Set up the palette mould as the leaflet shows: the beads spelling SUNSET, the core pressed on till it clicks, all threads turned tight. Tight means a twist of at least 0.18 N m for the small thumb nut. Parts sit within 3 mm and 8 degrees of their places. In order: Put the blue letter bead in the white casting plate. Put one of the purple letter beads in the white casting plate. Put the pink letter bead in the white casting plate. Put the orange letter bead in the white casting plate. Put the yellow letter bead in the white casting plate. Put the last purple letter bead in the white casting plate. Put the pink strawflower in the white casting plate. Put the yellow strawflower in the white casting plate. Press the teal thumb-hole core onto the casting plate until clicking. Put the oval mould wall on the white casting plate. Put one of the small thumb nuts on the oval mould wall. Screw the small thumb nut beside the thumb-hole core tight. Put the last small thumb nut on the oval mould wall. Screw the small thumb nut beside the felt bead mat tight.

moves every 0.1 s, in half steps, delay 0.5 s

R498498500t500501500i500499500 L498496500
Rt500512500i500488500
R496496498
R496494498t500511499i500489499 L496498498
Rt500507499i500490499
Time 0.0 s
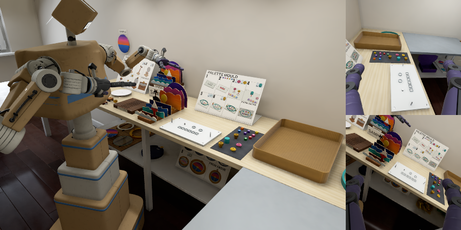C523 R442566485546534582587464466126t500426646i500574647e372575403 L498573613561521424426481436126t500575646i500426647e409586669

R498498500t500506500i500489500
Rt500505500i500488500
Rt500506500i500488500
Rt500507500i500488500
Rt500508500i500488500
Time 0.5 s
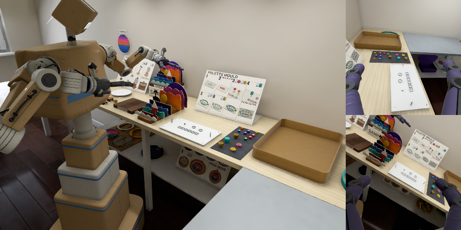C523 R442565485546534582587464466102t500440646i500559647e373574403 L498573613561521423426481436126t500575646i500426647e409586669

R494496498t500508500i500488500
Rt500508500i500488500
Rt500508500i500488500
Rt500508500i500488500
Rt500511500i500488500
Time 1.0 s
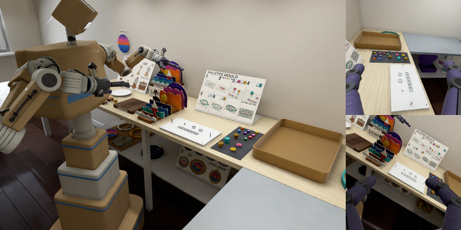C523 R442565485546534582587464466078t500449646i500543647e373574403 L498573613561521423426481436126t500575646i500426647e409586669

Rt500512500i500495500
Rt500512500i500495500
Rt500512500i500497500
Rt500503500
Rt500509497i500483494 B500499502
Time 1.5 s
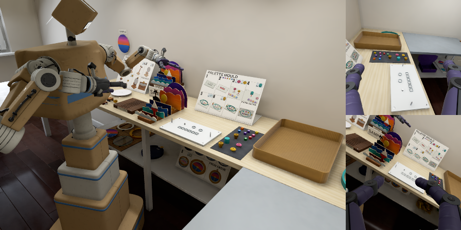C523 R441565485546534582587464466045t500463646i500524647e372574403 L498573613561521423426481436126t500575646i500426647e409586669

Rt500503499i500495498 B501498507
Rt500512496i500485494 B502496515
Rt500501502i500508503 B504493522
Rt500502500i500498500 B505490530
Rt500496503i500510504 B506489537
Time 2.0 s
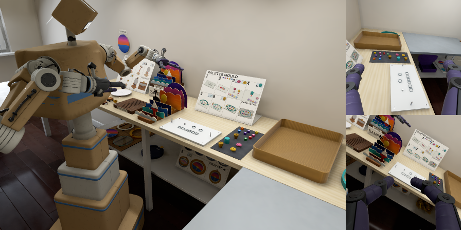C523 R441565485546534582587464466026t500476646i500519647e372574403 L498573613561521423426481436126t500575646i500426647e409586669

Rt500498501 B507487544
B509484551
B510482557
B510481562
B511480567
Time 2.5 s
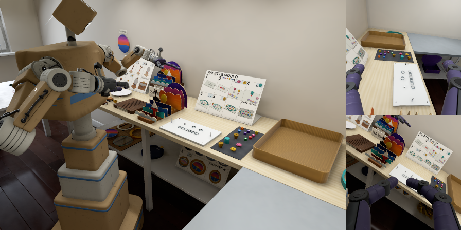C523 R447565487538534586590464474012t500483645i500512645e386574399 L492573620568521429432481429126t500575646i500426647e398586667

B513478572
B514477577
B514476581
B514475582
B515474586
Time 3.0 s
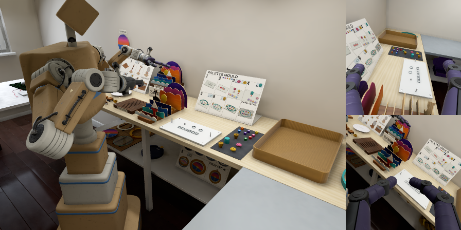C523 R461565493519534592593464494020t500481646i500518647e419574395 L476573633581521445449481416126t500575646i500426647e374586659

B515474586
B516474587
B516474587
B515474586
B515474586
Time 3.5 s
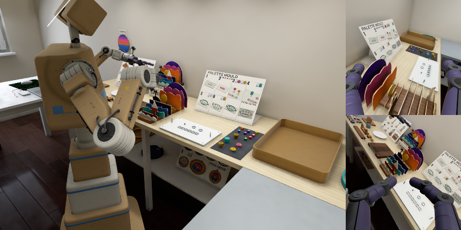C523 R476565507491534594591464521020t500481646i500518647e465574400 L451573645593521471475481405126t500575646i500426647e345586640

B515475584
B514476581
B513477577
B513478573
B512479568
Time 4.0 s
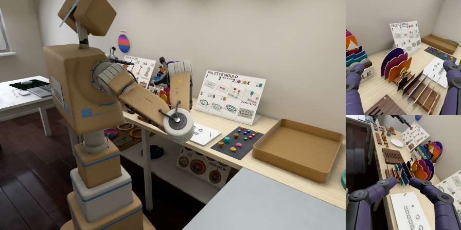C523 R488565525463534586580464548020t500481646i500518647e510574421 L420573648598521502506481402126t500575646i500426647e322586612

B511481563
B510482558
B508485550
B507487544
B506489537
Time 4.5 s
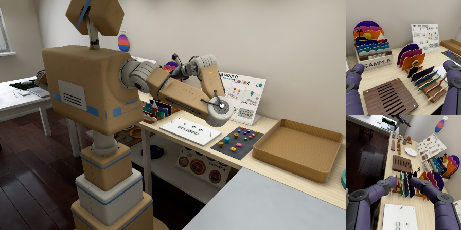C523 R493565544441534573564464568020t500481646i500518647e543574449 L394573644594521528532481407126t500575646i500426647e309586582

B505490530
B504493523
B502495515
hold
hold
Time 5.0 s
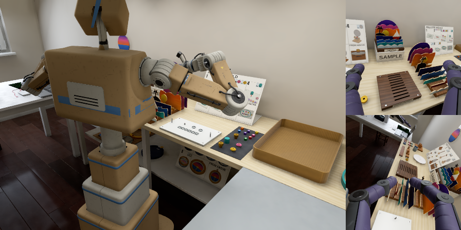C523 R493565556428534561550464579020t500481646i500518647e559574473 L378573637587521545548481415126t500575646i500426647e305586561

hold
hold
hold
hold
hold
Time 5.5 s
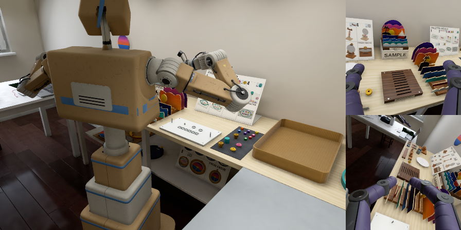C523 R493565559426534558546464581020t500481646i500518647e563574479 L374573635585521549553481417126t500575646i500426647e305586555

hold
R500498498502500498500
R500500500506498496500
R498502502510494492500
R496504504514490488500
R496504508519488481500e503492516
R496506510523486477500e505488516
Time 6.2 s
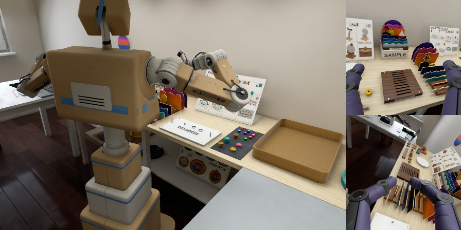C523 R493565560426534558547464581020t500481646i500518647e563574479 L374573635585521549552481417126t500575646i500426647e305586555

R494510512527484475500e505486516
R494514514531482471500e503490522
R495516516535478465500e503488526
R495518516539474461500e503484528
R497522518541472457500e503480528
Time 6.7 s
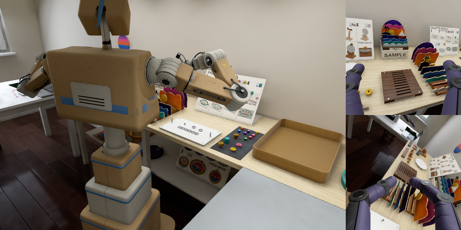C523 R492567562425536556533447578020t500481646i500518647e563573482 L374573635585521549552481417126t500575646i500426647e305586555

R499526520544468453500e503478530
R501530520546466450500e503476528
R505534520548462446500e503472528
R509536520548460442500e501468532
R513540520548456440500e501466530
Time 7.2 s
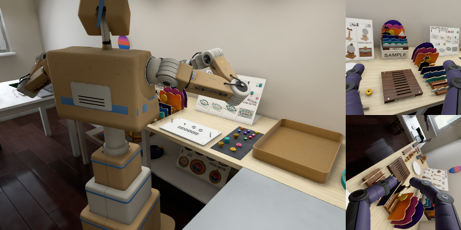C523 R490572567427543553495420559020t500481646i500518647e564569489 L374573635585521549553481417126t500575646i500426647e305586555

R521542519548452436500e501462528
R529542519546450434500e499460530
R537544519544448433500e499458524
R545544517542446433500e499456522
R554542514538442429500e497452522
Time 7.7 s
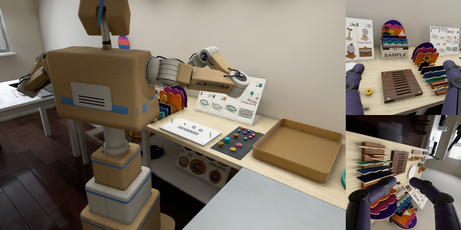C523 R492583573434557549440421512020t500481646i500518647e565562496 L374573635585521549553481417126t500575646i500426647e305586555

R564540510534440427500e497454520
R570534508528442431500e498454512
R578532505524440431500e494454510
R584524503520442433500e494458506
R590518501514442434500e494458506
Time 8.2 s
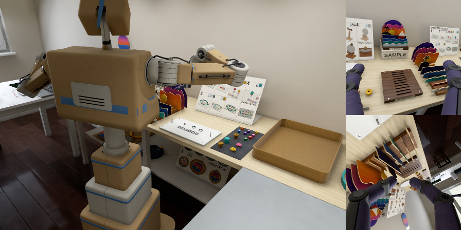C523 R503595578452576545416475452020t500481646i500518647e565551501 L374573635585521549553481417126t500575646i500426647e305586555

R594514495508444436500e494458502
R594508491504448440500e494460498
R590502489500452444500e494460496
R588496487496454448500e492462498
R584492485494458452500e492464496
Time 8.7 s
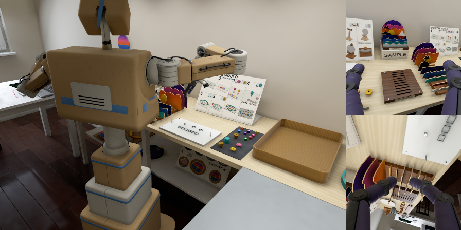C523 R525604580480589542456530415020t500481646i500518647e564539503 L374573635585521549552481417126t500575646i500426647e305586555

R579490483493464456500e494472496
R569488482491470462500e494476496
R561488482491474468500e494480498
R553488482491478472500e496482496
R544488485491482478500e496484498
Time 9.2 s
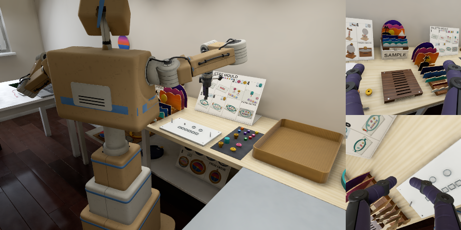C523 R549605577507592538514536408020t500481646i500518647e562529501 L374573635585521549552481417126t500575646i500426647e305586555

R532492487493486484500e496490500
R520494491496492490500
R510494494498496494500
hold
hold
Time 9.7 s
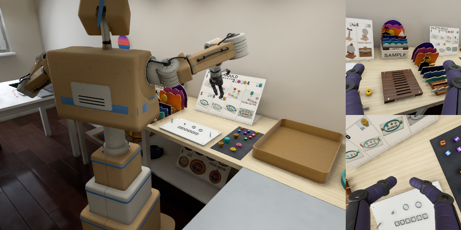C523 R565602572524591533543521412020t500481646i500518647e562524499 L374573635585521549552481417126t500575646i500426647e305586555

hold
hold
hold
hold
R500498500
hold
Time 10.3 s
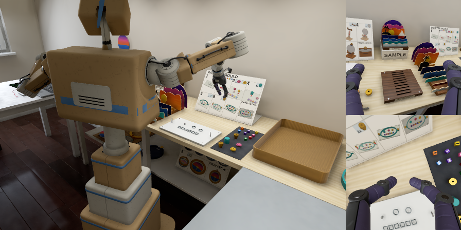C523 R568601571527591532548517414020t500481646i500518647e561524498 L374573635585521549552481417126t500575646i500426647e305586555

R500498498
hold
R500498496502502500500
R508504494504512506500
R518512489508526512500
R530524485515546520500e515534481
R539532481519560525500e519544473
R545534478521568527500
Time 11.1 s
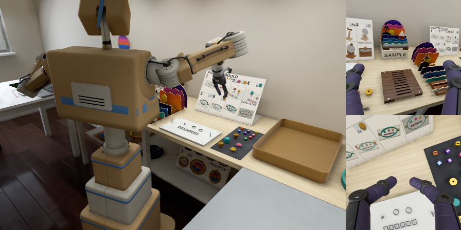C523 R568601571527591533547517413020t500481646i500518647e561524499 L374573635585521549552481417126t500575646i500426647e305586555

R545536476523572529500
R545536478523572531500
R545534478521572531500
R545536478519572531500
R545536478519572531500
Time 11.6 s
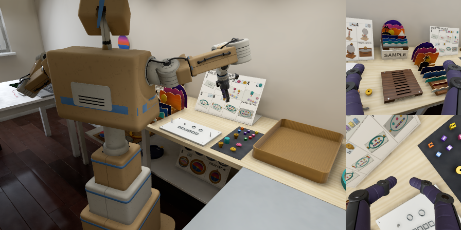C523 R576608568525591534503534406020t500481646i500518647e565532493 L374573635585521549552481417126t500575646i500426647e305586555

R545536476521572531500
R543536477521572531500
R545536478519572533500
R545534478517570533500
R545534478517572533500e500514498
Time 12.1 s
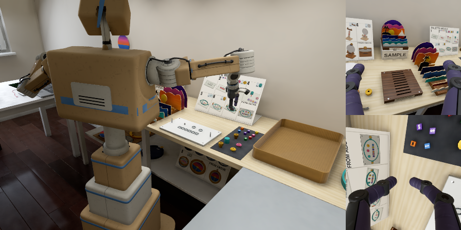C523 R588619562522591535436541435020t500481646i500518647e567540486 L374573635585521549552481417126t500575646i500426647e305586555

R543536479517570531500e502514502
R541538481517568531500
R537540481515560528500
R524542487509540518500
R510540494504516508500
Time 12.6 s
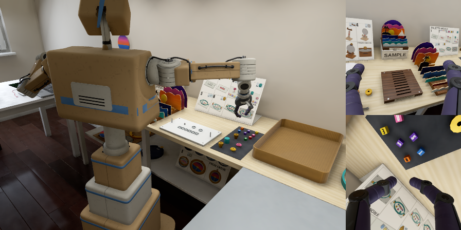C523 R600629557518591538402521496020t500481646i500518647e568546483 L374573635585521549552481417126t500575646i500426647e305586555

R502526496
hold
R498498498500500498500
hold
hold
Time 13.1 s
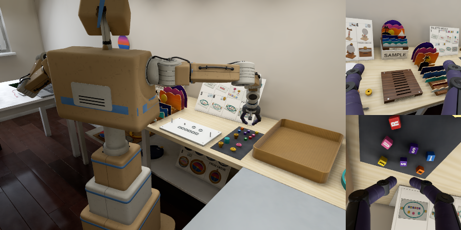C523 R608640553517590539408500539020t500481646i500518647e567551485 L374573635585521549552481417126t500575646i500426647e305586555

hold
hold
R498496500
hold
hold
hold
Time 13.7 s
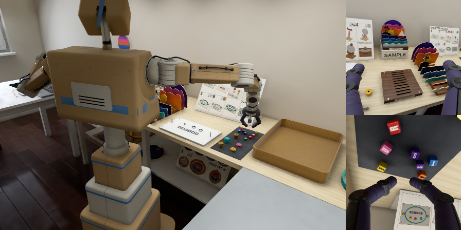C523 R608642553517590539408500539020t500481646i500518647e567552485 L374573635585521549552481417126t500575646i500426647e305586555

R498474498500498500500
R496454498496492496500
R488462500483472485500
R480478503469452473500
R476490505461440469500
R476496505459438469500
R476498503457436473500
R476498501457436477500
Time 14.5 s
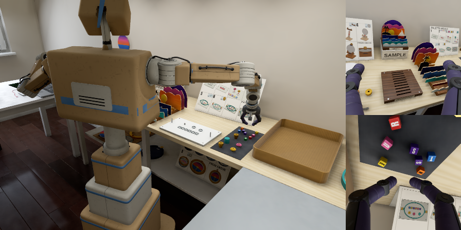C523 R607637553517590539407502537020t500481646i500518647e568550484 L374573635585521549552481417126t500575646i500426647e305586555

R476496503455436479500e482494567
R474498503453436484500e480498567
R474500503452436488500e472498575
R476500503452436490500e468494575
R478504503452440492500e461498579
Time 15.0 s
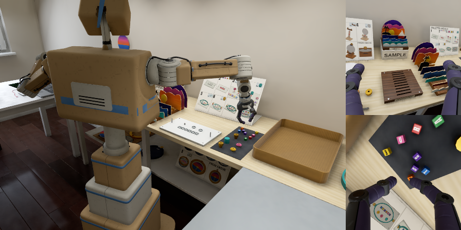C523 R602635554526595516408529474020t500481646i500518647e566545498 L374573635585521549552481417126t500575646i500426647e305586555

R480510503456446495500e460508573
R486524500472466499500e472526549
R494532498488486500500e485536523
R498524496e492522510
Re496510506
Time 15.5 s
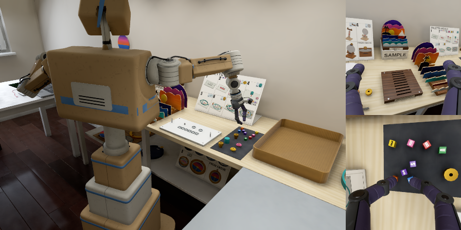C523 R596635555534594494444515418020t500481646i500518647e559544516 L374573635585521549553481417126t500575646i500426647e305586555

hold
hold
R502518498502498498500
R502534498502496498500t500505500i500495500
R502540496
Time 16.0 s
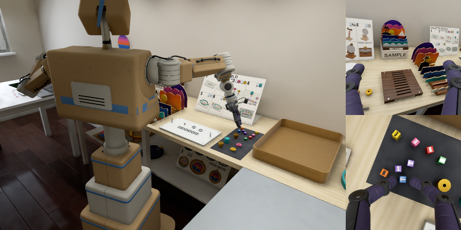C523 R593641555537592485463499407020t500481646i500518647e555549522 L374573635585521549552481417126t500575646i500426647e305586555

R502534498t500505500i500495500e494536504
R500520498t500505500i500495500
Rt500501500i500498500
Rt500505498i500491497
Rt500510495i500484492
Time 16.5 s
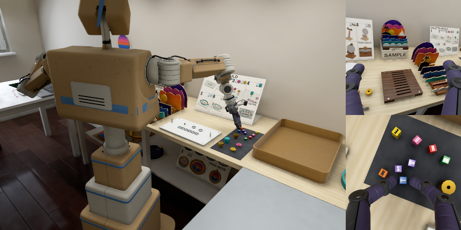C523 R594646555538591486464500407016t500483646i500516647e555552523 L374573635585521549552481417126t500575646i500426647e305585555

Rt500513494i500480490
hold
Rt500513494i500481491
R502498496
hold
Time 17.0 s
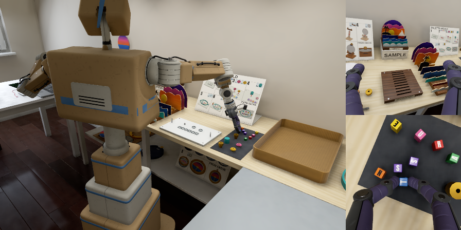C523 R594650555538591486464501407011t500486646i500513647e555556523 L374573635585521549552481417126t500575646i500426647e305586555

hold
hold
R498468498
R492440496
R464428491500506500500
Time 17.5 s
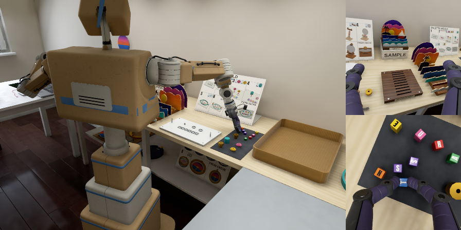C523 R594650555538591486464501407008t500487646i500512646e555556522 L374573635585521549552481417126t500575646i500426647e305586555

R429436484500512502500
R393456482500518502500e494458508 Le500498502
R371480476500522502500e477456531 Le500498502
R357496475498524502500e460458551
R357500473498524502500e448460560
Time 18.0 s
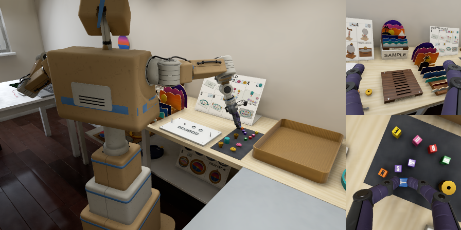C523 R593642555538591486464501407008t500487646i500512646e556552521 L374573635585521549552481417126t500575646i500426647e305586555

R361502473498524502500e438468564
R367504470496524502500e436488562
R381514474496522502500e440502556
R405526479498516502500e446512548
R444540486498510502500e459524535
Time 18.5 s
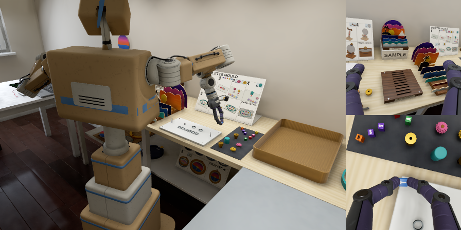C523 R558635550535592481447502415008t500487646i500512646e551538527 L374573635585521549552481417126t500575646i500426647e305586555

R478544493e479532521
R496530498e494524508
R500510498
hold
hold
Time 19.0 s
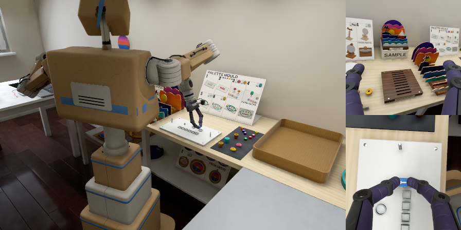C523 R532640546532591474435501424008t500487646i500512646e538538540 L374573635585521549552481417126t500575646i500426647e305586555

R502500498500500504500
R504502500500500508500
R504504498
R502506498
R500506498
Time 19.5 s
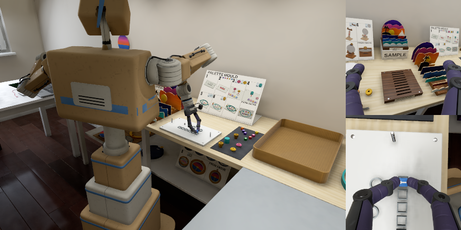C523 R531645545531591474434501424008t500487646i500512646e537541541 L374573635585521549552481417126t500575646i500426647e305586555

R500506498
hold
hold
R502498498t500509497i500485494
R502494498t500503499i500495498
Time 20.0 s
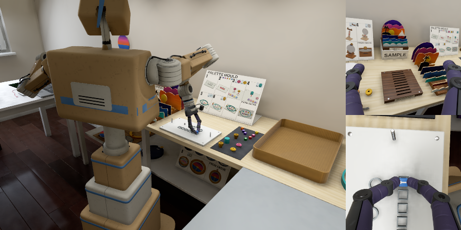C523 R531646546528592474434498425008t500487646i500512646e539542540 L374573635585521549552481417126t500575646i500426647e305586555

Rt500499500i500501500
R500496496t500497500i500503500
Rt500496500i500504500
hold
hold
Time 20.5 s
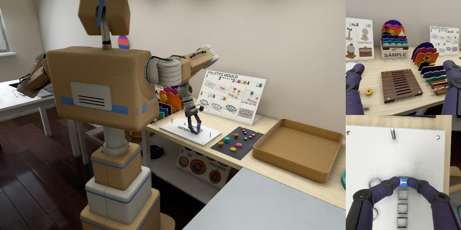C523 R531647546528593474434498424009t500487646i500513647e538542540 L374573635585521549552481417126t500575646i500426647e305586555

Rt500499500
R502492498t500499500i500501500
R504468498500502500500
R512444500504506500500
R548442504520522499500
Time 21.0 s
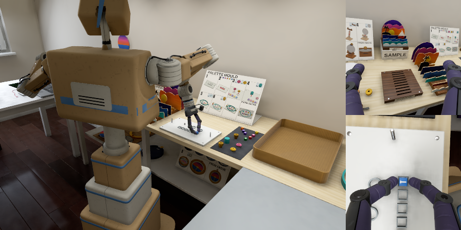C523 R531646545528593474434498424018t500483646i500517647e539542540 L374573635585521549552481417126t500575646i500426647e305586555

R588456509536540499500
R622478512548554498500
R639492515556564502500e599522357
R645500517556568506500e589552341
R649500515556570510500e563562350
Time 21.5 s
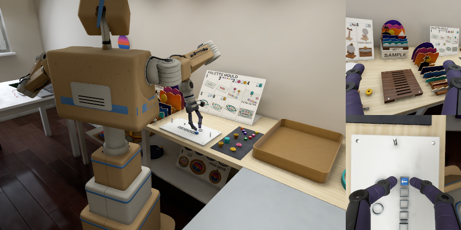C523 R535637546526594478429503429020t500482646i500518647e544535534 L374573635585521549552480417126t500575646i500426647e305586555

R647500513554568514500e536546373
R647500513555568520500e521536397
R629504514549558520500e508528436
R608508512541548519500
R566522508526528511500
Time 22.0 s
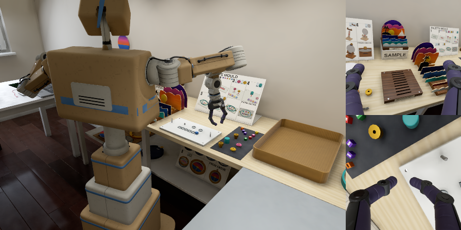C523 R569635551519598510403521484020t500482646i500518647e565541498 L374573635585521549552481417126t500575646i500426647e305586555

R530534503512512506500
R506526500506504502500
R498508500
hold
hold
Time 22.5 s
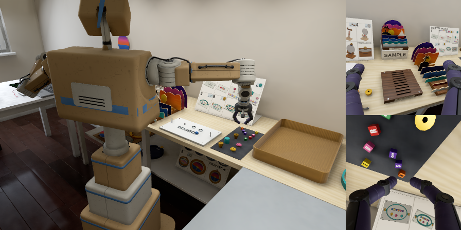C523 R599638554515592537406501535020t500482646i500518647e568549483 L374573635585521549552481417126t500575646i500426647e305586555

hold
hold
R498498500
R496498500
hold
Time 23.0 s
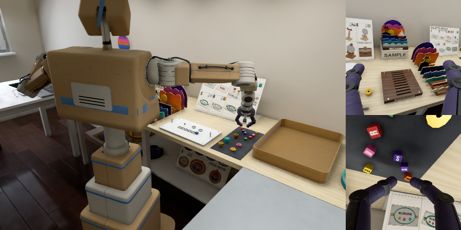C523 R600642554515591539407499537020t500482646i500518647e568550483 L374573635585521549552481417126t500575646i500426647e305586555

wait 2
R500514498500498498500
R500530498500496498500t500505500i500494500
R500536498
R500530496500498500500t500505500
R498518496t500505500i500494500
Rt500502499i500496498
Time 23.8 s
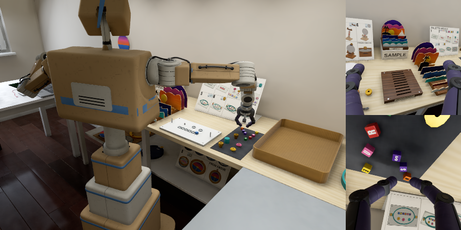C523 R600642555515591540407499537020t500482646i500518647e568550484 L374573635585521549552481417126t500575646i500426647e305586555

Rt500506497i500489495
Rt500511495i500483492
Rt500509496i500487494
Rt500506498i500491497
R500496498t500505498
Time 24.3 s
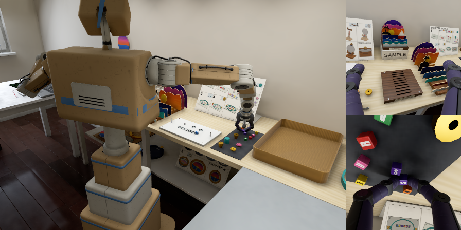C523 R600650554515591540406500535010t500486647i500513648e567554486 L374573635585521549552481417126t500575646i500426647e305586555

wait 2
R500468498
R494438498500498500500
R466426501496488498500t500506498i500490496
R432434506494476500500t500508497i500488495
R398458511492462500500t500509496i500486494
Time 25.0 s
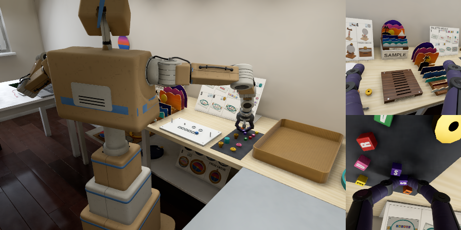C523 R600650554515591539406500535010t500487646i500513647e567554486 L374573635585521549552481417126t500575646i500426647e305586555

R372480514490450500500t500510496i500484493e500482510
R360492515492446502500t500511495i500483492e499486522
R354496513494444502500t500512495i500481491e497490530
R354500513496444504500e497494538
R354500513498444504500e496494548
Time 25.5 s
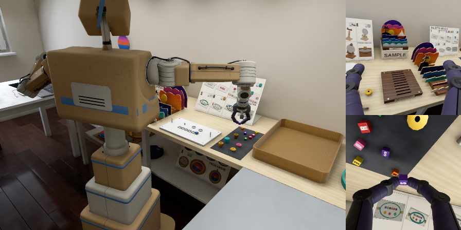C523 R591636555511592539403501524009t500487646i500513647e568549481 L374573635585521549552481417126t500575646i500426647e305586555

R358498513500444504500
R354498513502444506500
R356500513504444506500
R364504510506448506500
R384512508506456506500e478512569
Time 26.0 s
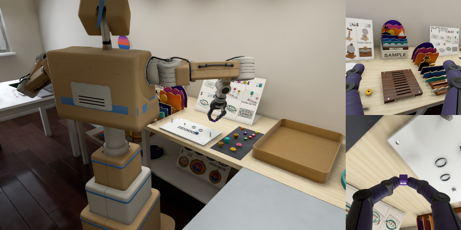C523 R555635560493594534403501476008t500487646i500512646e567546486 L374573635585521549552481417126t500575646i500426647e305586555

R412524505506466506500e480516555
R448538504504480504500e487524534
R482542501502492504500e493528516
R498528498
hold
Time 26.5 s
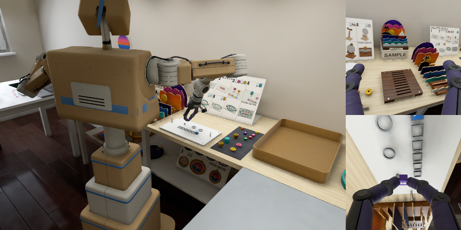C523 R515637564473592528427500431008t500487646i500512646e564547505 L374573635585521549552481417126t500575646i500426647e305586555

Rt500508497i500487495
Rt500505498i500492497
hold
R502502498500500498500
R502506498
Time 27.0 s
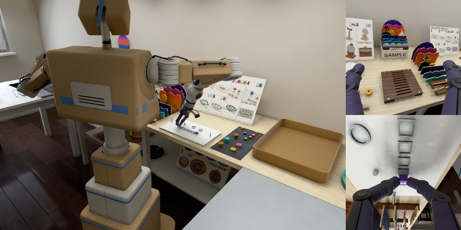C523 R508644565468591527435500424008t500487646i500512646e562551510 L374573635585521549552481417126t500575646i500426647e305586555

R500508496
R500506496
R502506498
R502506498
hold
R500500498
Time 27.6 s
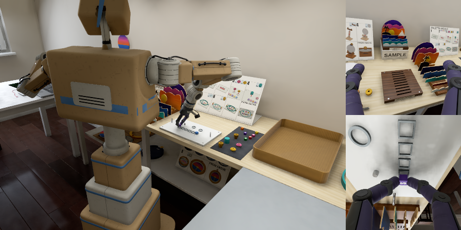C523 R508645565469591527435500424009t500486646i500513647e561552511 L374573635585521549552481417126t500575646i500426647e305586555

hold
hold
R500496498t500505498i500493497
R500492498t500502499i500498499
Rt500499500i500501500
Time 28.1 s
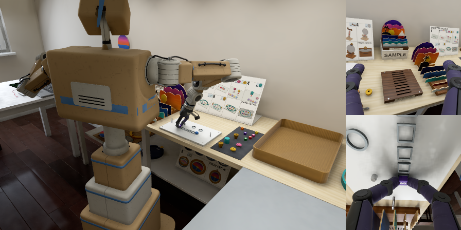C523 R508647565469591527435500424009t500487646i500513646e561553511 L374573635585521549552481417126t500575646i500426647e305586555

Rt500497500i500503500
Rt500496500i500504500
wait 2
Rt500499500
R502498498i500501500
hold
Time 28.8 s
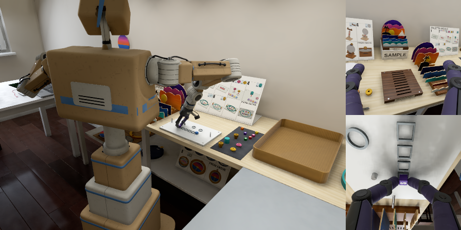C523 R508646565469591527435500424013t500485646i500514647e561553511 L374573635585521549552481417126t500575646i500426647e305586555

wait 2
R502472498
R510446496498504500500
R538440489492520498500
R571454482488538496500
R603470477484556495500
R623488472482568493500e514480451
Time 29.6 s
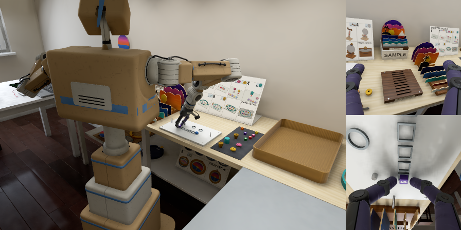C523 R509645565469591527434500424020t500482646i500518647e562552510 L374573635585521549552481417126t500575646i500426647e305586555

R629496470484572493500e510488454
R629498470488572492500e507494460
R629500470490574490500
R631498472494574490500
R633500470498576490500
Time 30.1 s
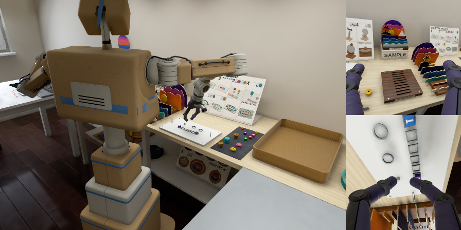C523 R525635561480594527414496449020t500482646i500518647e565545502 L374573635585521549552481417126t500575646i500426647e305586555

R633500470502576490500
R633500470506576488500
R629498472510574488500e499502484
R627498472512572488500
R625500472516570487500
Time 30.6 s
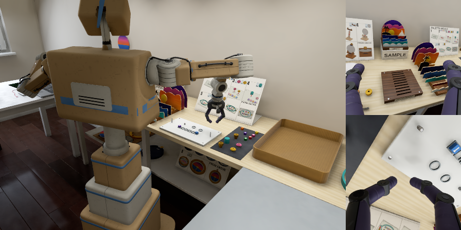C523 R560635553503597524401500512020t500482646i500518647e567544489 L374573635585521549552481417126t500575646i500426647e305586555

R611504472516562487500
R591510477516550489500
R556524488510530494500
R522534495504512496500
R504524498
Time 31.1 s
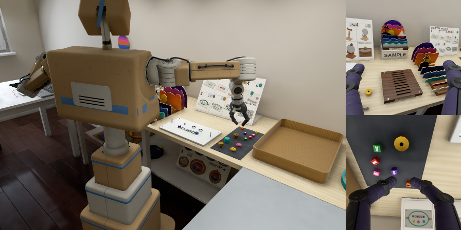C523 R594635545526594520430504571020t500482646i500518647e568546483 L374573635585521549552481417126t500575646i500426647e305586555

hold
hold
hold
R500498500
hold
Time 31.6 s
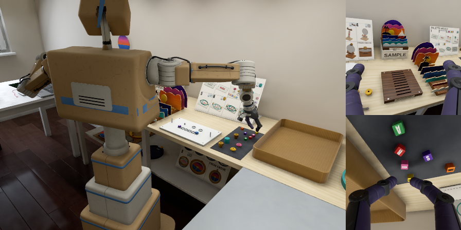C523 R611641541537591518455500589020t500482646i500518647e568549484 L374573635585521549552481417126t500575646i500426647e305586555

R498508500
R496524500502502500500
R496534500t500504500i500495500
R498534500
R498526498t500504500i500495500
Rt500504500i500494500
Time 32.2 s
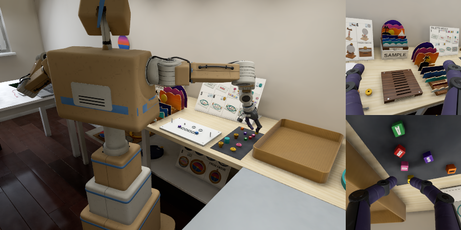C523 R611642541538591519455500589020t500482646i500518647e568550484 L374573635585521549552481417126t500575646i500426647e305586555

Rt500499500i500499499
R500498498t500504498i500492496
Rt500509496i500485493
Rt500514494i500482491
R498482498i500483493
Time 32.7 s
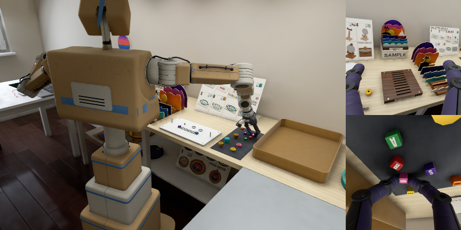C523 R610650542538591519456500590012t500485646i500514647e567553487 L374573635585521549552481417126t500575646i500426647e305586555

R498456498
R484438501498492500500t500512495e503470484
R460428505492478502500i500482492
R428440512486460506500
R397466517482442511500
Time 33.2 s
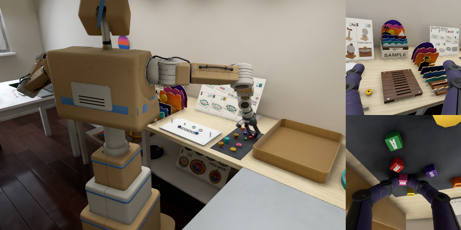C523 R610650542538591519456500590009t500487645i500512646e567553486 L374573635585521549552481417126t500575646i500426647e305586555

R377488520482428511500
R373496522486424510500
R367498522488420512500
R365500522492420512500e497490528
R365500522496420512500e497486532
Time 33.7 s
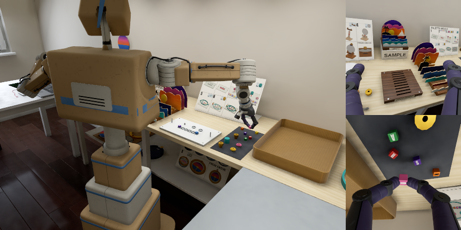C523 R602636543533592520443503582009t500487645i500512646e568547482 L374573635585521549552481417126t500575646i500426647e305586555

R367498522500420510500
R365500522504418510500
R363500523508418510500
R367500522512422510500
R371502520516424509500
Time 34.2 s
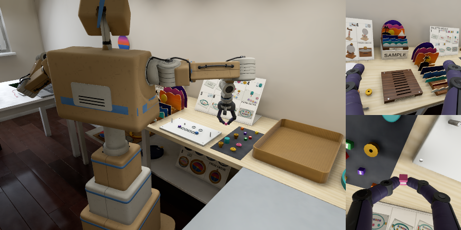C523 R566635551507597524402502521008t500487645i500512646e567544486 L374573635585521549552481417126t500575646i500426647e305586555

R387508518518434509500e491510544
R406520515516446507500
R438534510512464506500
R470542503508482504500
R490536498
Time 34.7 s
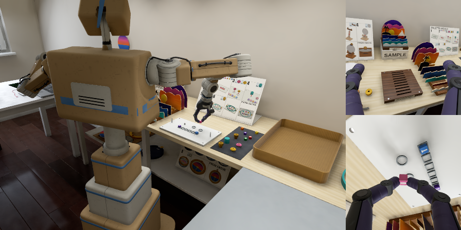C523 R531635558482595527412497452008t500487645i500512646e566545497 L374573635585521549552481417126t500575646i500426647e305586555

R500518498
hold
hold
hold
R500502496498500500500
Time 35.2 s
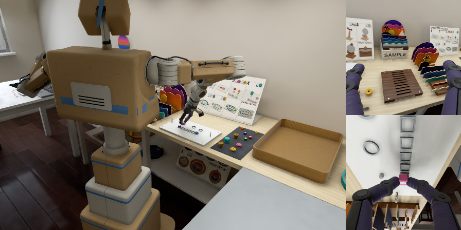C523 R513642562469591528434501425008t500487645i500512646e564550504 L374573635585521549552481417126t500575646i500426647e305586555

R498506494496500500500
R498506494
R500506496
R502508498
R502506498
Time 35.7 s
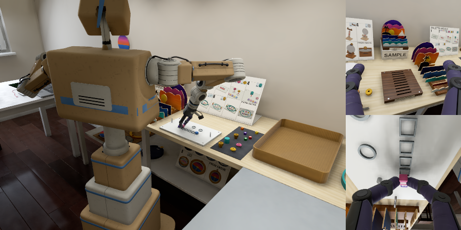C523 R513645562469591528434500425008t500487645i500512646e564551505 L374573635585521549552481417126t500575646i500426647e305586555

R500504498
hold
hold
hold
R500496498t500506498i500491497
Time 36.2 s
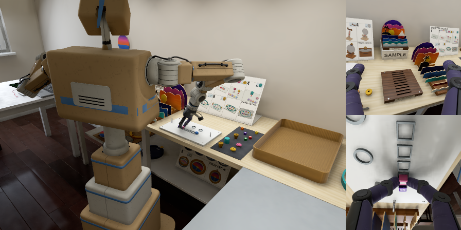C523 R513647561469591526434499425008t500487645i500512646e563553506 L374573635585521549552481417126t500575646i500426647e305586555

R500492498t500501500i500499500
Rt500498500i500502500
Rt500496500i500504500
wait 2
Ri500502500
R502494498
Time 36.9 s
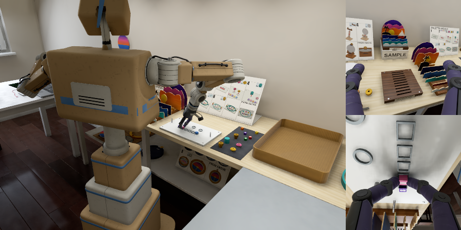C523 R513647561469591526434499425011t500486646i500513647e563552506 L374573635585521549552481417126t500575646i500426647e305586555

R502472496t500499500
R508448498500504500500i500501500
R536442499494520498500
R570452500488538496500
R600472503486556494500e505472474
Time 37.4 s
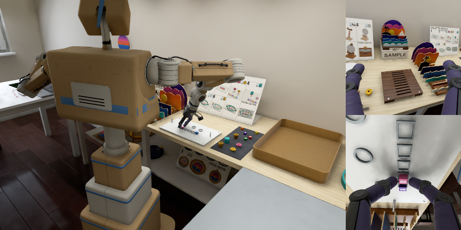C523 R513646561469591526434499425018t500482646i500517646e563552506 L374573635585521549552481417126t500575646i500426647e305586555

R620488504486568492500
R630496504488574492500
R630500502492574492500
R630500504496576490500
R630500504500576490500
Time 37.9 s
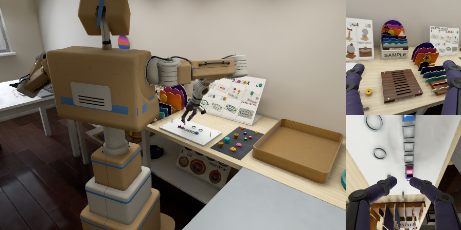C523 R523635561475593527421497438020t500481646i500518647e565545499 L374573635585521549552481417126t500575646i500426647e305586555

R628500504504576492500e500502498
R628500502508574492500e500504502
R628498504512574492500e498504506
R624502502514572492500
R608504502514562492500
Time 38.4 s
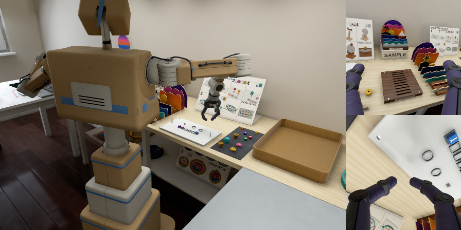C523 R557635562500596528400499501020t500481646i500518647e567545494 L374573635585521549552481417126t500575646i500426647e305586555

R588510501514550494500
R554524500510530496500
R520534499504512496500
R504524500
R500508500502500498500
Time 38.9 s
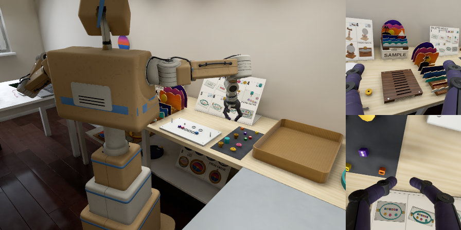C523 R591636562524593528422501562020t500481646i500518647e566547495 L374573635585521549552481417126t500575646i500426647e305586555

R498498498
hold
hold
hold
hold
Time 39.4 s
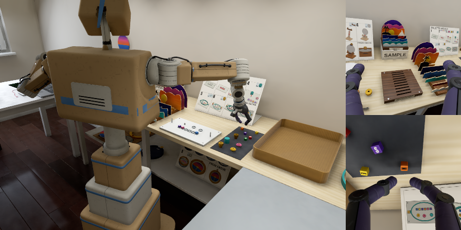C523 R601642563531591527435500576020t500481646i500518647e566550497 L374573635585521549552481417126t500575646i500426647e305586555

hold
R498498500
hold
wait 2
R498514496500498500500
R498530494t500504500i500495500
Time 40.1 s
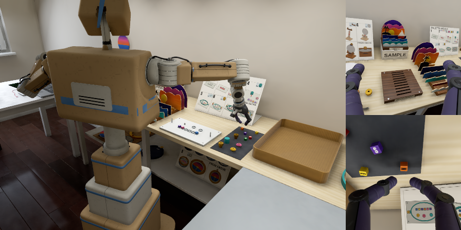C523 R601642563532591528435500576020t500481646i500518647e566550497 L374573635585521549552481417126t500575646i500426647e305586555

R498536496500498500500
R500530498t500504500i500495500
R500518498t500504500i500495500
Rt500502500i500499500
Rt500504498i500493497
Rt500508496i500486493
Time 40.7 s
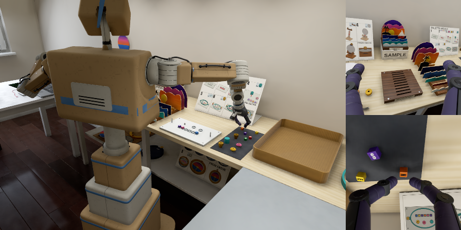C523 R600646562531591528434500575016t500483646i500516647e566552498 L374573635585521549552481417126t500575646i500426647e305586555

R500494498t500512494i500480490
R498472498i500482492
R494446496498498500500
R472430495494484500500
R446432494490468502500e505460482
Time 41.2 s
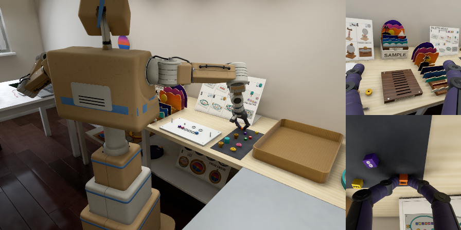C523 R600650562531591528434500575010t500486645i500512646e565554499 L374573635585521549552481417126t500575646i500426647e305586555

R414454491486448504500e503466482 Le498496500
R388478488484432507500e502478488
R375496486486426508500e500490494
R373498486488424508500
R369500486492420508500
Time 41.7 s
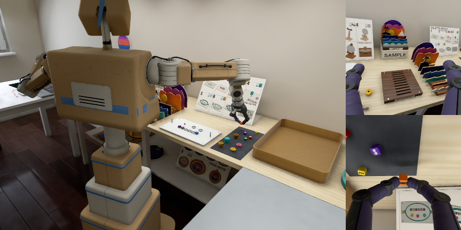C523 R596639562529591528428501570009t500487645i500512646e566550495 L374573635585521549552481417126t500575646i500426647e305586555

R369500486496418508500
R371500486502420510500
R367500486506420510500
R371500486510422510500e499498516
R375502486512424510500
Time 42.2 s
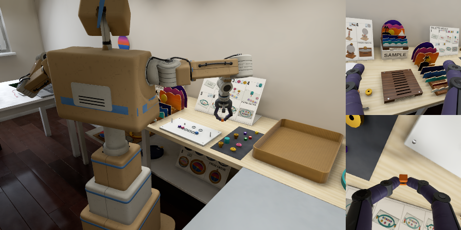C523 R563635560504596529400502507008t500487645i500512646e567544491 L374573635585521549552481417126t500575646i500426647e305585555

R394514488514436510500
R418528489512452508500
R456538493508472506500
R482542495
R498528496
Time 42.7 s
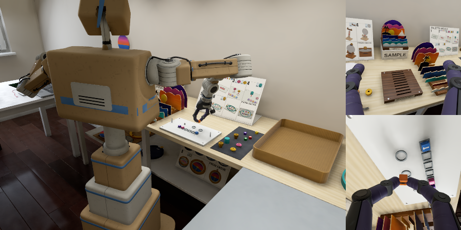C523 R529635558478593528419498442008t500487645i500512646e566545494 L374573635585521549552481417126t500575646i500426647e305585555

hold
hold
hold
R500502498
R500506500498500500500
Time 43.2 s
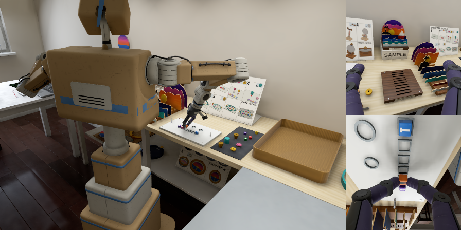C523 R518644557468591527435500424008t500487645i500512646e566550498 L374573635585521549552481417126t500575646i500426647e305585555

R500508500
R502506500498500500500
R502506498
R500506498
R500504498
hold
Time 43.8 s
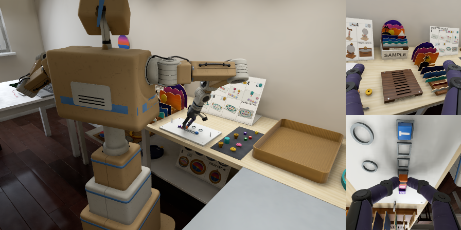C523 R517645557468591526435499424008t500487645i500512646e565551500 L374573635585521549552481417126t500575646i500426647e305585555

hold
R500496498t500505498i500491496
R500492498t500501500i500499500
Rt500498500i500502500
Rt500497500i500503500
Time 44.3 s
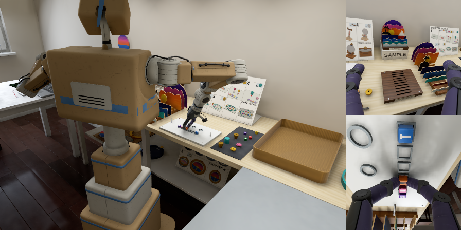C523 R518647557468591526434498424008t500487645i500512646e565552500 L374573635585521549552481417126t500575646i500426647e305585555

hold
hold
Ri500502500
R500494498t500499500i500502500
R502472498t500498501
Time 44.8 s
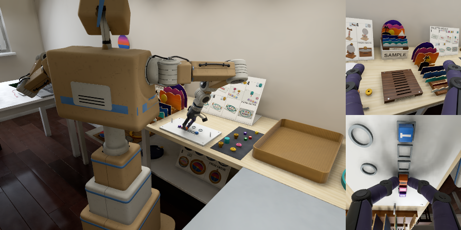C523 R518646557468591526434498424012t500485645i500514646e565552500 L374573635585521549552481417126t500575646i500426647e305585555

R508450498500498496500i500502501
R536444495504490488500
R568452494507478480500
R600468493507468472500e505466472
R620484492507462464500e503480476
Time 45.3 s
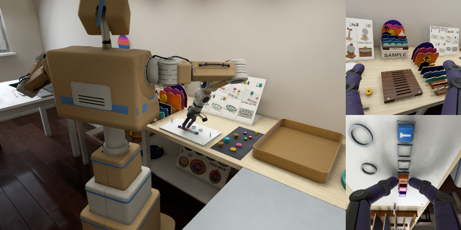C523 R518646557468591526434498424017t500483645i500516646e565552500 L374573635585521549552481417126t500575646i500426647e305585555

R626496492507460462500e503496476
R626500490505458462500e503502478
R628498490503458462500
R630498492501458460500
R630498492497458460500
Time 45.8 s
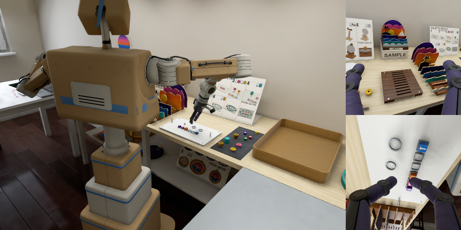C523 R531635556477594526446510416020t500481646i500518647e567544493 L374573635585521549552481417126t500575646i500426647e305585555

R628500492495458460500
R630498492495458460500e500508506
R630498490493458460500e502516504
R628500490491460460500e498510514
R622502492489462460500e499510520
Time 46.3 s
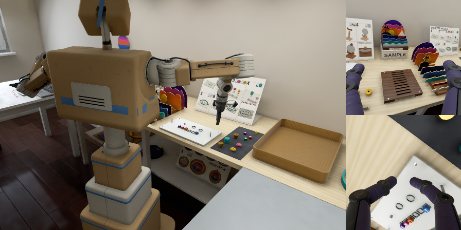C523 R568635553502597524491525403020t500481646i500518647e567543487 L374573635585521549552481417126t500575646i500426647e305585555

R608504492489466464500e497518522 Le500502504
R588510493489472472500
R552522496493484482500
R520532497
R504522498502498496500
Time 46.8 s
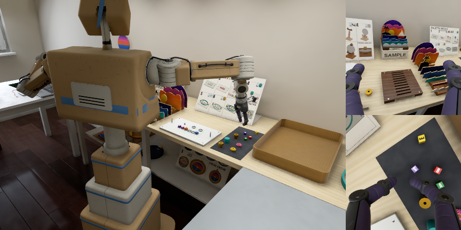C523 R602635551525594522534513407020t500481646i500518647e567546489 L374573635585521549552481417126t500575646i500426647e305586555

R500508498
hold
hold
R498516500500496500500
R498534502500492500500t500505500i500494500
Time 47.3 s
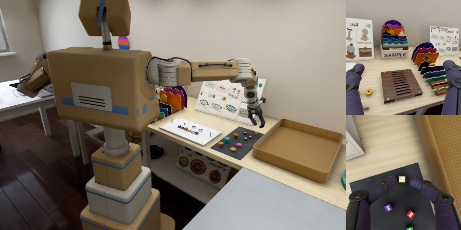C523 R618640549536591521550500413020t500481646i500518647e567549493 L374573635585521549552481417126t500575646i500426647e305586555

R498542502
R498536500t500505500i500494500
R498520498t500505500i500494500
Rt500502499i500496498
Rt500507497i500489495
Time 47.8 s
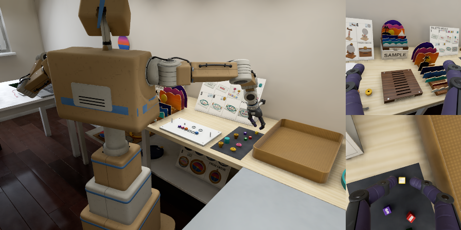C523 R618643550536590522552500415020t500481646i500518647e566552494 L374573635585521549552481417126t500575646i500426647e305586555

Rt500512494i500482491
R500492498t500514494i500480491
R498468498
R492442498500502500500
R466430499498512504500
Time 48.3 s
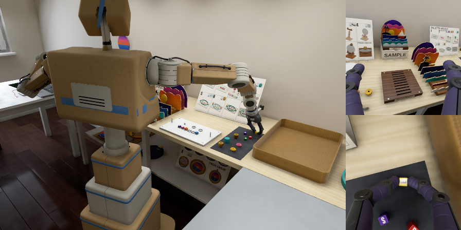C523 R618650550536590523553500415011t500486647i500513647e566555496 L374573635585521549552481417126t500575646i500426647e305586555

R434434498498526506500
R396456499498540508500
R370480498496552510500
R358494499496558510500
R354498499496560508500e479490583
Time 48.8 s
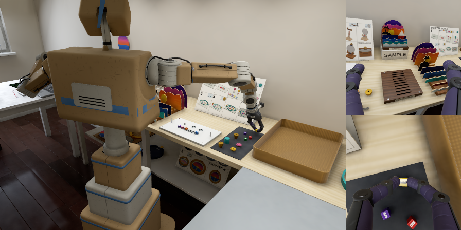C523 R616642550536590522552500415008t500487646i500512646e567550492 L374573635585521549552481417126t500575646i500426647e305586555

R354500499494558504500e465476603 Le500496500
R356500497494558502500e448464620
R354500495494560500500e430458626
R358498497494560498500e412460625
R358500495494560494500e398468619
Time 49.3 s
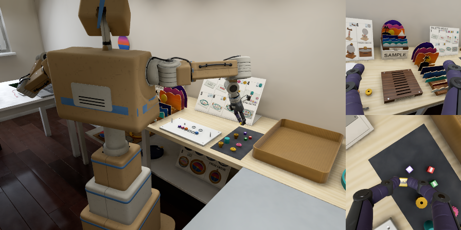C523 R587635550536593507514502401008t500487646i500512646e565546500 L374573635585521549552481417126t500575646i500426647e305585555

R362502495496558492500e389482606
R382514494496548492500e399500583
R408526495496538494500e418516561
R448540496498522498500e445526538
R482544497498510500500e477536519
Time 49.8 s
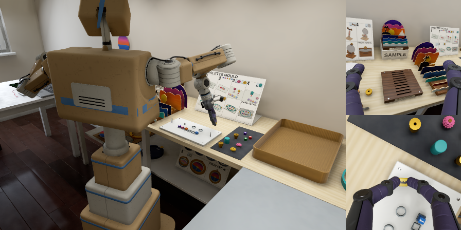C523 R549635550534593486463500407008t500487646i500512646e547536531 L374573635585521549552481417126t500575646i500426647e305586555

R496528498e492526508
R500510498e498506504
R500498498e498496502
hold
R500498498
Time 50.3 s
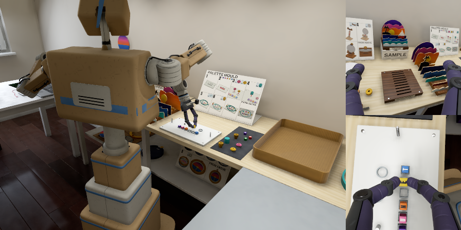C523 R526642550533590473435501424008t500487646i500512646e530541545 L374573635585521549552481417126t500575646i500426647e305586555

R502502498502500496500
R502506496502500494500
R502506496502500494500
R502506496
R500508496
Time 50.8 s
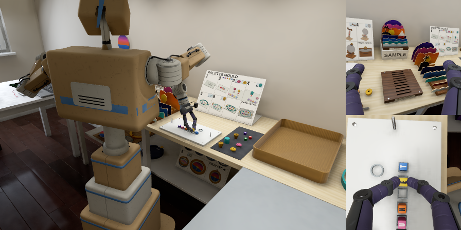C523 R526645550532590472434500425008t500487646i500512646e529541545 L374573635585521549552481417126t500575646i500426647e305585555

R500508498
hold
hold
R502496498t500510496i500485494
R502494498t500503499i500495498
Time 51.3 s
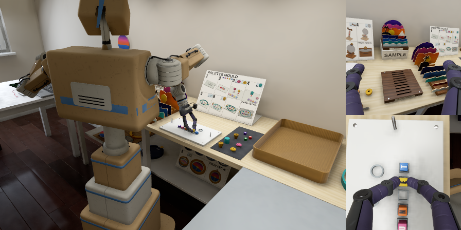C523 R526646550536589473434503425008t500487646i500512646e528544547 L374573635585521549552481417126t500575646i500426647e305585555

Rt500499500i500501500
Rt500497500i500503500
Rt500495500i500504500
hold
Rt500498500i500503500
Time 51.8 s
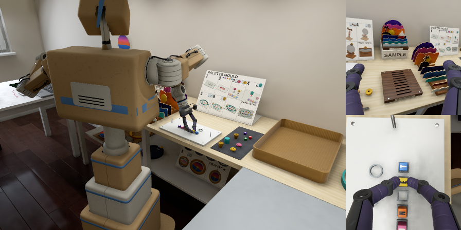C523 R526647550536589473434503425008t500487646i500512647e527544547 L374573635585521549552481417126t500575646i500426647e305585555

hold
R502498496
hold
Rt500499500
hold
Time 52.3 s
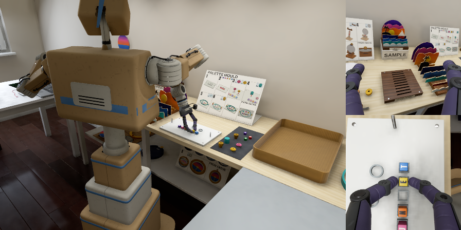C523 R526647550536589473434503425018t500482646i500516647e528544547 L374573635585521549552481417126t500575646i500426647e305585555

hold
R502472496
R510448498
R540442497500498502500
R574452498498496502500
R606470496500494502500
R624486498500494502500
R630496498500494502500
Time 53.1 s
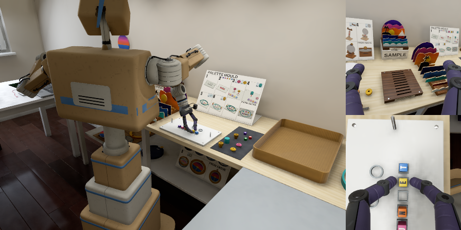C523 R526645550536589473434503425021t500481646i500518647e528542546 L374573635585521549552481417126t500575646i500426647e305585555

R634498498500492502500e554510452
R630498500500492502500e550520452
R630500498502492502500e545530457
R632500498502492502500e537536463
R630500498502492500500e525542475
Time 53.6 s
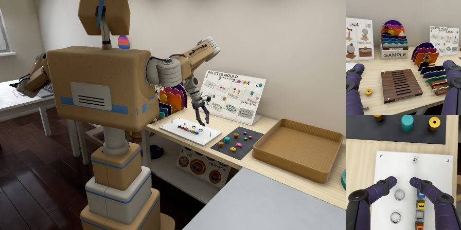C523 R550635549535590474437502422021t500481646i500518647e544533533 L374573635585521549552481417126t500575646i500426647e305585555

R614504498502492500500e510544492
R588512499e502546506
R552524500500496498500e492550510
R522534499e490544512
R502524500e492526508
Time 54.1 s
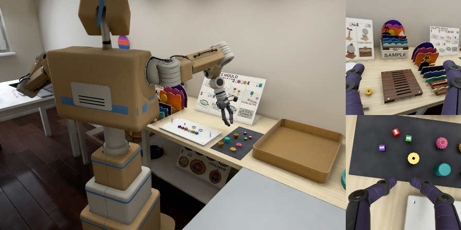C523 R585635549533591476443500418021t500481646i500518647e555541522 L374573635585521549552481417126t500575646i500426647e305585555

Re494508504
hold
R498500498502500500500
hold
R500500498
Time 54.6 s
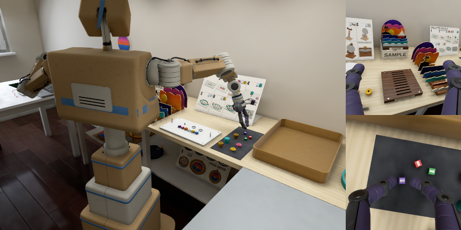C523 R601641548534591477445499416021t500481646i500518647e554550523 L374573635585521549552480417126t500575646i500426647e305586555

R498516498500498500500
R496532498502494500500t500505500i500494500
R496538498
R500530498t500505500
R500518498500500500500t500505500i500494500
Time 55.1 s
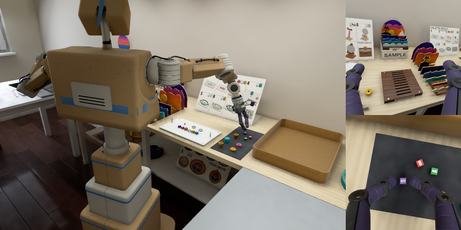C523 R601642548534591478445500416021t500481646i500518647e554551523 L374573635585521549552481417126t500575646i500426647e305585555

Rt500502499i500496498
Rt500506497i500488495
Rt500511495i500482491
R500494498t500513494i500481491
R498472498
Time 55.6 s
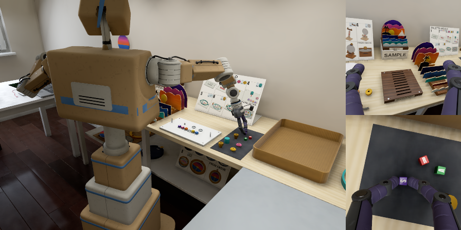C523 R600649549535591479448501415012t500485646i500514647e554555524 L374573635585521549552481417126t500575646i500426647e305585555

R496446496502504500500
R482432495510520500500
R464430497520540501500
R450454498528558503500
R440478498532568505500
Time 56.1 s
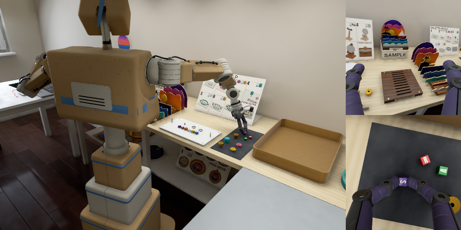C523 R600649549535591479448500415008t500487646i500512646e554555524 L374573635585521549552481417126t500575646i500426647e305585555

R438494496530574507500
R438498498528576509500e513492474
R434500498528580511500e511488474
R434498498526580511500
R434498498524580513500e509498472
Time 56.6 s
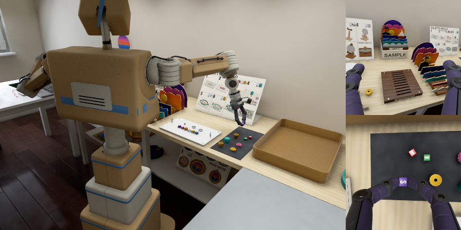C523 R592635549529594484424513437008t500487645i500512646e560545513 L374573635585521549552481417126t500575646i500426647e305585555

R434500498521580515500e509502476
R436500498519578517500e509508474
R438500498517576519500e511510472
R436498500515578522500
R436498498511578522500
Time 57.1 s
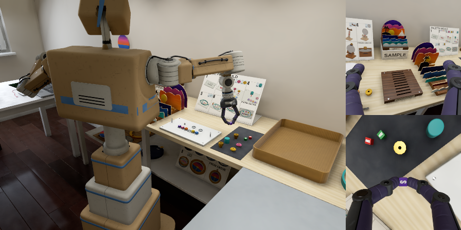C523 R575635550515599495401515504008t500487645i500512646e564544505 L374573635585521549552481417126t500575646i500426647e305585555

R436500498509580524500
R438500498507578526500
R438500500505576526500
R436498500503578528500
R436498498501578530500
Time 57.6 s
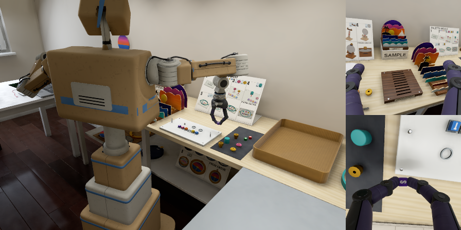C523 R558635551500600505428496569008t500487645i500512646e566546498 L374573635585521549552481417126t500575646i500426647e305585555

R438498498499574530500
R438500498495574532500
R438504500493574534500
R444514500493568532500
R452526500493558530500
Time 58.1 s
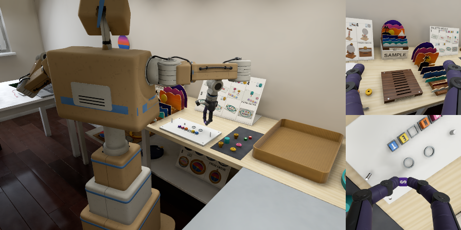C523 R543635552487598515486483598008t500487645i500512646e567549493 L374573635585521549552481417126t500575646i500426647e305585555

R470538497495536520500
R490540498e498514506
R500528498
R502508498502500500500
hold
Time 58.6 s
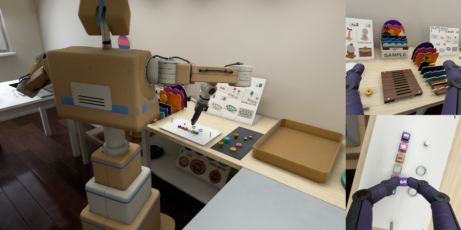C523 R526637553473593525552493585008t500487645i500512646e567554489 L374573635585521549552481417126t500575646i500426647e305585555

hold
R498502500498500496500
R498506500496502494500
R498508500
R500508498498500498500
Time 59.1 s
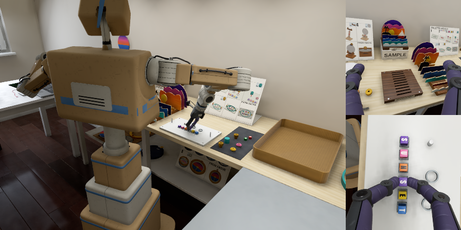C523 R523644553469591527566500576008t500487645i500512646e567558489 L374573635585521549552481417126t500575646i500426647e305585555

R500508496
R500506496
R500504498
hold
hold
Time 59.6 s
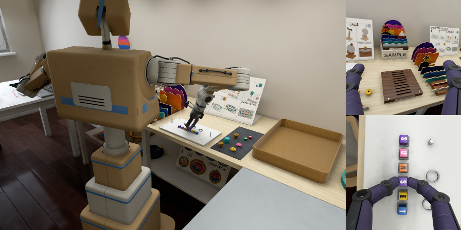C523 R522646553472592526566499575008t500487645i500512646e566558492 L374573635585521549552481417126t500575646i500426647e305585555

R500498498t500506498i500490497
R500494498t500501500i500499500
Rt500498500i500502500
Rt500496500i500504500
Ri500503499
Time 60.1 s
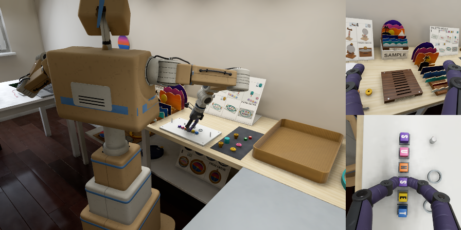C523 R522647553472592525566499575008t500487645i500512646e566559492 L374573635585521549552481417126t500575646i500426647e305585555

hold
Ri500502500
R500494498i500502500
R500472498t500499500
R506450496502498496500t500494500i500507500
R534442489504488488500t500491500i500509500
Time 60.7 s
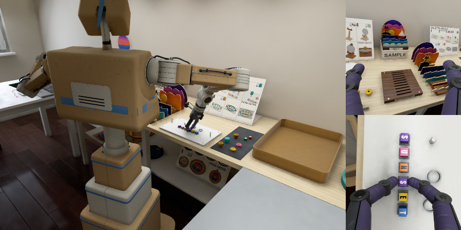C523 R522647553472593525566500575016t500483646i500516646e566559492 L374573635585521549552481417126t500575646i500426647e305585555

R567450480503476476500t500493500
R597470471503466466500
R617486466503458460500
R619496458501454458500
R620498450496450454500
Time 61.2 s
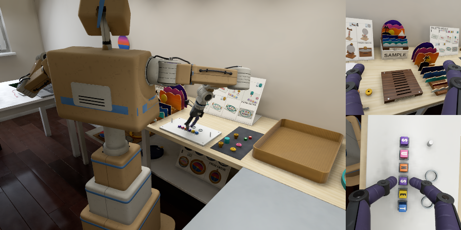C523 R523640553473593526565497576024t500479646i500520646e567555489 L374573635585521549552481417126t500575646i500426647e305586555

R614498436492448450500
R606500426490448450500
R599500413486446450500
R585502409482448453500
R573506416483454457500
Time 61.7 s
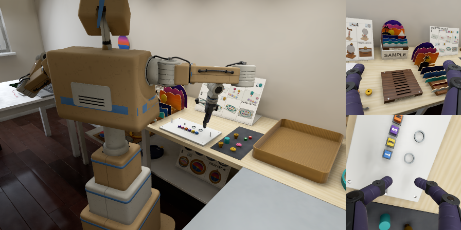C523 R551635544496597522531480593036t500474646i500526646e567551478 L374573635585521549552481417126t500575646i500426647e305585555

R556512432485466466500
R533524457489480480500
R513532484496492490500
R504524494
hold
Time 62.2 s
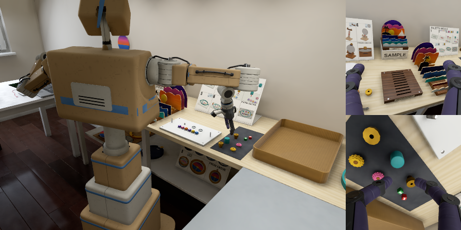C523 R575635525525595517482487598036t500474646i500526646e565550464 L374573635585521549552481417126t500575646i500426647e305585555

R498498498500500500500
R498498498
R500502498
R498518500
R496534502500500502500t500505500i500496500
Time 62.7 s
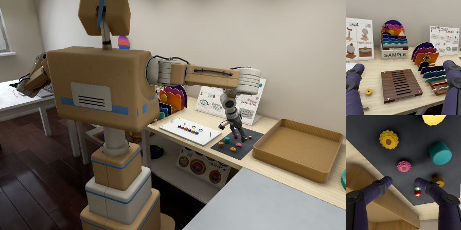C523 R583641516538592514464500593036t500474646i500526646e564551458 L374573635585521549552481417126t500575646i500426647e305585555

R498538502
R498534498i500496500
R498520498t500505500i500496500
Ri500496500
Rt500504500i500496500
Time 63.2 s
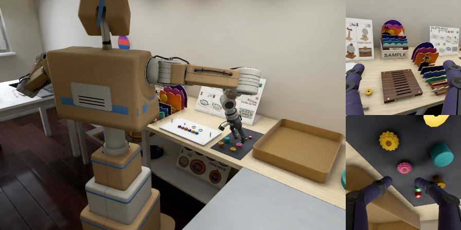C523 R583644516537592514464500593036t500474646i500526646e564551460 L374573635585521549552481417126t500575646i500426647e305585555

Rt500502499i500498499
Rt500507498i500490497
Rt500512496i500484494
Rt500513495i500482493
Rt500514495i500482493
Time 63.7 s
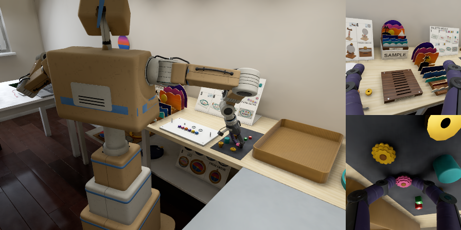C523 R583650516537592514465500593025t500480646i500521647e565553461 L374573635585521549552481417126t500575646i500426647e305585555

hold
R500498498
hold
R500494498
R500470500
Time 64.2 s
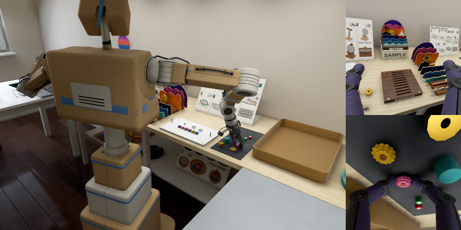C523 R583650516537592514464500593021t500481646i500519646e565553462 L374573635585521549552481417126t500575646i500426647e305585555

R496444504500498500500t500509497i500488496
R483430525500490502500t500507498i500490497
R468432551498480502500t500509497i500488496
R449454584496470502500t500511496i500486495
R433478606496462502500t500512495i500484494
R420494611498456502500t500511496i500486495
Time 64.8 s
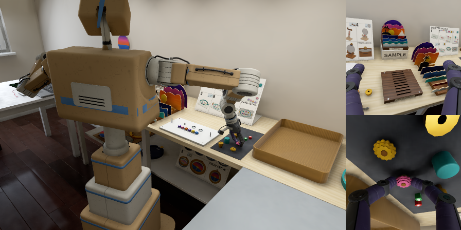C523 R582645516537592515464500593021t500481646i500519646e564551460 L374573635585521549552481417126t500575646i500426647e305585555

R409496603500454502500t500506498i500491498
R399496589500456502500i500492498e497504600
R389498578502456500500
R382500568504458500500t500505498e481502599
R380502558504458500500e473498599
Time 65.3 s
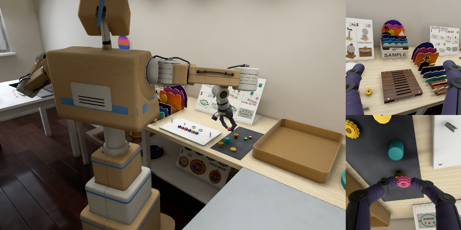C523 R571635536530593521442500582021t500481646i500519646e567552471 L374573635585521549553481417126t500575646i500426647e305585555

R399512543504466498500e471506585
R423524531504474498500e472520563
R457536517502484500500
R482542505t500506498i500490497
R498528498
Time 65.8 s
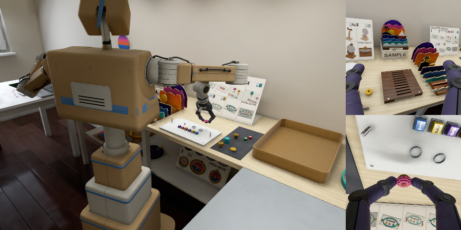C523 R540636560518593533413499550022t500481646i500520646e564553504 L374573635585521549553481417126t500575646i500426647e305585555

Rt500508498i500488496
Rt500506498i500491497
hold
R502500496
R502504496
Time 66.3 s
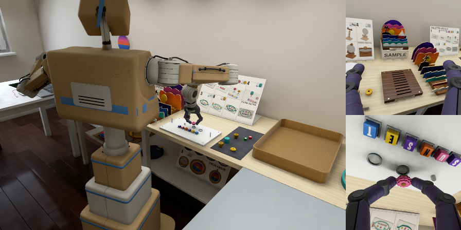C523 R528644565515592536407500538022t500481646i500520646e560559512 L374573635585521549552481417126t500575646i500426647e305586555

R504506496502500502500
R502508496
R502508496
R500508498
R500506498
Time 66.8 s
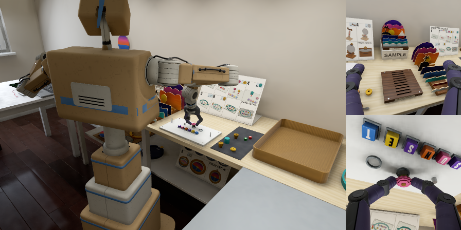C523 R529645565515592537407500538022t500481646i500520646e560560512 L374573635585521549552481417126t500575646i500426647e305586555

hold
hold
R500496498t500505499i500493498
R500494498t500502499i500498499
R500494498t500499500i500501500
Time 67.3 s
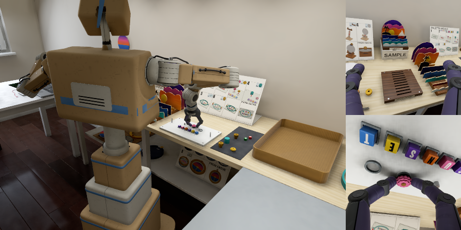C523 R529647565514592537407499538022t500481646i500520646e560561510 L374573635585521549552481417126t500575646i500426647e305586555

Rt500497500i500503500
Rt500496500i500504500
hold
Rt500497500
R502492498
R502472496
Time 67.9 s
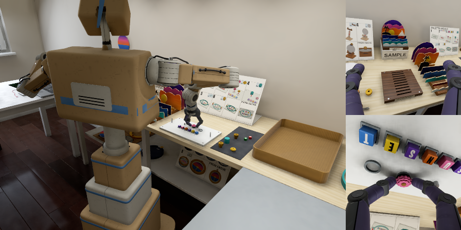C523 R529647565514592537407499538025t500480646i500521647e560561510 L374573635585521549552481417126t500575646i500426647e305586555

R506450492t500498500i500501500
R523444469500502500500
R544452441498504500500i500501500
R565470414498504500500
R577486399498506500500
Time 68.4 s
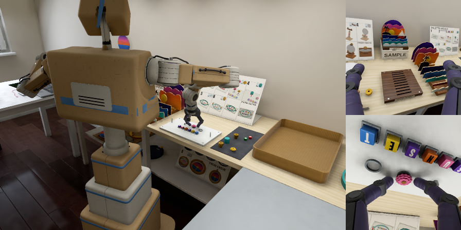C523 R529645565514592537407499538033t500475646i500525647e561560510 L374573635585521549552481417126t500575646i500426647e305586555

R581496393498506500500
R581500393498506500500
R581500393500506500500
R581498395500506500500
R581500395498506500500e448482366
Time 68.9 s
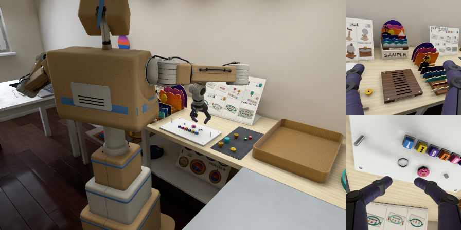C523 R539635551515592537408499540036t500474646i500526647e566554496 L374573635585521549552481417126t500575646i500426647e305586555

R579502397
R567504412500504498500
R556510424500504498500
R533524455
R513532480
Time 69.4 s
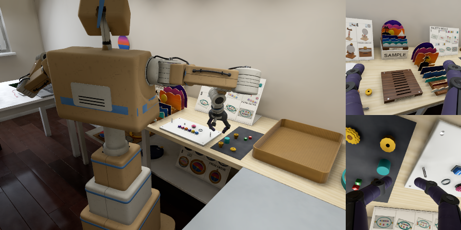C523 R562635520517592534411500546036t500473646i500526647e559548447 L374573635585521549552481417126t500575646i500426647e305585555

R504524494
hold
hold
hold
hold
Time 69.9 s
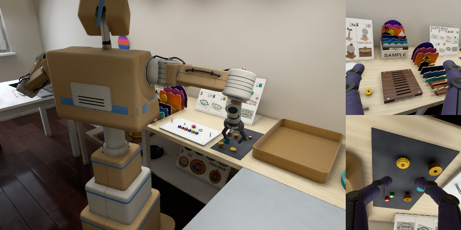C523 R573639505518592534412500548036t500473646i500526647e550547434 L374573635585521549552481417126t500575646i500426647e305585555

R498498500
R496496502
hold
hold
hold
R500518496
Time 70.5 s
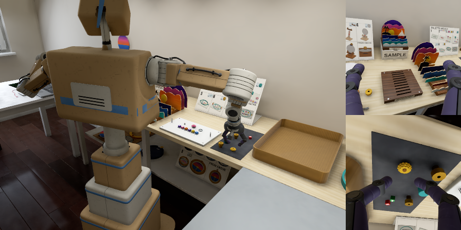C523 R573641504518592534412500548036t500473646i500526647e551547435 L374573635585521549552481417126t500575646i500426647e305585555

R500536496t500505500i500495500
R500540496
R500534498i500495500
R498518498500500500500t500505500i500495500
R498504498i500495500
Rt500501500i500499500
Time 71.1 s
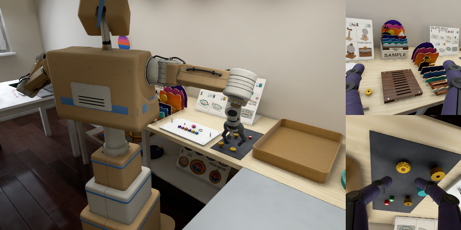C523 R573644505518592534412500548036t500474646i500526647e552548437 L374573635585521549552481417126t500575646i500426647e305585555

Rt500504498i500492497
R500494498t500509496i500485494
R500470498t500513495i500481492e489498484
R496444504t500508497i500488496e483498477
R481432525498490500500t500506498i500490497
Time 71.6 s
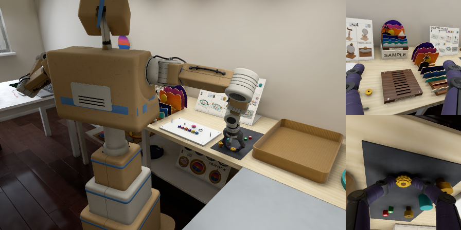C523 R573650505518592533412500548024t500479646i500520647e554549439 L374573635585521549552481417126t500575646i500426647e305585555

R462434551496478500500t500508497i500488496
R443456580496464502500t500509497i500486495
R427480602496454502500t500511496i500484494
R420494613498450502500t500509497i500486495
R418498615500450500500t500505499i500492498
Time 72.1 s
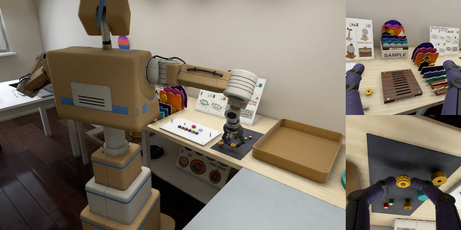C523 R572641507517593534411500545022t500480645i500519646e552548436 L374573635585521549552481417126t500575646i500426647e305585555

R420500613502450500500t500504499i500493498
R423502605502454502500
R431510592504460502500
R448524568504468500500t500506498i500492497e501512586
R471536537504482500500
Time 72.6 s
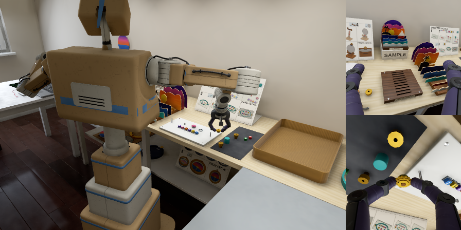C523 R554635533503594535400500508022t500480645i500519646e564550460 L374573635585521549553481417126t500575646i500426647e305585555

R490540514t500507498i500490497
R500528498t500508497i500488496
R500510496502500500500t500509497i500486495
Rt500508497i500488496
Rt500504499i500493498
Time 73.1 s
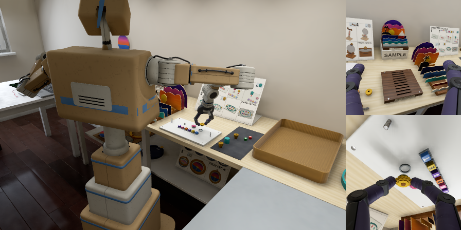C523 R539640555491593536403500476023t500480646i500519646e567554484 L374573635585521549552481417126t500575646i500426647e305585555

R502498498500500500500
hold
R500500498
R500504498
R500508496
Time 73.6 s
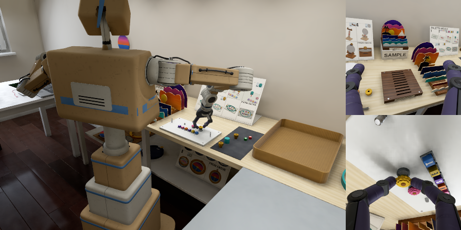C523 R538644555491593537403500475022t500480645i500519646e567556485 L374573635585521549552481417126t500575646i500426647e305585555

R500508498
R500506498
R500506498
R500504498
R500502498
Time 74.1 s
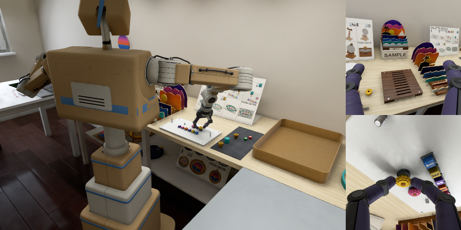C523 R538645555491593537403500475023t500480646i500519646e567556485 L374573635585521549552481417126t500575646i500426647e305585555

Rt500506498i500492497
Rt500507498i500490497
Rt500508497i500488496
R500498498t500504499i500494498
R500494498t500499500i500500501
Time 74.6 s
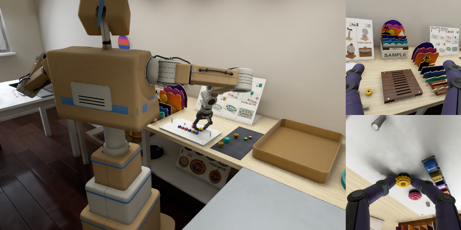C523 R538647555491593537403500475022t500480646i500519646e567557485 L374573635585521549552481417126t500575646i500426647e305585555

Rt500497500i500502500
R500494498t500496500i500504500
hold
Rt500498500i500503500
Rt500499500i500502500
Rt500499500
Ri500501500
R500498496
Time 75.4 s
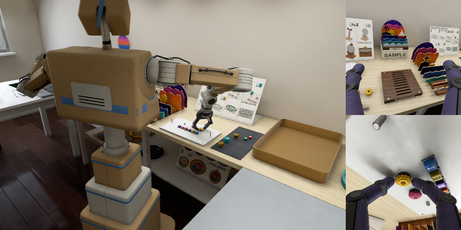C523 R539647555491593537403500475030t500476646i500522646e567557485 L374573635585521549552481417126t500575646i500426647e305585555

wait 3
R500474498
R504450494500502500500t500499500i500501500
R525442475498516500500
R549450454498534500500
R568470434498548500500i500501500
R583488421498560500500
R589500415500564500500
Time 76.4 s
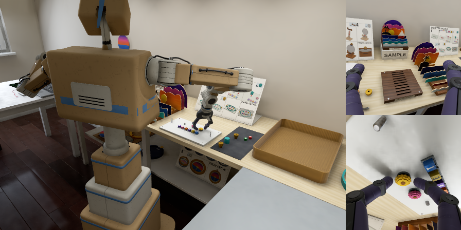C523 R539643555491593537403500475033t500475646i500525646e567555483 L374573635585521549552481417126t500575646i500426647e305585555

R585502419502562498500
R576506427504554498500
R560512442504542498500
R535524465502524498500
R516532485502510498500
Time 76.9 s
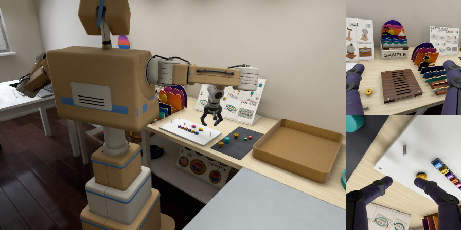C523 R552635542503593537400500508035t500474646i500526646e566551468 L374573635585521549552481417126t500575646i500426647e305585555

R502522496
hold
R498498498500500500500
hold
hold
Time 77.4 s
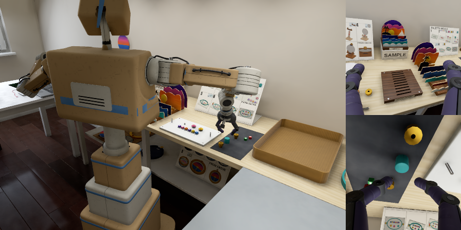C523 R570640525519592534413500549035t500474646i500526646e562549453 L374573635585521549552481417126t500575646i500426647e305585555

hold
hold
hold
R498498500
hold
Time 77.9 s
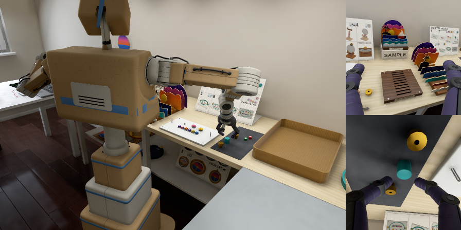C523 R570642525520592534413500549035t500474646i500526646e562549453 L374573635585521549552481417126t500575646i500426647e305585555

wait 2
R498510496
R498522496500502500500t500504500i500495500
R498526496
R500522498t500504500
R500512498t500504500i500495500
Rt500504500i500495500
Rt500502500i500499500
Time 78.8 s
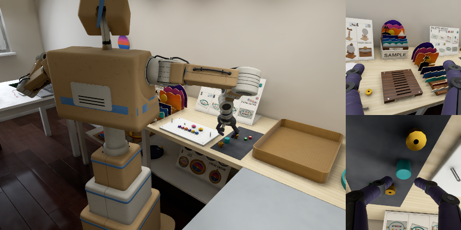C523 R570644525520592534413500550035t500474646i500526646e562550454 L374573635585521549552481417126t500575646i500426647e305585555

Rt500510497i500486495
R500494498t500520491i500471486
R498474498t500528486i500460477
R494450502500498500500t500526486
R475440521498490500500t500527486
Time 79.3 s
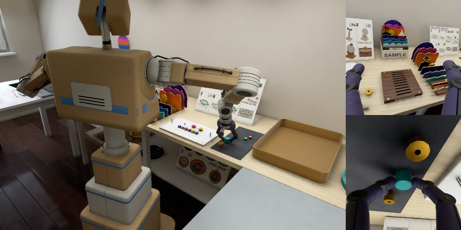C523 R570647525520592534413500550024t500479646i500520647e563551456 L374573635585521549552481417126t500575646i500426647e305585555

R451444544496478502500t500526487i500461477
R428464564496468502500i500460477
R413482579496462500500
R405494583496458500500e522512613
R403496587498456502500e510508622
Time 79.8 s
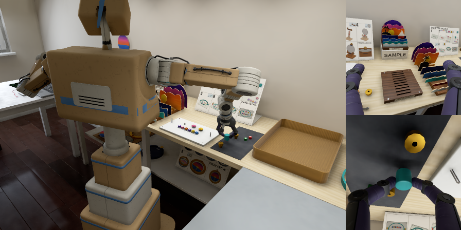C523 R567639527519592535412500547020t500482645i500519646e562549454 L374573635585521549552481417126t500575646i500426647e305585555

R403496587500458502500e502506620
R403498583502458502500e490504616
R403498583504458500500e482508613
R409498579504460500500e473508605
R418502571504464502500
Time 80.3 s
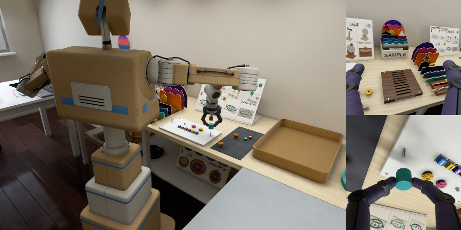C523 R548635545507593536402500519020t500482645i500519646e567552472 L374573635585521549553481417126t500575646i500426647e305585555

R434506558504470502500
R461520533504482500500
R482530513502492500500
R498522500
hold
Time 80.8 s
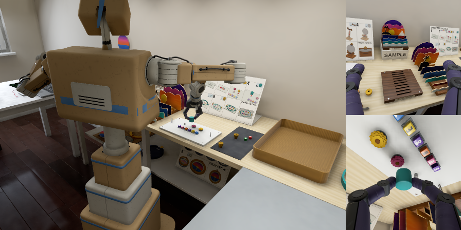C523 R521636570492593537402500479020t500482645i500519646e563554507 L374573635585521549553481417126t500575646i500426647e305585555

hold
hold
hold
hold
R502498496
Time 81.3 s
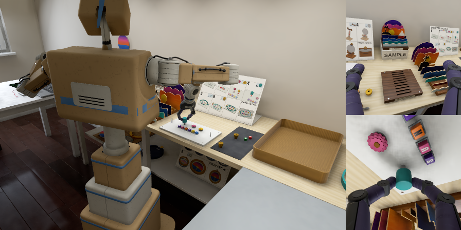C523 R516641575489592537404500471020t500482645i500519646e560558512 L374573635585521549552481417126t500575646i500426647e305586555

hold
R502496496
hold
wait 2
R500500498
R502506498
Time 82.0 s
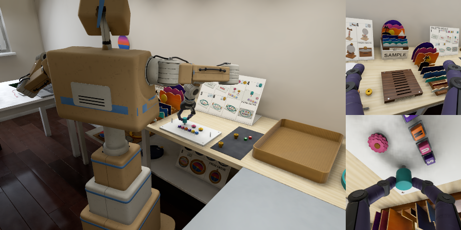C523 R516641574489592537404500471020t500482645i500519646e560558512 L374573635585521549552481417126t500575646i500426647e305585555

R502510498500500502500
R502508498
R500508498
R500508498
R500508498
R500506496
R500506496
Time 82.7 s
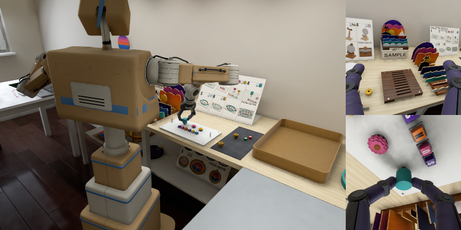C523 R516642574488592537404499471020t500482645i500519646e560559511 L374573635585521549552481417126t500575646i500426647e305585555

R502506498
R502508498
R500512498
R500514498
R502518496
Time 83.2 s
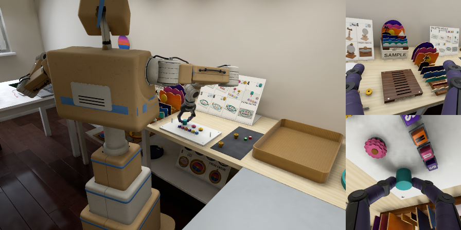C523 R516645574488592537404499471020t500482645i500519646e560560511 L374573635585521549552481417126t500575646i500426647e305585555

R500518498
hold
hold
R502498500500500500500
hold
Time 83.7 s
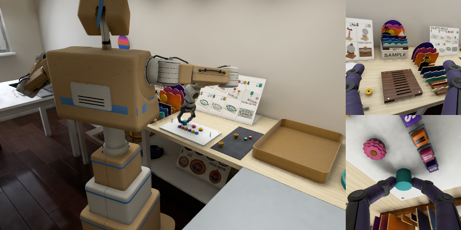C523 R516645574488592538404499471020t500482645i500519645e560561511 L374573635585521549552481417126t500575646i500426647e305585555

hold
hold
hold
hold
R502496500
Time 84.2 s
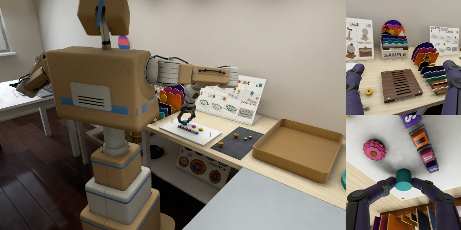C523 R516645574488592538404499471020t500482645i500519646e560561511 L374573635585521549552480417126t500575646i500426647e305585555

R502494500
R502494500
hold
hold
R502496500t500514495i500478492
R502500500t500500499i500499500
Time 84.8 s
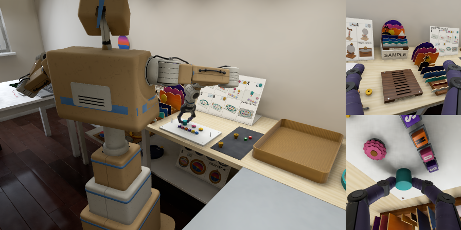C523 R516645574488592538404499471020t500482645i500519646e560561511 L374573635585521549552481417126t500575646i500426647e305585555

Rt500498500i500502500
Rt500496500i500504500
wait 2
R500470496
R500438496
R504414496t500499500i500501500
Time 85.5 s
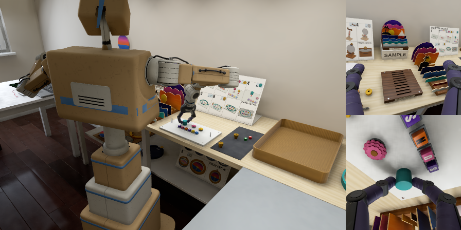C523 R517645575488592538404499471026t500479645i500522646e560561511 L374573635585521549552481417126t500575646i500426647e305585555

R512408490t500502501i500497500
R541422473498504498500t500504500i500491498
R575440456498508494500t500502501i500497500
R600468441498508492500t500507498i500489497
R616488430500510492500t500515495i500479492e522486393
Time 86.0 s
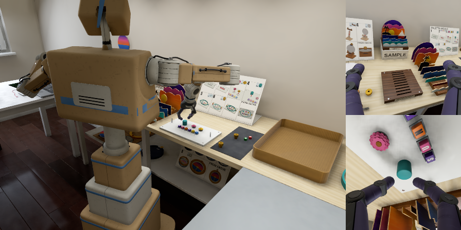C523 R517635574488591539404500471030t500477645i500523646e561555510 L374573635585521549552481417126t500575646i500426647e305586555

R624498426500510492500t500499501i500502501
R620500428500510490500
R622500426500512490500
R622500426500512490500
R622500426500512490500
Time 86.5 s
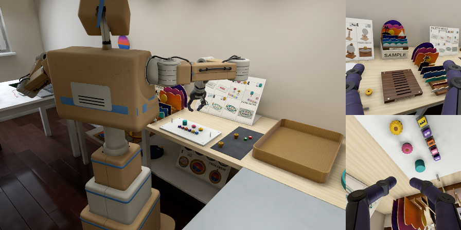C523 R534622564494592538403504476016t500483645i500515645e566548497 L374573635585521549552481417126t500575646i500426647e305586555

R622500428500510490500
R620500428500510490500
R618500428502512488500
R622500428502512488500
R618500428502512488500
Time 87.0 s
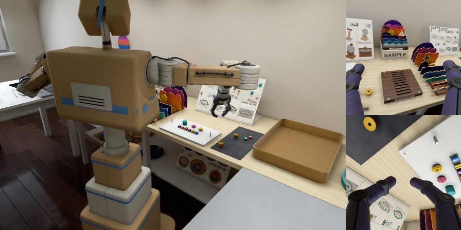C523 R568623543506592538402512487023t500480646i500519646e565549463 L374573635585521549552481417126t500575646i500426647e305585555

R616500430502512490500
R608500436502510490500
R582498451502508492500
R555498468500506494500
R527498483
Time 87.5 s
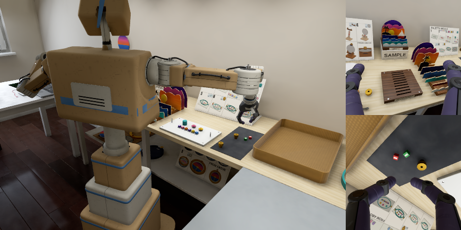C523 R597623526516591538402519495023t500480646i500519646e562549453 L374573635585521549552481417126t500575646i500426647e305585555

R508498496500502496500
R498496500
hold
hold
hold
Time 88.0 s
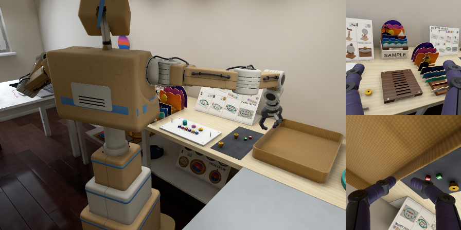C523 R620624512524590537403525502023t500480646i500519646e561548452 L374573635585521549552481417126t500575646i500426647e305585555

R496498500
hold
hold
hold
B500497498
B500487492
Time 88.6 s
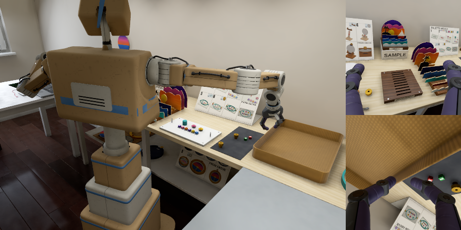C523 R620624512525589537403526502023t500480646i500519646e561548452 L374573635585521549552481417126t500575646i500426647e305585555

R500498498 B499474483
B498461474
B498451467
B498444462
B497440460
B497439460
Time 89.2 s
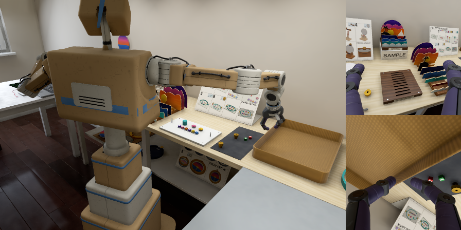C523 R622623508526589537404527504023t500480646i500519646e565548446 L378573635586521547551480416126t500575646i500426647e311585556

B497445463
B497450467
B498460474
B499474483
B500487491
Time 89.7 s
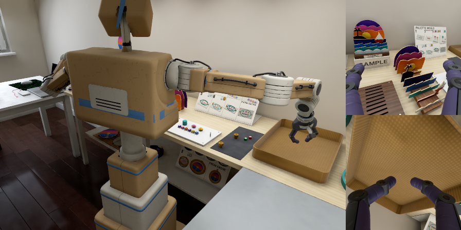C523 R647624471530589533405526516023t500480646i500519646e582548416 L422573627591521536540481410126t500575646i500426647e345585558

hold
hold
hold
hold
hold
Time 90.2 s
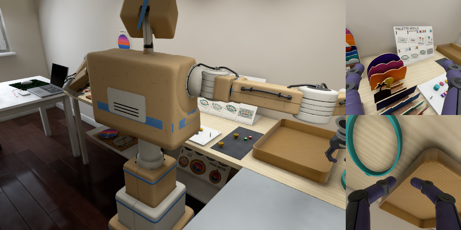C523 R661624441533589531407526525023t500480646i500519646e590548395 L453573618594521527531481407126t500575646i500426647e366585557

hold
hold
R508522496
R522552491
R532574491
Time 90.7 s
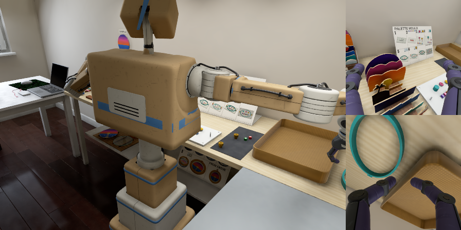C523 R661624441533589530407526525023t500480646i500519646e590548396 L453573618594521527531481407126t500575646i500426647e366585557

R534580489
R526572491
R516558493
R506548496
R500538498
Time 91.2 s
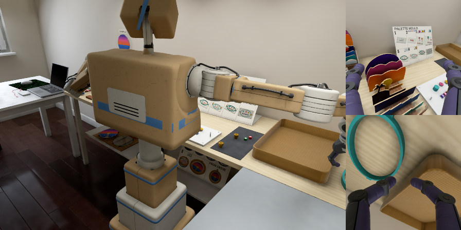C523 R664631440533589530407526525023t500480646i500519646e594550401 L452573618594521527531481407126t500575646i500426647e366585557

R498522500
hold
Ri500502501
Rt500506500i500497501
hold
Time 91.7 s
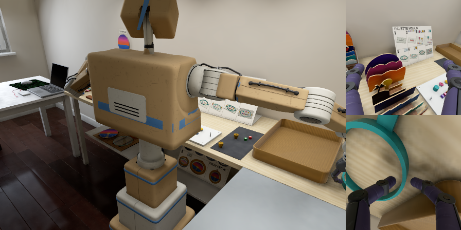C523 R669648438533589530407526525023t500480646i500519646e598556409 L453573618594521527531481407126t500575646i500426647e366585557

Rt500506500
Rt500506500i500496501
Rt500506500i500496501
R498498498t500506500i500496501
Rt500500499i500495500
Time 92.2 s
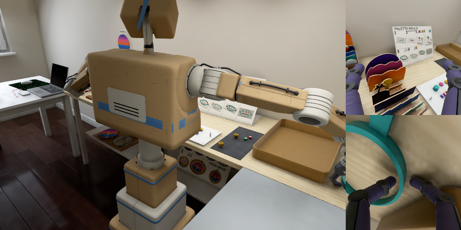C523 R669650438533589530407526525018t500482646i500517646e598556410 L452573618594521527531481407126t500575646i500426647e366585557

Rt500506497i500493497
Rt500517491i500478488
Rt500527485i500466478
Rt500522488i500471482
Rt500515493i500480490
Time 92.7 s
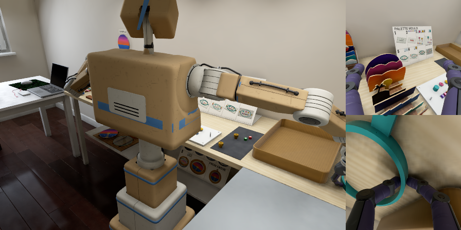C523 R669650438533589530407526525005t500490647i500511647e598556409 L452573618594521527531481407126t500575646i500426647e366585557

Rt500512494i500483492
hold
Rt500513494
hold
hold
R500496498
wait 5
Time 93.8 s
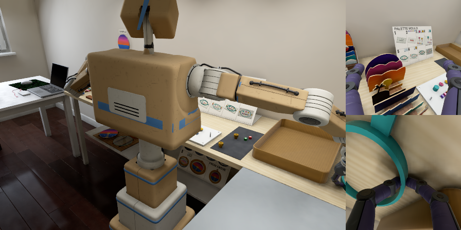C523 R669650438533589530407526525002t500491646i500510646e598556410 L453573618594521527531481407126t500575646i500426647e366585557

hold
R498466500
R498436500
R498410498t500515493i500481491
R494400500500498500500t500518491i500477488
R476400501498492502500t500521489i500474485
R450414504498484504500t500523487i500470482
R412442507498470504500t500525485i500467479
R378468508498458506500t500527483i500464476e454496435
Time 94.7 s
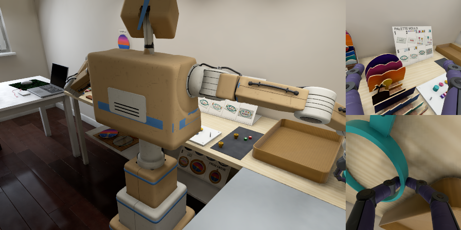C523 R669640438533589530407526525002t500490646i500509646e596552405 L453573618594521527531481407126t500575646i500426647e366586557

R360486509498452506500e446504438
R358494511500450506500e444502448
R364500510504446506500
R372500512506446506500
R380500512508446506500
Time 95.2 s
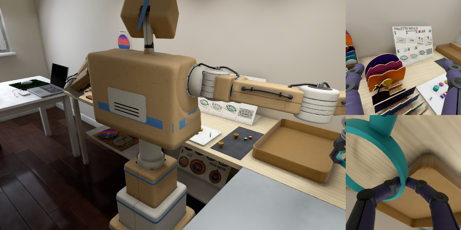C523 R656623439527591533404525511001t500492646i500509646e590548396 L453573618594521527531481407126t500575646i500426647e366585557

R388502512510446506500
R400502511514448504500e471506481
R410502513516452501500
R428500510514460502500
R448500506510472502500
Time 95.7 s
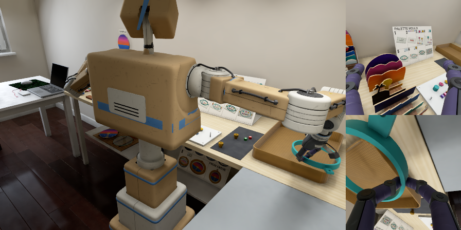C523 R622622443506591542408521468001t500492646i500509646e577548382 L452573618594521527531481407126t500575646i500426647e366585557

R474498503506486502500
R490498500504494500500
R498498498502498500500
hold
hold
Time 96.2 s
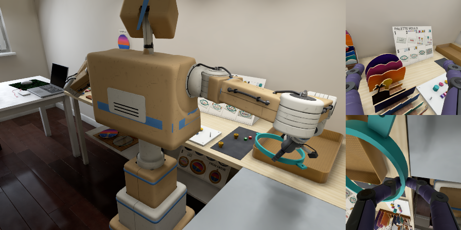C523 R598623447485586549429525435001t500492646i500509646e569548377 L452573618594521527531481407126t500575646i500426647e366585557

R498496500
B500502502
B500510510
B499521521
B498533532
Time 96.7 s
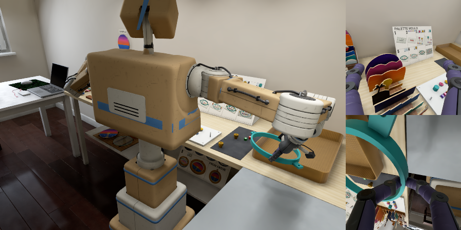C523 R597623447484585550430526433001t500492646i500509646e569548377 L452573618594521527531481407126t500575646i500426647e366585557

B497542542
B496551551
B495558557
B494564562
B494564563
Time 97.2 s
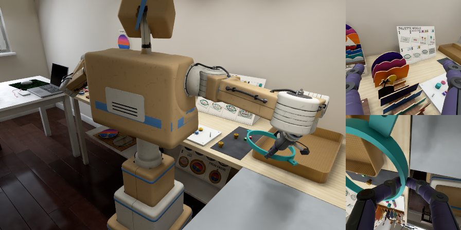C523 R593624456481585549433526430001t500492646i500509646e568548383 L442573620593521531535481408126t500575646i500426647e360585556

B494567566
B495564563
B495559558
B495552552
B496545544
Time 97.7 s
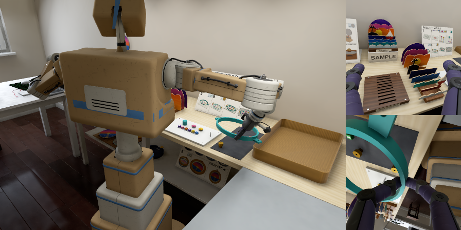C523 R565623498471585544450526417001t500492646i500509646e557548423 L382573625584521551555481418126t500575646i500426647e314585543

B498535534
B499525525
B499513513
hold
hold
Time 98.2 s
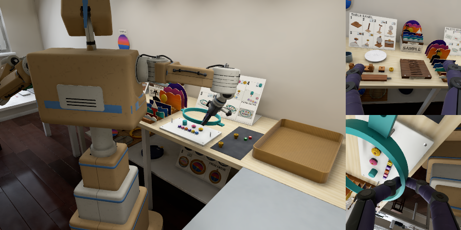C523 R535623528464585538467526409001t500492646i500509646e543547450 L330573618573521566569480430126t500575646i500426647e283585527

hold
hold
hold
hold
hold
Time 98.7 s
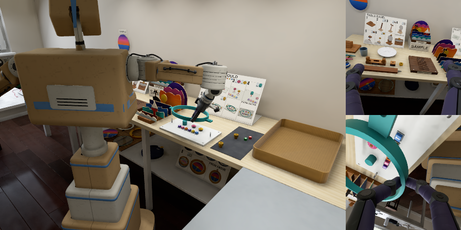C523 R525623536461585535472526407001t500492646i500509646e535547462 L315573614568521570573481434126t500575646i500426647e270585518

R502514498502498500500
R504532498
R506546498502496500500
R508550498502496500500
R506544496502496500500
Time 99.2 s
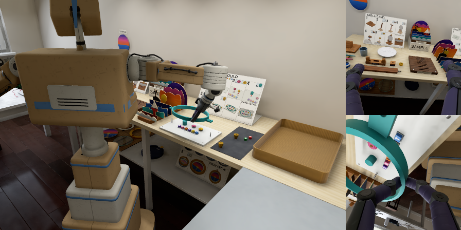C523 R524623536461585535472526408001t500492646i500509646e535548461 L315573614568521570573481434126t500575646i500426647e270585519

R506532496
R502516498502498500500
R500502498
hold
hold
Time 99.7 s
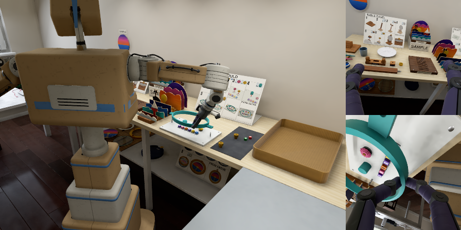C523 R526634536460585535475527407001t500492645i500509646e537549465 L315573614568521570573481434126t500575646i500426647e270585519

hold
hold
R498498498
hold
hold
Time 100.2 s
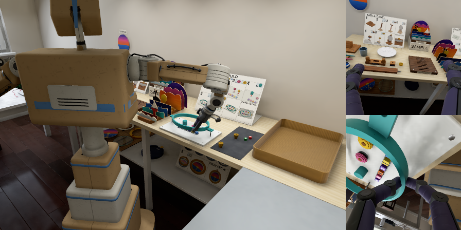C523 R526637536459584535476527407001t500492646i500509646e538549467 L315573614568521570573481434126t500575646i500426647e270585519

hold
R500498500
R500502500500500498500
R500504500
R498506498
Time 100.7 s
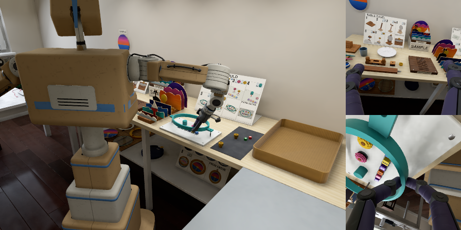C523 R526637536459584535476527407001t500492645i500509646e538549466 L315573614568521570573481434126t500575646i500426647e270585519

R500508498
R500508498
R500508498
R500508498
R500508498
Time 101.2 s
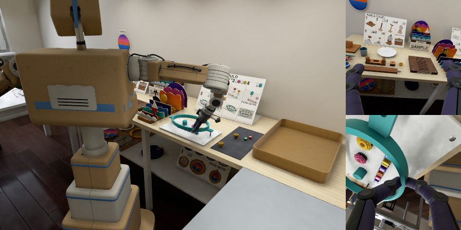C523 R526639536460585534476527407001t500492645i500509646e538549467 L315573614568521570573481434126t500575646i500426647e270585519

R498508498e500510500
R500508498
R500508498
R500508498
R500508498
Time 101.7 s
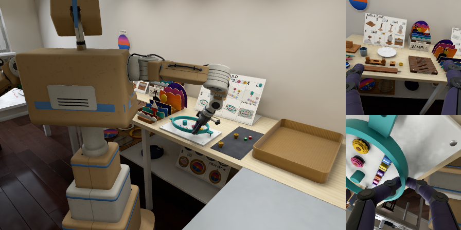C523 R526641536460585535476527407001t500492645i500509646e539550468 L315573614568521570573481434126t500575646i500426647e270585519

R500508498
R500508496
R500508498
R500508498
R500506498
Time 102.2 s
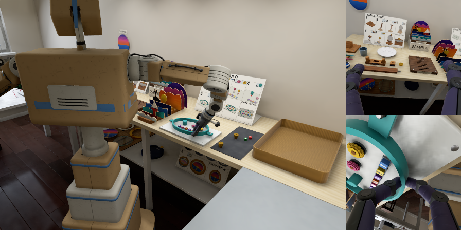C523 R526645536460585535476527407001t500492645i500509646e539551470 L315573614568521570573481434126t500575646i500426647e270585519

hold
R498496498
hold
R500498498
hold
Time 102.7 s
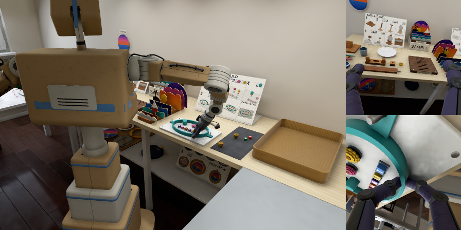C523 R526647536460585535476527407001t500492645i500509645e540552471 L315573614568521570573481434126t500575646i500426647e270585519

hold
hold
R500494498t500514493i500480490
R500492498t500501500i500499500
R498492498t500498500i500502500
Rt500496500i500504500
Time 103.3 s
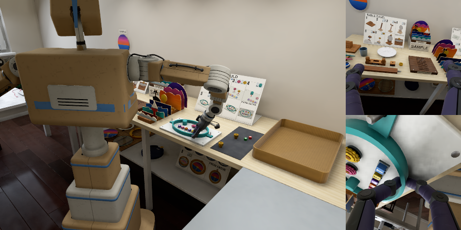C523 R526647536460585535476527407001t500492645i500509645e540552471 L315573614568521570573481434126t500575646i500426647e270585518

Rt500490499i500509500
Rt500489499i500510500
Rt500492500i500507500
R500494498t500497500i500502500
R500474498
R504452496496504500500t500495501i500505501
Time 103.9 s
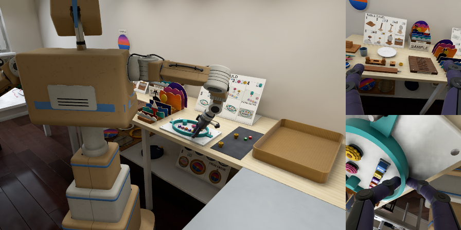C523 R526646536460585535476527407008t500488646i500513646e539552470 L315573614568521570573481434126t500575646i500426647e270585519

R525444483484520497500
R549452466470536493500t500496500
R572472452458554489500
R588488443451568486500i500501500e504488506
R594496441451576482500e508492512
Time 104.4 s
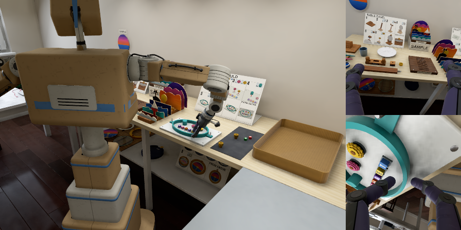C523 R527641536461585535475526407026t500478646i500520646e539550468 L315573614568521570573481434126t500575646i500426647e270585518

R592500443457576477500e509484524
R578506449465568475500e509482520
R565512458473554477500
R537524475486532486500
R516532489494512494500
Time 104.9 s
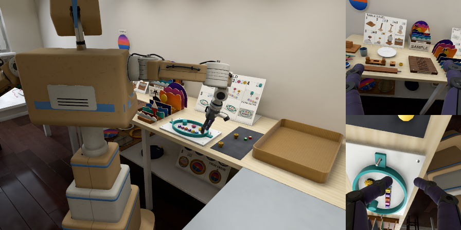C523 R543635525480596519438502421034t500474646i500525647e538547466 L315573614568521570573481434126t500575646i500426647e270585518

R504524494498504496500
hold
hold
hold
R500510500
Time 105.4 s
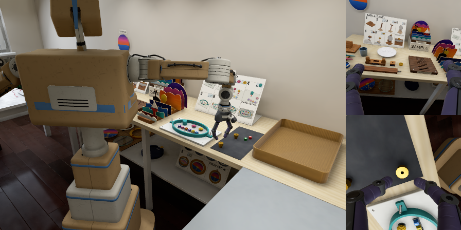C523 R559640514499600500409500458035t500474646i500525647e540545472 L315573614568521570573481434126t500575646i500426647e270586519

R500522500t500504500i500494499
R500524500
R498520498t500504500i500495500
R498512498t500504500i500496500
Rt500504500i500496500
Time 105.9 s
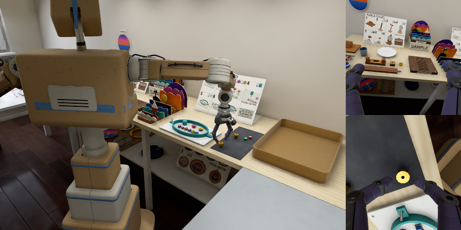C523 R560642514500600500409500458035t500474646i500525647e540545472 L315573614568521570573481434126t500575646i500426647e270586519

Rt500504500i500495500
Rt500501500i500499500
R500492498t500506498i500491497
R500468498t500511496i500483493
R496442502500494500500t500515494i500478490
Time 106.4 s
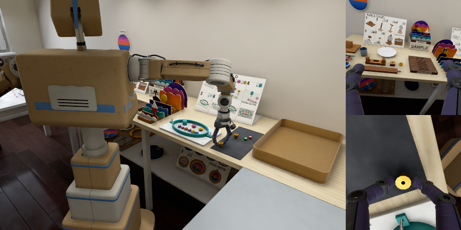C523 R560647514500600500409500458022t500480646i500519647e541546474 L315573614568521570573481434126t500575646i500426647e270586519

R482426515500476500500
R467428531500454500500t500515494i500478491e500472506
R448454552500428500500e509470534
R432480566498406502500e516482556
R426496572498398502500e518502565
R424498575500394500500
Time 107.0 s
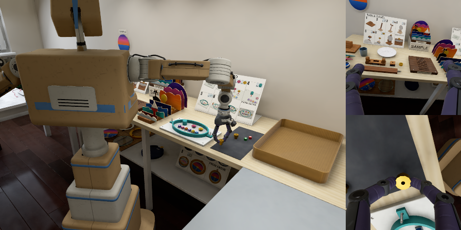C523 R559641514500600500410501457019t500482646i500517646e540544472 L315573614568521570573481434126t500575646i500426647e270586519

R428498572502398500500
R432498566500402502500
R452498548500432500500
R475498525500466500500
R486498510500482500500
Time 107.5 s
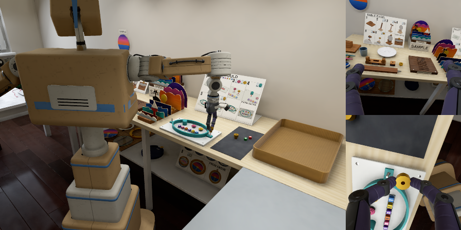C523 R544631531500600500466500406018t500482646i500517646e544541484 L315573614568521570573481434126t500575646i500426647e270585519

R490496506500486502500
R488498508502486502500
R488500510502486500500
R490498510500484500500
R490496510500484500500e501506516
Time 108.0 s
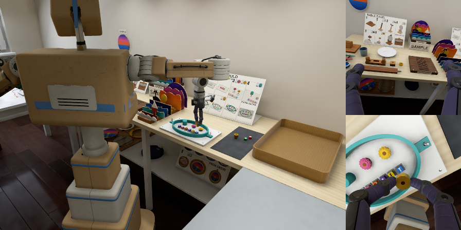C523 R532632544500600500527500404018t500482646i500517646e545548496 L315573614568521570573481434126t500575646i500426647e270586518

R490496508500484500500e501504516
R488496508500486500500e500502514
R488498508500486500500e501502516
R488498510500484500500e501502518
R488498508500484500500e499492518 Le498500502
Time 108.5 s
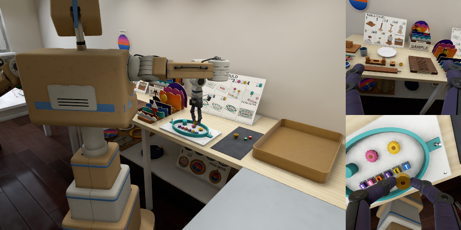C523 R529632547500600500540500408018t500482646i500517646e545550500 L315573614568521570573481434126t500575646i500426647e270585518

R477496521500468500500
R453496546502434500500
R434498564500408500500e481484597 Le500502502
R424498575500396500500e468464613 Le500502504
R428494574502396500500e456450608
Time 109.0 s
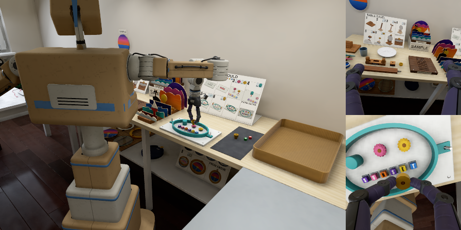C523 R526632550500600500552500415018t500482646i500517646e545550504 L315573614568521570573481434126t500575646i500426647e270585518

R428496572502396500500e451458600
R432496568502400500500
R438500562500410500500
R452508548500430500500
R471516529502458502500
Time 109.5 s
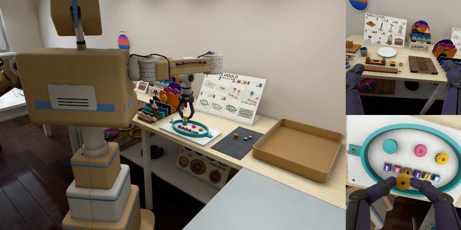C523 R512632565500600500595500468018t500482646i500517646e540543527 L315573614568521570573481434126t500575646i500426647e270586519

R486518510502478502500
R496510502
hold
hold
hold
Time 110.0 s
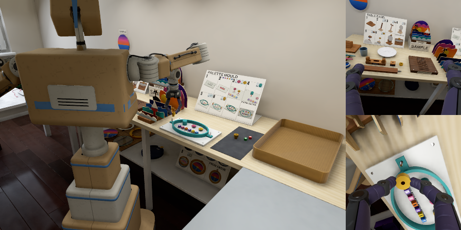C523 R497633581501600499590500544018t500482646i500517646e528540546 L315573614568521570573481434126t500575646i500426647e270586518

hold
R504498496
hold
hold
hold
R502500498
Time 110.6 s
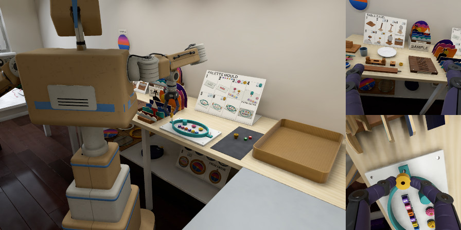C523 R496635582500600500587500549018t500482646i500517646e527541546 L315573614568521570573481434126t500575646i500426647e270586518

R502502500
R504506500
R502508498
R500508498
R500510498
R502510498
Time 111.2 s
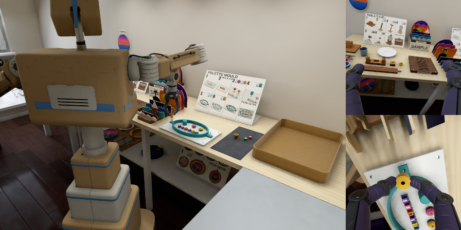C523 R496636582500600500587500549018t500482646i500517646e528541546 L315573614568521570573481434126t500575646i500426647e270586518

R502510498
R502508498
R500508498
R500508498
hold
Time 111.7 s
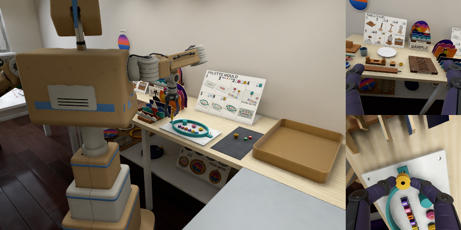C523 R497638582500600500587500549018t500482646i500517646e528543546 L315573614568521570573481434126t500575646i500426647e270586518

R502502498
R502502498
R502502498
R502498498
hold
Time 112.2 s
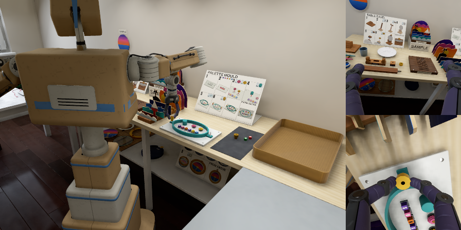C523 R497641582500600500587500549018t500482646i500516646e527545547 L315573614568521570573481434126t500575646i500426647e270586518

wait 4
R500496498500548500500i500480492
R500496498500598500500t500514495i500482493
R500496498500620500500t500513495i500483493
R500496498500622500500t500512495
R500496498500622500500i500484494
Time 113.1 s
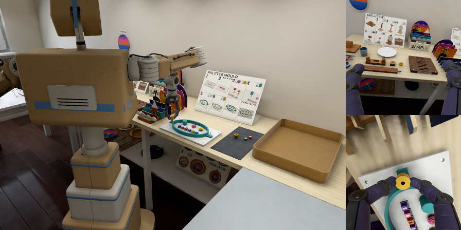C523 R497642582500600500587500549018t500482646i500516646e527545547 L315573614568521570573481434126t500575646i500426647e270586518

R500496498500620500500t500512496e498504504
R500496498502624500500
R500496498502622498500t500511496
R502498498500620500500e498508504
R502498498500622500500e496500506
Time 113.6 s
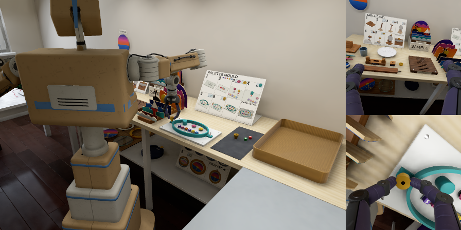C523 R496641582500600500593500464019t500482646i500517646e528548546 L315573614568521570573481434126t500575646i500426647e270586518

R502496498500624500500
R500498498500620500500e498506502
R502498498502624500500e498496502
R502498498502620500500
R502498498500620500500e498504502
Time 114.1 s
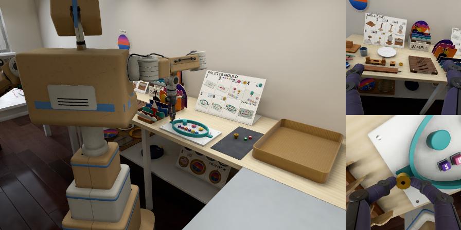C523 R496641582500600500509500400019t500482646i500517647e528549546 L315573614568521570573481434126t500575646i500426647e270586519

R502498498500622502500e498500504
R502498498500620500500e496490504
R502498498500622500500
R502498498502620500500
R502498498502620500500e498500504
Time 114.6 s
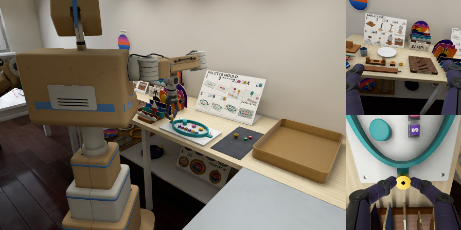C523 R496641582501600500415501448019t500482646i500517647e528550546 L315573614568521570573481434126t500575646i500426647e270586518

R502498498500624500500
R502496498500622500500e498502502
R502498498502620500500e498500502
R502498498502618500500t500508497i500488496e498494502
R500498498500604502500t500503499i500496499
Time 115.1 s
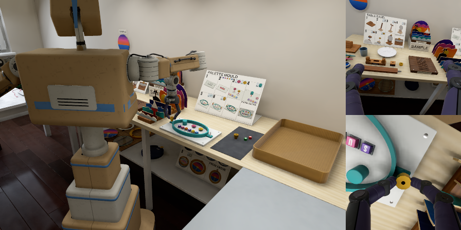C523 R496642582501600500415500552019t500482646i500517647e528550546 L315573614568521570573481434126t500575646i500426647e270586519

R500498498500580502500t500499500i500501500
R502498498500548500500t500497500i500503500
Rt500495500i500505500
Rt500496500
Rt500498500
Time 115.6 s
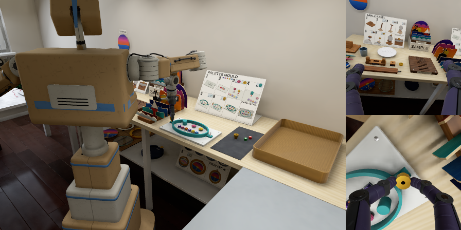C523 R496642582501600500506500600019t500482646i500517647e528549546 L315573614568521570573481434126t500575646i500426647e270586518

R500498498500492500500
R500498498500450500500
R500496498500406500500e496488504
R500496498500382502500
R502498496500378500500
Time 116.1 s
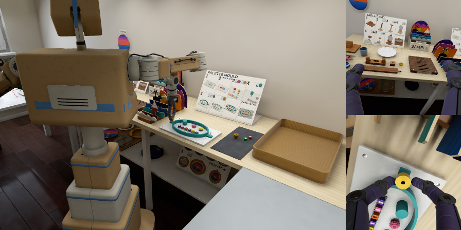C523 R497642582501600500535500594029t500476646i500522647e528550546 L315573614568521570573481434126t500575646i500426647e270586518

R502500498500376500500e496488506
R502498498500376500500
R500496498500376500500
R500496498500378500500e494484506
R502498498498378500500
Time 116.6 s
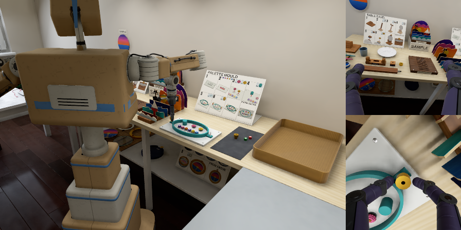C523 R496641582500600500469500595030t500476646i500523647e528548546 L315573614568521570573481434126t500575646i500426647e270586518

R502498498500378500500
R500500498500376500500
R502498498500378500500e492484506
R502498498500374500500
R500496498500378500500e498498502
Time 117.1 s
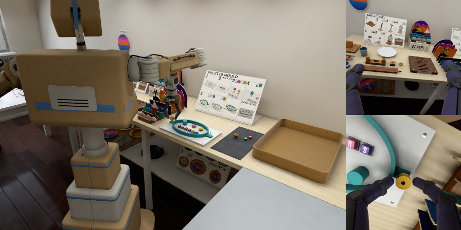C523 R496641582500600500401500514030t500476646i500523647e527544547 L315573614568521570573481434126t500575646i500426647e270586518

R500496498500378500500
R502498498500378500500
R502498498500374500500e498502502
R502498496500378500500
R502498498500376500500
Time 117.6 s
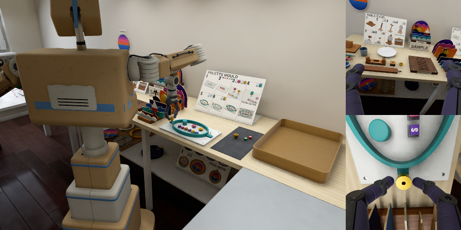C523 R496642582500600500436500423030t500476646i500523647e526542548 L315573614568521570573481434126t500575646i500426647e270586518

R502498498500376500500e498502502
R502498498500376500500
R500498498500376500500
R500498498500378500500e500498502
R502498498500382500500t500505500i500494500
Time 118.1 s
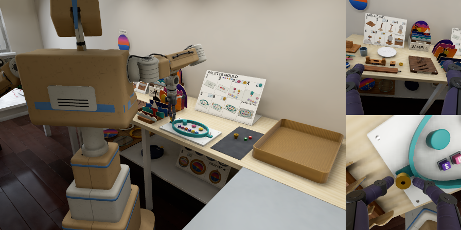C523 R496641582500600500550500413030t500476646i500523647e526541548 L315573614568521570573481434126t500575646i500426647e270586519

R502498498500398500500
R502498498500418500500t500505500i500494500
R500498498500452500500t500501500i500494500
Rt500503499i500495498
R500498498500498502500t500507497i500489495
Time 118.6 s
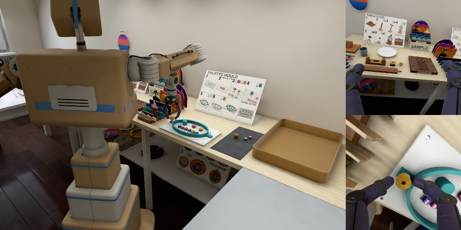C523 R496641582501600500600499508030t500476646i500523647e526541548 L315573614568521570573481434126t500575646i500426647e270586518

Rt500511496i500483493
R500498498500500500500t500511496i500483493
hold
R500496498500508500500
R502496498500550500500
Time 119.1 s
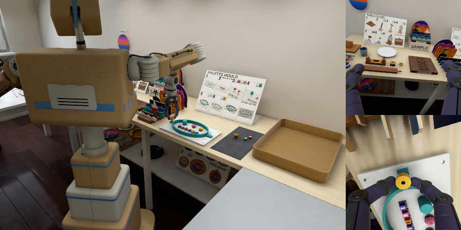C523 R496642582501600500584499554021t500481646i500518647e525540549 L315573614568521570573481434126t500575646i500426647e270586518

R502498498502594500500
R500498498502618500500
R500496498500620500500
R502498498500624500500
R500498498502624500500e502508498
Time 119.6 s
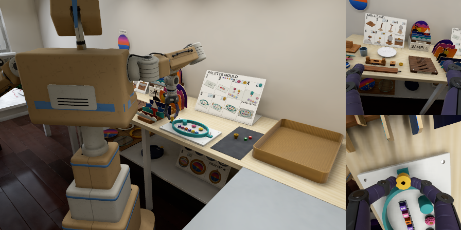C523 R496642582501600500587500549019t500482646i500517647e526541549 L315573614568521570573481434126t500575646i500426647e270586518

R500496498502622500500
R502496498500624500500
R502498498500622500500
R502498498500622500500
R502498498500622500500e500508500
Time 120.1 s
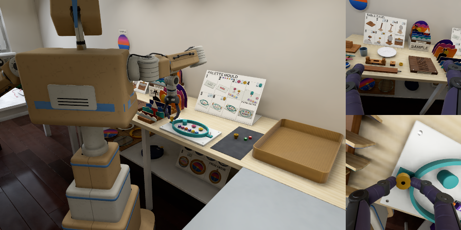C523 R496642582501600500585499448019t500482646i500517646e527545547 L315573614568521570573481434126t500575646i500426647e270586518

R502498498500622500500
R502498498502624500500
R502498498502622500500
R502498498500622500500e498504502
R502498498500622500500e496494504
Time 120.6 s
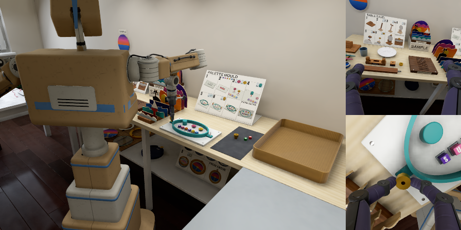C523 R496642582500600500491500400019t500482646i500517646e528548547 L315573614568521570573481434126t500575646i500426647e270586519

R502498498500624500500
R502498498500624500500e498504502
R502498498500624500500e496494504
R502498498502624500500
R502498498502624500500
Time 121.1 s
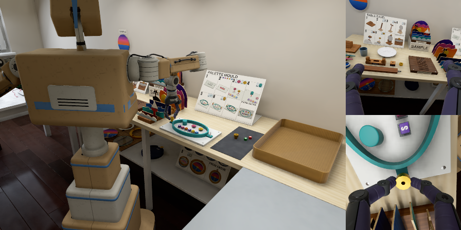C523 R496642582500600500407501464019t500482646i500517646e528550546 L315573614568521570573481434126t500575646i500426647e270586519

R502498496500624502500e500496500
R502498498500624502500
R500498498500618500500t500508497i500487495e498502502
R500498498502604500500t500503499i500496499
R500496498502584500500t500499500i500501500
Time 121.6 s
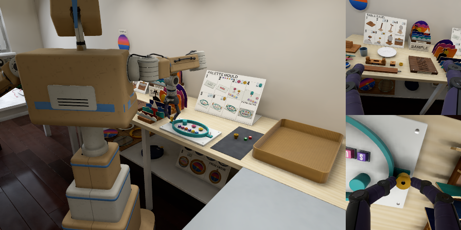C523 R496642582501600500427501568019t500482646i500517646e528550546 L315573614568521570573481434126t500575646i500426647e270586519

R500498498500546500500t500497500i500503500
R502498498500518500500t500496500i500504500
hold
Ri500503500
R500498498500490500500
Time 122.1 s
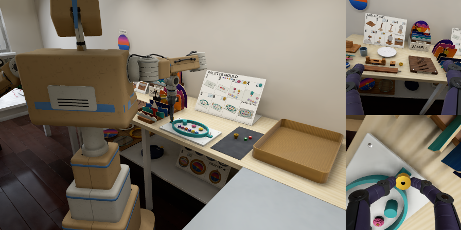C523 R496642582501600500514500599019t500481646i500517647e528550546 L315573614568521570573480434126t500575646i500426647e270586519

R500498498500450500500e496490504
R500498498500404500500t500499500
R500498498500380500500
R502498496498376500500
R500496498500378500500e496488506
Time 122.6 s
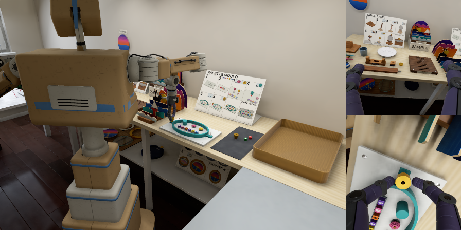C523 R497642582501600500535500594029t500477646i500522647e528551546 L315573614568521570573481434126t500575646i500426647e270586519

R500498498500378500500
R502498498500376500500e496486506
R502498498498376500500
R502498498500376500500
R500498498500380500500e494484506
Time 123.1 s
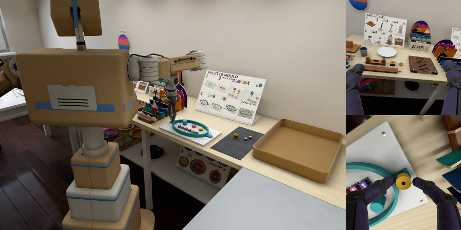C523 R496642582501600500458500591030t500476646i500523647e528549546 L315573614568521570573481434126t500575646i500426647e270586519

R500496498500378500500
R500498498500376500500
R502498498500374500500
R502498498500376500500e492484506
R502498498500380500500e494496504
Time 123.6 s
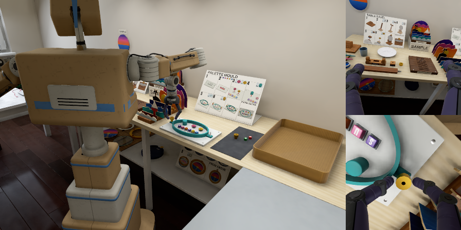C523 R496642582500600500400500491030t500476646i500523647e527545547 L315573614568521570573481434126t500575646i500426647e270586518

R502498498500378500500
R502498498500376500500
R500496498500376500500e500498502
R500498498500376500500
R502498498500376500500
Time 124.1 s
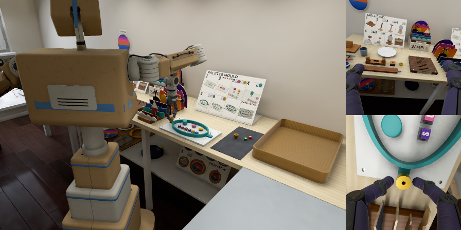C523 R496642582500600500455500411030t500476646i500523647e526542548 L315573614568521570573481434126t500575646i500426647e270586519

R502498498500378500500e502502500
R500498498500374500500
R502498498500376500500
R502498498500382500500t500504500i500495500
R500498498500396500500
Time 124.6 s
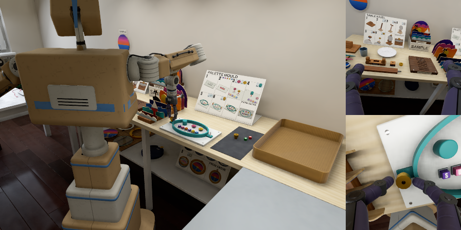C523 R496642582500600500560500420030t500476646i500523647e526542548 L315573614568521570573481434126t500575646i500426647e270586518

R500498498500418500500t500504500i500495500
R502498498500452500500t500504500i500495500
Rt500504500i500499500
Rt500502499i500496498
Rt500505498i500490496
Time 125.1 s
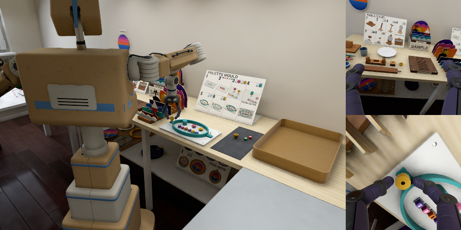C523 R496642582501600500598499518029t500477646i500522647e525540549 L315573614568521570573481434126t500575646i500426647e270586518

R502498498500508502500t500509496i500483493
R502498498500550502500t500510496
R500496498500594500500t500511496i500484494
R500496498502618500500
R500498498502622500500e504508498
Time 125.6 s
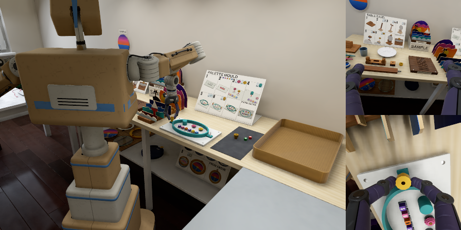C523 R496642582501600500584499554021t500481646i500518647e525539549 L315573614568521570573481434126t500575646i500426647e270586518

R500496498500624500500
R500496498500622500500
R500498498500624500500
R500498498500622500500
R500496498500624500500
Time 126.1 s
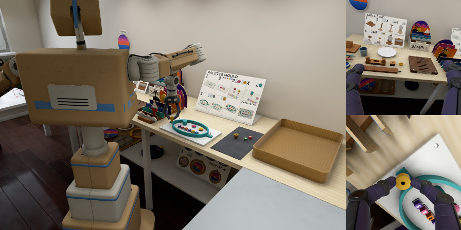C523 R496642582500600500599500489019t500482645i500517646e526542548 L315573614568521570573481434126t500575646i500426647e270586518

R500498498502624500500e502508500
R502498498502622500500
R502496498500622500500
R502498498500622500500
R502498498500622500500
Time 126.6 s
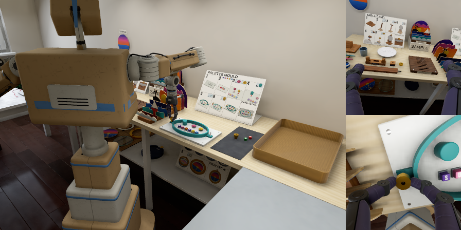C523 R496642582500600500534500406019t500482645i500517646e527546547 L315573614568521570573481434126t500575646i500426647e270586518

R502498498500622500500
R502498498500624500500e498504502
R502498498500622500500
R502498498500624500500e498496502
R502498498500624500500
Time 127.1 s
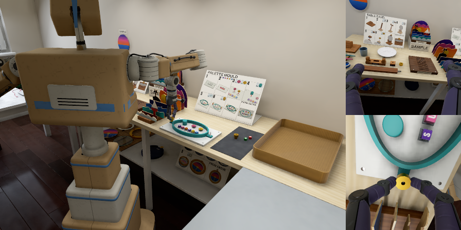C523 R496642582500600500431501428019t500482645i500517646e528549546 L315573614568521570573481434126t500575646i500426647e270586518

R502496498502624500500
R502498498502626500500e498494502
R502498498500622500500
R502496498500622500500
R500498498500620500500t500507498i500488496
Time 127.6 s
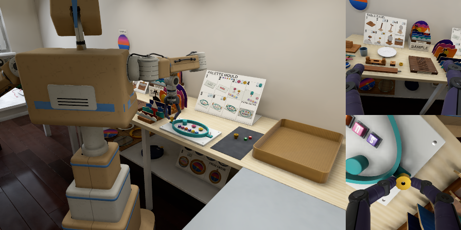C523 R496642582500600500402500519019t500482645i500517646e528550546 L315573614568521570573481434126t500575646i500426647e270586518

R502498498502606500500t500502499i500496499e500506500
R502498498502584500500t500499500i500501500
R502498496500550500500t500497500i500503500
Rt500497500i500504500
R500498498t500497500
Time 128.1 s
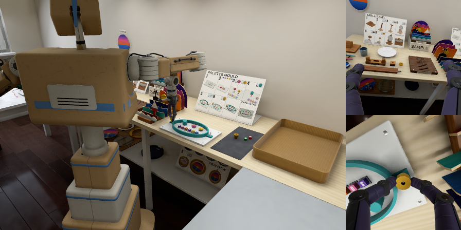C523 R496642582501600500485500599019t500482646i500517646e528551546 L315573614568521570573481434126t500575646i500426647e270586518

Rt500499500
Rt500499500i500502500
hold
R502498498502474500500t500499500
R502498498500426500500
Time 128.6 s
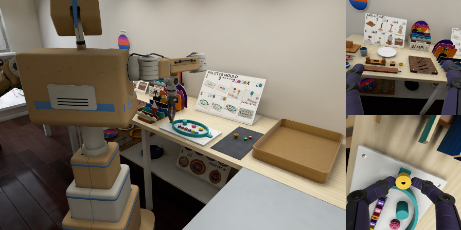C523 R497642582501600500535500594026t500478646i500521647e528552546 L315573614568521570573481434126t500575646i500426647e270586518

R502498498500390500500
R500498498500376500500e498486502
R500496498500378500500
R500496498498378500500
R500498498498380500500e494488504
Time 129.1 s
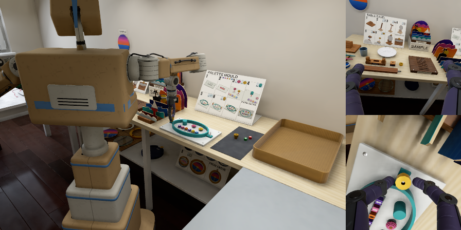C523 R497642582501600500522500598030t500477646i500523647e528552546 L315573614568521570573481434126t500575646i500426647e270586518

R502498498500378500500
R502498498500378500500
R502500498500376500500e496486506
R500498498500376500500
R500496498500374500500
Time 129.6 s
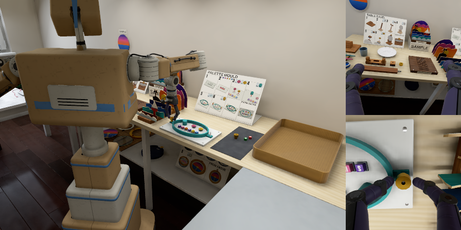C523 R496642582501600500416501554030t500476646i500523647e528548547 L315573614568521570573481434126t500575646i500426647e270586518

R500496498498376500500
R502498498500376500500e492486506
R502498498500378500500
R500498498500376500500
R500498498500376500500
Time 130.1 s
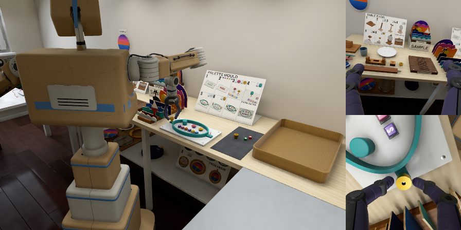C523 R496642582500600500414500449030t500476646i500523647e527545547 L315573614568521570573481434126t500575646i500426647e270586519

R502498498500378500500
R502498498500376500500
R500498498500378500500e502508500
R500498498500378500500
R502498498500378500500
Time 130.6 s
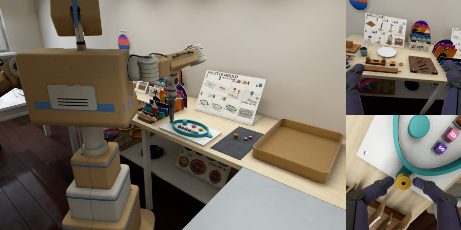C523 R496642582500600500508500400030t500476646i500523647e526542548 L315573614568521570573481434126t500575646i500426647e270586518

R502498498500376500500e502500500
R502496498500376500500
R502498498500386500500t500505500i500495500
R502498498500404500500
R500498498500434500500i500495500
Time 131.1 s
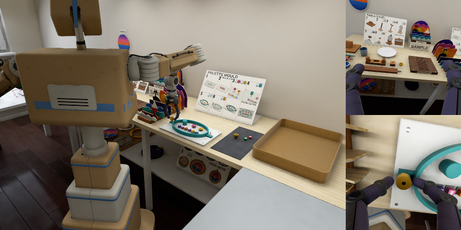C523 R496642582501600500593499463030t500476646i500523647e525542549 L315573614568521570573481434126t500575646i500426647e270586518

R500498496500468500500t500499500i500495500
Rt500501500i500499500
R502498498t500505499i500493498
Rt500509497i500487495
R502498498500528500500t500511496i500483493
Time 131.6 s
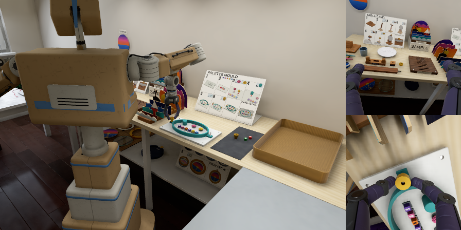C523 R496642582501600500588499547023t500480646i500519647e525541549 L315573614568521570573481434126t500575646i500426647e270586518

R500498498500574500500
R500498498500608500500t500511496
R500498498502620500500i500484494
R502498498502624500500
R502498498500624500500e502510498 Le498498502
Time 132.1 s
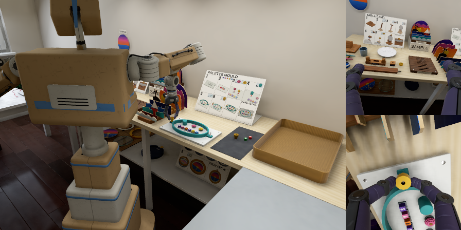C523 R496642582501600500588499548019t500482646i500517646e525541549 L315573614568521570573481434126t500575646i500426647e270586518

R502498498500622500500
R502498498502624500500
R502498498502624500500
R502498498500624500500
R502498498500624500500e498506504
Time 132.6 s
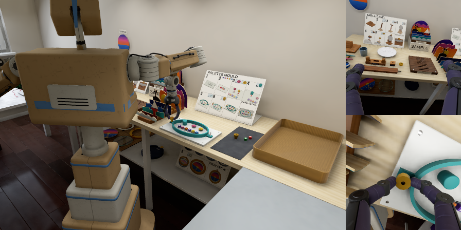C523 R496642582500600500585500448019t500482646i500517646e527545548 L315573614568521570573481434126t500575646i500426647e270586518

R502498498500624500500
R502498498502624500500
R502498498502624500500
R502498498500624500500
R502498498500624502500e500504500
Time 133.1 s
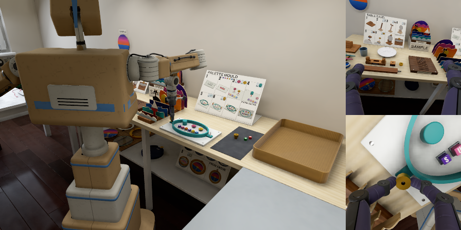C523 R496642582501600500491500400019t500482646i500517646e528548547 L315573614568521570573481434126t500575646i500426647e270586518

R502498498500622500500e496490504
R502498498500624500500
R502498498500624500500
R502498498502622500500e500500500
R502498498502622500500
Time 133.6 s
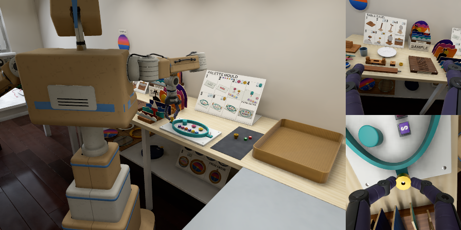C523 R496642582500600500407500464019t500482646i500517646e528551546 L315573614568521570573481434126t500575646i500426647e270586518

R500498498500624500500e498502502
R500498498500624502500e498496502
R502498498500622500500
R502498498500612500500t500506498i500492497e498502502
R500498498502596500500t500501500i500499500
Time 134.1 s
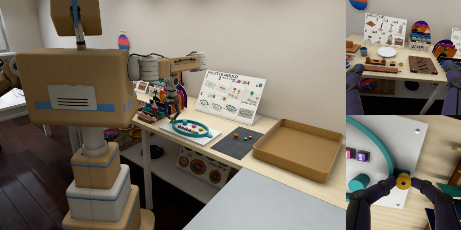C523 R496642582501600500427500569019t500482646i500517646e528550546 L315573614568521570573481434126t500575646i500426647e270586518

R500498498502566500500t500498500i500502500
Rt500496500i500504500
R502498498500508500500
Ri500503500
Rt500499500
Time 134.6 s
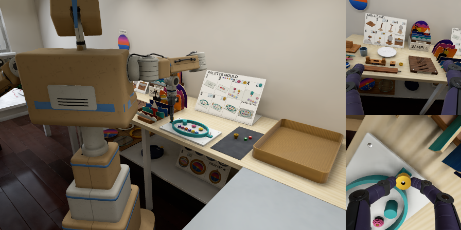C523 R496642582501600500521500598020t500481646i500518646e528551546 L315573614568521570573481434126t500575646i500426647e270586518

R500498498500474500500t500499500
R500498498500428500500i500501500e496488504
R502498498500394500500t500499500
R502498498500382500500
R500498498498380500500
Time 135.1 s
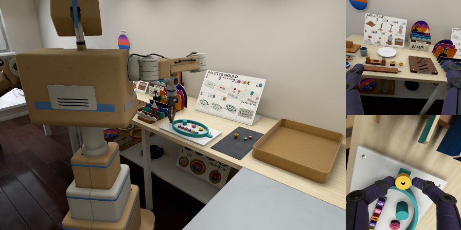C523 R496642582501600500535500594028t500477646i500522647e528551546 L315573614568521570573481434126t500575646i500426647e270586518

R500498498498382500500
R502498498500380500500e496486506
R502498498500382500500
R502498498500382500500
R500498498500382500500e496484506
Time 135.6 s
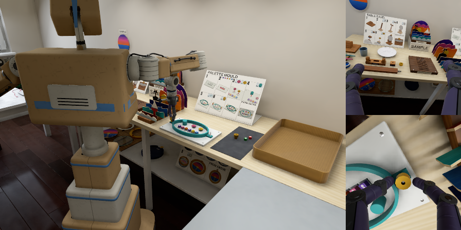C523 R496642582501600500451500587030t500476646i500523647e528549547 L315573614568521570573481434126t500575646i500426647e270586518

R500498498500384500500
R500498498498384500500
R502498498500382500500
R502498498500380500500
R502498496500380500500e492482506
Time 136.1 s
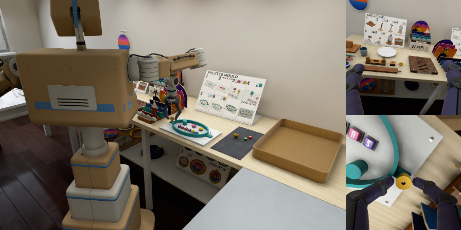C523 R496642582501600500400501508030t500477646i500523647e527547547 L315573614568521570573481434126t500575646i500426647e270586518

R500496498500384500500e496492504
R500496498500380500500
R502498498500382500500
R502500498500382500500e502502500
R500498498500382500500
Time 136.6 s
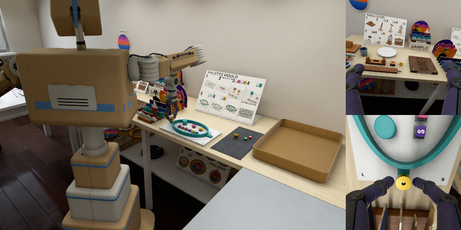C523 R496643582500600500453500412030t500476646i500523647e526542548 L315573614568521570573481434126t500575646i500426647e270586518

R502498498500380500500
R502498498500382500500e500508500
R502498498500384500500
R502498498500382500500
R500498498500392500500t500505500i500495500e498504502
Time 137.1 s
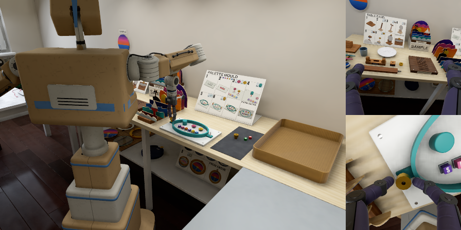C523 R496642582500600500546500411029t500476646i500523646e526542548 L315573614568521570573481434126t500575646i500426647e270586518

R500498498500406500500
R502498498500434500500t500505500
R502498498500468500500t500501500i500499500
Rt500504498i500494498
Rt500508497i500488496
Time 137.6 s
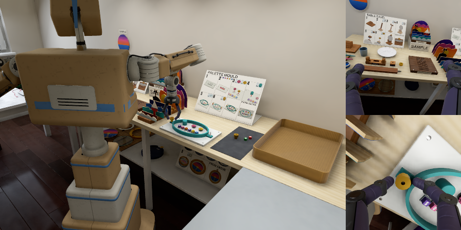C523 R496642582501600500600499507028t500477646i500522647e526542548 L315573614568521570573481434126t500575646i500426647e270586518

Rt500511496i500484494
R502498498500526500500t500517493i500475489
R500498498500572500500t500526487i500464479
R500498498500608502500t500527486i500463478
R500498498502618502500t500528486i500462478
R502498498502622500500t500527486e504508498
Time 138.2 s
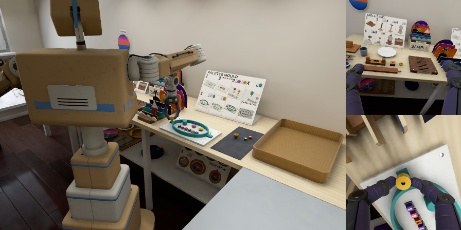C523 R496642582501600500593499536020t500481646i500518646e526542548 L315573614568521570573481434126t500575646i500426647e270586518

R502496498500620500500
R500496498500622500500
R500498498500622500500
R502496498500620500500
R502496498500620500500
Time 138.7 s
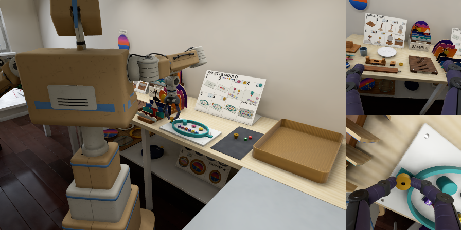C523 R496643582500600500596500471017t500483645i500517646e527545547 L315573614568521570573481434126t500575646i500426647e270586518

R500498498502622500500e500506500
R500498498502620500500
R500498498500622500500
R502498498500618500500
R500496498500620500500e498498502
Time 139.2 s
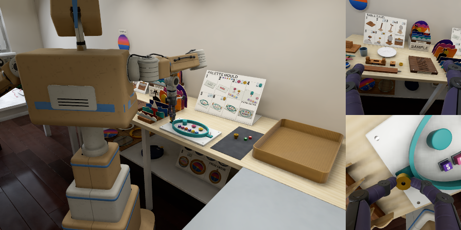C523 R496643582500600500508500400017t500483645i500517646e528549547 L315573614568521570573481434126t500575646i500426647e270586518

R500496498500622500500
R502496498500622500500e500500500
R502496498502620500500e498500504
R500496498502608500500e496494506
R502496498500586500500
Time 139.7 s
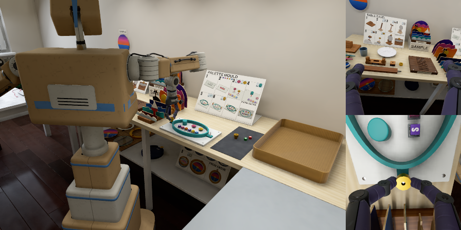C523 R496643582500600500415500447017t500483645i500517646e528551546 L315573614568521570573481434126t500575646i500426647e270586518

R502498498500570500500
R502498498500564500500
R502496498500548500500
R502496498500524500500
R502498498500508500500
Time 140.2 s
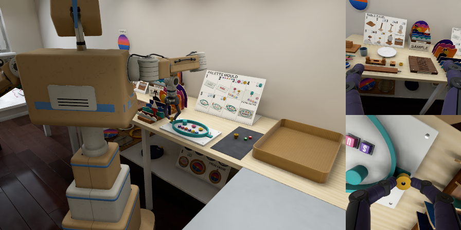C523 R496643582501600500411500546017t500483645i500517646e528550546 L315573614568521570573481434126t500575646i500426647e270586518

hold
R502498498500500500500
hold
hold
hold
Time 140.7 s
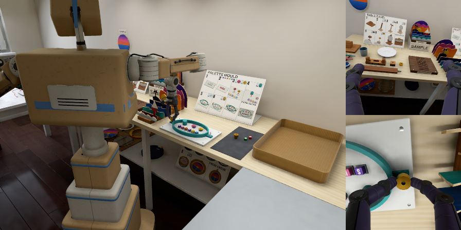C523 R496643582500600500435500576018t500483645i500517646e528551546 L315573614568521570573481434126t500575646i500426647e270586518

hold
R500496498500518500500e498496502
R500494498502530502500e498488504
R500494498502524502500
hold
hold
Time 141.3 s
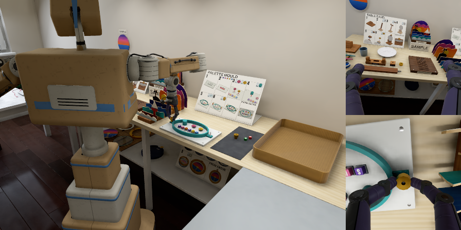C523 R496643582500600500435500576018t500483645i500517646e528551546 L315573614568521570573481434126t500575646i500426647e270586518

hold
R500490498t500514495i500479491
R500488498t500501500i500499500
Rt500498500i500502500
R502490498t500496500i500504500
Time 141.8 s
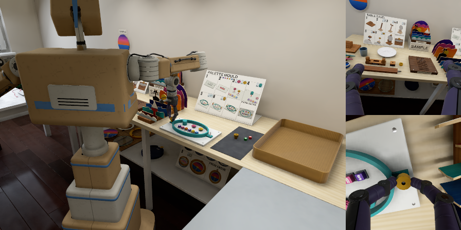C523 R496643582500600501446499584018t500483645i500517646e528550546 L315573614568521570573481434126t500575646i500426647e270586518

Rt500495499i500506499
Rt500495500
Rt500497500
R502494498
R508476496i500500501e500480498 Le498498502
R522458491500496500500t500499501i500501501e510464486
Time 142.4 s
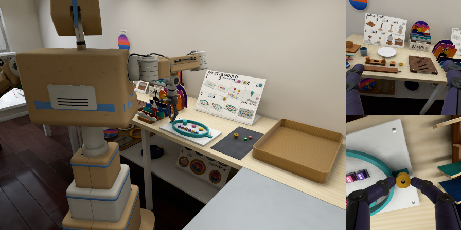C523 R496641582500600501447499585025t500479646i500520647e529549545 L315573614568521570573481434126t500575646i500426647e270586518

R561466482500490500500e529470461
R601482471500486500500t500499500
R627494464498482500500
R633498462500480500500
R637498457500478498500
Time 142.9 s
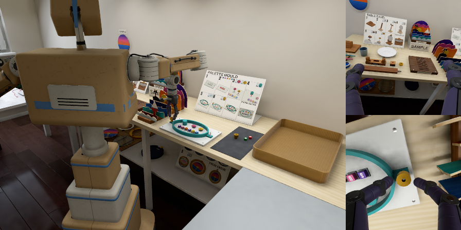C523 R497639582500600501447499585033t500475646i500525646e529548545 L315573614568521570573481434126t500575646i500426647e270586518

R633498454500480498500
R628498448500480498500
R630498440500478498500
R626498430500476498500
R620498424500476496500
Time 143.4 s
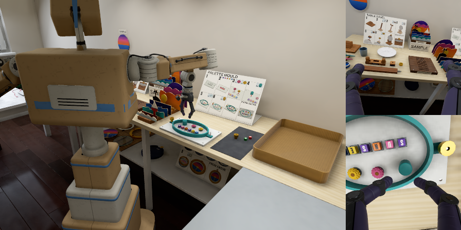C523 R522635575499600501436499577035t500474646i500525647e539544528 L315573614568521570573481434126t500575646i500426647e270586518

R615498416498476496500
R609498414498476496500
R596502423500478498500
R578508435500482498500
R547520462498490496500
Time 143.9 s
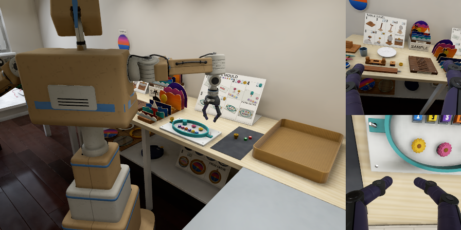C523 R559635557499600501421499561035t500474646i500525647e545548508 L315573614568521570573481434126t500575646i500426647e270586518

R521532483498496496500
R506524494
hold
hold
hold
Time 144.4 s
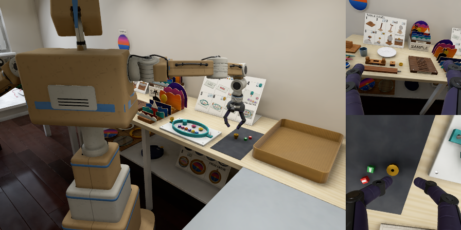C523 R582636539499600501412499547035t500474646i500525647e545549505 L315573614568521570573481434126t500575646i500426647e270585518

hold
hold
R498496502
hold
hold
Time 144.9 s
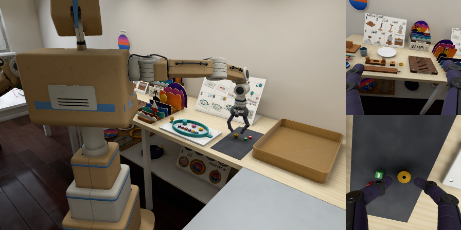C523 R585641536500600500411500545035t500474646i500525647e545550507 L315573614568521570573481434126t500575646i500426647e270585518

hold
R496510498
R496522496502498500500t500504500i500494500
R498526496
R500522498t500504500
R498512500t500504500i500494499
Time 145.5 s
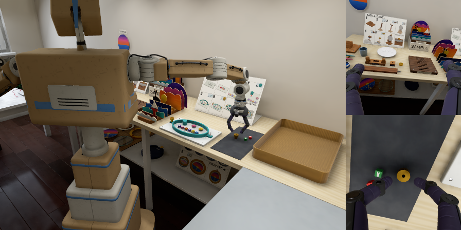C523 R585641537500600500411500545035t500474646i500525647e545550507 L315573614568521570573481434126t500575646i500426647e270585518

R498502498t500504500i500494499
Rt500504500i500495500
Rt500502499i500496499
Rt500508497i500488495
Rt500513495i500480491
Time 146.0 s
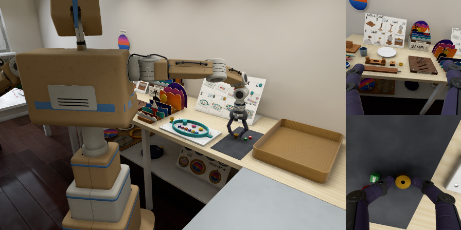C523 R585647537500600500410500544024t500479646i500519647e545552508 L315573614568521570573481434126t500575646i500426647e270585518

Rt500515494i500478490
R500496496t500515494
hold
hold
hold
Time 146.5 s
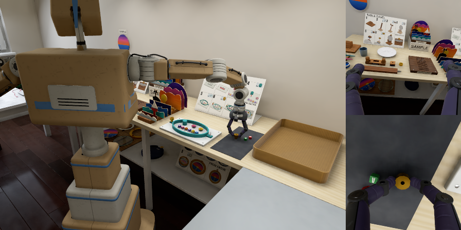C523 R585647537500600500410500544019t500481646i500516646e545552508 L315573614568521570573481434126t500575646i500426647e270585518

R498470498
R496440498500496500500
R488424498500474500500
R478426497500448500500
R468452497500422500500
R460476497498404500500
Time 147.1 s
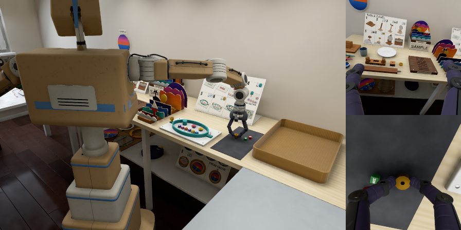C523 R585645536500600500410500544018t500481645i500516646e545552507 L315573614568521570573481434126t500575646i500426647e270586518

R458494497498396500500
R460498497500400500500
R460498495500398500500
R462496497500400500500
R462496497500400500500
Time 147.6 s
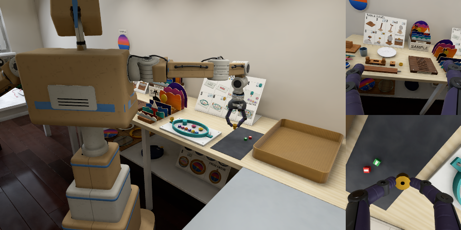C523 R579632536501600501400501493018t500481645i500516646e545549498 L315573614568521570573481434126t500575646i500426647e270585518

R460498497500396502500
R460496497500396502500e500492488 Le500500502
R460498495500396500500e500484488 Le500500504
R460498495500398500500e500480490 Le500500504
R460498497500396500500e498480492
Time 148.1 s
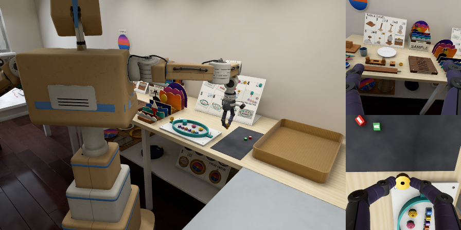C523 R569632536501600500445501416018t500481645i500516646e545550491 L315573614568521570573481434126t500575646i500426647e270585518

R460496497500398500500e498480494 Le500498500
R460498497500396500500e498482494
R462500495500402502500e498484496
R466502497500410502500e500492498
R476510497500438500500
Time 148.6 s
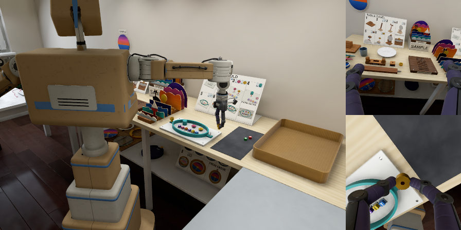C523 R559632536501600500535500406018t500481645i500516646e545547488 L315573614568521570573481434126t500575646i500426647e270586519

R486518498500466500500
R494516496500484502500
hold
R500498498
hold
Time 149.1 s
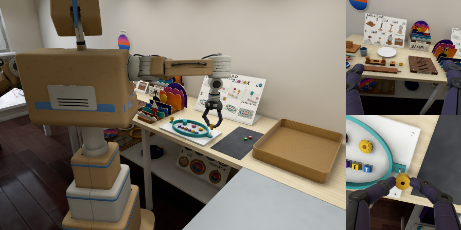C523 R550633536501600500592500461018t500481645i500516646e544544487 L315573614568521570573481434126t500575646i500426647e270586519

hold
R502500500
R504504502
R502508500
R500510500
R498508498
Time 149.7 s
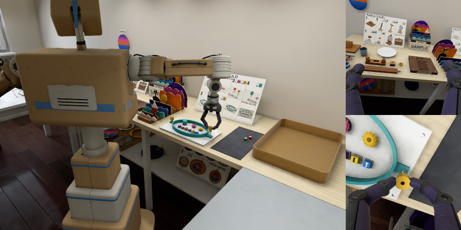C523 R549635536500600500595500467018t500481645i500516646e544544488 L315573614568521570573481434126t500575646i500426647e270586519

R500508498
R500508498
R500508498
R500508498
R500508498
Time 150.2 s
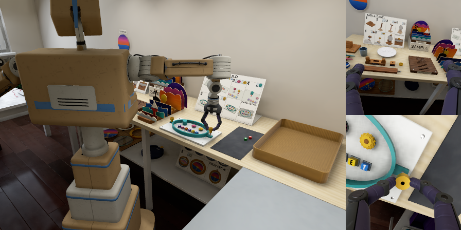C523 R550638536500600500595500467018t500481645i500516646e545545489 L315573614568521570573481434126t500575646i500426647e270586519

R500508498
R498506498
hold
R500498498
hold
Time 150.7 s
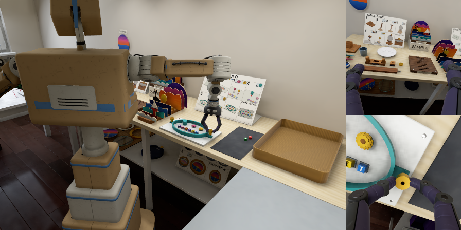C523 R550641536500600500594500467018t500481645i500516646e545545489 L315573614568521570573481434126t500575646i500426647e270586519

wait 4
R498496500500550500500t500514495i500480492
R496496500500598498500t500513496i500481493
R498496500500620500500t500512496i500482493
R498496500500620500500t500511496i500482493
R498496500500620500500i500483493
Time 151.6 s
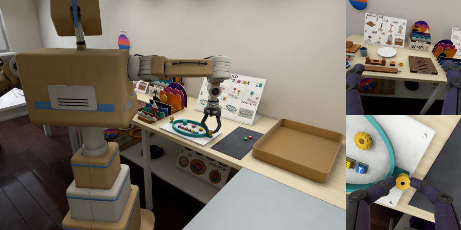C523 R550642536500600500594500467018t500481645i500516646e545546490 L315573614568521570573481434126t500575646i500426647e270586519

R498496500500620500500t500510496
R498498500500622500500
R498498500500622500500
R500496500502622500500
R500496500502622500500
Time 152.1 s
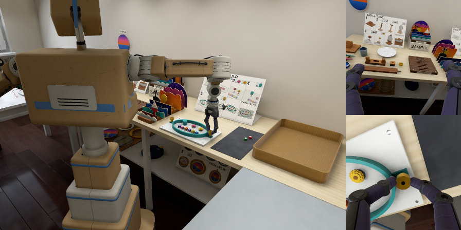C523 R549641536500600500524500403019t500482646i500517647e545546490 L315573614568521570573481434126t500575646i500426647e270586519

R500498500500622500500
R500498500500622500500
R500496500500622500500
R500496500500624500500e502508500
R500498500500624500500
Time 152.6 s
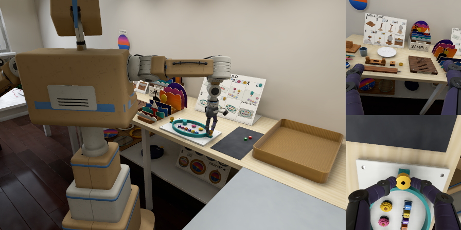C523 R549641536500600500424500435019t500482645i500517647e545545490 L315573614568521570573481434126t500575646i500426647e270586519

R500498500500622500500
R500496498500622500500
R500496498500622500500
R500498498500622498500
R500498498500622500500
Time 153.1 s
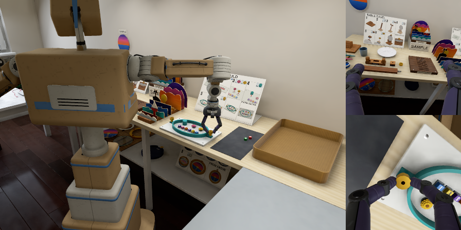C523 R549641536500600500408500539019t500482646i500517646e545547490 L315573614568521570573481434126t500575646i500426647e270586519

R500496498502622500500
R500498498500620500500
R500498498500622500500
R498498498500620500500t500508498i500488496
R498498498500602500500t500503499i500496499
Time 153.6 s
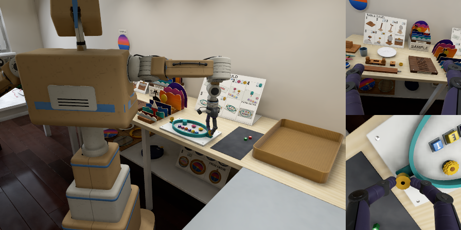C523 R549642536500600500482500598019t500481646i500517646e545546490 L315573614568521570573481434126t500575646i500426647e270586519

R498498498500582500500t500499500i500501500
R498498498500548500500t500497500i500503500
Rt500496500i500503500
hold
Rt500499500
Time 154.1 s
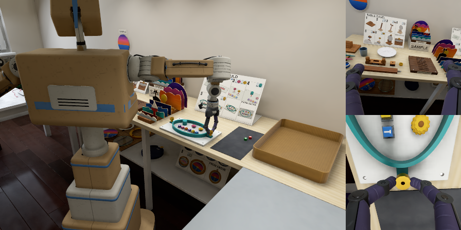C523 R549642536500600500578500562019t500481646i500517646e545546490 L315573614568521570573481434126t500575646i500426647e270586519

R500496498502492500500i500502500
R500496498502452500500t500499500i500502500
R500498498500406500500t500499500i500502500
R500498498500382500500
R500498498500378500500
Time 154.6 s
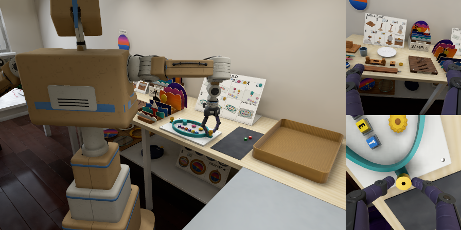C523 R549642536500600500593500537027t500477646i500521647e545546490 L315573614568521570573481434126t500575646i500426647e270586519

R500498498500378500500
R500498498500376500500
R500498498500378500500
R500496498500378500500
R500496500500376500500
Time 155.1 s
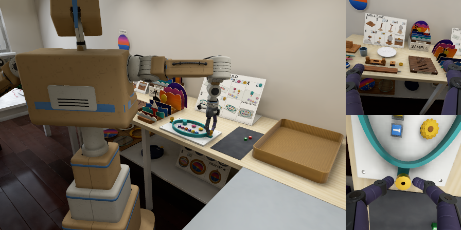C523 R549642536500600500540500592030t500476646i500523647e545546490 L315573614568521570573481434126t500575646i500426647e270586519

R500498498500378500500
R498498498500376500500
R498498498500378500500
R500498500502380500500
R500498498502378500500e502506496
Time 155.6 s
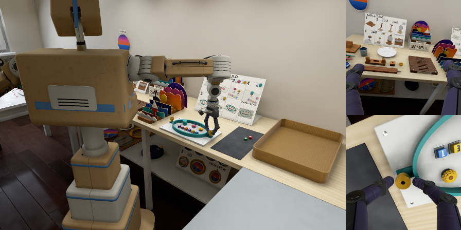C523 R549641536500600500435500576030t500476646i500523647e545545490 L315573614568521570573481434126t500575646i500426647e270586519

R500496498500378500500
R500496500500378498500
R500498496500378498500
R498498498500376500500
R498498498500374500500
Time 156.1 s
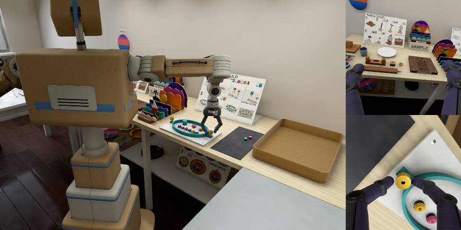C523 R549642536500600500403500475030t500476646i500523647e545545490 L315573614568521570573481434126t500575646i500426647e270586519

R500498498500378500500
R500498498500376500500
R500498500500376500500
R500498498500376500500
R500496498500380500500t500505500i500494500
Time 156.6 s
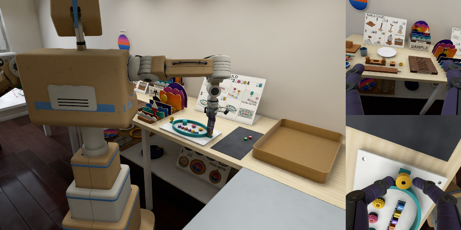C523 R549642537500600500479500402030t500476646i500523647e545545490 L315573614568521570573481434126t500575646i500426647e270586519

R500496498500396500500
R500498498500418500500
R500498498500452500500t500505500i500499499
Rt500502499i500495498
Rt500506498i500489496
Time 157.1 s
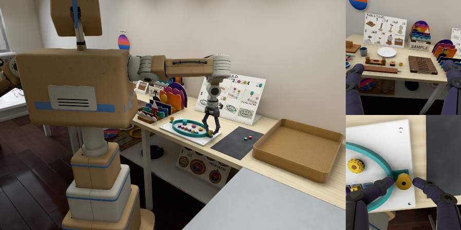C523 R549642536500600500579499438028t500477646i500522647e545544491 L315573614568521570573481434126t500575646i500426647e270586519

R500498498500500500500t500510496i500483494
Ri500483494
Rt500511496
R498496498500508500500
R498496498500550500500
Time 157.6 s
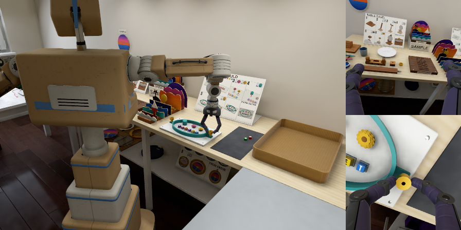C523 R549642537501600500596499473019t500482646i500517646e545544491 L315573614568521570573481434126t500575646i500426647e270586519

R498498498502594500500
R498498498502618500500
R498496498500622500500
R498498498500624500500e502508498
R498498498500622500500
R498496498500622500500
R498498500500622500500
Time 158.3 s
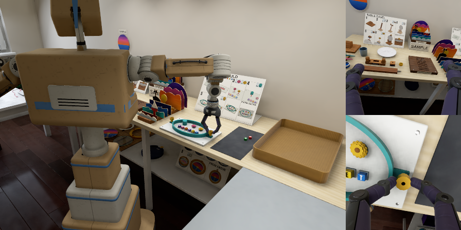C523 R549642536500600500575500434019t500482646i500517646e545544491 L315573614568521570573481434126t500575646i500426647e270586519

R498498500502622500500
R498496500502624500500
R498498500500624500500
R498498500500624500500
R498498500500624500500
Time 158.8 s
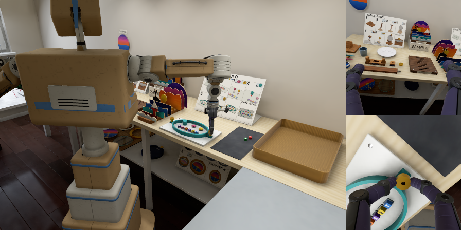C523 R550642536500600500473500404019t500482646i500517646e545545491 L315573614568521570573481434126t500575646i500426647e270586519

R498498500500626500500
R500498500500624500500
R500498500500622500500
R500498500500622500500
R500498500500622498500e502508500
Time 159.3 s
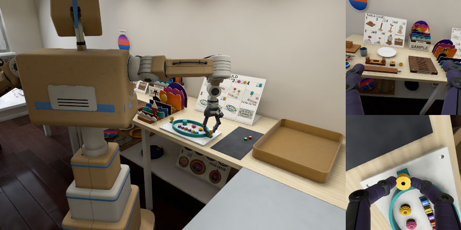C523 R549642536500600500402500481019t500482646i500517646e545545490 L315573614568521570573481434126t500575646i500426647e270586519

R500498500500626498500
R500498500502624500500
R500498500502622500500
R500498498500622500500
R500498498500622500500
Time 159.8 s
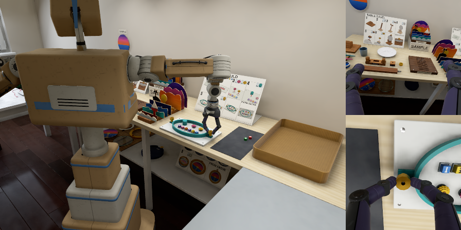C523 R549642536500600499431500573019t500482646i500517646e545545491 L315573614568521570573481434126t500575646i500426647e270586519

R500498498500620500500t500508497i500488496
R500498498500604500500t500503499i500496499
R500498498500582500500t500499500i500501500
R500498498500548500500t500497500i500503500
R500498498500518500500t500496500i500504500
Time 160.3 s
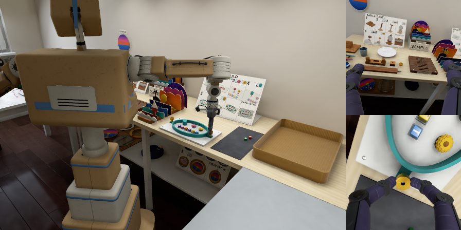C523 R549642536500600500546500589019t500482646i500517646e545546490 L315573614568521570573481434126t500575646i500426647e270586519

hold
Ri500503500
R498498498502492500500
R498498498502450500500
R500496498500404500500i500501500
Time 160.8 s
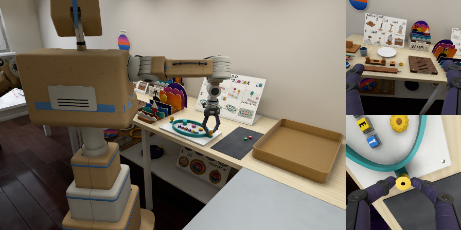C523 R549642537500600500593500537024t500479646i500519647e545546491 L315573614568521570573481434126t500575646i500426647e270586519

R500496498500384500500
R500498498500378500500t500499500
R500498498500376500500e502506500
R500498498500378500500
R500498500500374500500
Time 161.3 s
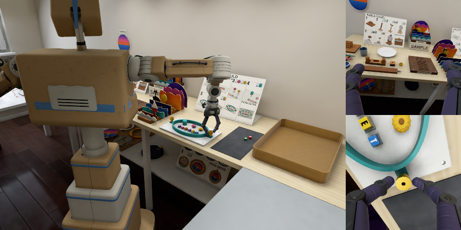C523 R549642537500600500587500550029t500477646i500523647e545546490 L315573614568521570573481434126t500575646i500426647e270586519

R500498498500374500500
R500498498500378500500
R500496498500376500500
R498496498500376500500
R498498498500376500500
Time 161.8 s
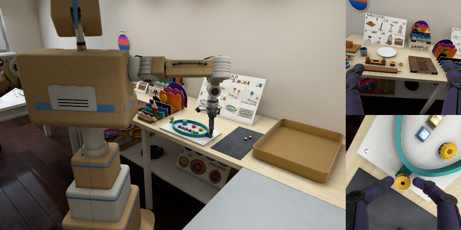C523 R549642536500600500485500599031t500476646i500523647e545546490 L315573614568521570573481434126t500575646i500426647e270586519

R500498498500378500500
R500498498500376500500
R500498498502378500500
R498498498502376500500
R500496498500378500500e502504500
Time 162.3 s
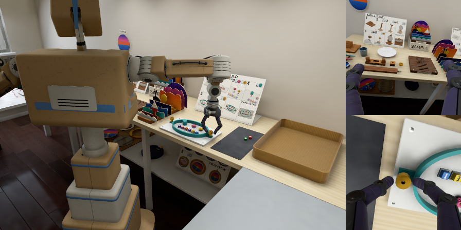C523 R549642536500600500408500540031t500476646i500523647e545545491 L315573614568521570573481434126t500575646i500426647e270586519

R500496498500378500500
R500498498500376500500
R498500498500376500500
R500498498500378500500
R500496498500376500500
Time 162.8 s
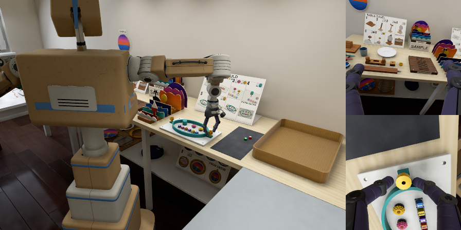C523 R549642536500600500431500428031t500476646i500523647e545545491 L315573614568521570573481434126t500575646i500426647e270586519

R500496498502378500500
R498498498502378500500t500505500i500495500
R500498498500394500500
R500498498500418500500t500505500i500495500e502510500
R500498500500454500500t500505500i500495500
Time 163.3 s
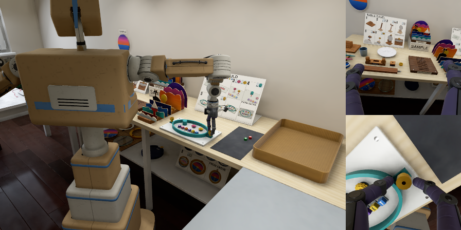C523 R549642536500600499534499406031t500476646i500523647e545545491 L315573614568521570573481434126t500575646i500426647e270586519

Rt500501500i500498499
R500498498500498500500t500504498i500492497
Rt500508496i500486494
Rt500511496i500483494
R498496498500508500500i500484494
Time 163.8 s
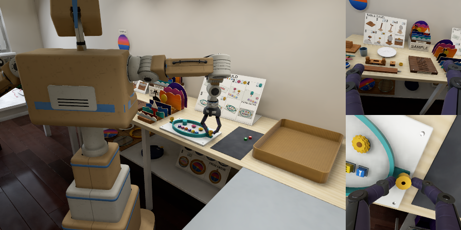C523 R549642536500600500595500470022t500481646i500519647e545545491 L315573614568521570573481434126t500575646i500426647e270586519

R498496498500550500500
R498498498500594500500
R498498498500616500500
R498496498500620500500
R498496498500624500500
R498498498500624498500
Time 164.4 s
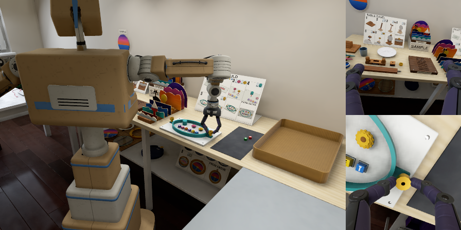C523 R549642536500600500594500467019t500482646i500518646e545545491 L315573614568521570573481434126t500575646i500426647e270586519

R498498498500624498500
R498496498500626500500
R498496500502626500500
R498498500500622500500
R498498500500622500500
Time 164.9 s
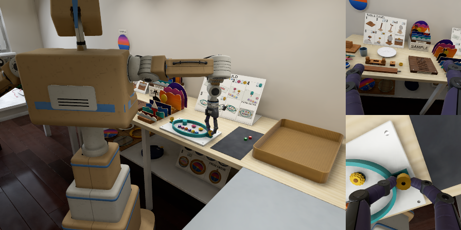C523 R549642536500600500518500402019t500482646i500518646e545545491 L315573614568521570573481434126t500575646i500426647e270586519

R498496500500624500500
R498496500500622500500
R498498500500622500500
R500498500500624500500
R500498500502622500500
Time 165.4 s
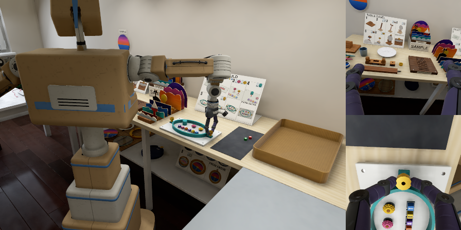C523 R549642536500600500419500441019t500482646i500517646e545545491 L315573614568521570573481434126t500575646i500426647e270586519

R500498500502622500500
R500496500500622500500e502506498
R500498500500624500500
R500498500500624500500
R500498500500624500500
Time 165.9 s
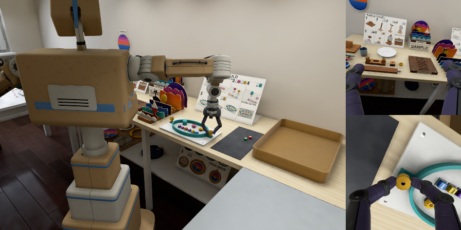C523 R549642536500600499407500537019t500482646i500517646e545545491 L315573614568521570573481434126t500575646i500426647e270586519

R500498500500624500500
R500498498500624500500
R500498498500622500500t500508497i500489496
R500498498500602500500t500503499i500496499
R500498498500582498500t500499500i500501500
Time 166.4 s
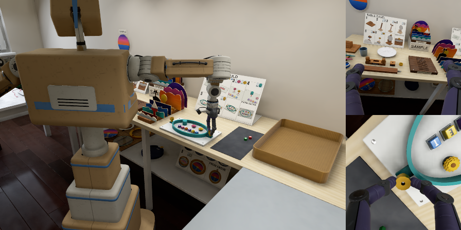C523 R549642536500600500492500600019t500482646i500517646e545546490 L315573614568521570573481434126t500575646i500426647e270586519

R500498498500548498500t500497500i500503500
Rt500496500i500504500
R500498498502502500500
hold
Rt500499500i500502500
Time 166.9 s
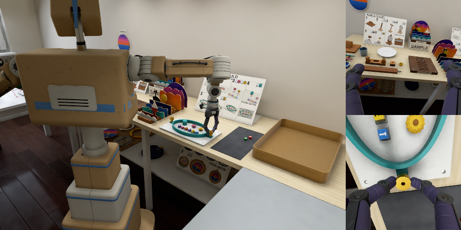C523 R549642536500600500583501555019t500482646i500518646e545546491 L315573614568521570573481434126t500575646i500426647e270586519

R498496498500492500500
R500496498500450500500
R500498498500406500500
R500498498500384500500
R498498498500380500500e502508502
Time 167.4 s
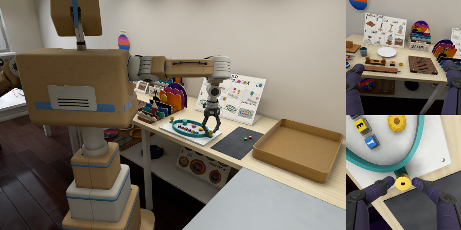C523 R549642536500600500593500536028t500477646i500522646e545546490 L315573614568521570573481434126t500575646i500426647e270586519

R500498498500376500500
R500498500500376500500
R500498498498376500500
R498498498500378500500
R498496498500380500500
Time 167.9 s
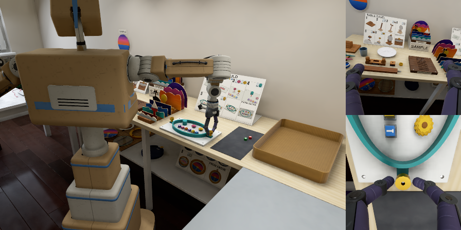C523 R549642536500600500560500580030t500477646i500523647e545545490 L315573614568521570573481434126t500575646i500426647e270586519

R500496498500378500500
R500498498500374500500
R500498498500376500500
R500498498500378500500
R500498498500378500500
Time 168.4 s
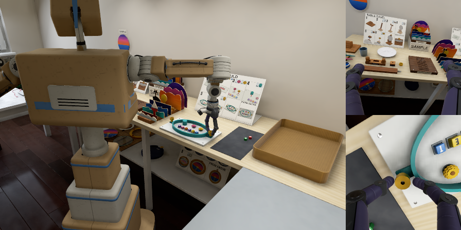C523 R549642537500600500454500589030t500477646i500523647e545546490 L315573614568521570573481434126t500575646i500426647e270586519

R498498498500376500500
R498496498500378500500
R500498498500376500500
R500498498502378500500e502506496
R500498498502378500500
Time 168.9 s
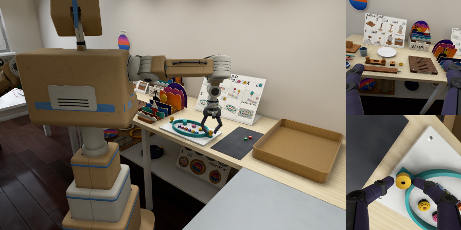C523 R549642536500600500400500498030t500477646i500523647e545545491 L315573614568521570573481434126t500575646i500426647e270586519

R500496500500378500500
R500498498500376500500
R500498500500376500500
R500498498500378500500
R498498498500378500500t500505500i500495500
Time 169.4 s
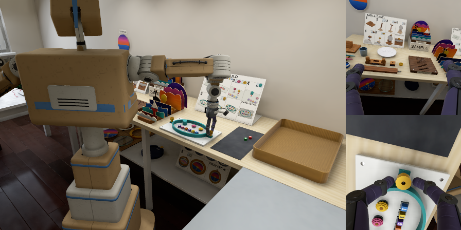C523 R549642536500600500459500409030t500477646i500523647e545545491 L315573614568521570573481434126t500575646i500426647e270586519

R498496498502396500500
R500496498502418500500t500505500
R500498498500454500500t500505500i500495500
R500498498500482500500t500502499i500497499
Rt500505498i500491497
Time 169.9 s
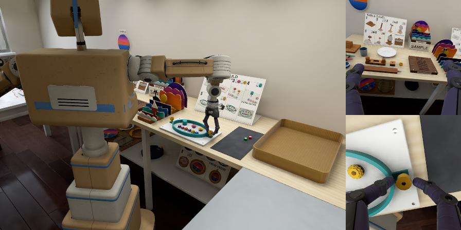C523 R549642536500600499572500431030t500477646i500523647e545545491 L315573614568521570573481434126t500575646i500426647e270586519

Rt500509496i500485494
R500498498500510500500t500511496i500484494
R500498498500550500500t500511496i500484494
R500496498500594500500
R500496498500618500500
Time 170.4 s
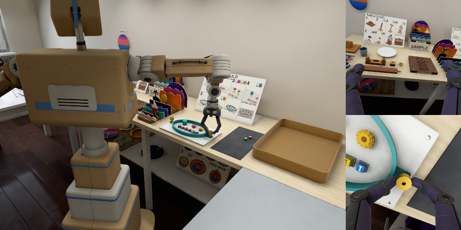C523 R549642537500600500596500473021t500482646i500519647e545545491 L315573614568521570573481434126t500575646i500426647e270586519

R500498498500624500500
R498498498500624500500
R498498498500624500500
R498498498500624500500
R498496498500624500500
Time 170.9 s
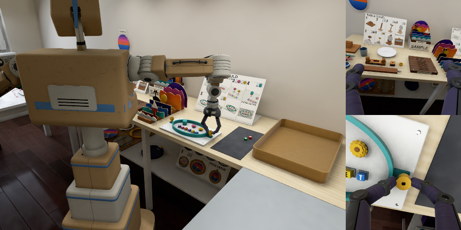C523 R549642536500600500582500443019t500482646i500518646e545545491 L315573614568521570573481434126t500575646i500426647e270586519

R498496498500624500500
R498498500500624500500
R498498500500624500500e502508500
R498496500500622500500
R498498500500622500500
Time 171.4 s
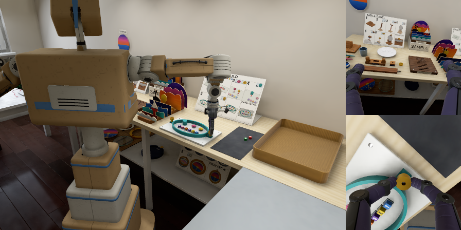C523 R549642536500600500474500404019t500482646i500518646e545545491 L315573614568521570573481434126t500575646i500426647e270586519

R498498500500624500500
R498498500500624500500
R498498500500622500500
R500498500500622500500
R500498500500624500500
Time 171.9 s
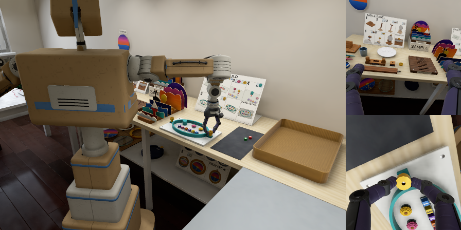C523 R549642536500600500402500482019t500482646i500518646e545545490 L315573614568521570573481434126t500575646i500426647e270586519

R500498500500624500500
R500498500502622500500
R500498500502624500500
R500498500500624500500
R500498500500624500500e502508500
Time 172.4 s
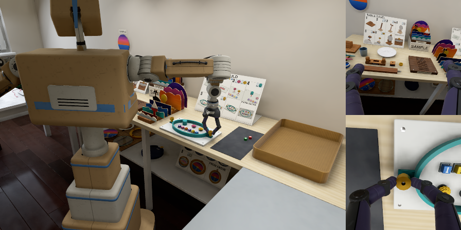C523 R549642536500600500431500573019t500482646i500518646e545545491 L315573614568521570573481434126t500575646i500426647e270586519

R500498500500618500500t500508497i500489496
R500498498500604500500t500503499i500496499
R500498498500582500500t500499500i500501500
R500498498500548498500t500497500i500503500
Rt500496500i500504500
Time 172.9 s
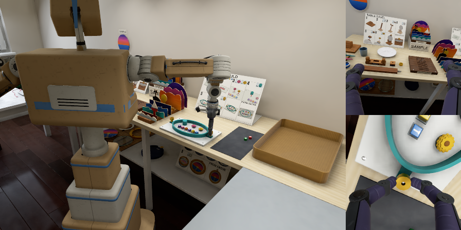C523 R549642536500600500546500589019t500482646i500517646e545546491 L315573614568521570573481434126t500575646i500426647e270586519

hold
hold
R500496498500452500500t500499500
R500496498500404500500t500499500i500501500
R498498498500384502500
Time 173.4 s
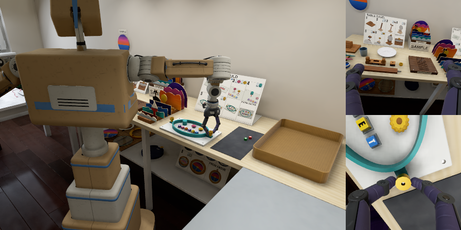C523 R549643536500600500593500536024t500479646i500520646e545546491 L315573614568521570573481434126t500575646i500426647e270586519

R498498498500382502500
R500498500500380500500
R500498498500380500500
R500498498500384500500
R500498498500380500500
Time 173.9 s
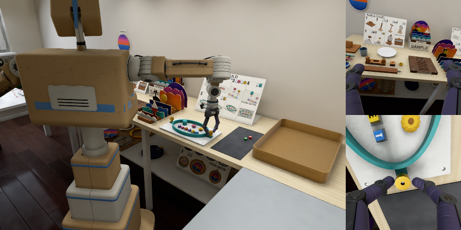C523 R549642536501600500569500572029t500477646i500522646e545546490 L315573614568521570573481434126t500575646i500426647e270586519

R500498498500382500500
R498498498500382500500e502504500
R498498498500382500500i500502501
R500498498500382500500
R500498498500382500500
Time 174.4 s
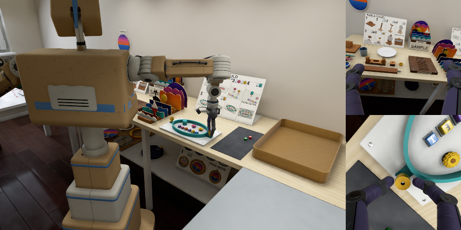C523 R549642536500600500469500595030t500476646i500523646e545545491 L315573614568521570573481434126t500575646i500426647e270586519

R500498498500382500500
R500498498500384500500
R500498498500380500500
R498498498500382500500
R498498498500382500500
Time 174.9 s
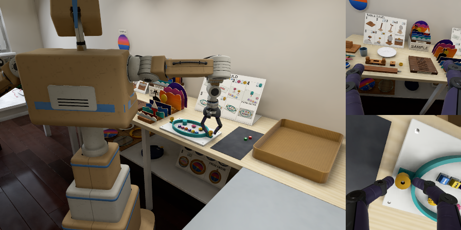C523 R549642536500600500402500518030t500476646i500523647e545545491 L315573614568521570573481434126t500575646i500426647e270586519

R500498498502382500500e502504496
R500498498502384500500
R500496498500384500500
R500498498500380498500
R500498500500380500500
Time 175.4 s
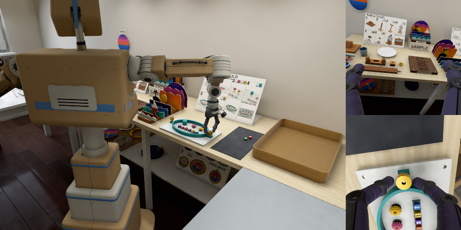C523 R549643536500600499438499422031t500476646i500524647e545545491 L315573614568521570573481434126t500575646i500426647e270586519

R498498498500386500500t500504501i500494500
R498498498500396500500
R500498496500416500500t500505500
R500500498500452500500t500506500i500499500
R500500498t500503499i500495498
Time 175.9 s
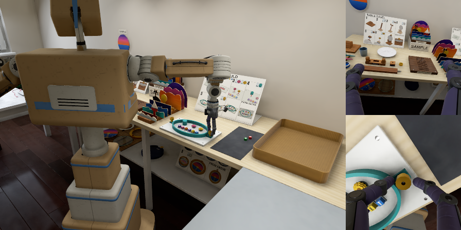C523 R549642537500600500538500408030t500477646i500524647e545545491 L315573614568521570573481434126t500575646i500426647e270586519

R500500498500498500500t500506498i500489496
Rt500509496i500482493
R502498498500508500500t500514494i500478491
R500498498500548500500t500522489i500467483
R500498498500594500500t500527486i500461477
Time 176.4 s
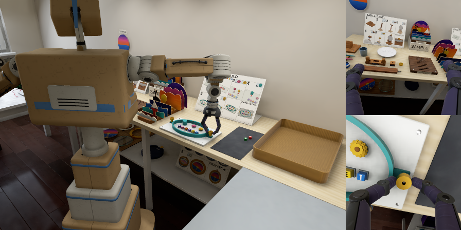C523 R549642537500600500589500454022t500482647i500520647e545545491 L315573614568521570573481434126t500575646i500426647e270586519

R500498498500616500500i500461477
R500498498500620498500t500527486i500460477
R500498498500620498500
R498498498500622500500i500461477
R498498498500620500500
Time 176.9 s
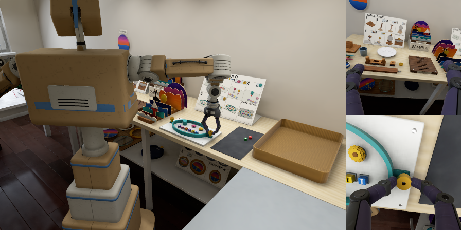C523 R549642537500600500577500436018t500483645i500518646e545545491 L315573614568521570573481434126t500575646i500426647e270586519

R498498498500622500500
R498498498500620500500e502508500
R498498498500622500500
R498498498500622500500
R498498500500620500500
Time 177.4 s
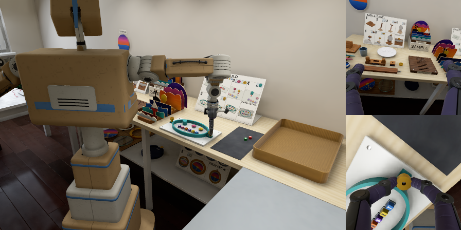C523 R549643536500600500467500406017t500484645i500517646e545545491 L315573614568521570573481434126t500575646i500426647e270586519

R498498500502622500500
R498498500502620500500
R498496500500622500500
R498496500500618500500
R498498500500622500500
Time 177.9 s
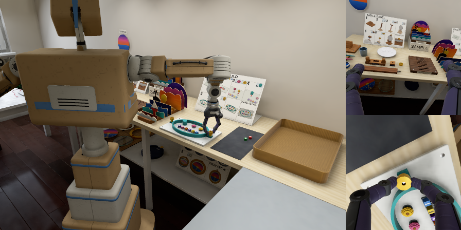C523 R550643536500600499401500486017t500484645i500517646e545546491 L315573614568521570573481434126t500575646i500426647e270586519

R498498500502616500500
R500496500502598500500
R500496500500578500500
R500498502500566500500
R500498502500558500500
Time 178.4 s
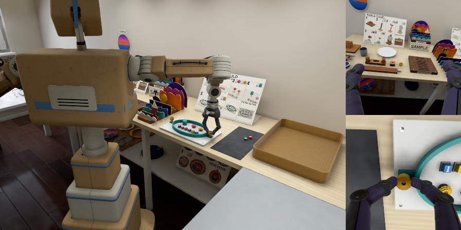C523 R549643536500600500442501581017t500483645i500517646e545545491 L315573614568521570573481434126t500575646i500426647e270586519

R500496500502536500500
R500496500502516500500
hold
hold
R500498500500512500500
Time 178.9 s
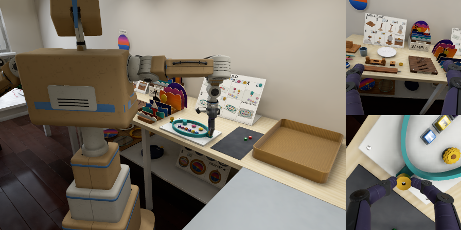C523 R549643536500600499509501600017t500483645i500517646e545546491 L315573614568521570573481434126t500575646i500426647e270586519

R500498500500524500500
R500496500500530500500
R500496500500530498500
R500498500500520498500
R500496500502508500500
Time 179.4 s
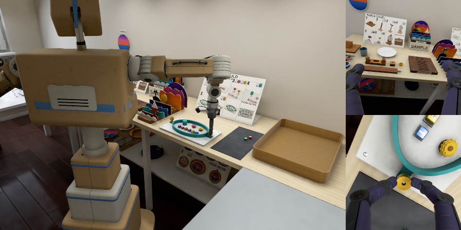C523 R549643536500600500518500598017t500483645i500517646e545545491 L315573614568521570573481434126t500575646i500426647e270586519

hold
hold
R500494500t500521490i500469485
R500490500t500508497i500489496
Rt500499500i500501500
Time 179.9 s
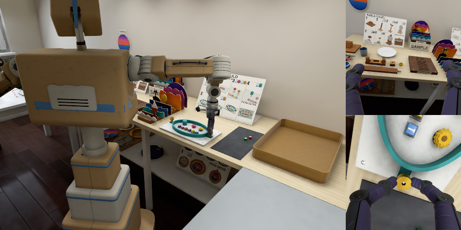C523 R549643536500600499536500593018t500483645i500517646e545546491 L315573614568521570573481434126t500575646i500426647e270586519

Rt500497500i500503500
Rt500496500i500505500
Rt500495500i500506500
Rt500495500i500504500
Rt500497500
R500494498e502508498
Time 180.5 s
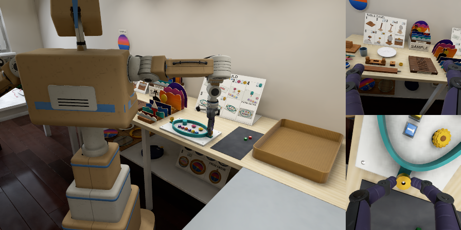C523 R549642536500600500536500593022t500481646i500519647e545545490 L315573614568521570573481434126t500575646i500426647e270586519

R500470498
R500444498500496498500t500495500i500506500
R498430496500476496500t500483500i500518500
R498430498502454492500t500472500i500529500
R498444498502440488500t500470500i500533500e495470482
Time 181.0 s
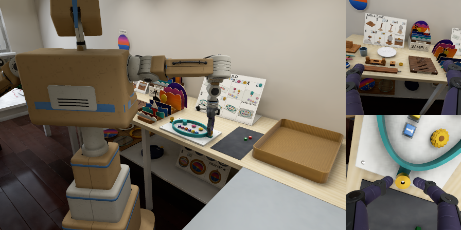C523 R549642536500600500537500593033t500474646i500524647e545545490 L315573614568521570573481434126t500575646i500426647e270586519

R498458498502436488500t500479499e494460486
R498464498500434486500t500487499e492452490
R498462498500432486500i500505499e488448490
R498460498497430484500e486444492
R498462498497432484500t500500501e486454490
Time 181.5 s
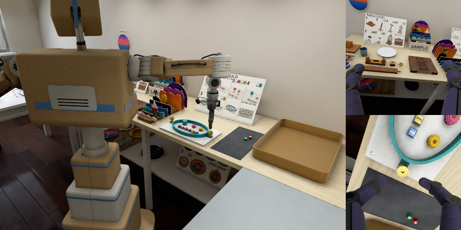C523 R549627537505600502515497599074t500454647i500544647e544541485 L315573614568521570573481434126t500575646i500426647e270586519

R498462498495434482500t500501500
R498462496493434482500t500501500e486466488
R498464498491436482500e484460491
R498466498491436482500e482464491
R498470498491448484500
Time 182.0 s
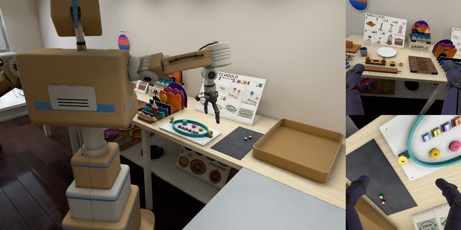C523 R549618536515599507455501589110t500436646i500563647e540528482 L315573614568521570573481434126t500575646i500426647e270586519

R500478498494464488500
R502488498498482494500
R502494498500494498500
R500498498
hold
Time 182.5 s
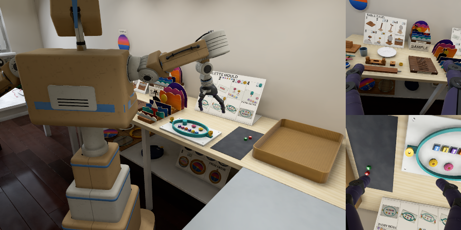C523 R549609537526596512414517549109t500437646i500563646e536519480 L315573614568521570573481434126t500575646i500426647e270586519

hold
hold
hold
hold
hold
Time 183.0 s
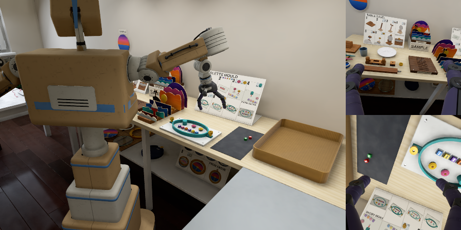C523 R549607537528595513410521538109t500437646i500563646e536518479 L315573614568521570573481434126t500575646i500426647e270586519

hold
hold
hold
hold
hold
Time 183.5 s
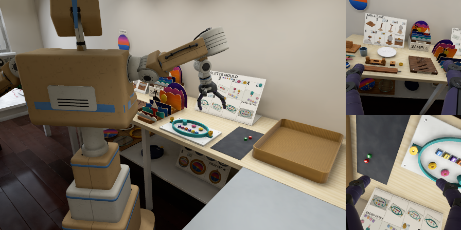C523 R549607537528595513410521538109t500437646i500563646e536518479 L315573614568521570573481434126t500575646i500426647e270586519

hold
hold
hold
hold
hold
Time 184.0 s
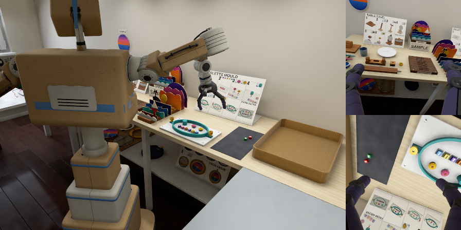C523 R549607537528595513410521538109t500437646i500563646e536518479 L315573614568521570573481434126t500575646i500426647e270586519

done
